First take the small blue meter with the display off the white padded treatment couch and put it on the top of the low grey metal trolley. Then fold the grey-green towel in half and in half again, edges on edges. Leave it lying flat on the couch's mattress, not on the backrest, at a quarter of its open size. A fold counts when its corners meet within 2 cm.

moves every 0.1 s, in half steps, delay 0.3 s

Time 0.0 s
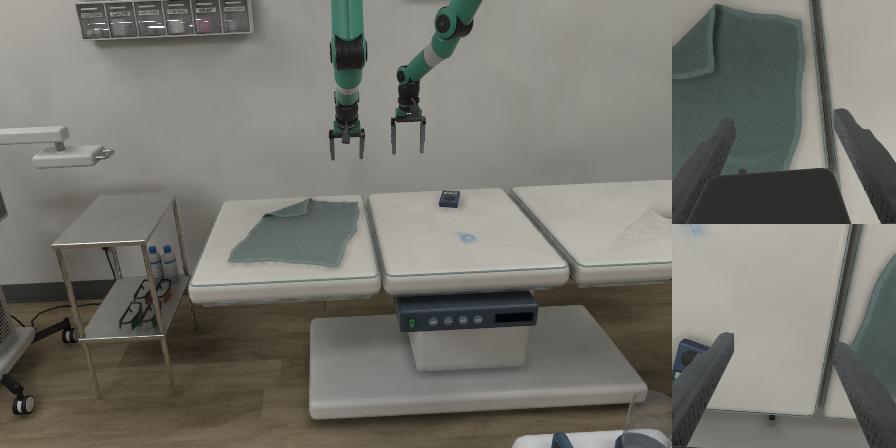C525 R551641691500600500400500496080e578536656 L501640681498588548600500504080e503547604

hold
R504500505503506501500 L498498501
R510502513504514505496 L495492502502498499500
R518502520508522507500 L488488503502494499500
R522502525510530509494 L484484503503492501500
R526500530513536510500 L482482504503492501500
R532500532514540511500 L481480502503492501500
R536496532516542512500 L479480503503492501500
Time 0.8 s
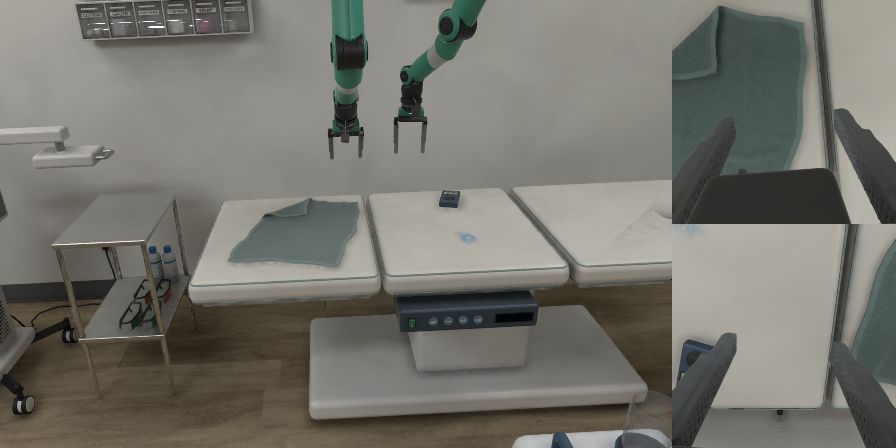C525 R554641694496600505401496510074e581539654 L499638682497587549600500507080e504547604

R538492531516542512495 L479478503503490501500
R539488529516542512500 L477478503503490501500
R541486528515542513500 L479478503504490500500
R544482524515542513500 L479476503504490500500
R545480522515542513495 L478476501503490501500
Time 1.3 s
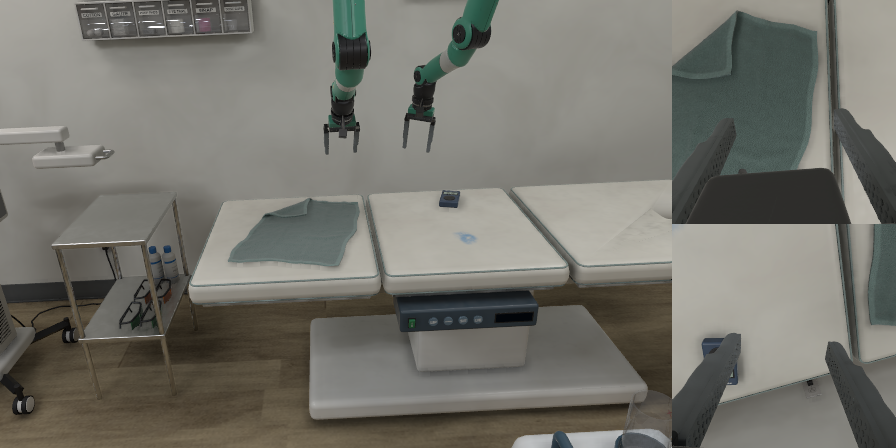C525 R562640701490598518409484539069e590544647 L494633682493586550599500513080e505546601

R546476519515542515500 L476476500503490501500
R545472517515542515500 L477476502503492501500
R546468515515542515500 L478476499504492500500
R548466514517540514495 L479476498503490503500
R549462511517540514500 L479476498503490503500
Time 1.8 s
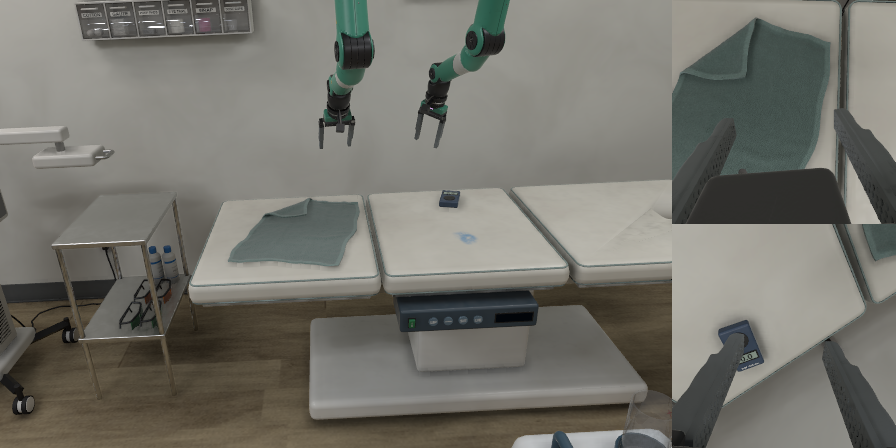C525 R570635705487595530426471560064e597547637 L490629683490585552598499519080e507545599

R550458508516540517500 L478474499503490503500
R548454505516542517500 L477474497504490500500
R549452502516540517495 L477474497504490500500
R550448500518540516500 L478474495503490501500
R550444500518540516497 L479474496503492501500
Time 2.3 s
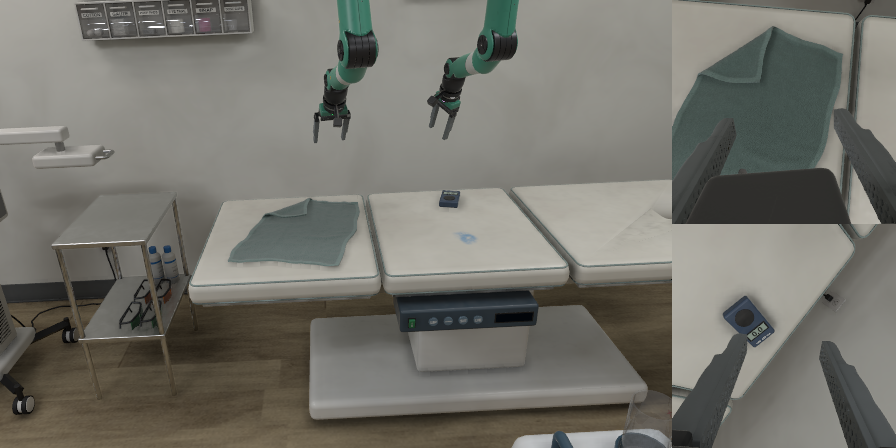C525 R581626708488588546454454576054e602548626 L485623682486583553596500527080e509544597

R550440495519540518500 L478472495503490501500
R550438493517540519500 L478474495503490503500
R549438491517538519500 L480474494503490503500
R544440491516534517497 L482476495503492501500
R537446490515528513500 L483478497503494501500
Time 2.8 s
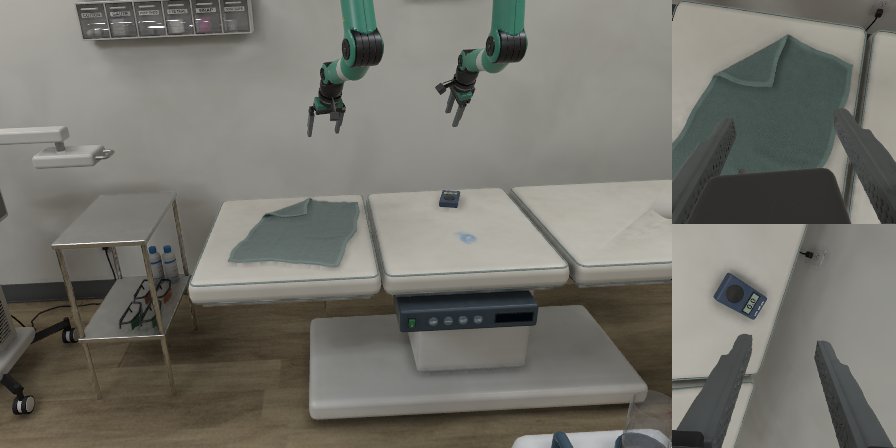C525 R592613707492580560484440578051e604548613 L481617681481582554594500533080e512543595

R531452491514524511500 L485482496503494501500
R524466494510518507500 L489488496
R514482496
hold
R500498500
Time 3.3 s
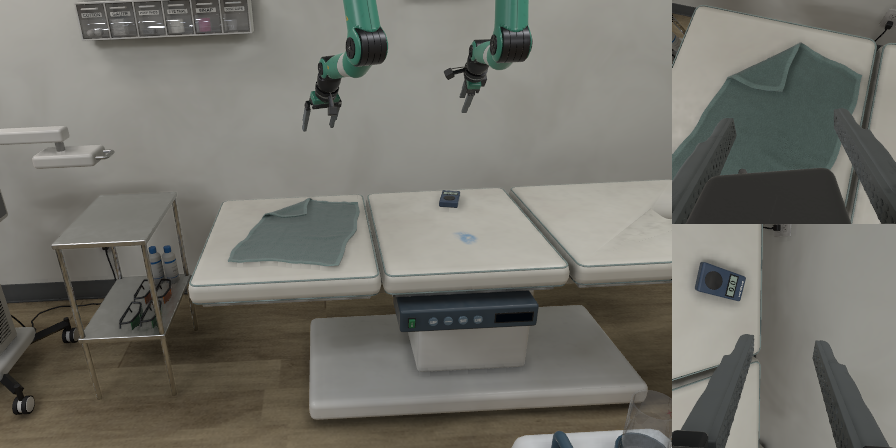C525 R599603705497574568505432574048e603546604 L478613680478581554593500538080e514543594

hold
hold
B500499499
B503495493
B507488481
B512479467
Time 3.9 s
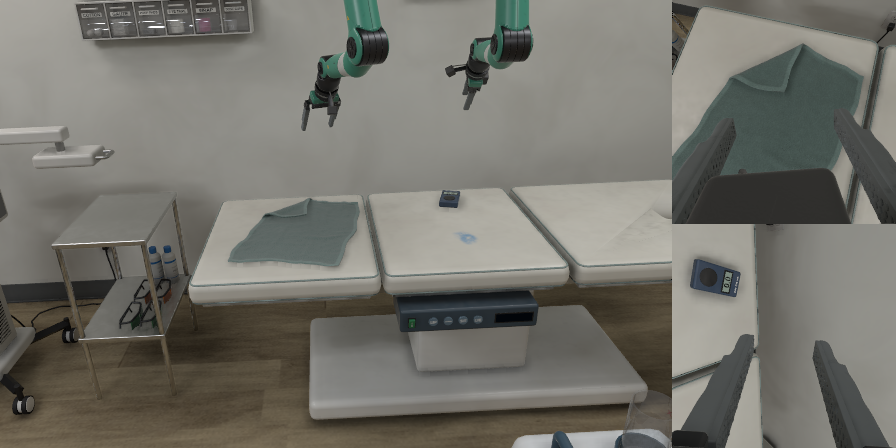C525 R600603705498573568505432573048e603546603 L478613680478581555593500537080e515543594

B516471455
B519464445
B522459436
B524454430
B525451426
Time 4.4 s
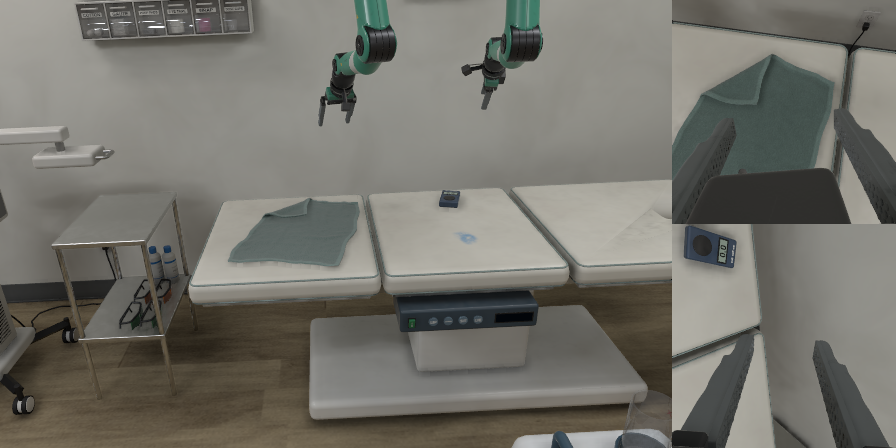C525 R626603705509573568517432571048e612546604 L502613699487581557597500523080e523543606

L502500499 B525450423
B525450423
B525452426
B523455431
B521460438
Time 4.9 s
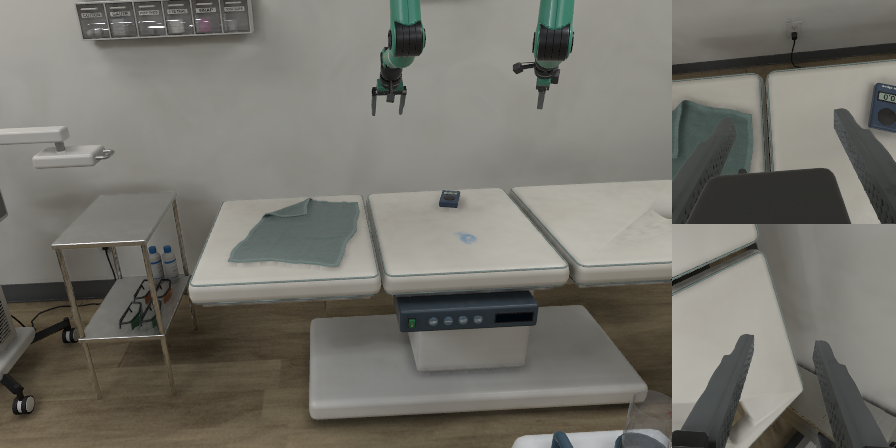C525 R669603695525573563534432565048e631546600 L547613721501581559600500498080e546543627

B518466447
B515473458
B510481470
B506489482
hold
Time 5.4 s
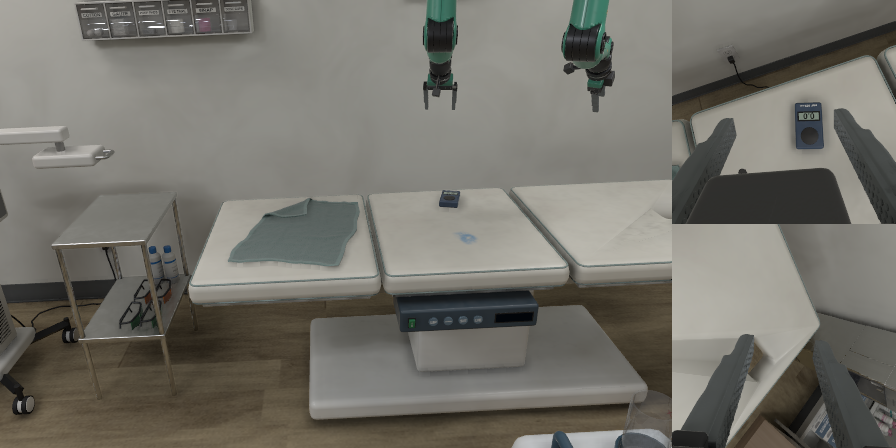C525 R703602678538573556547432556048e645546594 L589613730514581557597500476080e568543638

hold
hold
hold
hold
R500502500
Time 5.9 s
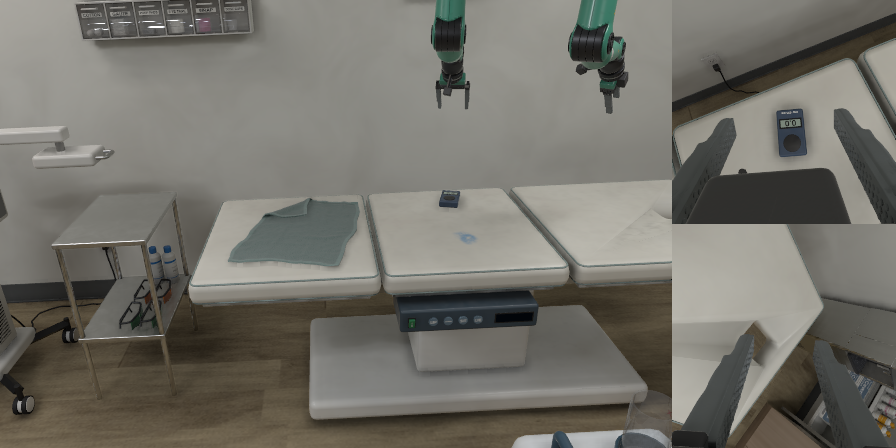C525 R707603675540573555549432555048e647546593 L595613730516581557596500473080e571543639

R500506500 L500506500
R500514500e500514500 L500514500e500514500
R500524500e500526500 L500524500e500526500
R500534500e500538500 L500534500e499538498
R500542500e500544500 L500542500e500544500
R500552500e500548500 L500552500e501550502
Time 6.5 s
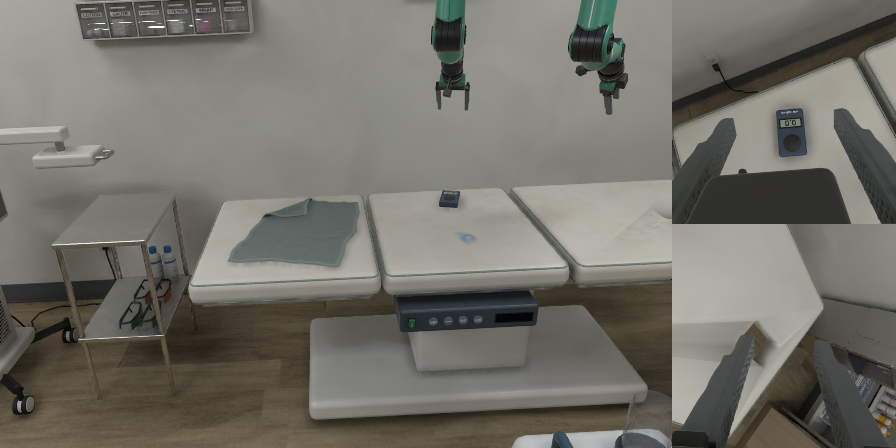C525 R707605675540573555549432555048e647547593 L595616730516581557596500473080e571544640

R500560500e501552502 L500560500e501552502
R500564500e501552502 L500564500e502554504
R500558500e500552500 L500558500e501552502
R500552500e500552500 L500554500e500552500
R500550500e500552500 L500550500e500552500
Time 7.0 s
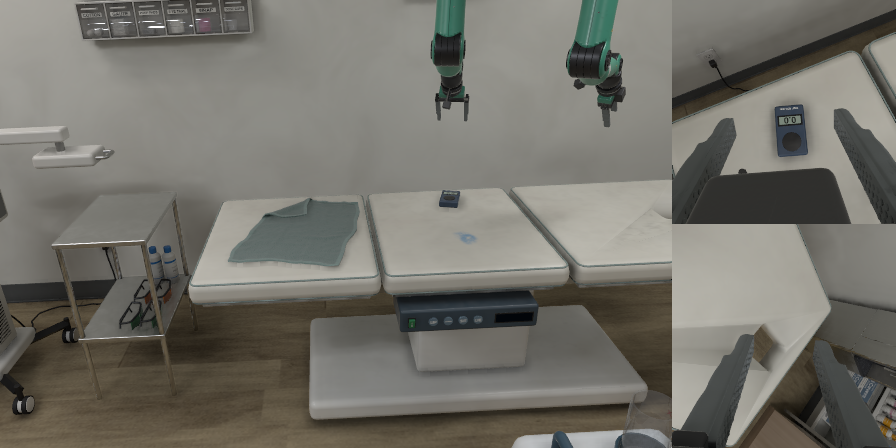C525 R707617675540573555549432555048e647558593 L595628730516581557596500473080e571555640

R500552500e500552500 L500552500e500552500
R500550500e500552500 L500550500e500552500
R500552500e500552500 L500552500e500552500
R500550500e500552500 L500550500e500552500
R500552500e500552500 L500552500e500552500
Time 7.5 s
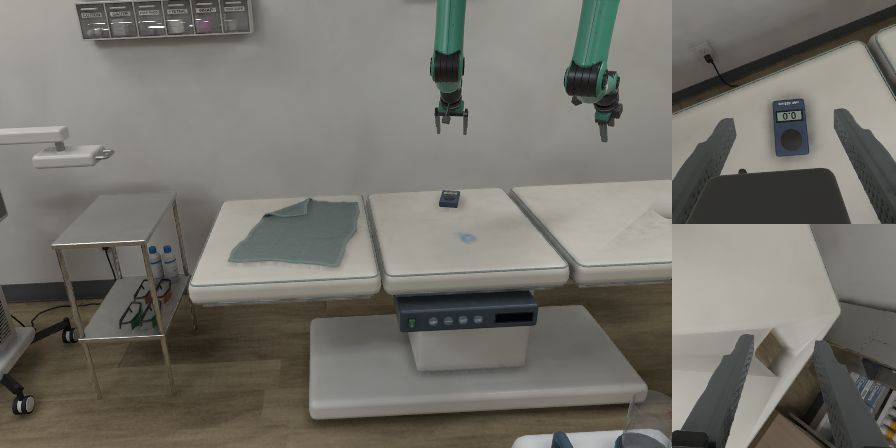C525 R707628675540573555549432555048e647569593 L595639730516581557596500473080e571566640

R500552500e500552500 L500550500e500552500
R500550500e500552500 L500550500e500552500
R500552500e500552500 L500552500e500552500
R500552500e500552500 L500552500e500552500
R500552500e500552500 L500552500e500552500
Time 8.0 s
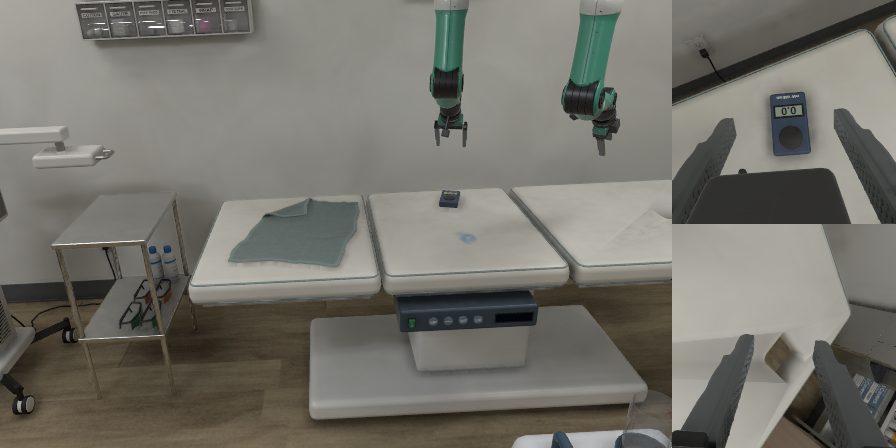C525 R707639675540573555549432555048e647580593 L595649730516581557596500473080e571577640

R500552500e500552500 L500552500e500552500
R500550500e500552500 L500552500e500552500
R500552500e500552500 L500552500e500552500
R500550500e500552500 L500550500e500552500
R500552500e500552500 L500550500e500552500
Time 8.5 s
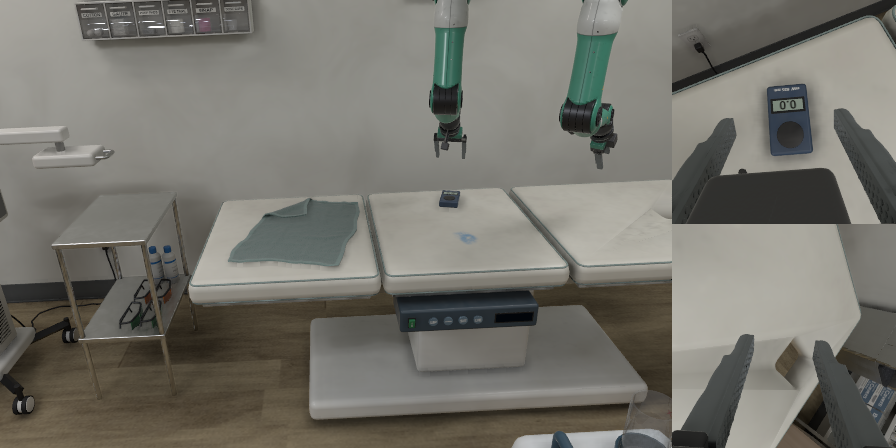C525 R707650675540573555549432555048e647591593 L595660730516581557596500473080e571588640

R500550500e500552500 L500552500e500552500
R500554500e500552500 L500554500e500552500
R500552500e500552500 L500552500e500552500
R500552500e500552500 L500552500e500552500
R500550500e500552500 L500550500e499552498
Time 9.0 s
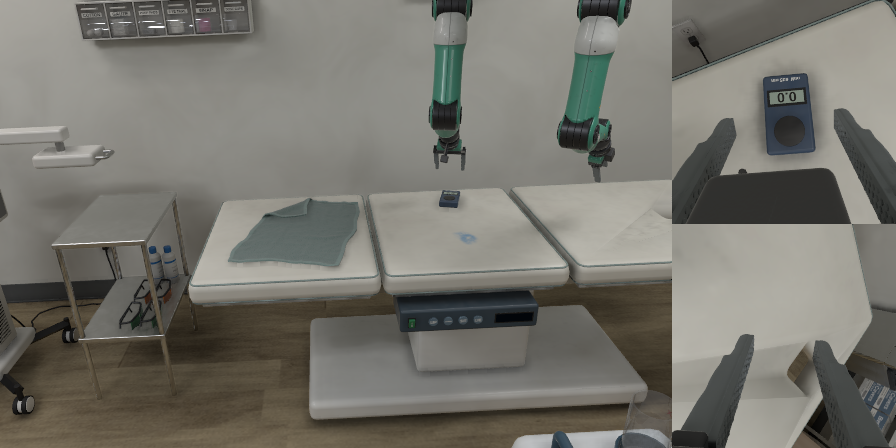C525 R707662675540573555549432555048e647602593 L595672730516581557596500473080e571599640

R500552500e500552500 L499552498e500552500
R499552498e500552500 L500552500e500552500
R500550500e500552500 L500550500e500552500
R500546500e499552498 L500546500e499552498
R500538500e499550498 L500536500e498548496
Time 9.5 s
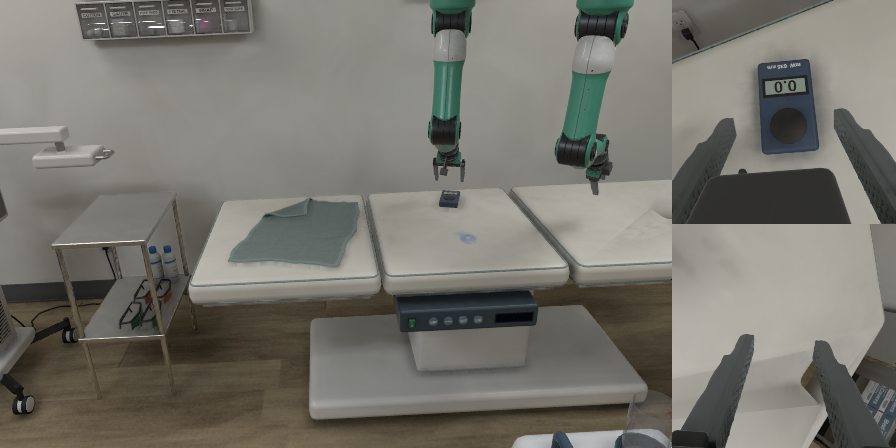C525 R707672675540573555549432555048e647613593 L595682730516581557596500473080e571610640

R500528500e499538498 L500528500e498536496
R499518498e499522498 L500518500e499522498
R500508500
hold
hold
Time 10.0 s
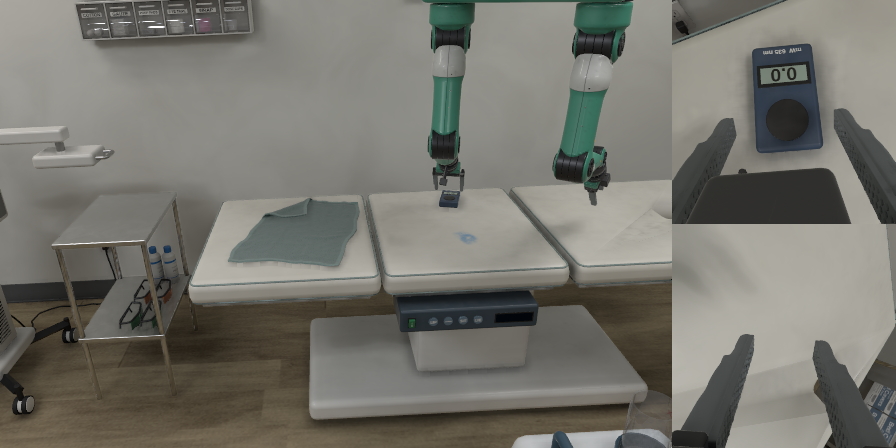C525 R707679675540573555549432555048e647623593 L595690730516581557596500473080e571620639

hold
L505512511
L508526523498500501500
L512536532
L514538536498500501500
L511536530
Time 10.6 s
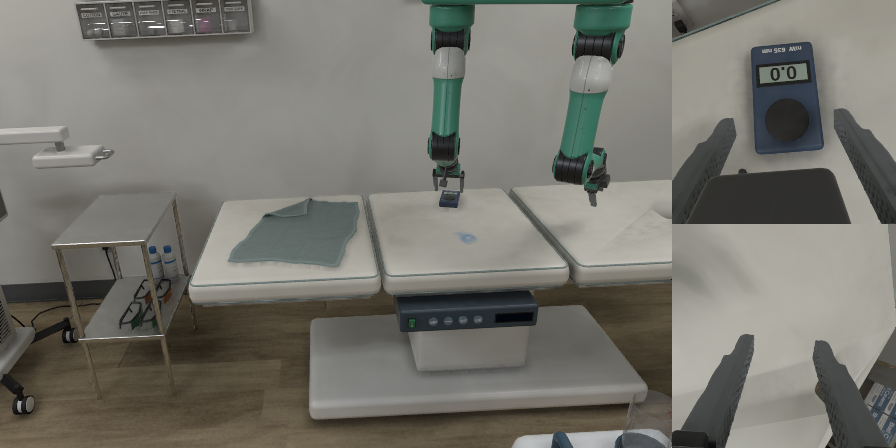C525 R707680675540573555549432555048e647623593 L596693733516581556596500473080e572621641

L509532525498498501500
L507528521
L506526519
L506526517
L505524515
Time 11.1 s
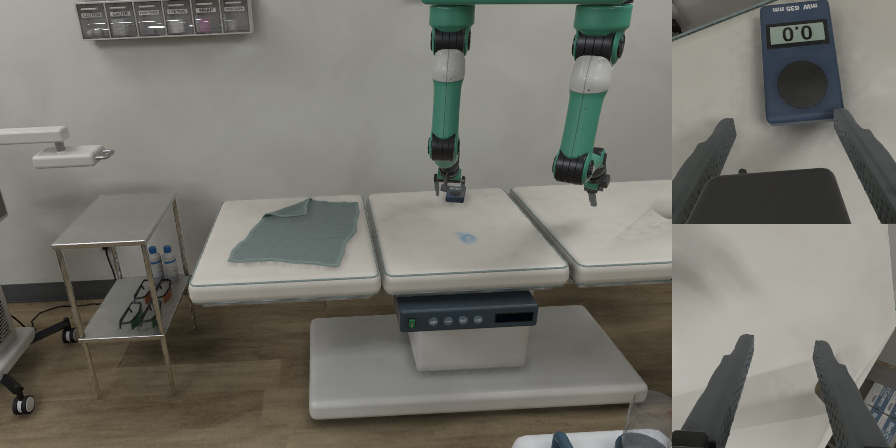C525 R707680675540573555549432555048e647623593 L598699738515582555596500474080e573623650

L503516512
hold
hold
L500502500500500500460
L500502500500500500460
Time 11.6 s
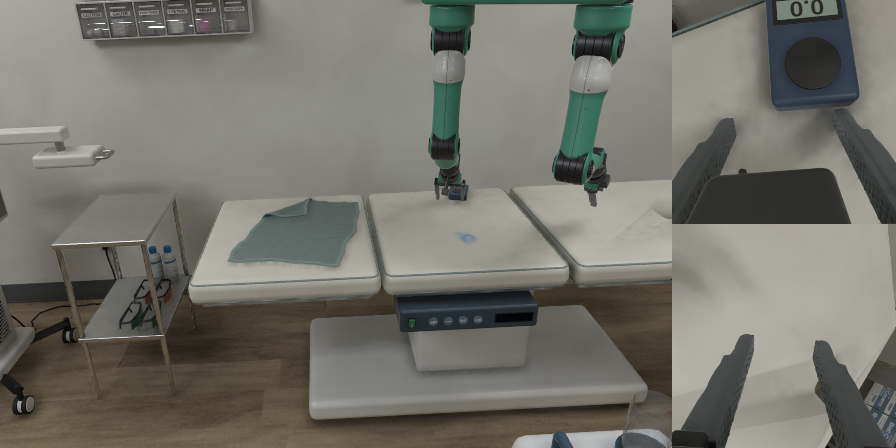C525 R707680675540573555549432555048e647623593 L598703741515582555596500474080e574624655

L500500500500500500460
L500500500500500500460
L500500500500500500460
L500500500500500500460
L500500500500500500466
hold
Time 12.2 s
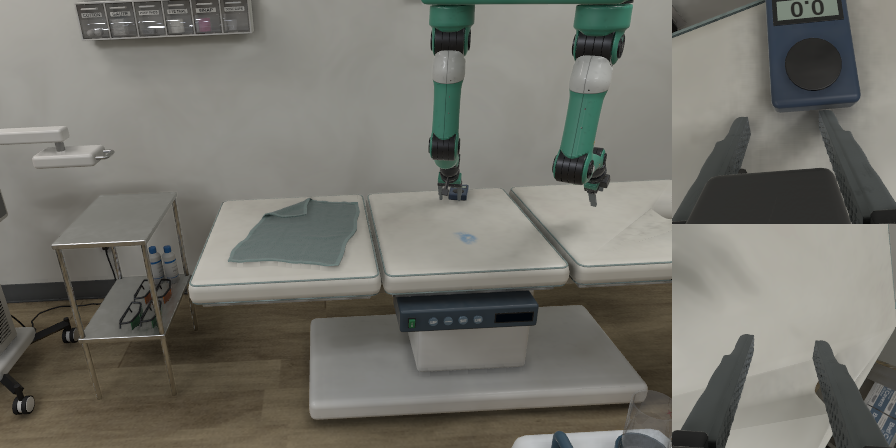C525 R707680675540573555549432555048e647623593 L598704741515582555596500474034e575624655

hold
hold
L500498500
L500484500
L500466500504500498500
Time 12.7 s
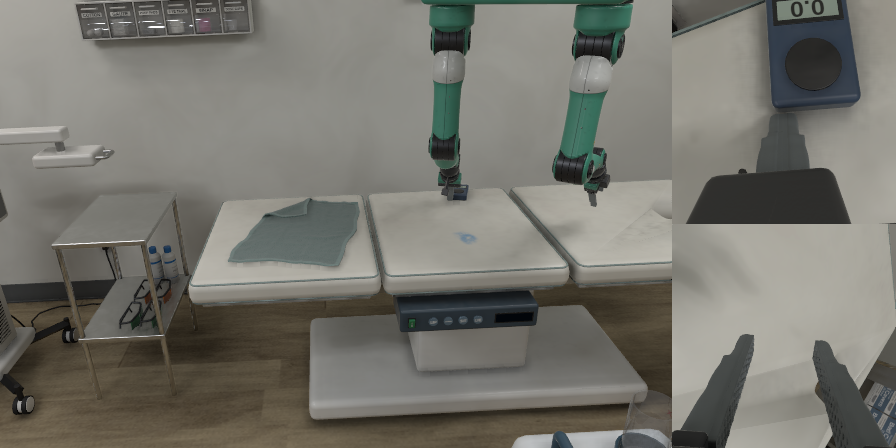C525 R707680675540573555549432555048e647623593 L598704741515582555596500474000e575624655

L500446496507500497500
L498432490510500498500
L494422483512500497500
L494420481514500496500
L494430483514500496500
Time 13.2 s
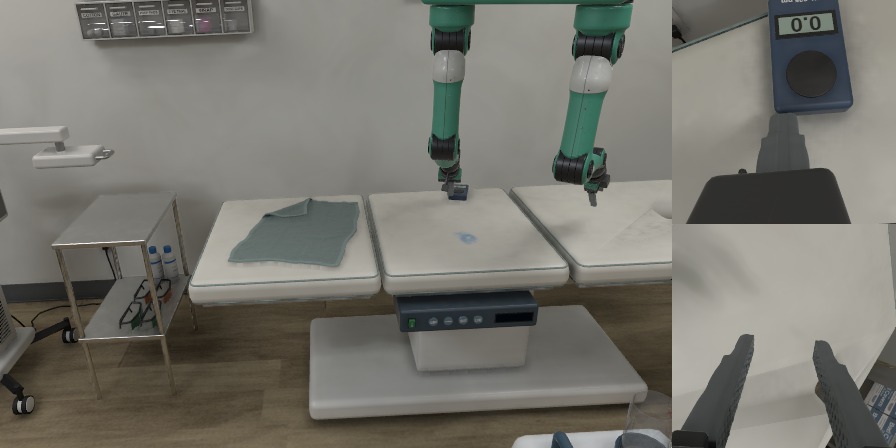C525 R707680675540573555549432555048e647623593 L598696740516580558596500474000e573623650

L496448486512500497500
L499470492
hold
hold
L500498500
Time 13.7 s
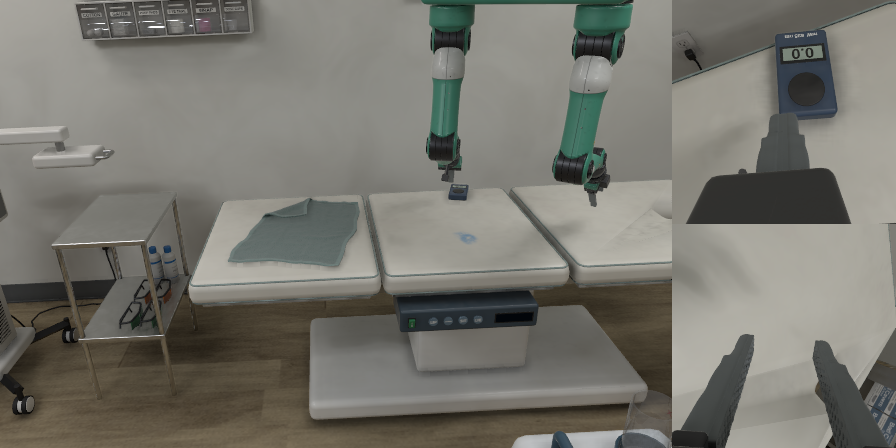C525 R707680675540573555549432555048e647623593 L597682737517575564596500474000e570620641

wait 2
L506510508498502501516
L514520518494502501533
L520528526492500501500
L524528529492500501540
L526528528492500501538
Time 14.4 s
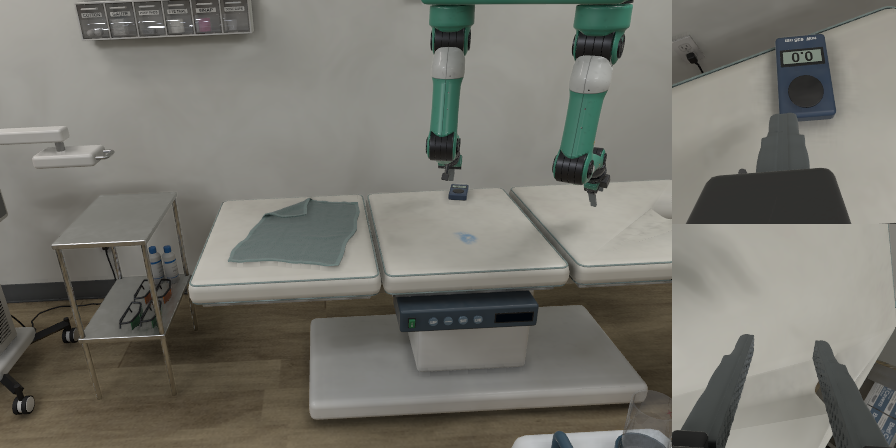C525 R707680675540573555549432555048e647623593 L598683738518575564596500473000e571621642

L526526528492500501540
L526524528493500503526
L528522529495500502525
L526522528495500502500
L523522527495500502500
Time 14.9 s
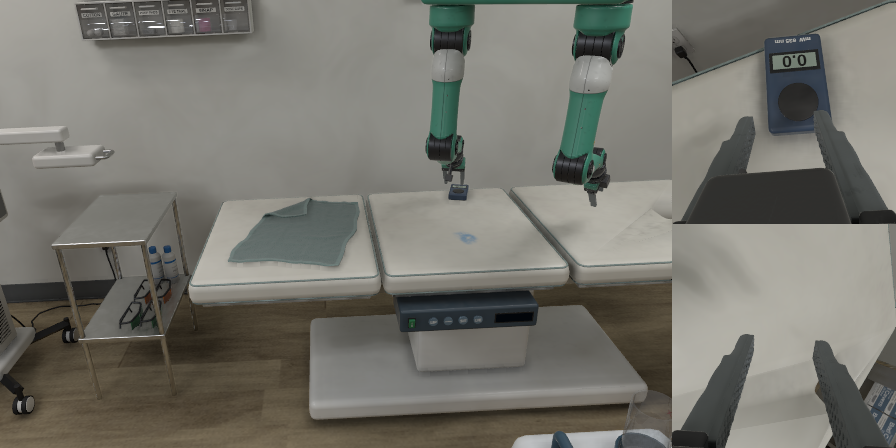C525 R707680675540573555549432555048e647623593 L603689744517578560596500473062e572624653

L519528533495500502500
L518532536495500502500
L514534536
L510532528
L506530524
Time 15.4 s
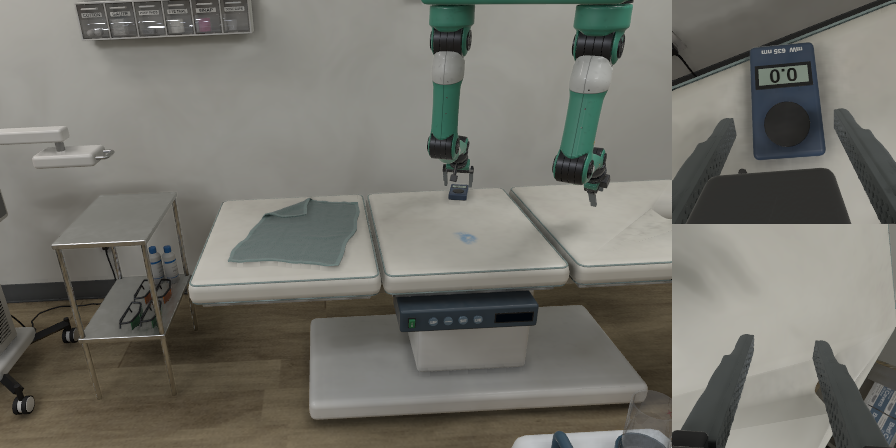C525 R707680675540573555549432555048e647623593 L608695751515581556596500473080e576625663

L506530519
L506528519
L506526517
L503516512
hold
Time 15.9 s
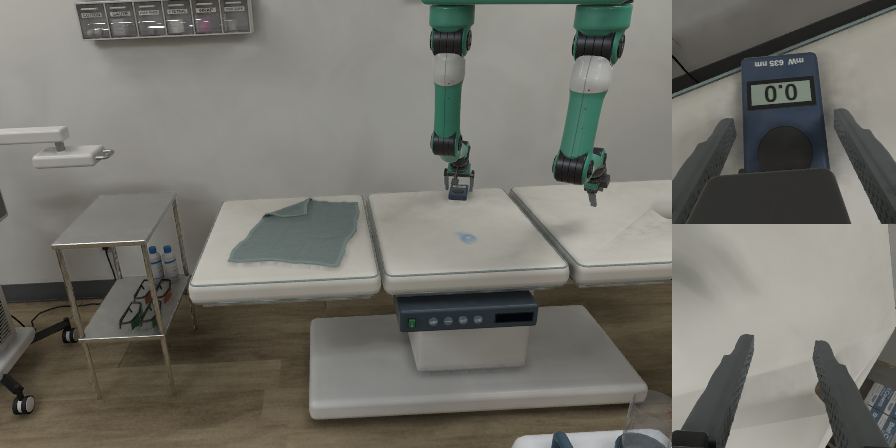C525 R707680675540573555549432555048e647623593 L610701756515582556596501473080e579626671

hold
L500500500499500498460
L500500500499500498460
L500500500500500500460
L500500500500500500460
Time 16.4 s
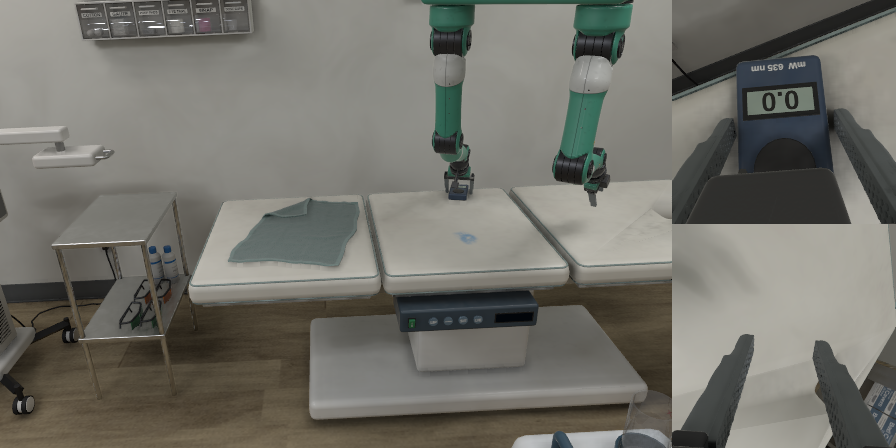C525 R707680675540573555549432555048e647623593 L610704758515582555596500473080e580625673

L500498500500500500490
L501484502500500500490
L501466502503500501490
L499446498506500499500
L499432492512500497500
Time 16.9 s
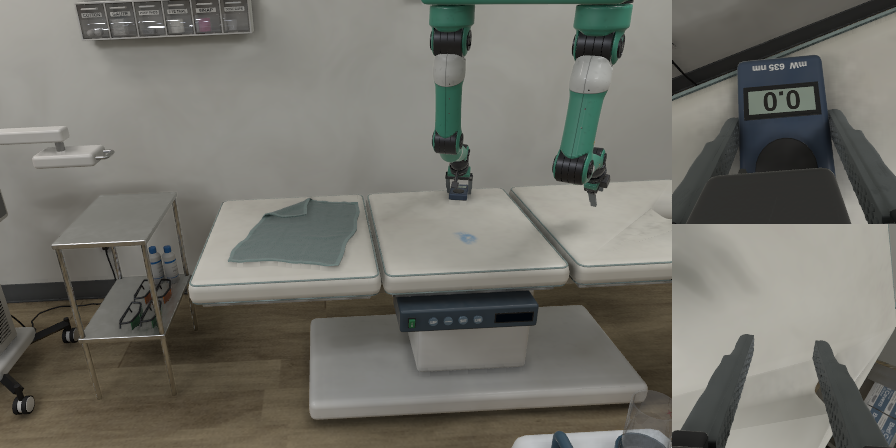C525 R707680675540573555549432555048e647623593 L610703758515582555596500473070e580625673

L494420483514500496500
L495416478515500495500
L494428481514500496500
L496448486509500496500
L498470495505500498500
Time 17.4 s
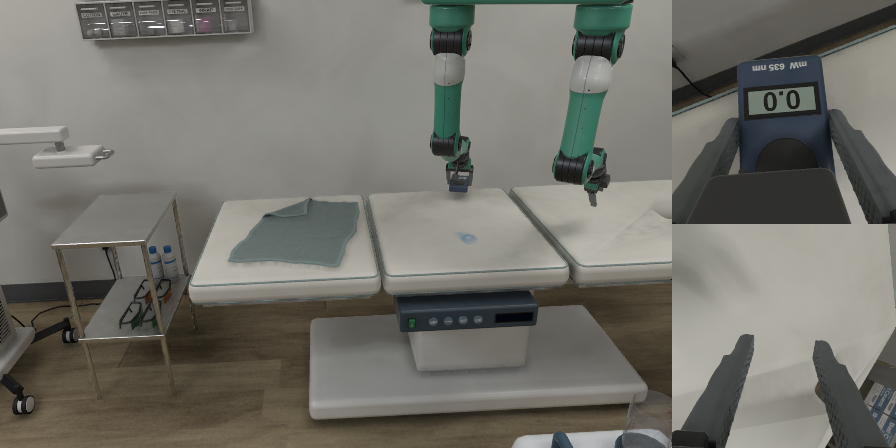C525 R707680675540573555549432555048e647623593 L610691756516578560596500473070e576626664

L499486498
hold
hold
hold
B500502501
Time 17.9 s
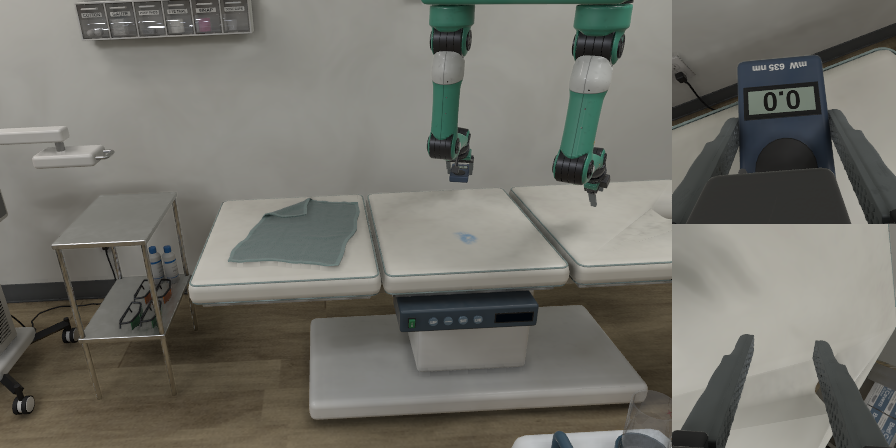C525 R707680675540573555549432555048e647623593 L609682754518574564596500473070e574625659

B499507503
B498514507
B498522510
B498529514
B497535517
B496542520
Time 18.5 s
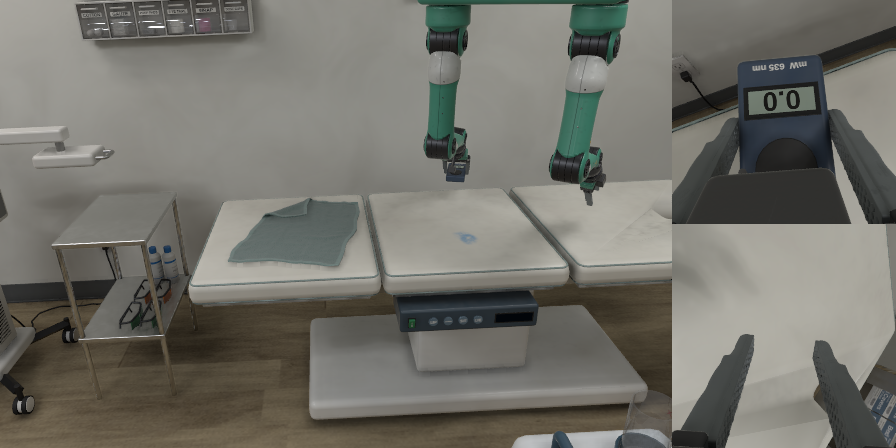C525 R700680681539573556548432556048e643623596 L601682757516574565597500476070e569625661

B495548522
B494553525
B494558528
B494562530
B493566531
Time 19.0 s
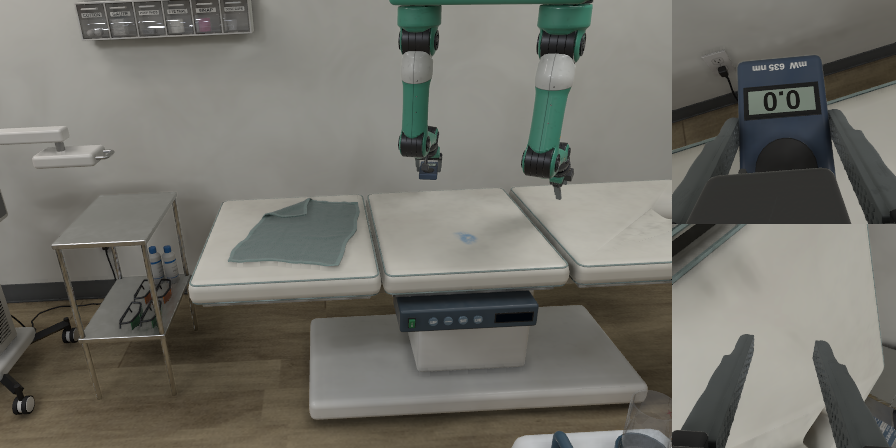C525 R678680697535573559544432559048e626623609 L573682766512574566598500483070e547625669

B492569532
B492571533
B492571534
B492572535
B492572535
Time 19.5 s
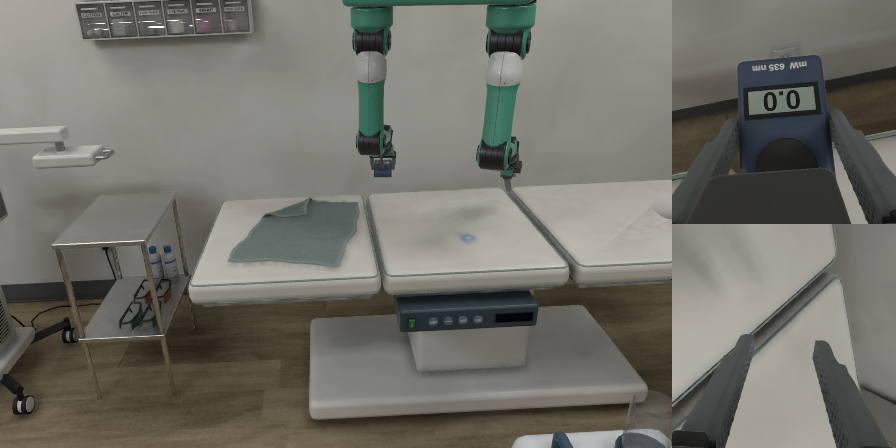C525 R638680721528573562536432564048e598623627 L526682777504574567600500494070e512625677

B492571534
B493569533
B493567532
B493564530
B494560528
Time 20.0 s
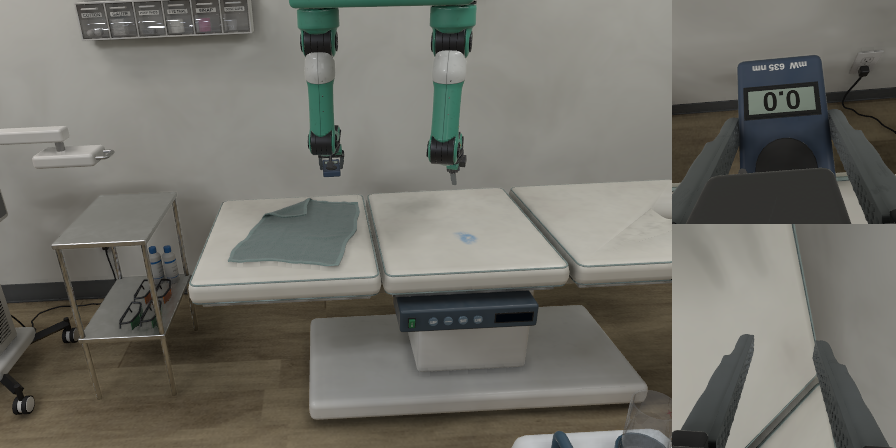C525 R593680741519573565528432568048e565623643 L475682782495574567600500507070e474625681

B494555526
B495550524
B496544521
B497538518
B497531515
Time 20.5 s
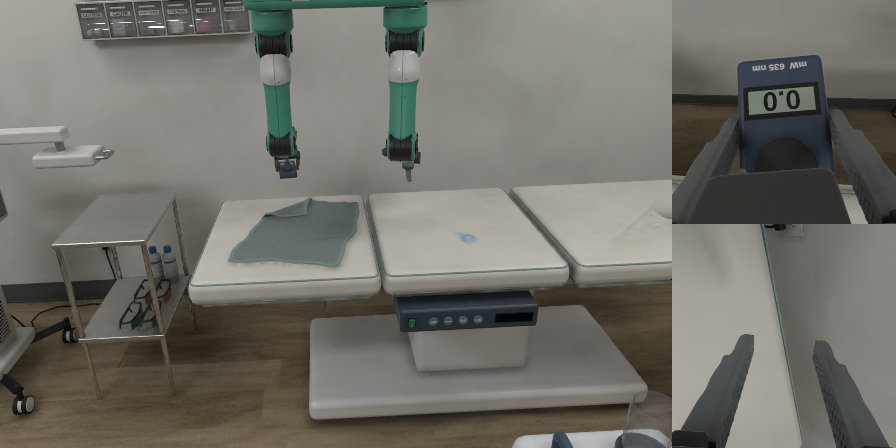C525 R555680752512573567521432570048e537623652 L433682781488574566598500517070e443625681

B497524512
B498517508
B500508504
hold
hold
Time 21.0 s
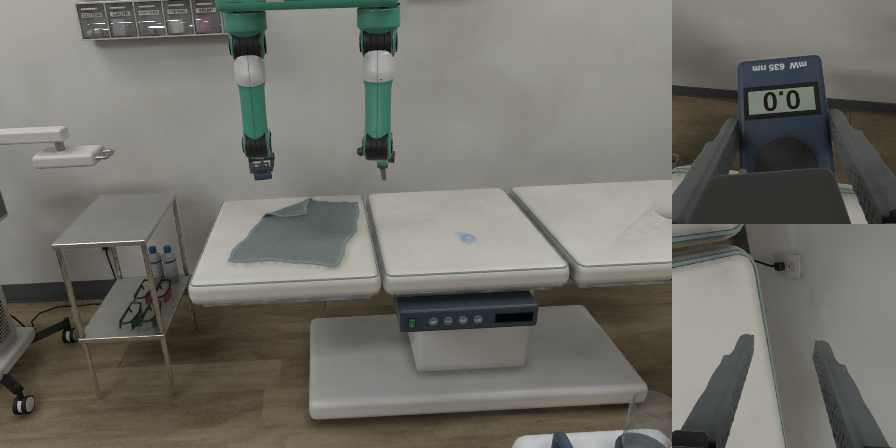C525 R535680757509573567517432572048e523623656 L411682779485574565597500523070e427625679

hold
hold
hold
hold
hold
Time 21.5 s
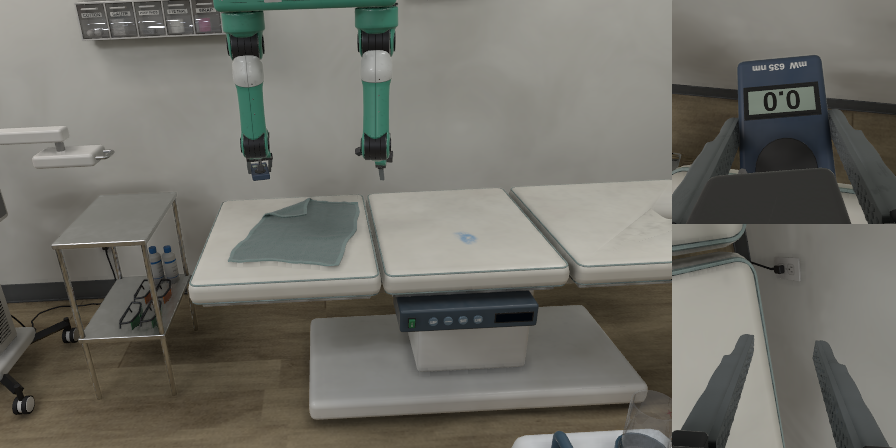C525 R535680757509573567517432571048e523623656 L412682779485574565597500523070e427625680

L477500502500494500500
L449502503500486500500
L414502503500476500500
L388504500498468501500
L372502494498464501500
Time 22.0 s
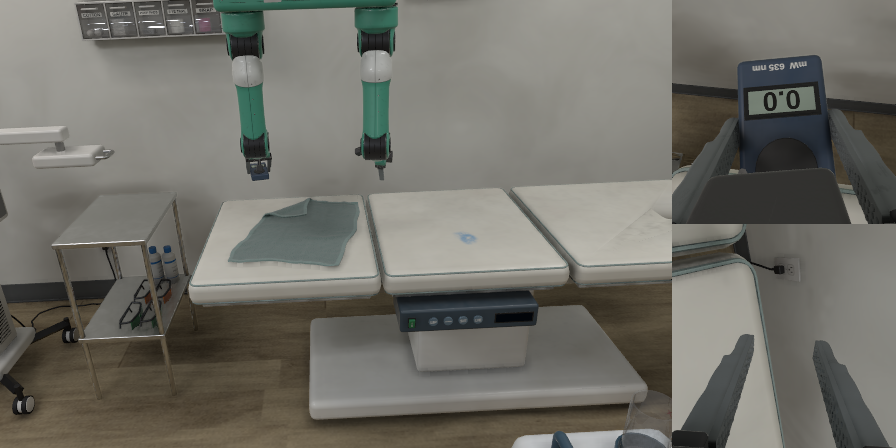C525 R535680757509573567517432571048e523623656 L409682780483575565597500526070e427625680

L364502484498460501500
L362502476498460501500
L363502467498460501500
L365500457498462501500
L366500450498462501500
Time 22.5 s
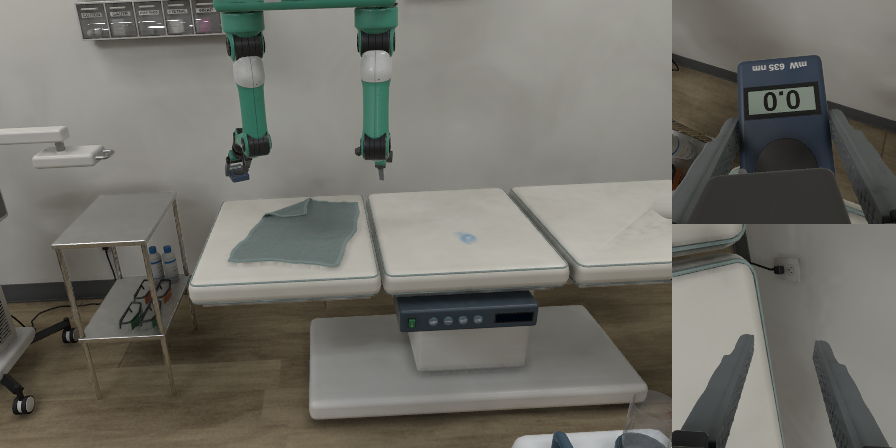C525 R535680757509573568517432571048e522623656 L383683778468575558587500549070e427626687

L369500442498462501500
L373498436500464500500
L378498428500464500500
L382498421500464500500
L387496415498464501500
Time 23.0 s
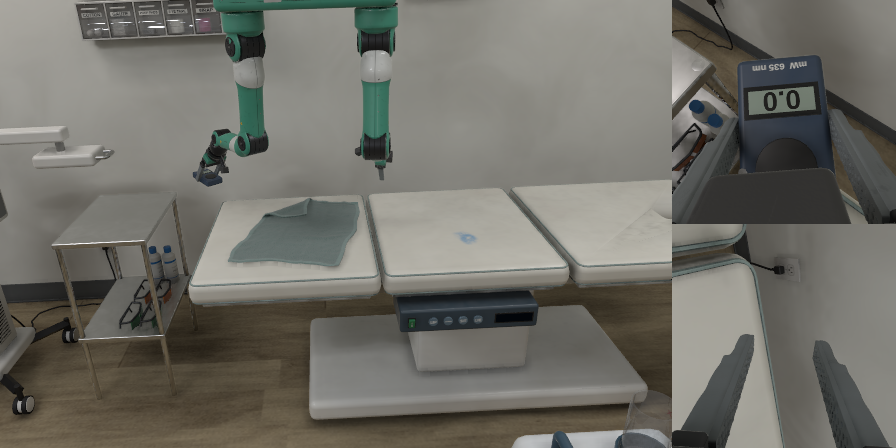C525 R535680757509573568517432571048e522623656 L355683767454576546571500571070e423625693

L392496410498466501500
L400496403498466501500
L403496396498466501500
L410494391498466501500
L415494389498466501500
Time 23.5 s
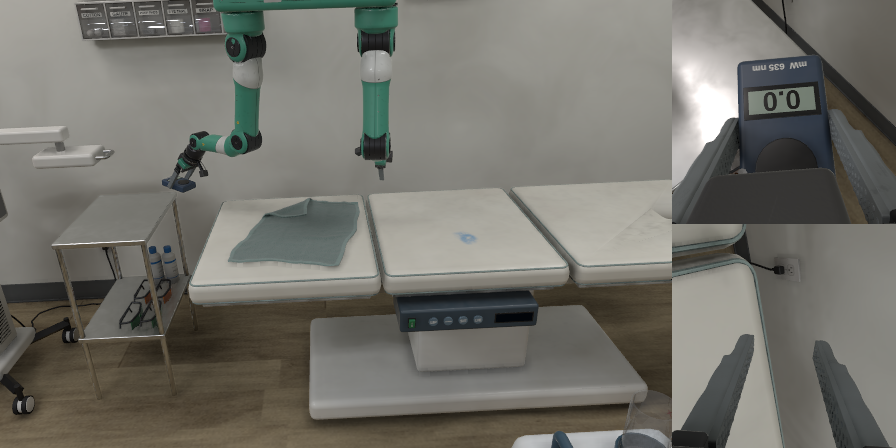C525 R535680757509573567517432572048e522623656 L329683746444576532549500587070e416625695

L420494385500466500500
L427496381499468498500
L434496383499470498500
L444498389497472499500
L455500404497476499500
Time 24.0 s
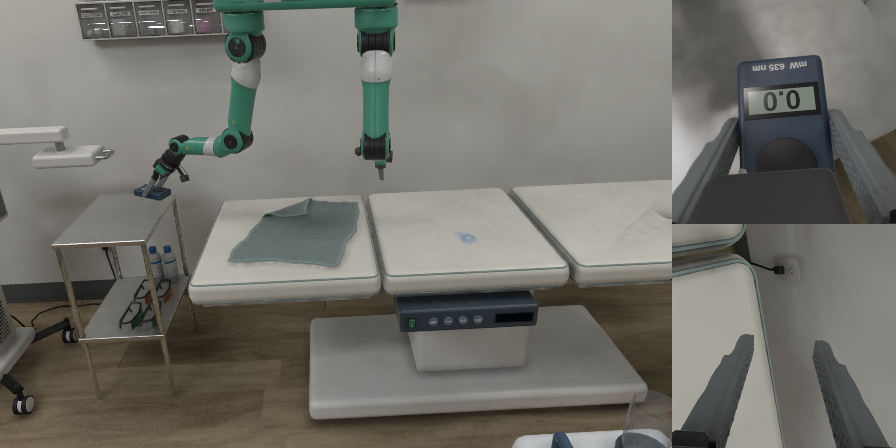C525 R535680757509573567517432572048e522623656 L314682725438576519529499596070e409623695

L463502418499480498500
L468504429499482498500
L471508436499484498500
L473516444498486495500
L473526455499490492500
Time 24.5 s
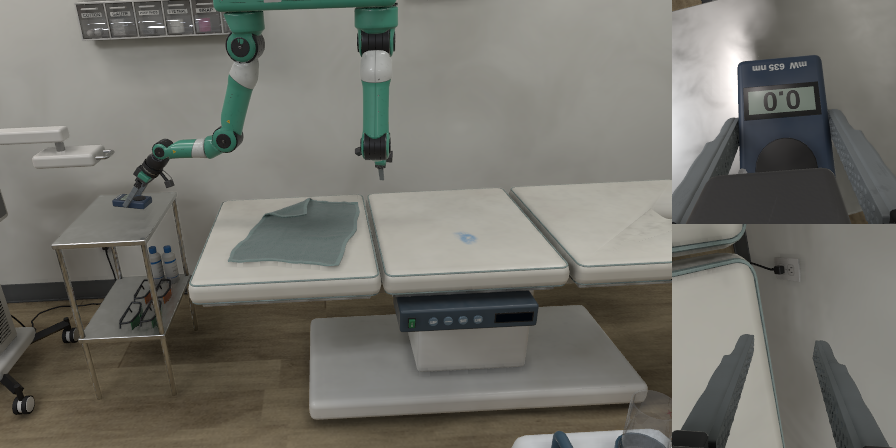C525 R535680757509573567517432572048e522623656 L303682703437577507511500599070e402622692

L474534472500494489500
L479538487500498489500
L488528497
hold
L498504501
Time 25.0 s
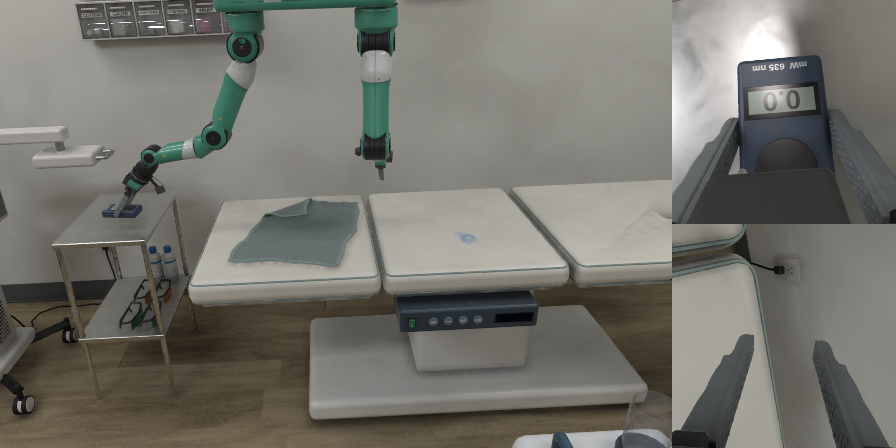C525 R535680757509573567517432572048e522623656 L298689696442581503505500600070e392618691

hold
hold
hold
hold
L500500500
L500504500
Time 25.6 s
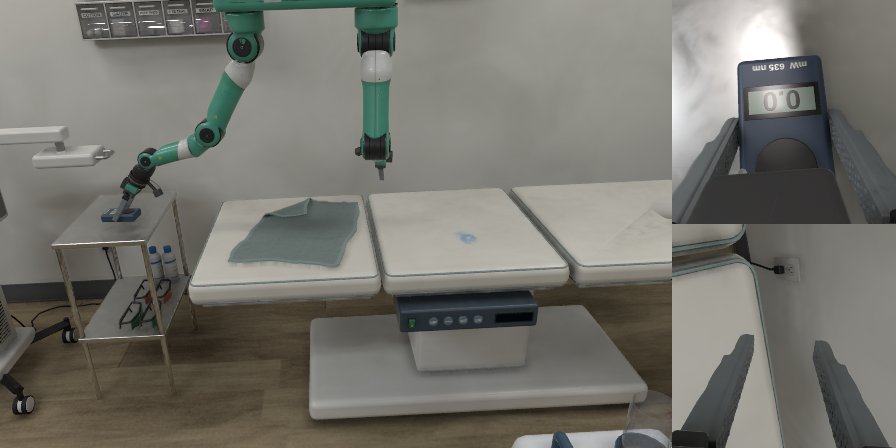C525 R535680757509573568517432571048e523623656 L298690696443582503505500600070e390616691

L500508500
L500512500
L500514500
L500514500
L500514500
L500514500
L500512500
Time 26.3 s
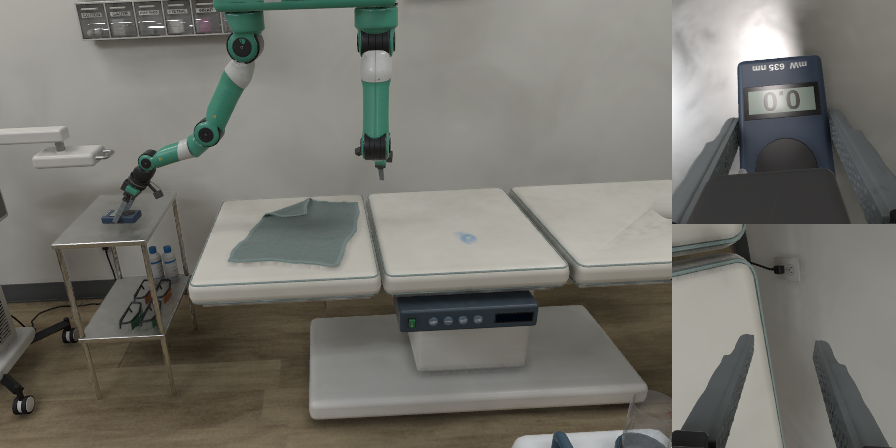C525 R535680757509573568517432571048e522623656 L298693696442582503505500600070e388616691

L500512500
L500514500
L500514500
L500514500
L500498500
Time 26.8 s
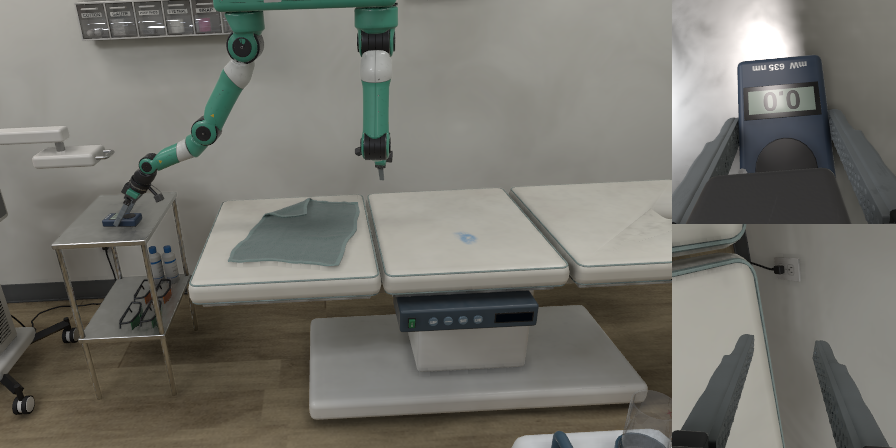C525 R535680757509573568517432571048e522623656 L298695696443582503505500600070e386614691

hold
hold
L502500499
hold
L500500500
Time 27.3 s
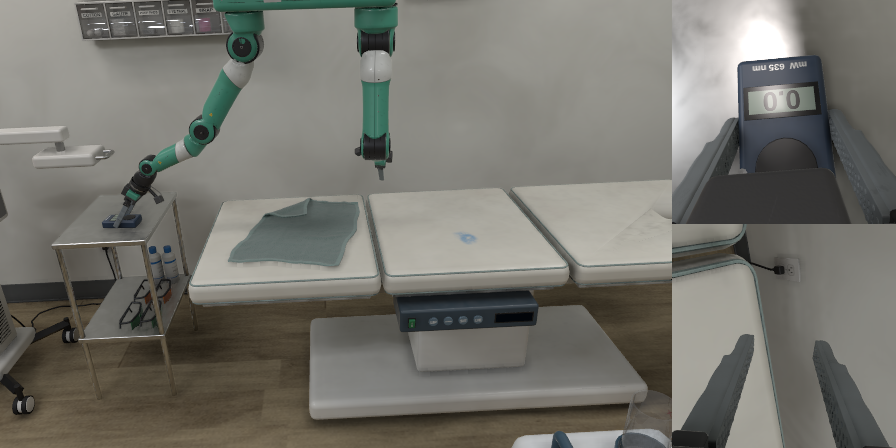C525 R535680757509573568517432571048e523623656 L298696696442582503505500600070e386614691

L500500500499500498511
hold
hold
hold
hold
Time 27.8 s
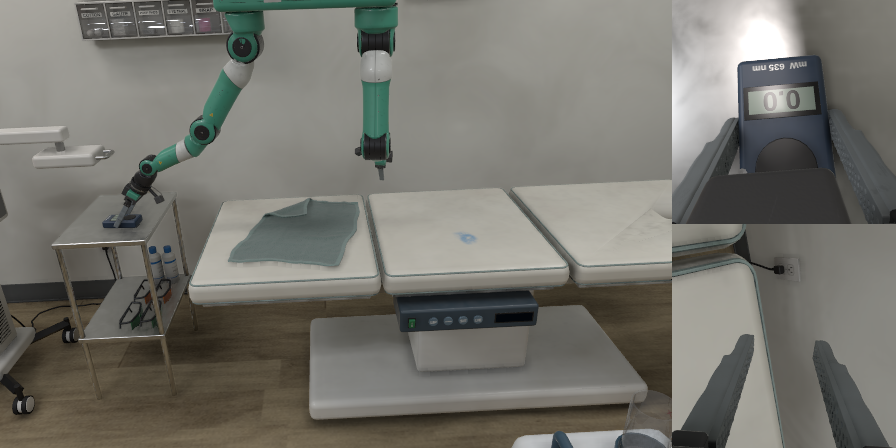C525 R535680757509573568517432571048e523623656 L298696696443582503505500600076e385614691

hold
R500496500 L500496500
R500486500e500486500 L500486500e502486499
R500470500e500468500 L500470500e500468500
R500452500e500454500 L500452500e504456500
R500438500e499448498 L500438500e511456500
R500440500e499448498 L502440499e511456500
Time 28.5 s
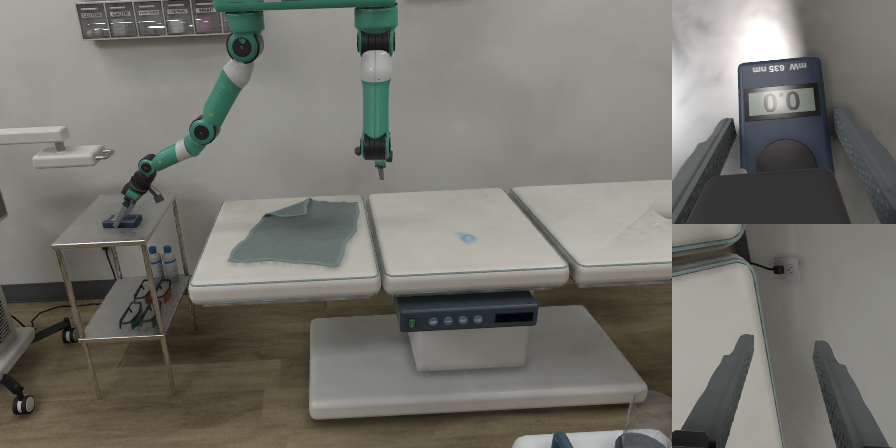C525 R535678757509573568517432571048e522621656 L298694696443582503505500600080e386612691

R500446500e500448500 L502446499e504452500
R500450500e500448500 L500450500e500448500
R500450500e500448500 L498448501e500448500
R500450500e500448500 L500450500e500448500
R500456500e501448502 L500454500e496446500
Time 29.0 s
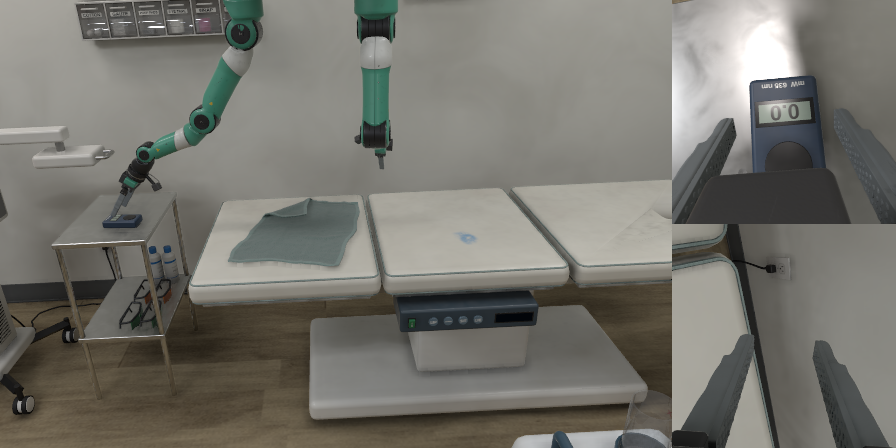C525 R535667757509573567517432572048e522610656 L298683696443582503505500600080e387602691

R500468500e501456502 L500468500e489448500
hold
hold
hold
hold
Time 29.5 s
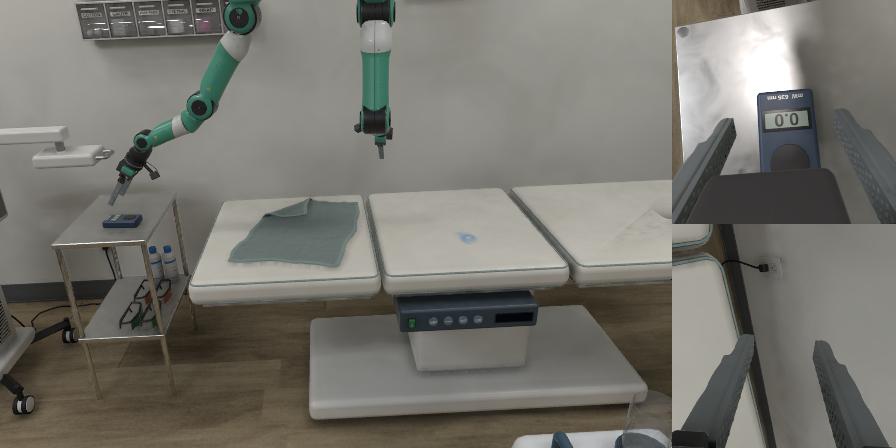C525 R535657757509573567517432571048e522600656 L298673696443582503505500600080e385591691

hold
R496504500498498501500 L520510506507496501500
R488512499497498503500 L542520512513492501493
R483520497494496505500 L575534521522488499500
R478526495493496508500 L595538527526486499488
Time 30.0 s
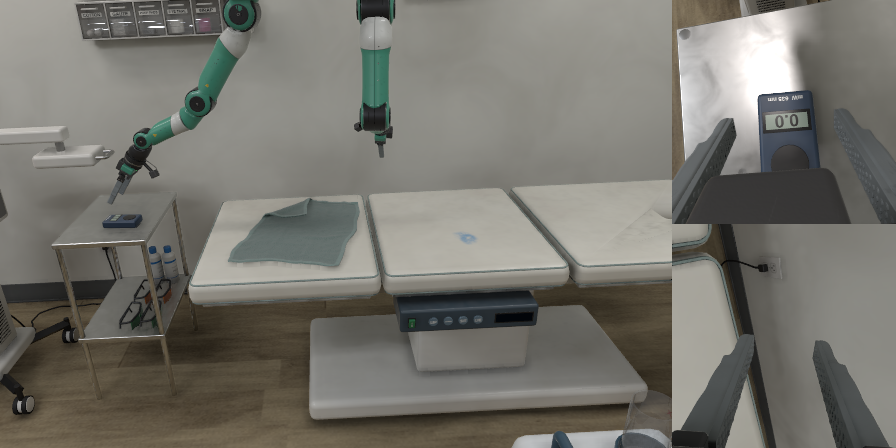C525 R535658757508574567517433572048e522600656 L299674696443582504504498600080e386592691

R473530494491494509500 L612538531530486500500
R471532493491494509500 L622534533532484499496
R471532493491494509500 L628526532535484495500
R473532493491496509500 L628520532534482493495
R473530493489496509500 L629516530535482491500
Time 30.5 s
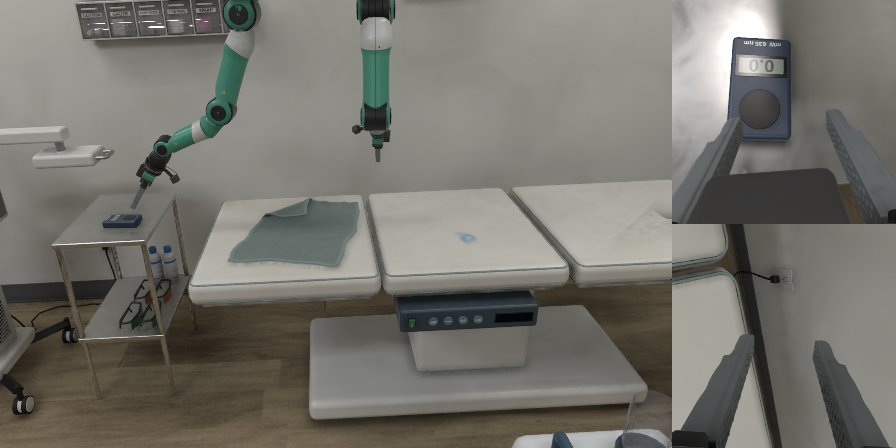C525 R530663756503577563517437576048e523601658 L318681702442581513495481598064e407600690

R474530490489496509500 L629516530535482489496
R474526492491494509500 L631514529534482487500
R476526491490494507500 L631514529535482485496
R476526491492496506500 L633514528533480481500
R478526490490496507500 L632514526532480479497
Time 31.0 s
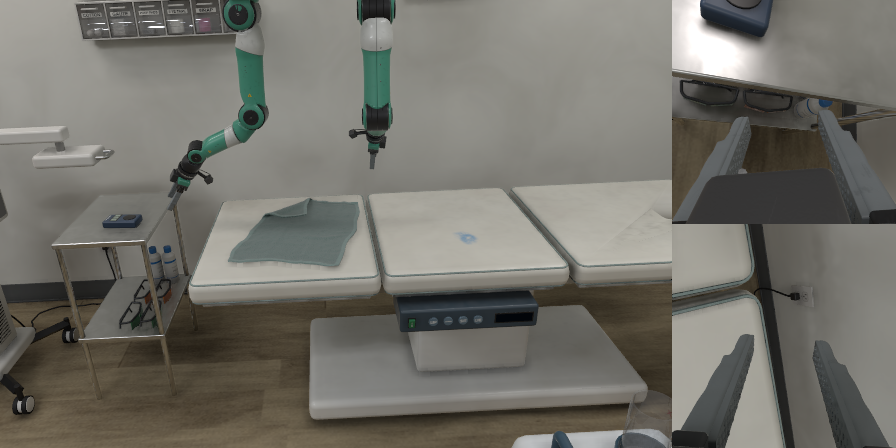C525 R525669754496582558519444581048e524601660 L346685709445579526480457588055e431603689

R478526490492496506500 L631516525531478475500
R478526490490496507500 L629518524530478474500
R475528489490496507500 L628520522529478472500
R475532487488496508500 L625520519528478470500
R474534485488494508500 L621520516526476471500
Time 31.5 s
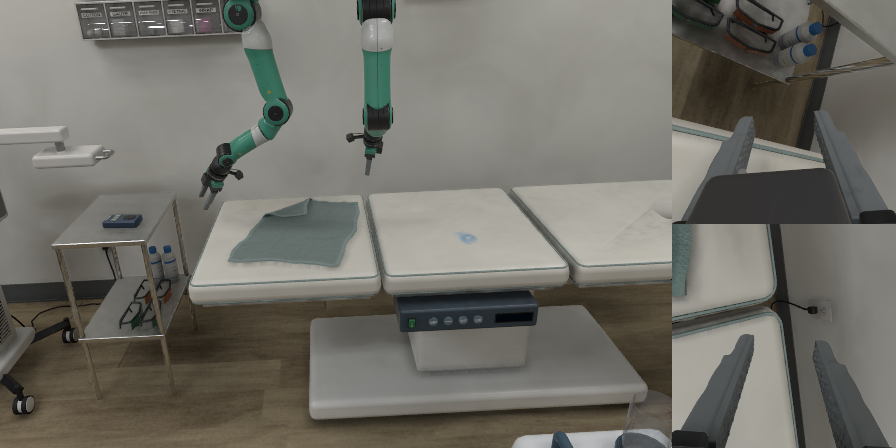C525 R519676752491586551518451585048e525602663 L377688715454580537457443569048e450599687

R475532487488494508500 L617520516524476470500
R477528488488496508500 L603518511520480471500e535482489
R482522488489498505500 L587514507515482476500e531484530
R485518491491498504500 L571510508513484481500e527486541
R485518491493498503500 L577510510513484479500
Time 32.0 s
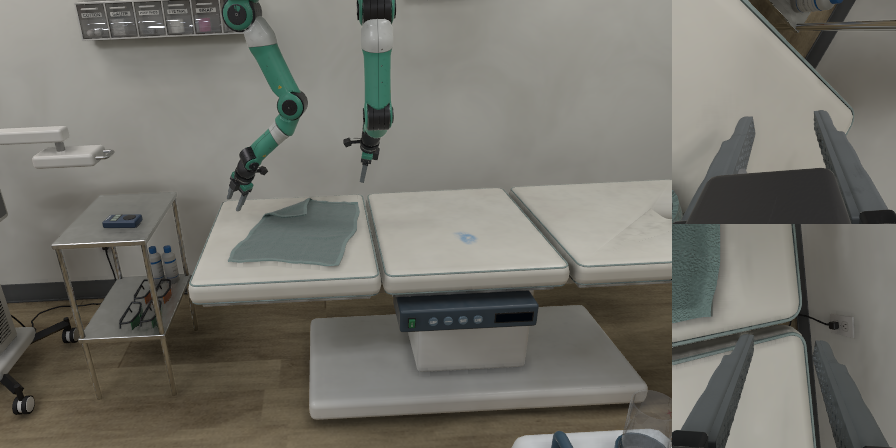C525 R514682749485589543518460590048e525602667 L402693718464582545434443550048e460594683

R484522488491498504500 L589512508515480474500
R482526484489496505500 L605512505517476468500
R483526486487496506500 L613512507516474467500
R483526486487496506500 L615510503514472467500
R482524484489498505500 L615508501513472466500
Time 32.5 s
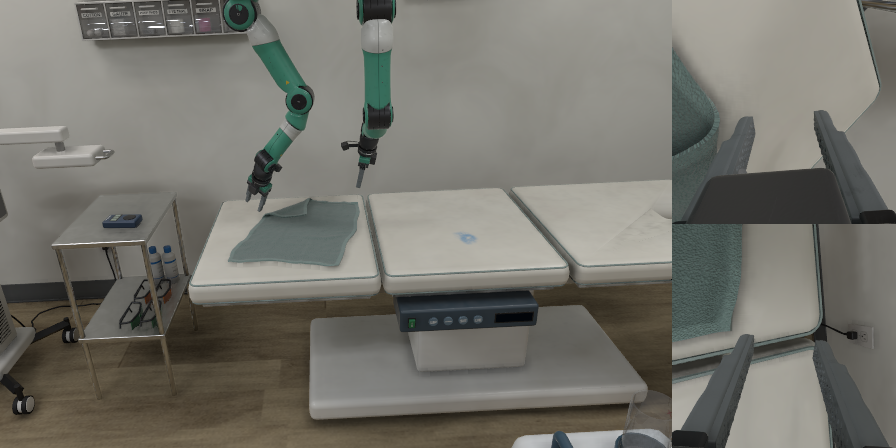C525 R511686747482591537517466592048e525602670 L418695720471582549420451535048e466591687

R483524486489498505500 L614504500513472466500
R482522484489498505500 L613502498511472466500
R483520486489498505500 L608498498509472467500
R485518487488498503500 L601498496508472468500
R488516488490498502500 L588496496506476473500
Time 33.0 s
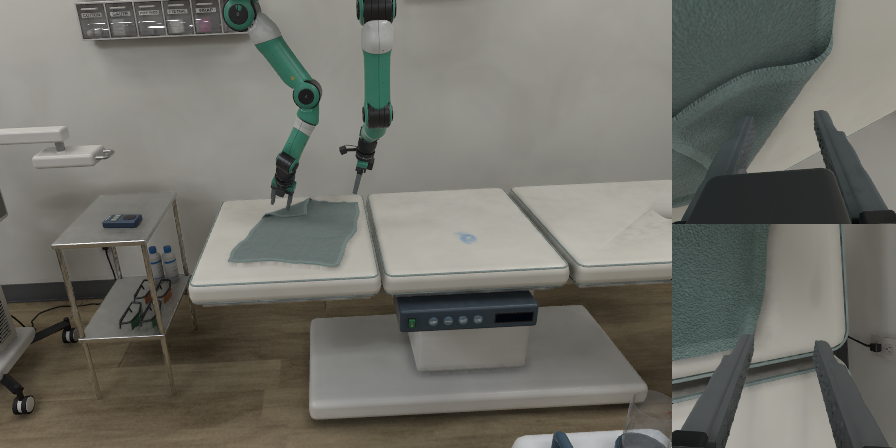C525 R507692744478593529517475595048e525603674 L442696720481583553405470512048e473587685

R489514490493498503500 L571496497504480479500
R492508493495498502500 L549496498502486486500
R496504495 L526498499
L511500500500498496500
hold
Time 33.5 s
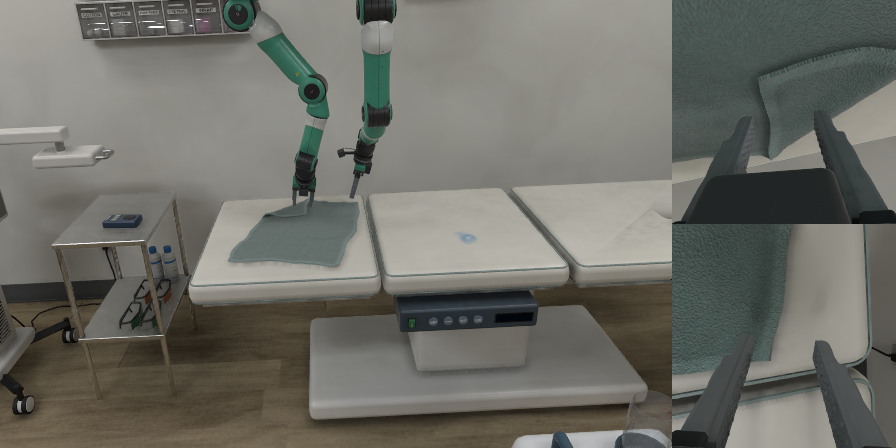C525 R505695741475594522516481597048e525603677 L461695720487584553401489494048e477583685

hold
hold
R500512500496500500496 L497506499502500499496
R500522500491500500491 L497514499501502497491
R500532500485500500500 L497522497500504496500
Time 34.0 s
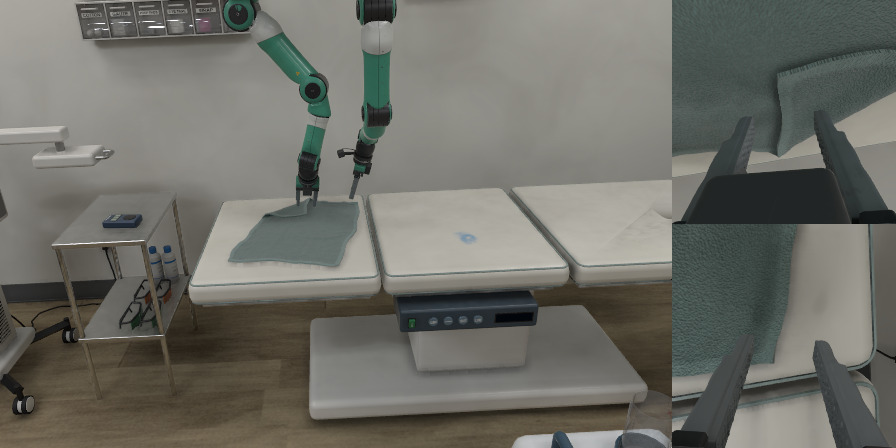C525 R505695741475594522515482597048e525603678 L462695720488584553401490493048e477583685

R502536499480500500486 L497528497500504496490
R503536497478500499500 L497530497501504493500
R504530494476500500497 L494530496501504493500
R501522493478500501500 L492526497501504493500
R501514493483500501500 L495520498
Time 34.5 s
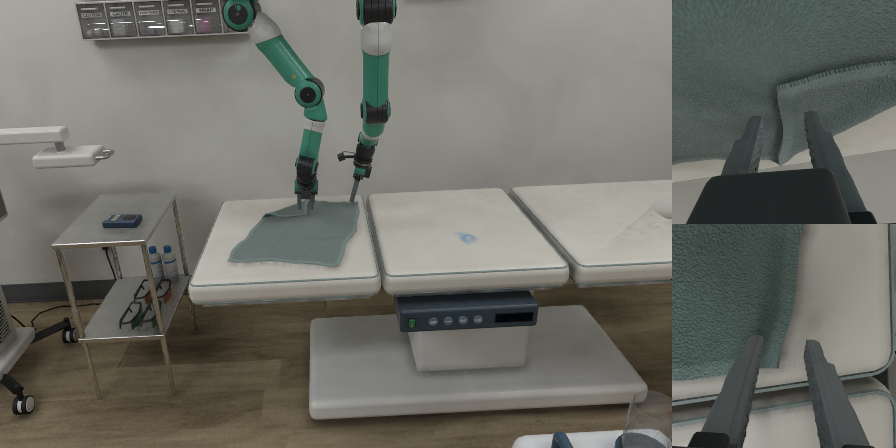C525 R505702741475596510515494599030e524602689 L461700719492583555400493496033e471587684

L497512499
L499506498499500498497
hold
hold
L500500500
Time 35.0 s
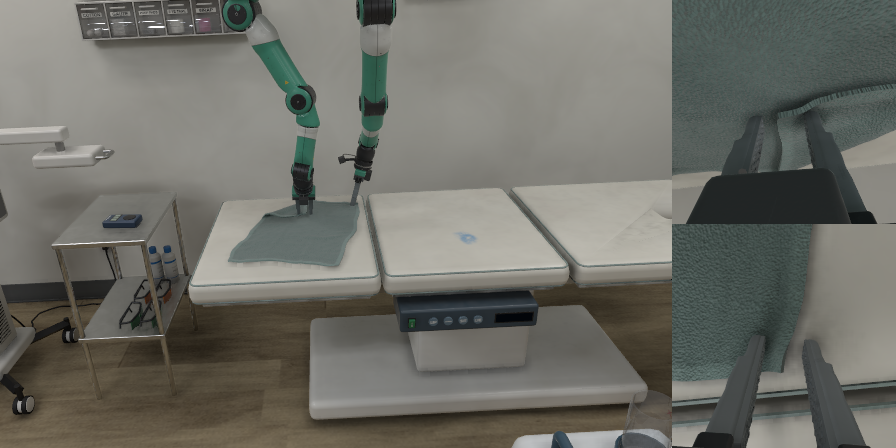C525 R505705740475597501515503599030e524599699 L460704719495583555400496497033e466591683

hold
hold
hold
L500502500
R500502500
R500504500
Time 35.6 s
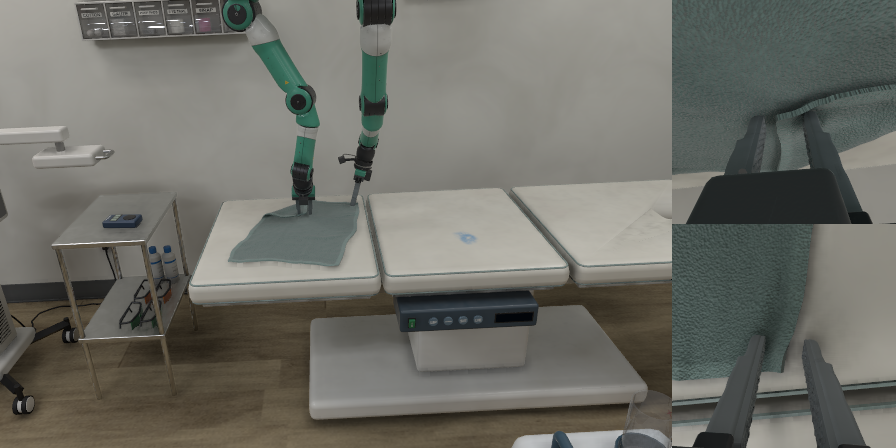C525 R505705740475597501515503599030e524599699 L460704719495583555400496497030e466591683

R500506500 L500504500
hold
hold
R501504497499500498492 L498502501500500500490
R499504494 L496502500500500500490
R499502492500500500485 L491502500500500500490
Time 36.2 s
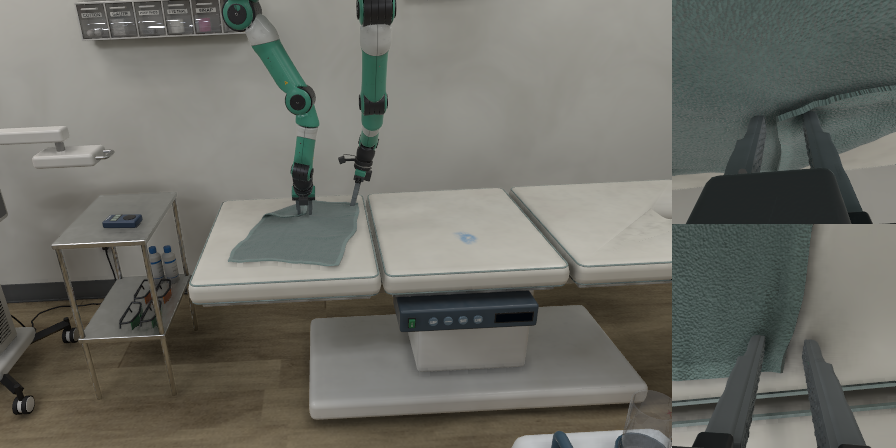C525 R505705740475597500515504599030e523599700 L460704719495583555400496497030e466591684

R498502490 L491502500500500500490
R498502490502500499492 L491502500500500500490
R499502487 L490502498
R500504489502500499495 L489504500500500500495
R499504487 L487502499498500501495
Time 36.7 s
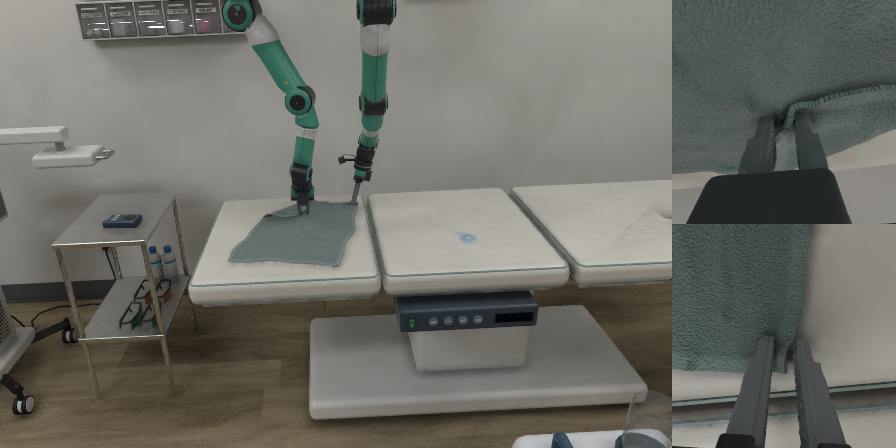C525 R505705738475597500515504599006e523599698 L459704719495583555400496497010e465591683

R500504489
hold
L495504498500500500500
L495504498500500500490
hold
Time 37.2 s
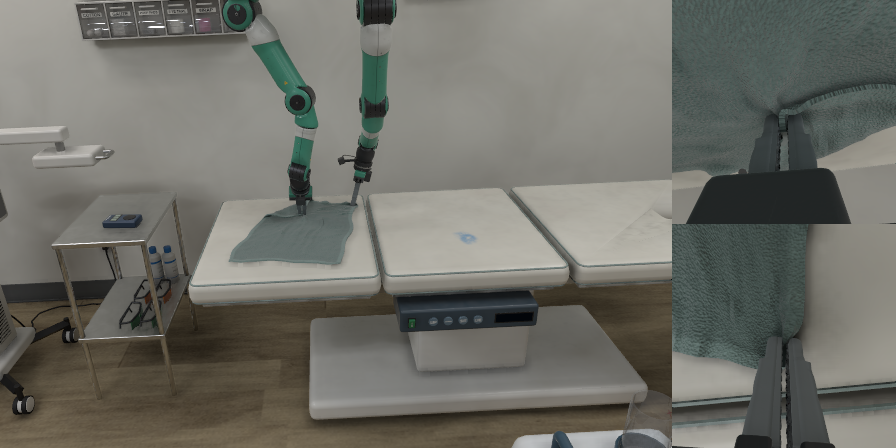C525 R505705737475597501515503599003e524600695 L457704719495583555400496497006e465591683

hold
R500502489503500501500 L492498497498506505500
R500498485505500502500 L487492495498514510500
R498492477511500504500 L483484490498524516500
R497486473515500504500 L477476488498532521500
R495478469518500505500 L475470489498538525500
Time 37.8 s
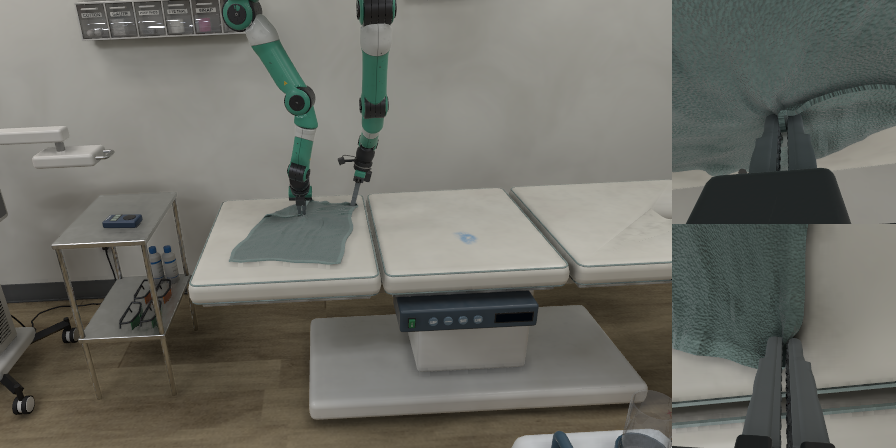C525 R505705737475597502515502599003e524601693 L457703719495583555400495499005e466591682

R496472471518500505500 L474468492498538525500
R497478479 L482478495499528518500
R498488490507500501500 L488488497
L496496500
hold
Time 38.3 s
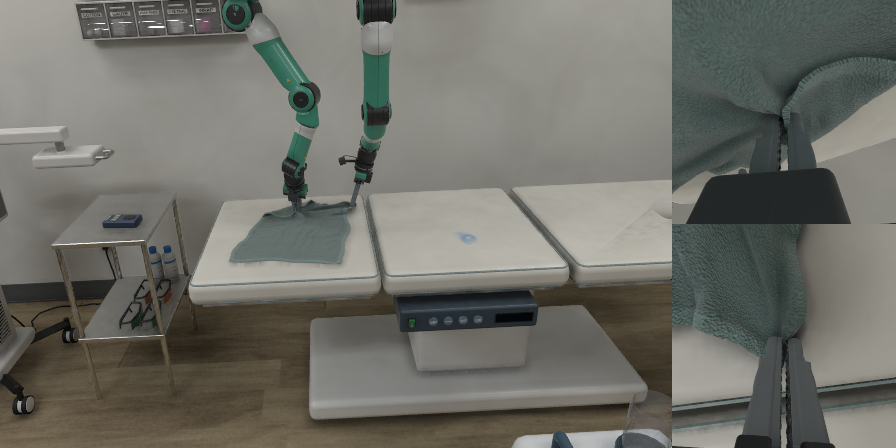C525 R504700730471595512515492598003e525603676 L452698716496584555405479525005e470587678

hold
L508512503501486493500
L516522506502472484500
L522530510501464478500
L522530510500462476500
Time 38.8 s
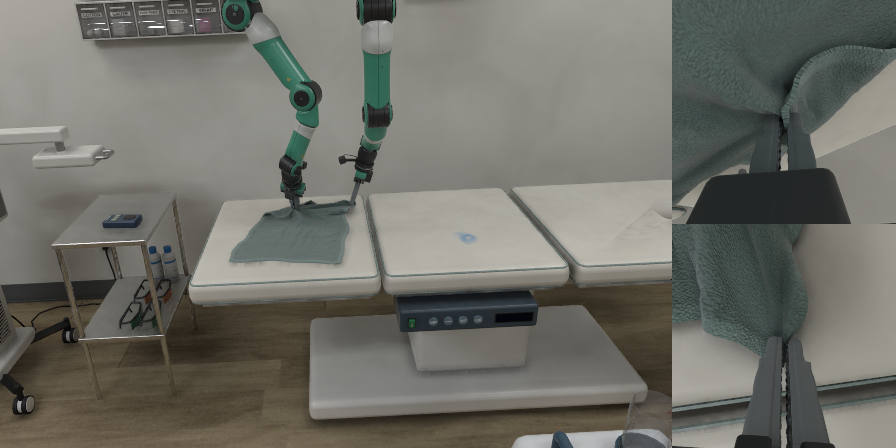C525 R504700730471595513515491598003e525603675 L452698717496583555406479525005e470587677

L519524509501468478500
L514518507501474482510
L513510505501484488507
L512506501500492496513
L512502501
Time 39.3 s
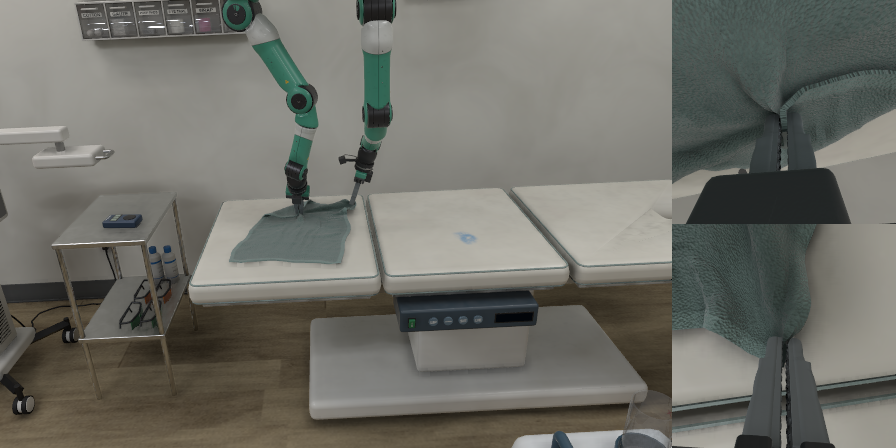C525 R504700730471595513515491598003e525603675 L456703718495583555400493503005e466591682

L513502501500500500515
L511502500
L509502500
hold
L508502499
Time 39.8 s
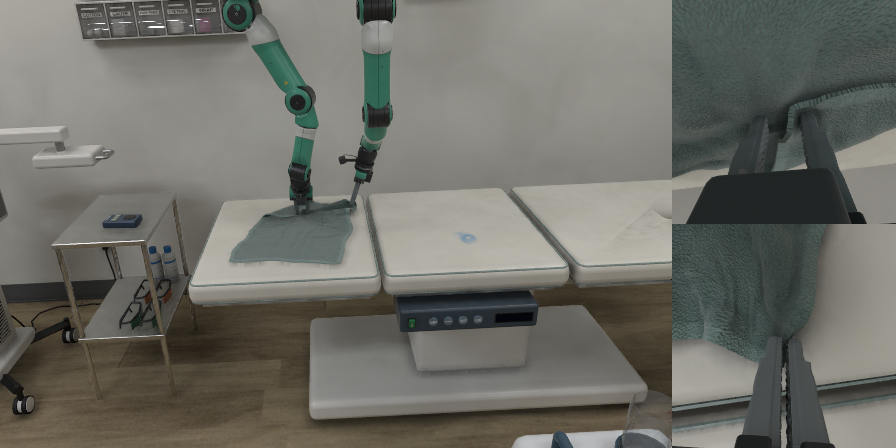C525 R504700730471595513515491598003e525603675 L458704719495583555400496497027e466591683

hold
hold
hold
L502496499
L502494499499500498490
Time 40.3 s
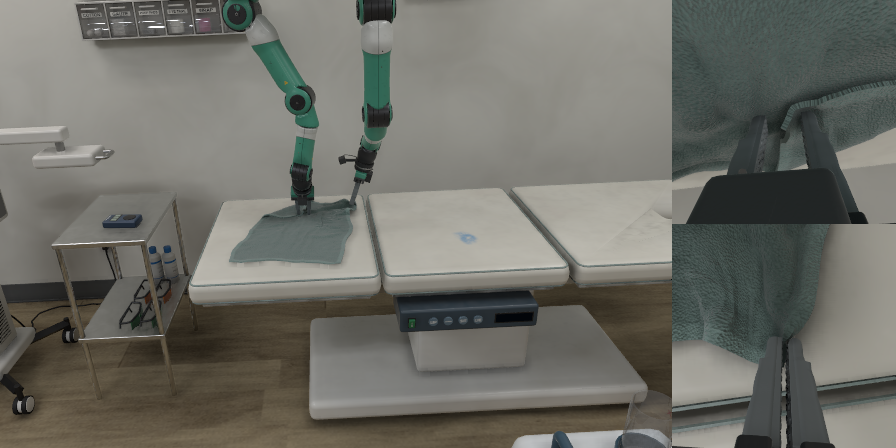C525 R504700730471595513515491598003e525603675 L459704719495583555400496497027e466591683

L500494500
L496496500500500500490
L494498501500500500490
L493500499500500500492
L491500500500500500492
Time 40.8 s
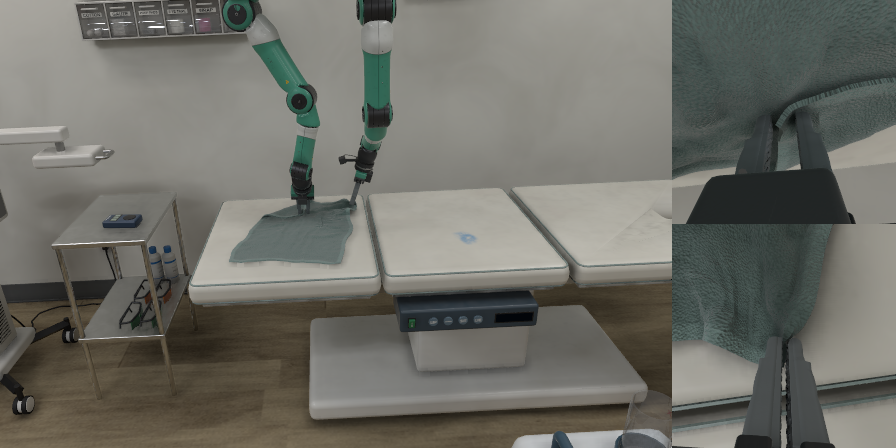C525 R504700730471595513515491598003e525603675 L459703719495583555400496497017e467590683

L491500500500502500495
hold
hold
L495496498500506504500
L491492495500514509500
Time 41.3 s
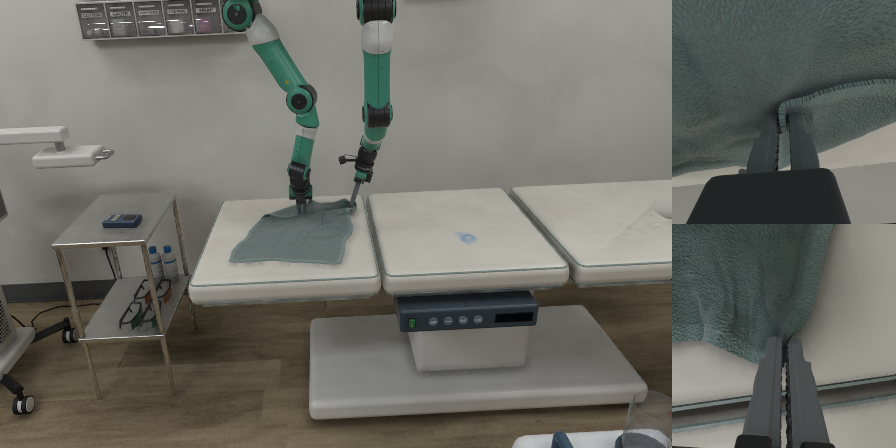C525 R504700730471595513515491598003e525603675 L457703719496583555400496498003e467591683

L486486493498524516500
L481480491498532521500
L475476489498538525500
L474476490498538525500
L480482494499526518500
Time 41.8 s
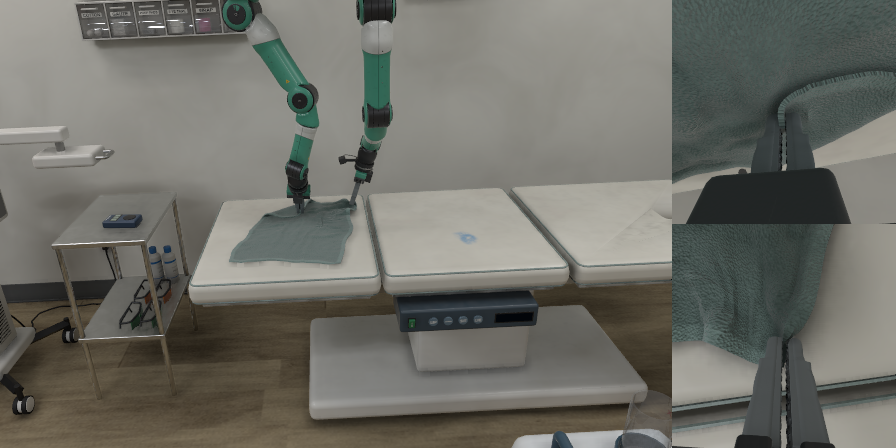C525 R504700730471595513515491598003e525603675 L455701718496583555401489509003e469589681

L488490499500514509500
hold
L500500500
hold
hold
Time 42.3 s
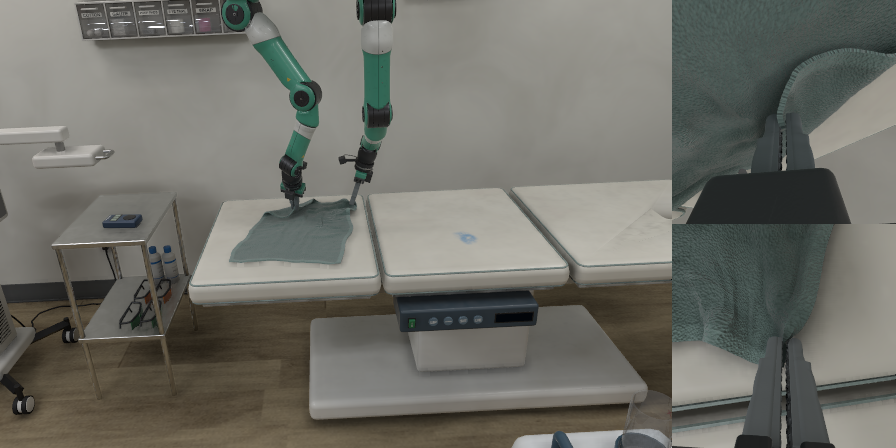C525 R504700730471595513515491598003e525603675 L452697716496583555406478527003e471587677

R500488489505500502500 L488490499500514509500
R497474479511498504500 L479478496498526516500
R495466469513498505500 L472470495497538523500
R494464468513500505500 L467468495496540526500
R493464470513500505500 L466468498496540526500
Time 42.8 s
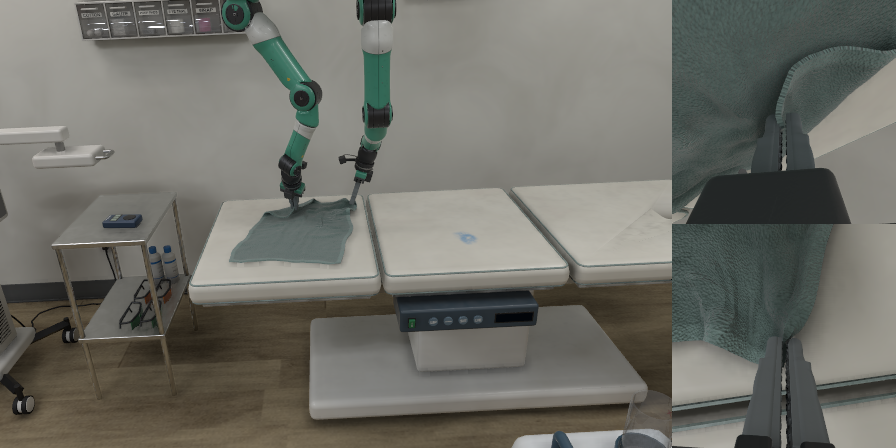C525 R504697728470594516515488598003e525602671 L450695716496584555410473535003e471586676

R495464469511500504500 L464468498496540526500
R494466468509500505500 L464470498495542524500
R494466468509500505500 L464470498495542524500
R494466468509500505500 L462470499495542524500
R494468468508498503500 L464470498494540525500
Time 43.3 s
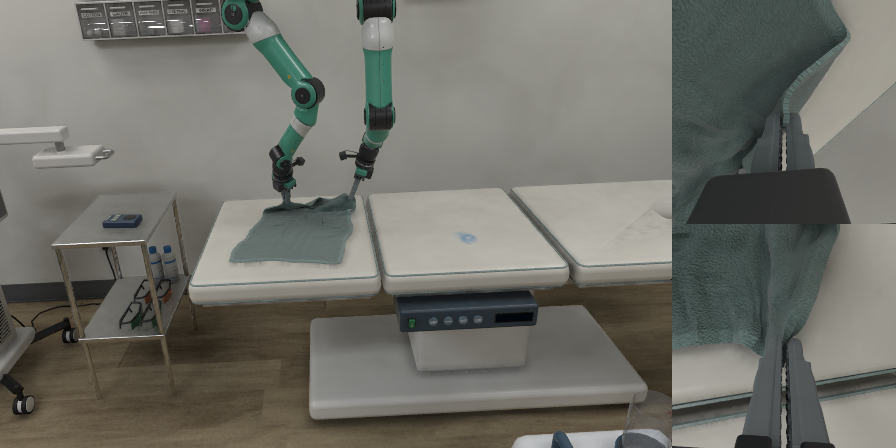C525 R503691722467592523515481597003e526600657 L443689715497585553429461559003e473584671

R493468466506498504500 L463470497494540525500
R493470466504498505500 L463470497491540524500
R494468461504500505500 L462470493489540525500
R492470458504500505500 L463470490487540525500
R493468455504500505500 L463470486486538524500
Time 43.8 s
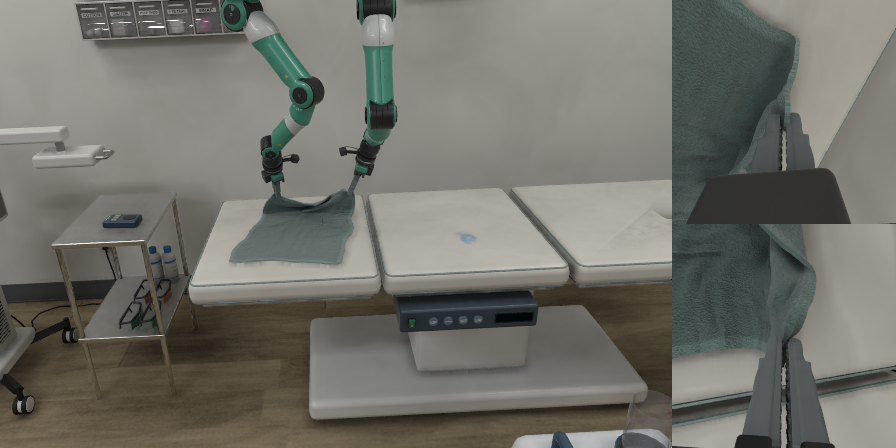C525 R502683715464589527515477596003e526596646 L435683715498587550458454578003e471583665

R491468451502498505500 L463468481485538524500
R489468446501498506500 L462466473483536525500
R490468443 L464466468480534524500
R489470441498500505500e479466453 L471472460479528521500
R490474443498500505500e476468456 L476476456480522518500
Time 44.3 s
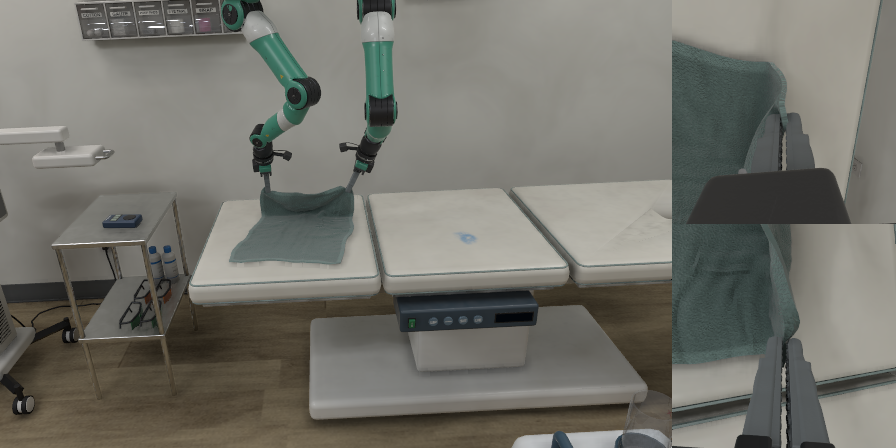C525 R500677704461588528515476596003e525591635 L427676711495591541491459591003e469581658

R489478446498500505500e526468460 L480478456479516516500
R490478432495498504500 L480478441477514517500
R488474409492498506500 L480476415470512520500
R482476386486498508500 L479478389463510521500
R474482369484498507500 L473482372463504521500
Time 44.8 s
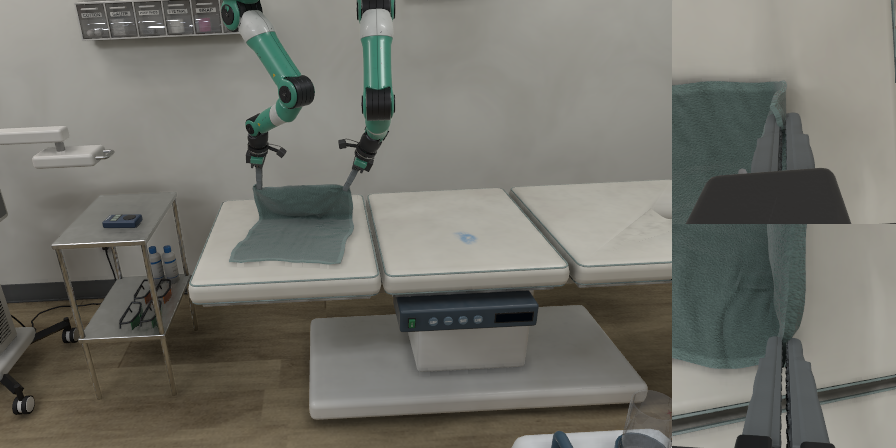C525 R498670690457587526516479596003e526583625 L423670701487596525512476596003e466578649

R478496367483496506500 L476496368465500520500
R476512364482496504500 L475512366469496518500
R476530368483496501500 L475530371473494519500
R478544378484496498500 L479546380481494515500
R483548398488498497500 L483548398488496512500
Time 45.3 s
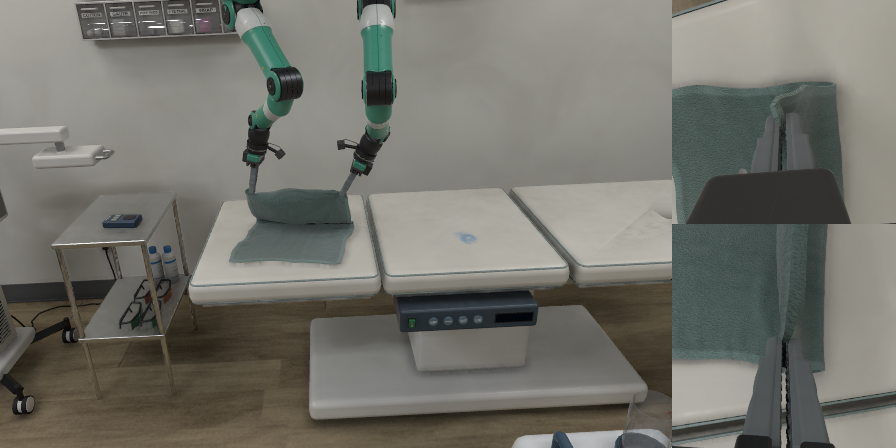C525 R494669665453587516514490598003e521570614 L419668676476597503516501599003e457569634

R486542421 L485542423
R493528450496500495500 L491528451
R498516475 L496516476499500503500
hold
hold
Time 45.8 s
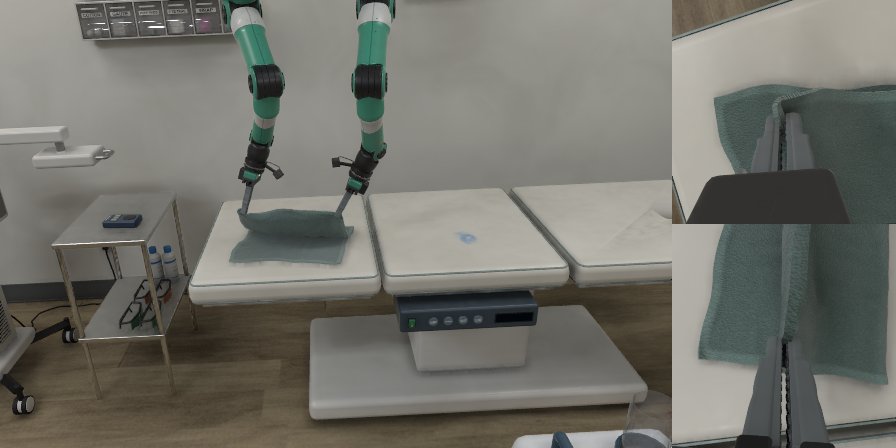C525 R491677644455589509513497599003e516568613 L415677655469595494513511599003e446568628

hold
hold
hold
R501512497504502498500 L499514492504500500500
R501526493505502496500 L498526481508500499500
R500536485506504493500 L497536469510500498500
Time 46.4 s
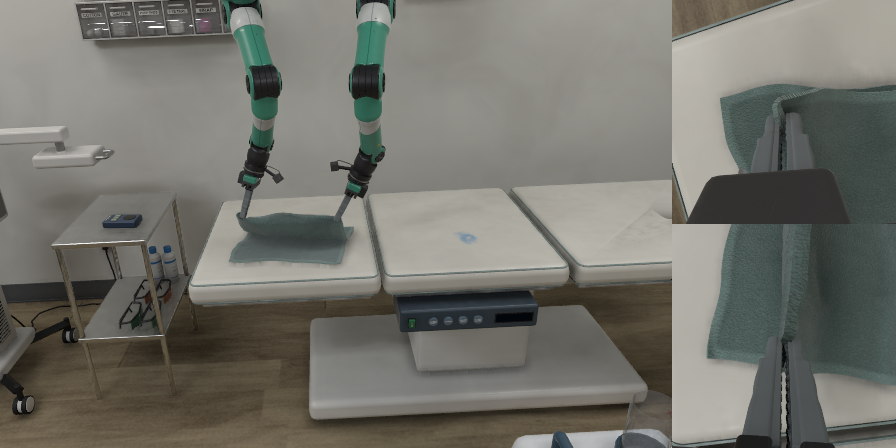C525 R491678644456589509513497599003e515568613 L415678655468595494513511599003e446568628

R500538480504504489500 L499540463510500498500
R499540474502504490500 L498540461507500497500
R497540469500502489500 L497540460505502496500
R494540463496500491500 L495540460
R493538459494500492500 L495540459498502496500
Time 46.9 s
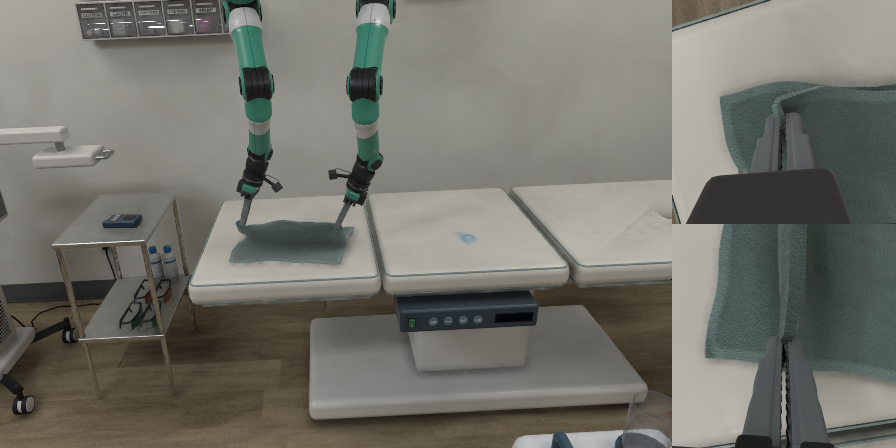C525 R491685641460591513515493599003e512570615 L415685649469595500513505599003e440569627

R495538459492500493500 L493540459
R494540457490500493500 L493540459496500495500
R492540458490500493500 L492540458495500494500
R492540458490500491500 L493540459495500494500
R493536459490498491500 L493536459495498494500
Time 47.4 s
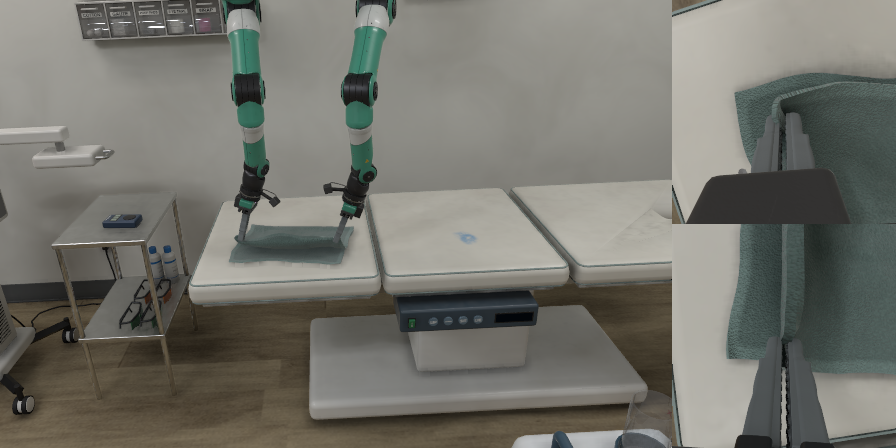C525 R489694632466594509515496599003e510575620 L414694640472596500514504599003e433574630

R495532465490498493517 L494532463495498494517
R498522475492498497500 L496520476
L498510486497500497500
hold
hold
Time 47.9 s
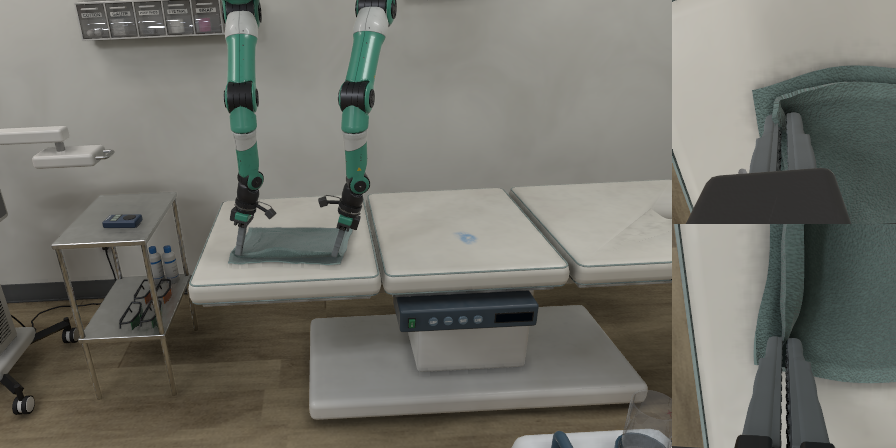C525 R488700625470595504514501599007e508580625 L413701633476597497514507599019e428579634

hold
R499500498499500498500
R498500490499500494500 L498500490502500495500
R497498479500502489500 L497498479505502491500
R494488468498502486500 L494488468503502488500
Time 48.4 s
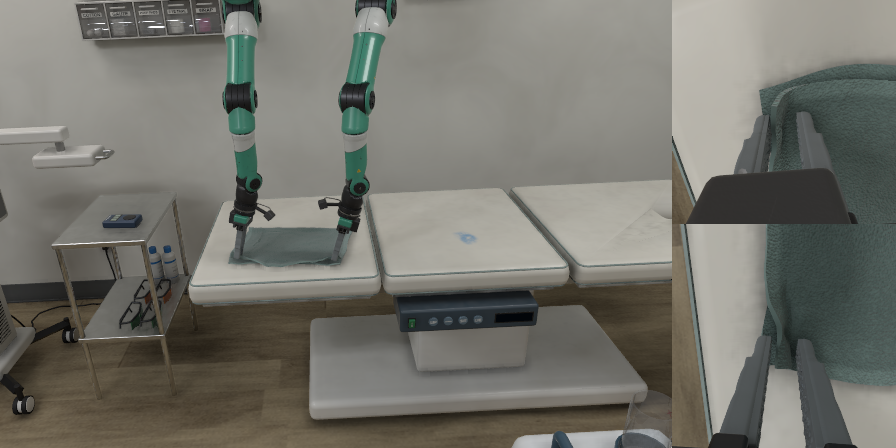C525 R488701624471596502514502599020e508581626 L413701632477597496514507599020e427580634

R493478459497502484503 L494478461503500488500
R494466461500500485500 L493466455502500490500
R491458465501500488506 L492456449499500494506
R493462475505498496500 L499460439489500496500
R495470485507498501503 L505468428480498496509
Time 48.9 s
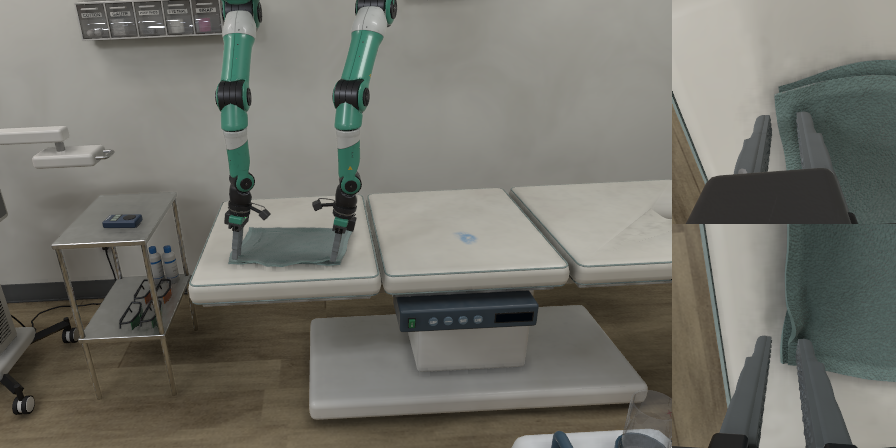C525 R487697617481598502515501599026e503577623 L411697625484599499515504599020e422576631

R498480495510496507500 L520480423474498492500
R499484498509498509500 L535486421472498486500
R501488502509498509500 L552490424471498478500
R503490503509498509505 L566492433474496472505
R505492502510498509500 L583494450480496465500
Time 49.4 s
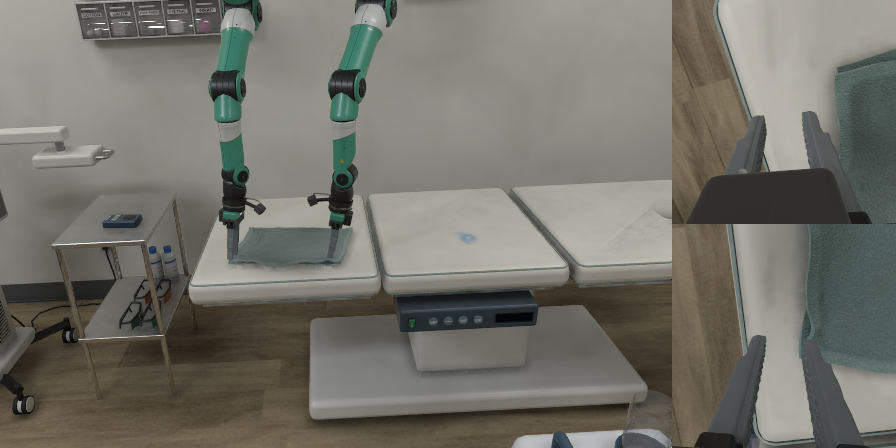C525 R486692614479598506514497599029e503571619 L414691611489598486514516598029e421570626

R507492501510498507503 L594492465487496462503
R510494502511498506500 L600492484496496458500
R512494503511498504503 L600492503505494456503
R513496501509498505500 L594494524514492459500
R516498497508498503504 L584494541523490463503
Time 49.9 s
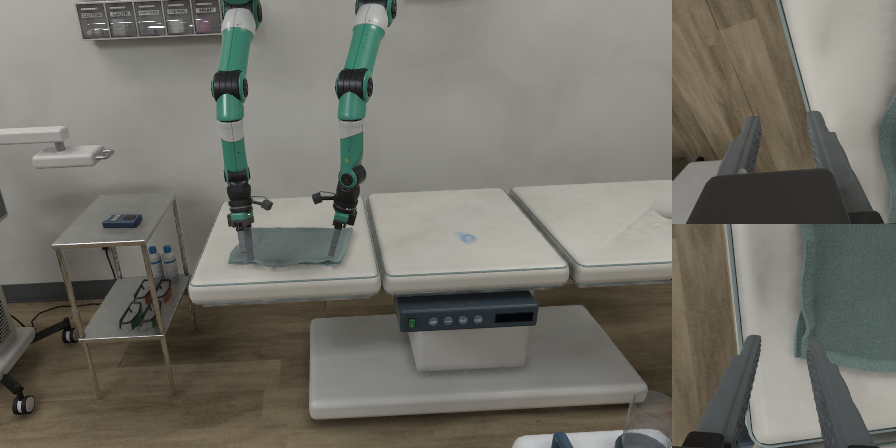C525 R487690615473595513512490599040e507571617 L433690600516595473518524595040e423570627

R520500495507498501500 L567496558532490473500
R523500492506498499503 L548500568538490481504
R525502491506500499500 L522504573541490493500
R525502491504500498500 L501506572538490503500
R521502493504500498500 L487506559532492508500
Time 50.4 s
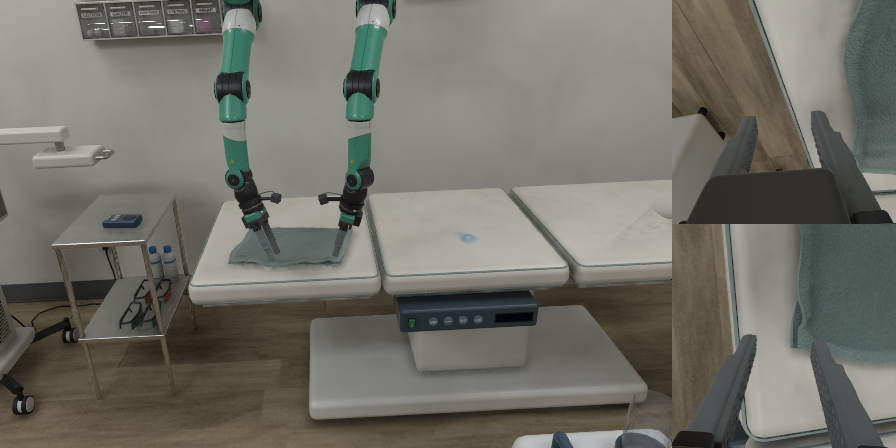C525 R491689614471594518511485598047e512572616 L448689610537592493514501599047e425572628

R517502494 L483504540524496509500
L486502524514498507500
hold
hold
hold
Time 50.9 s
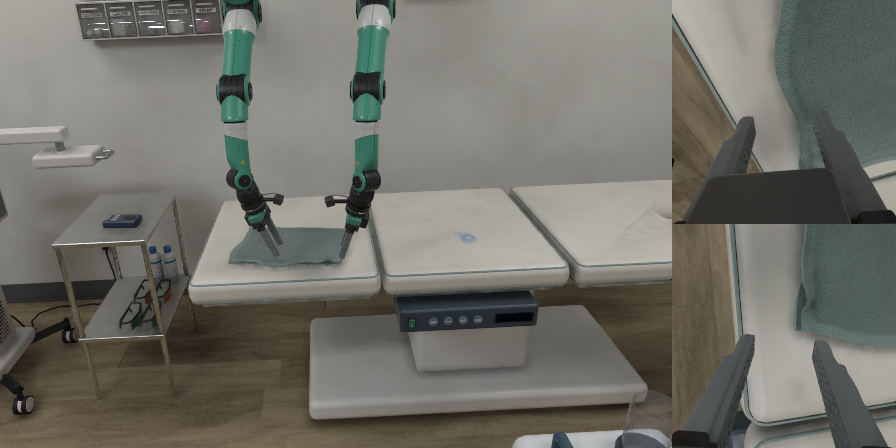C525 R495690613471594520511482598047e516573617 L446690620533594512511483598047e425573629

hold
B500500498
B500499494
B499498487
B498498480
B498497473
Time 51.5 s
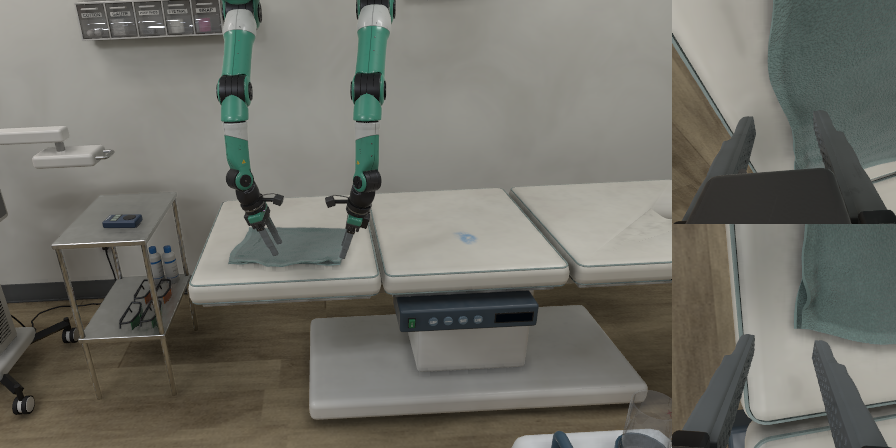C525 R495690613472594520512482598047e516573617 L445690621533594513512483598047e425573629

B497497467
B497496461
B496495454
B496494448
B496494443
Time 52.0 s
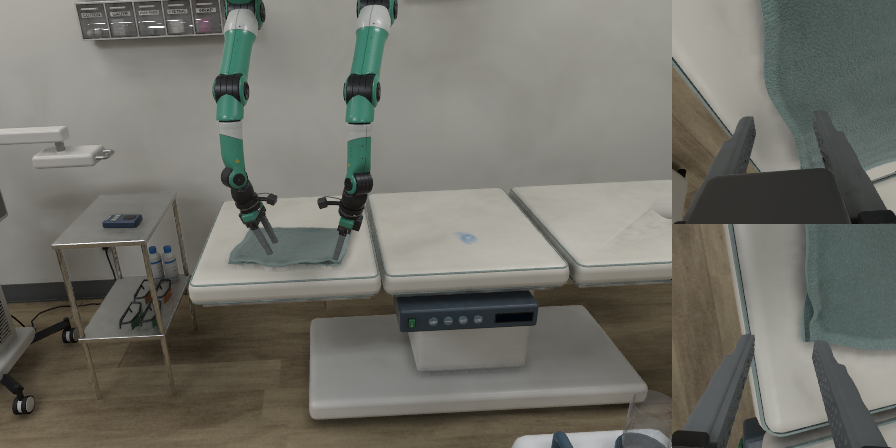C525 R488690609474594524524482596047e510573611 L440690623534594508523483596047e421573633

B495493438
B494493433
B494493429
B494492426
B494492423
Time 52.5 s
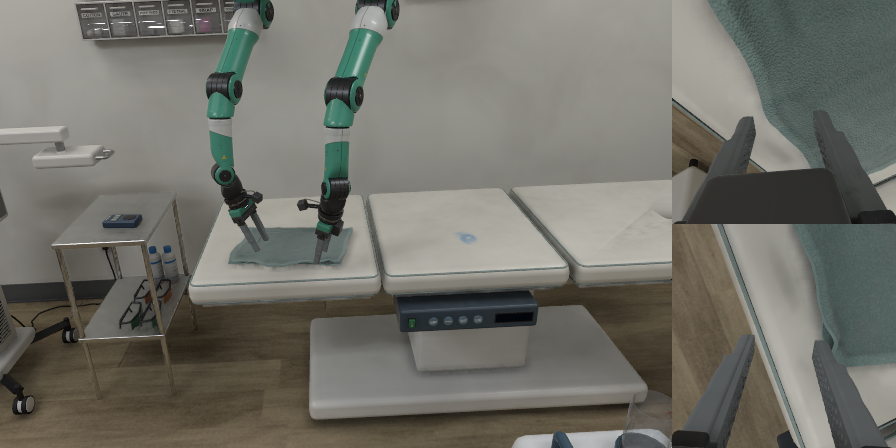C525 R475690605480594528543482589047e496573602 L431690628535594501542483589047e414573643

B493491420
B493491417
B493491416
B493491415
B493491415
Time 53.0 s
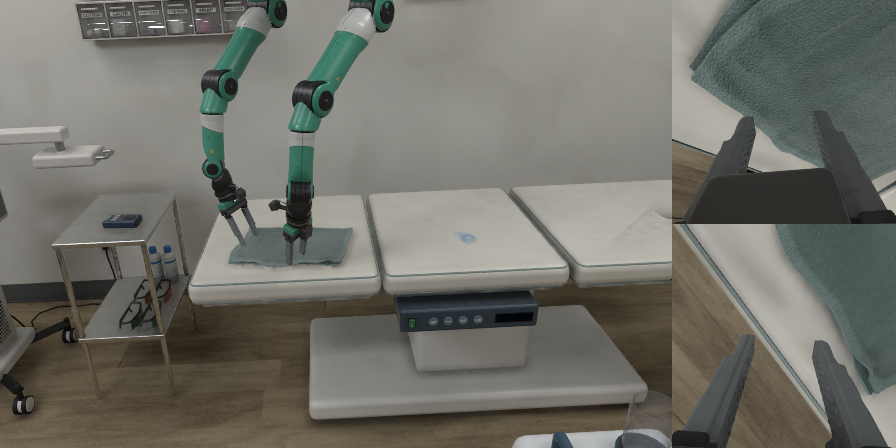C525 R454690604490594533569482570047e476573595 L420690640534594490568483571047e409573658

B493491414
B493491415
B493492416
B493492419
B493492421
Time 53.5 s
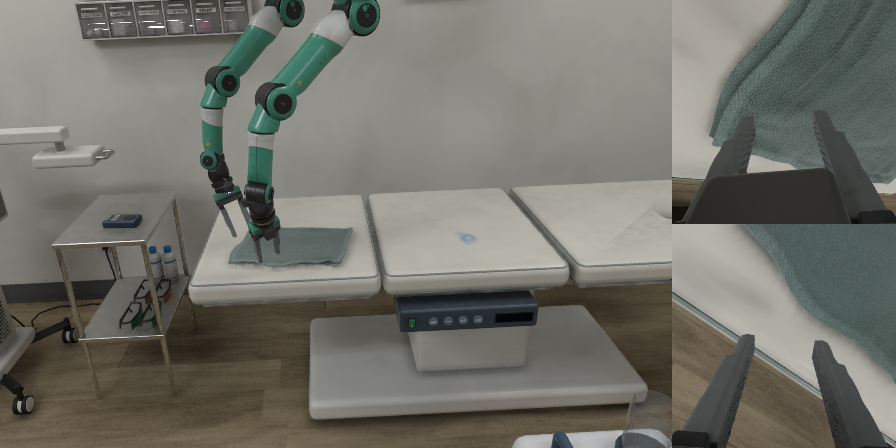C525 R435690610501594535587482545047e452573595 L414690655529594480587483546047e409573676

B494492424
B494492427
B494492431
B495493435
B495494440
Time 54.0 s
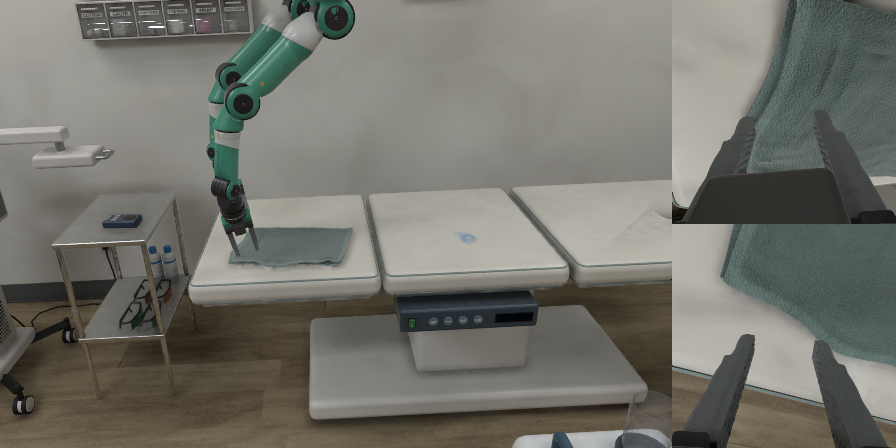C525 R420690621511594533597482518047e431573602 L412690670522594472597483519047e413573691

B496494445
B496494450
B497495456
B497496463
B497497470
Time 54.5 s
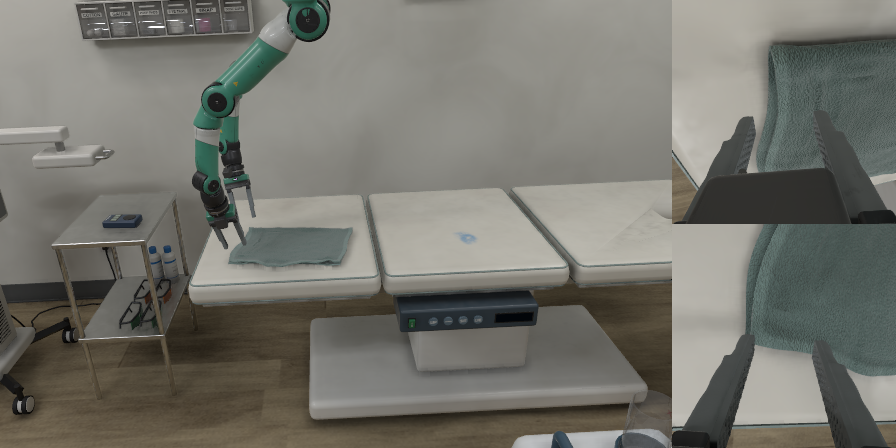C525 R411690631518594530598482498047e417573610 L414690680516594468598483498047e419573701

B498498476
B499498482
B499499489
hold
hold
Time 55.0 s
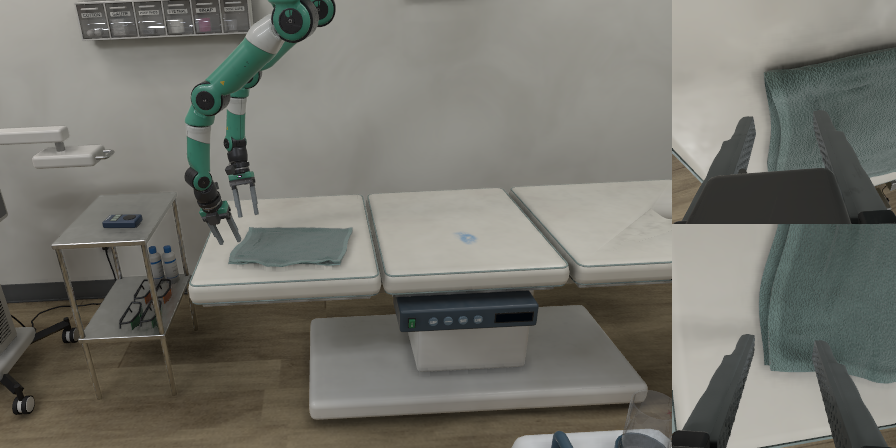C525 R407690636520594528598482489047e411573615 L415690685513594467598483489047e423573706

hold
hold
hold
R500502500 L500502500
R500510500e500510500 L500510500e500510500
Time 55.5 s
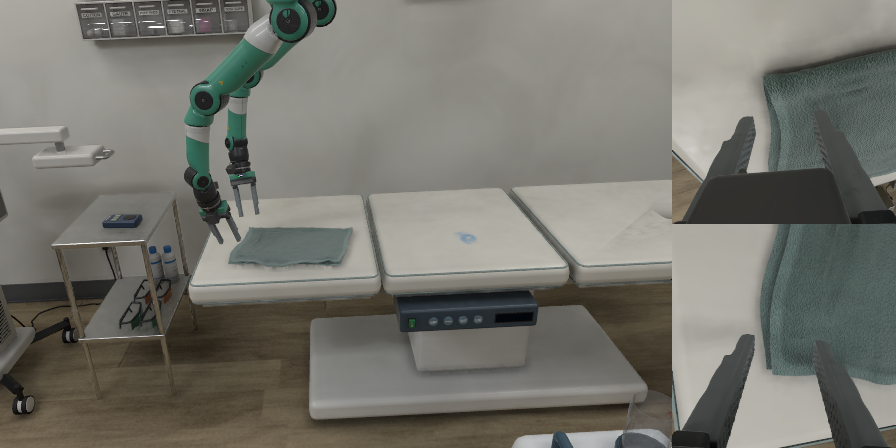C525 R407690636520594528598482488047e411573616 L415690685513594467598483489047e423573706

R500524500e500524500 L500524500e500524500
R500534500e498532501 L500534500e498534501
R500530500e498530501 L500530500e498530501
hold
hold
hold
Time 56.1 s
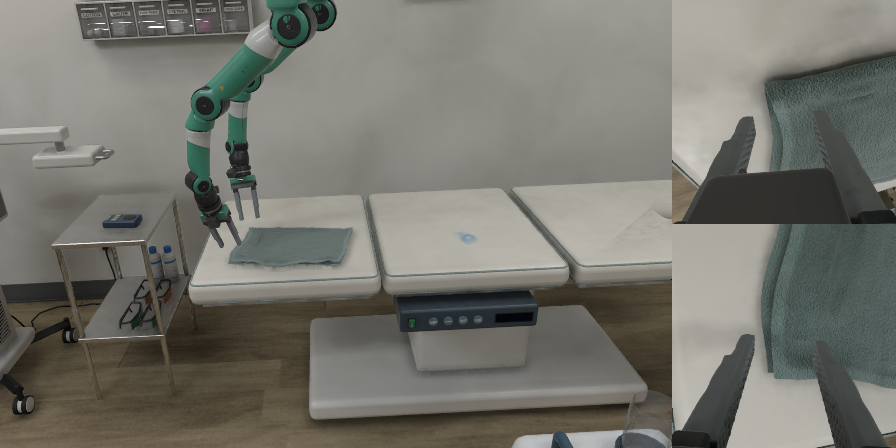C525 R407695636520594528598482488047e411578616 L415695685513594467598483489047e424578706

hold
R501512497501500502500 L500512496501500502497
R499524494504500505497 L499524492500500504494
R500534491505498506500 L499534487501500506500
R502536490506498508497 L500538485500502509496
R502534490506498508500 L498536486500502509500
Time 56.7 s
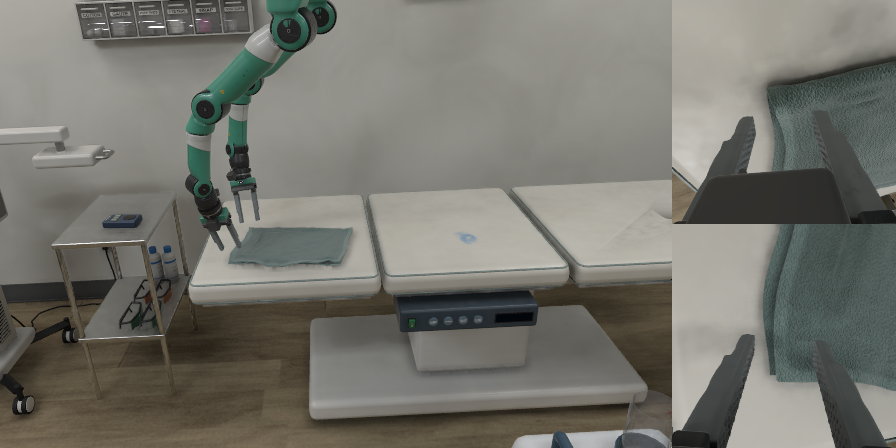C525 R407697636520594529598483488045e412581615 L415697685512594467598484489042e425580706

R503530492504500509500 L499532487500502509500
R502522495 L500520491501500506500
R501512497502500504500 L500510496
hold
hold
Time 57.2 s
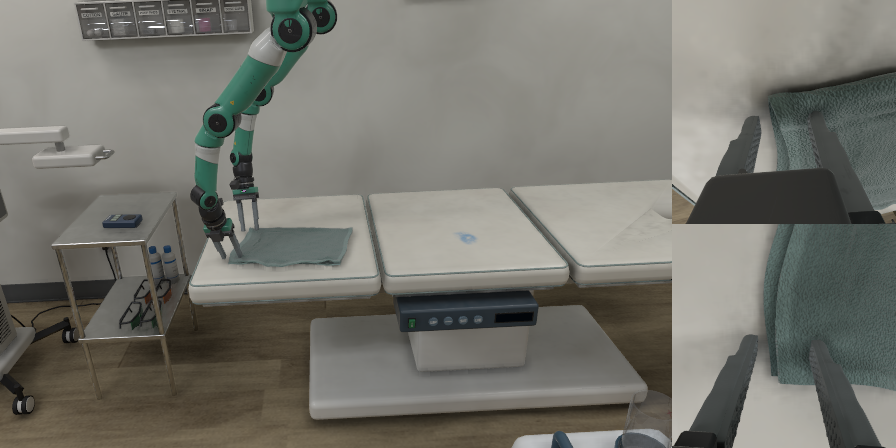C525 R408704634514594532599489488042e419588611 L415704682506594467599489488038e433588704

R500500500
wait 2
R500504500 L500502500
hold
R500506500
R500506500 L500502500
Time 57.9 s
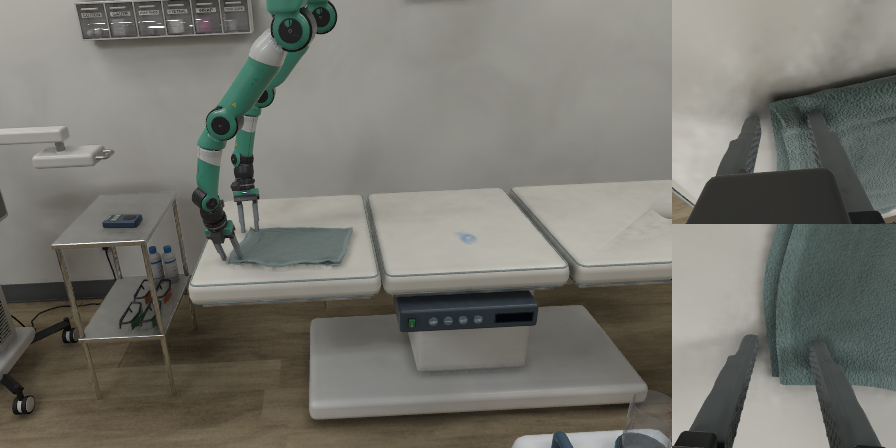C525 R408704634514593533599490488042e420589611 L415704682506594467599490488038e433589703

R500508500
R502506499500500500490 L502504499500500500491
R508504499 L504502500
R513502499498500501480 L508502499500500500481
R519498498 L510500498
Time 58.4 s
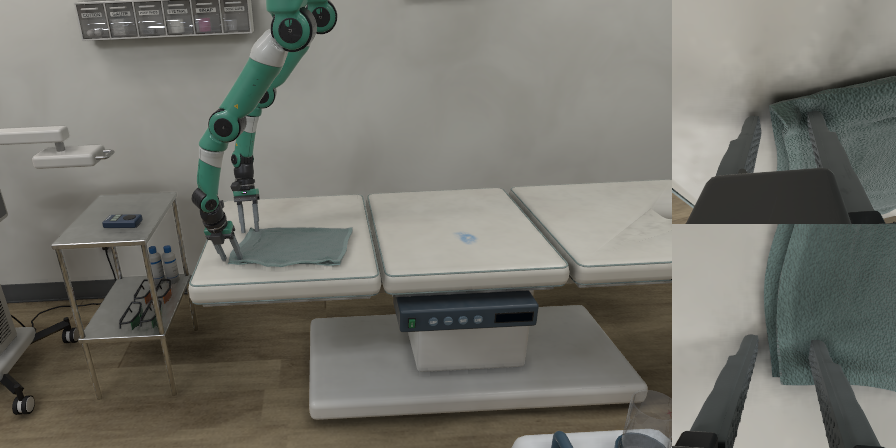C525 R408704634514593533599490488041e422591611 L415704682506594467599490488038e434589703

R513498499498500501490 L510502498500500500490
R514500498 L513502499
R514502498500500500494 L513502499500500500494
R516504497500500500494 L514502498501500502495
R516504497 L514502498
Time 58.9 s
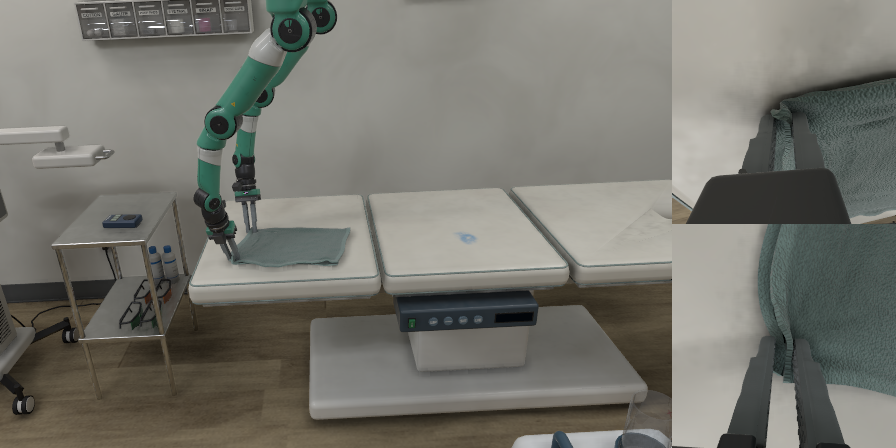C525 R410704634514593533599490488012e419588611 L416704682506594467599489488011e432588703

hold
hold
hold
hold
hold
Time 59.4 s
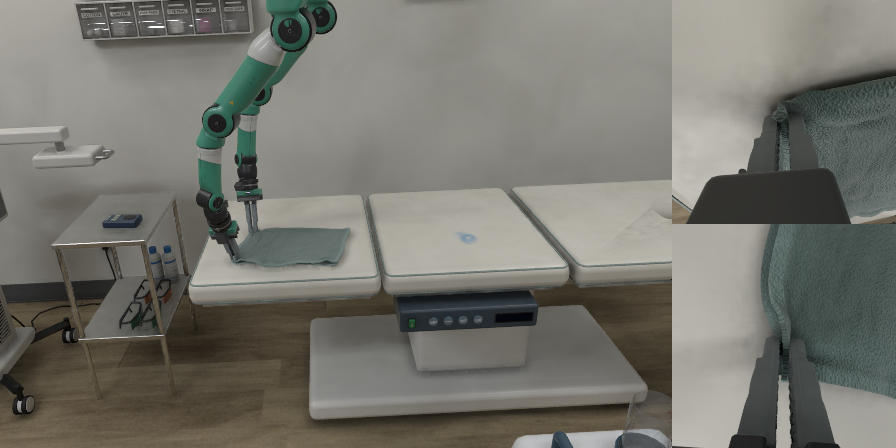C525 R411704634513593533599490488007e418587611 L418704681505594467599490488007e431587703

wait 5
R519492498505500498500 L517492499496500495500
R530478498511502495500 L529478496489500494500
R540462495517502494500 L537464494484500494500
R540450495521500497500 L541454493480500496500
R543438494522498501500 L543442494479500498500
R548432494522496505500 L550436493478502501500
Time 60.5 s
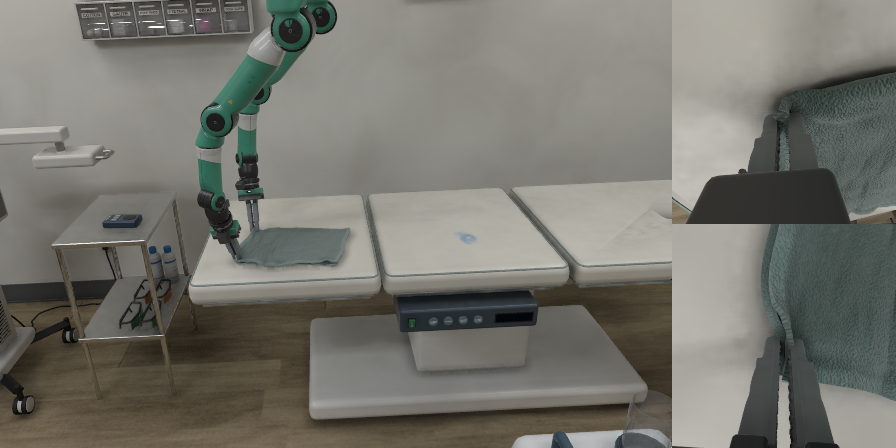C525 R414702633515592537599489487006e415584609 L421702681507593464599488488006e428584705

R558428494522496510500 L559432491478504505500
R569428493517494514500 L569430489480506509500
R581430490511492519500 L582432487482508514500
R591432488505492520490 L591434488488508516500
R601434486497496517500 L602432487491506515500
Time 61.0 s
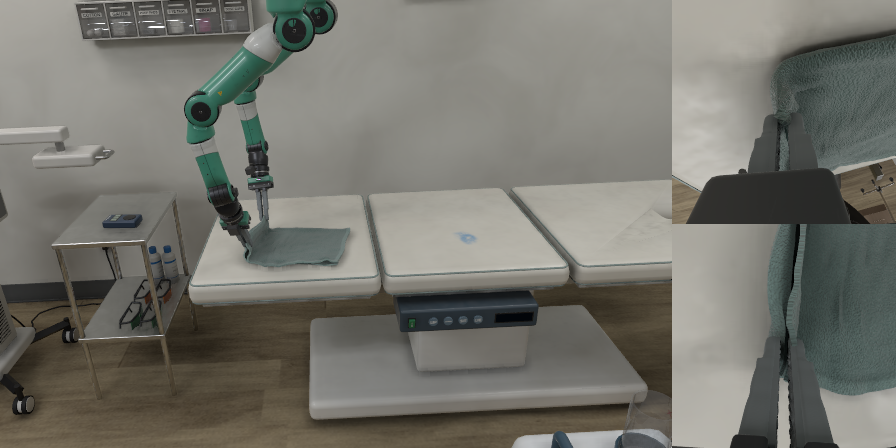C525 R424689632511585551599494488006e408575597 L431689680506586450598486488006e421575713

R607436485490500513500 L610432486497500512500
R616446485483506506500 L618444485501496506500
R625464486479508498500 L626464483503492501500
R624498484479510492500 L625498481504490498500
R618526485478508490500 L619526482505490496500
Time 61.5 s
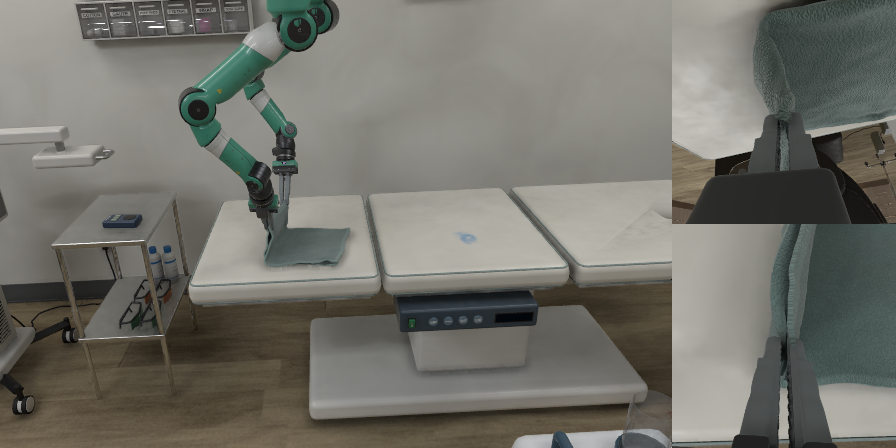C525 R444674630498586552600506493005e411574583 L451675677495582443599496485006e423574723

R594540489480506489500 L594540484505494496500
R567538492485504491500e544544505 L566538490505498498500
R535526495491502495500 L536526497
R515514495
L505504498502500499500
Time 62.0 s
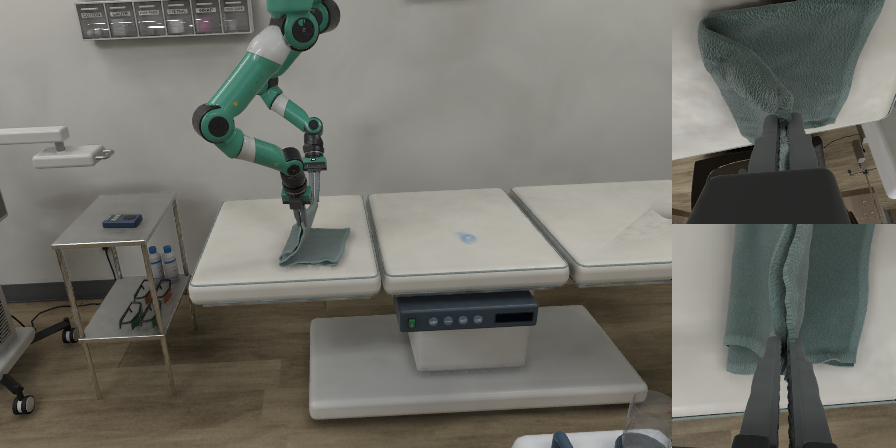C525 R470676627506593537599499487005e421585581 L477677674499584446599495490006e435586728

hold
hold
hold
hold
hold
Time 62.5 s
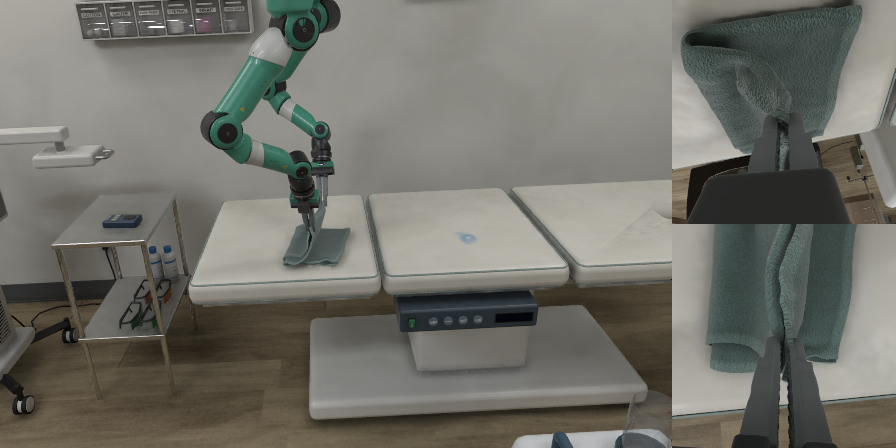C525 R471678627507593536599498487005e424586579 L479679673499585447599495490006e437588727

hold
R509512500 L511514504504500498500
R517524503498502501500 L520526506508500499500
R524534505496500502500 L530536508510500498500e537526510
R527538506494500501500 L534540507511500500500e544528511
R528540503492500501500e523530536 L533540505511502500500e539530494
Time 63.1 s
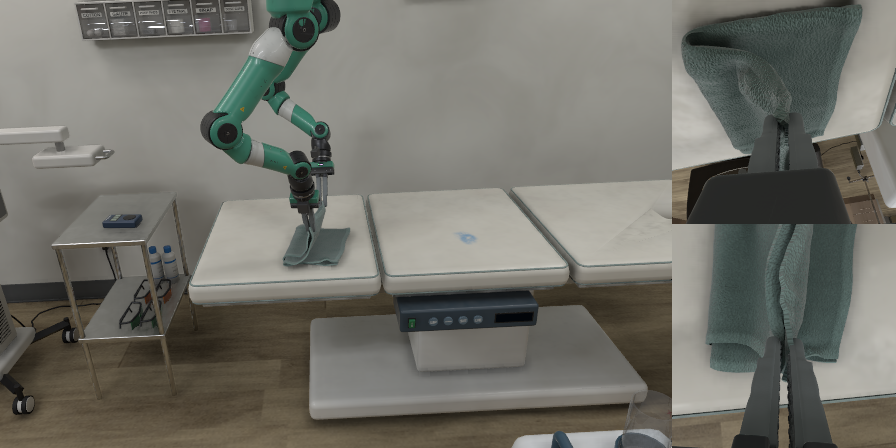C525 R472680627507593535599498487005e426587578 L480681674499586449599494489006e438589726

R530542500492500501500e521530541 L536540502512500501500e531530471
R529542496490500502500 L534540498510500502500
R531544495489500500500 L532542499511500504500
R531544495489500500500 L531542497509500505500
R531544495490500502500 L530540498509498505500
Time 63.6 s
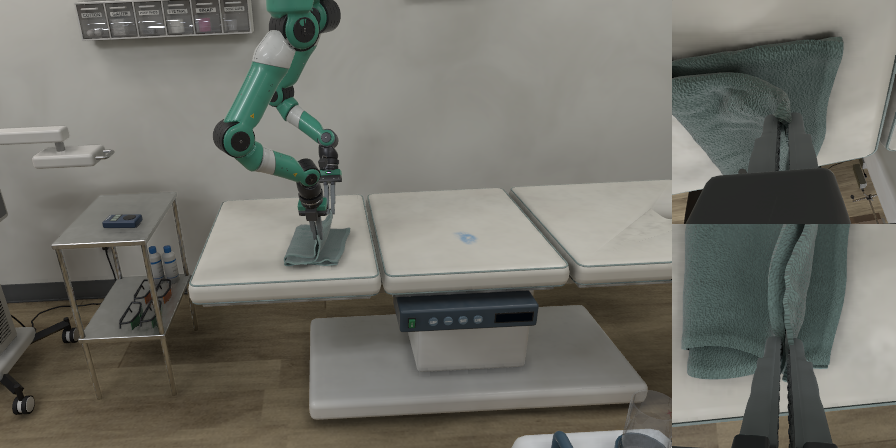C525 R478688628506595531599498487005e432594584 L486688675499589455599495488006e446595724

R527540497490500502500 L527538497509498505500
R525536498490502502515 L523534498508498503514
R517524499 L517522499505500502500
hold
hold
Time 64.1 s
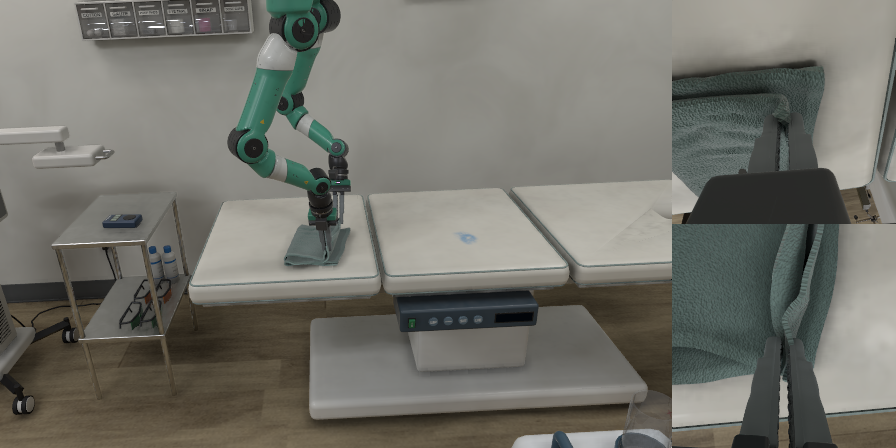C525 R484697627505597524599498487005e440600589 L493697674496592461599499489006e455601720

hold
hold
L502500499
hold
hold
hold
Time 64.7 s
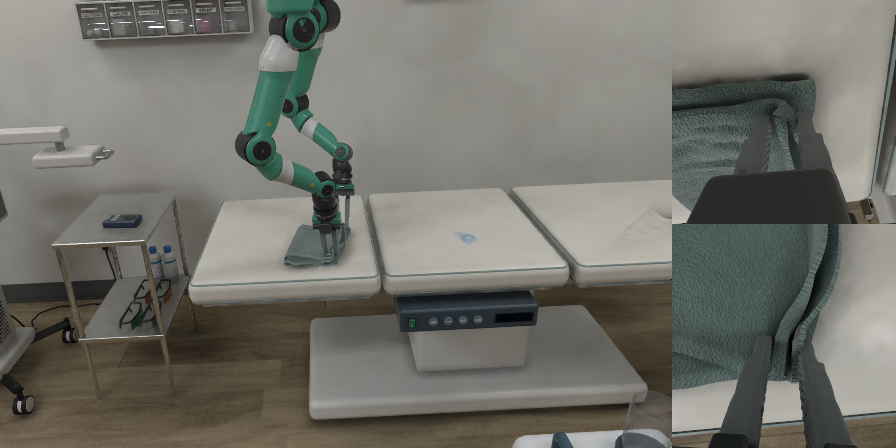C525 R486699627505597522599498487020e442601589 L495699674496593463599500489020e457602719

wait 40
R502500499 L502500499
R514498498498498496500 L514498498503500497500
R529494496497498493500 L527494497503500492500
R541482495494498487500 L541482495503500488500
R543468494496500482510 L543470494502502484510
R534454493498500481500 L533454496500500480500
R521444493501500482527 L520444500496500482527
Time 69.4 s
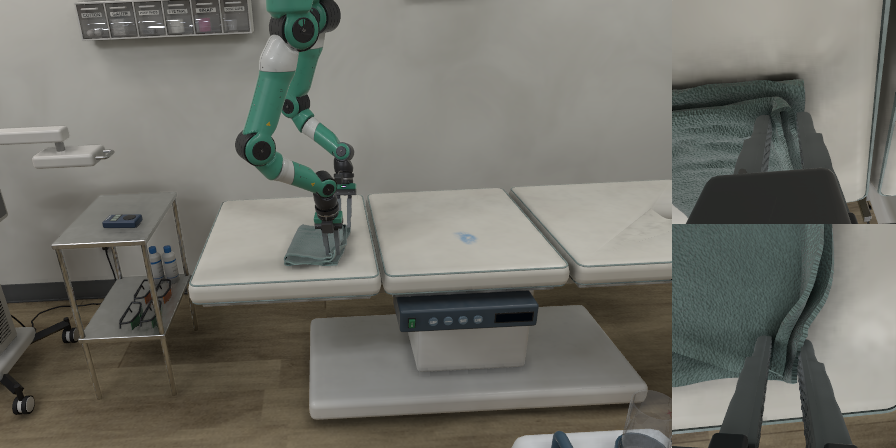C525 R490697627509598520599493488020e442601590 L499697674500593464599495489020e458602719

R503436492503500483500 L501434506494500483500
R489432490505500487512 L489430509493500485512
R483436490506500489500 L481436511493500490500
R483446492505500491500 L481448511494500492500
R489466496 L487468506
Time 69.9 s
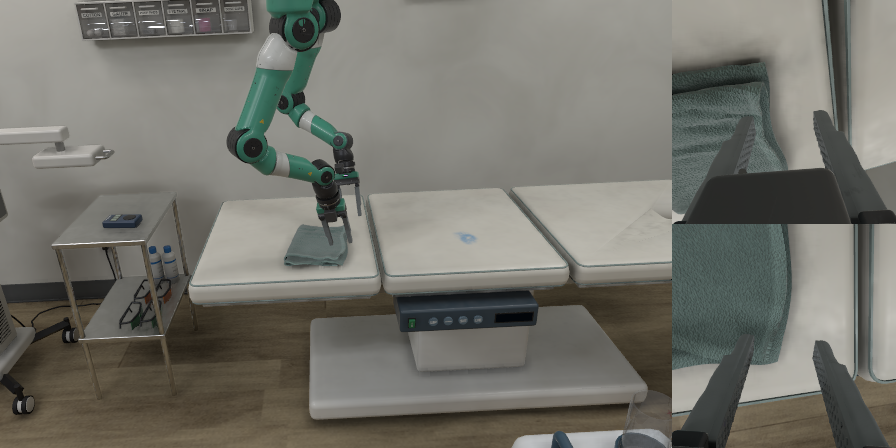C525 R493686625520596521598482487056e435596586 L502686674511592462598484489056e451598725

hold
hold
hold
L500500500
hold
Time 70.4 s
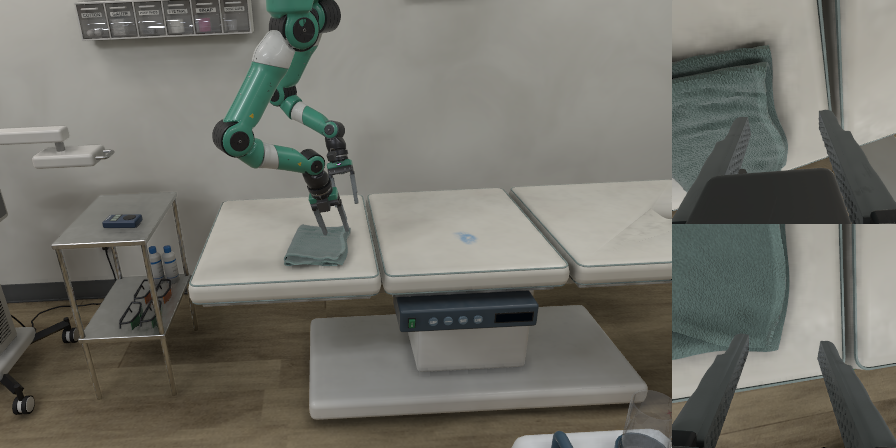C525 R491679624524594523597479487056e430592582 L499679675514590460597480489056e446594729

hold
hold
hold
hold
hold
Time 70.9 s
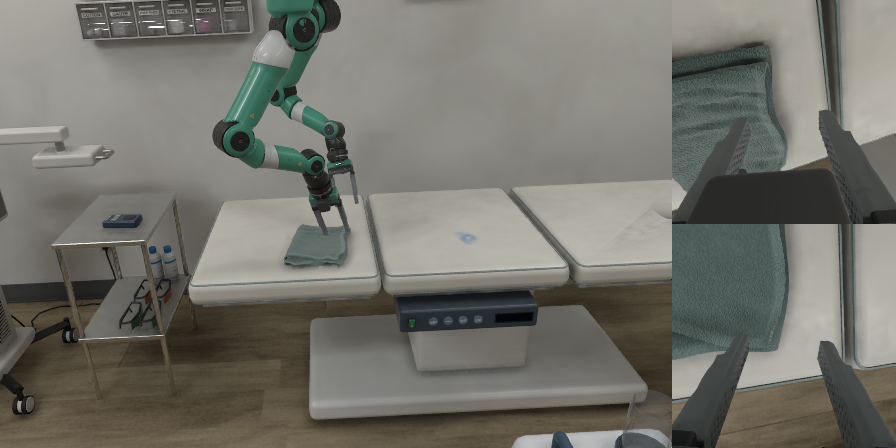C525 R491679624524594523597479487056e430592582 L499679675514590460597480489056e446594729

hold
hold
hold
hold
hold
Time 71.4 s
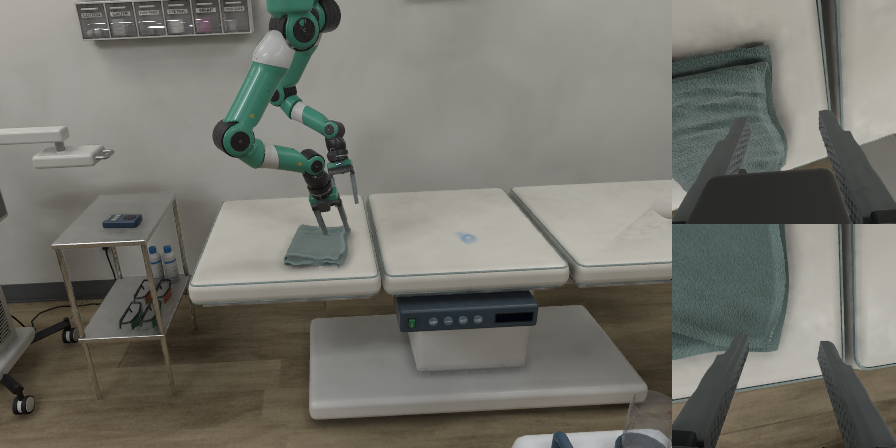C525 R491679624524594523597479487056e430592582 L499679675514590460597480489056e446594729

done
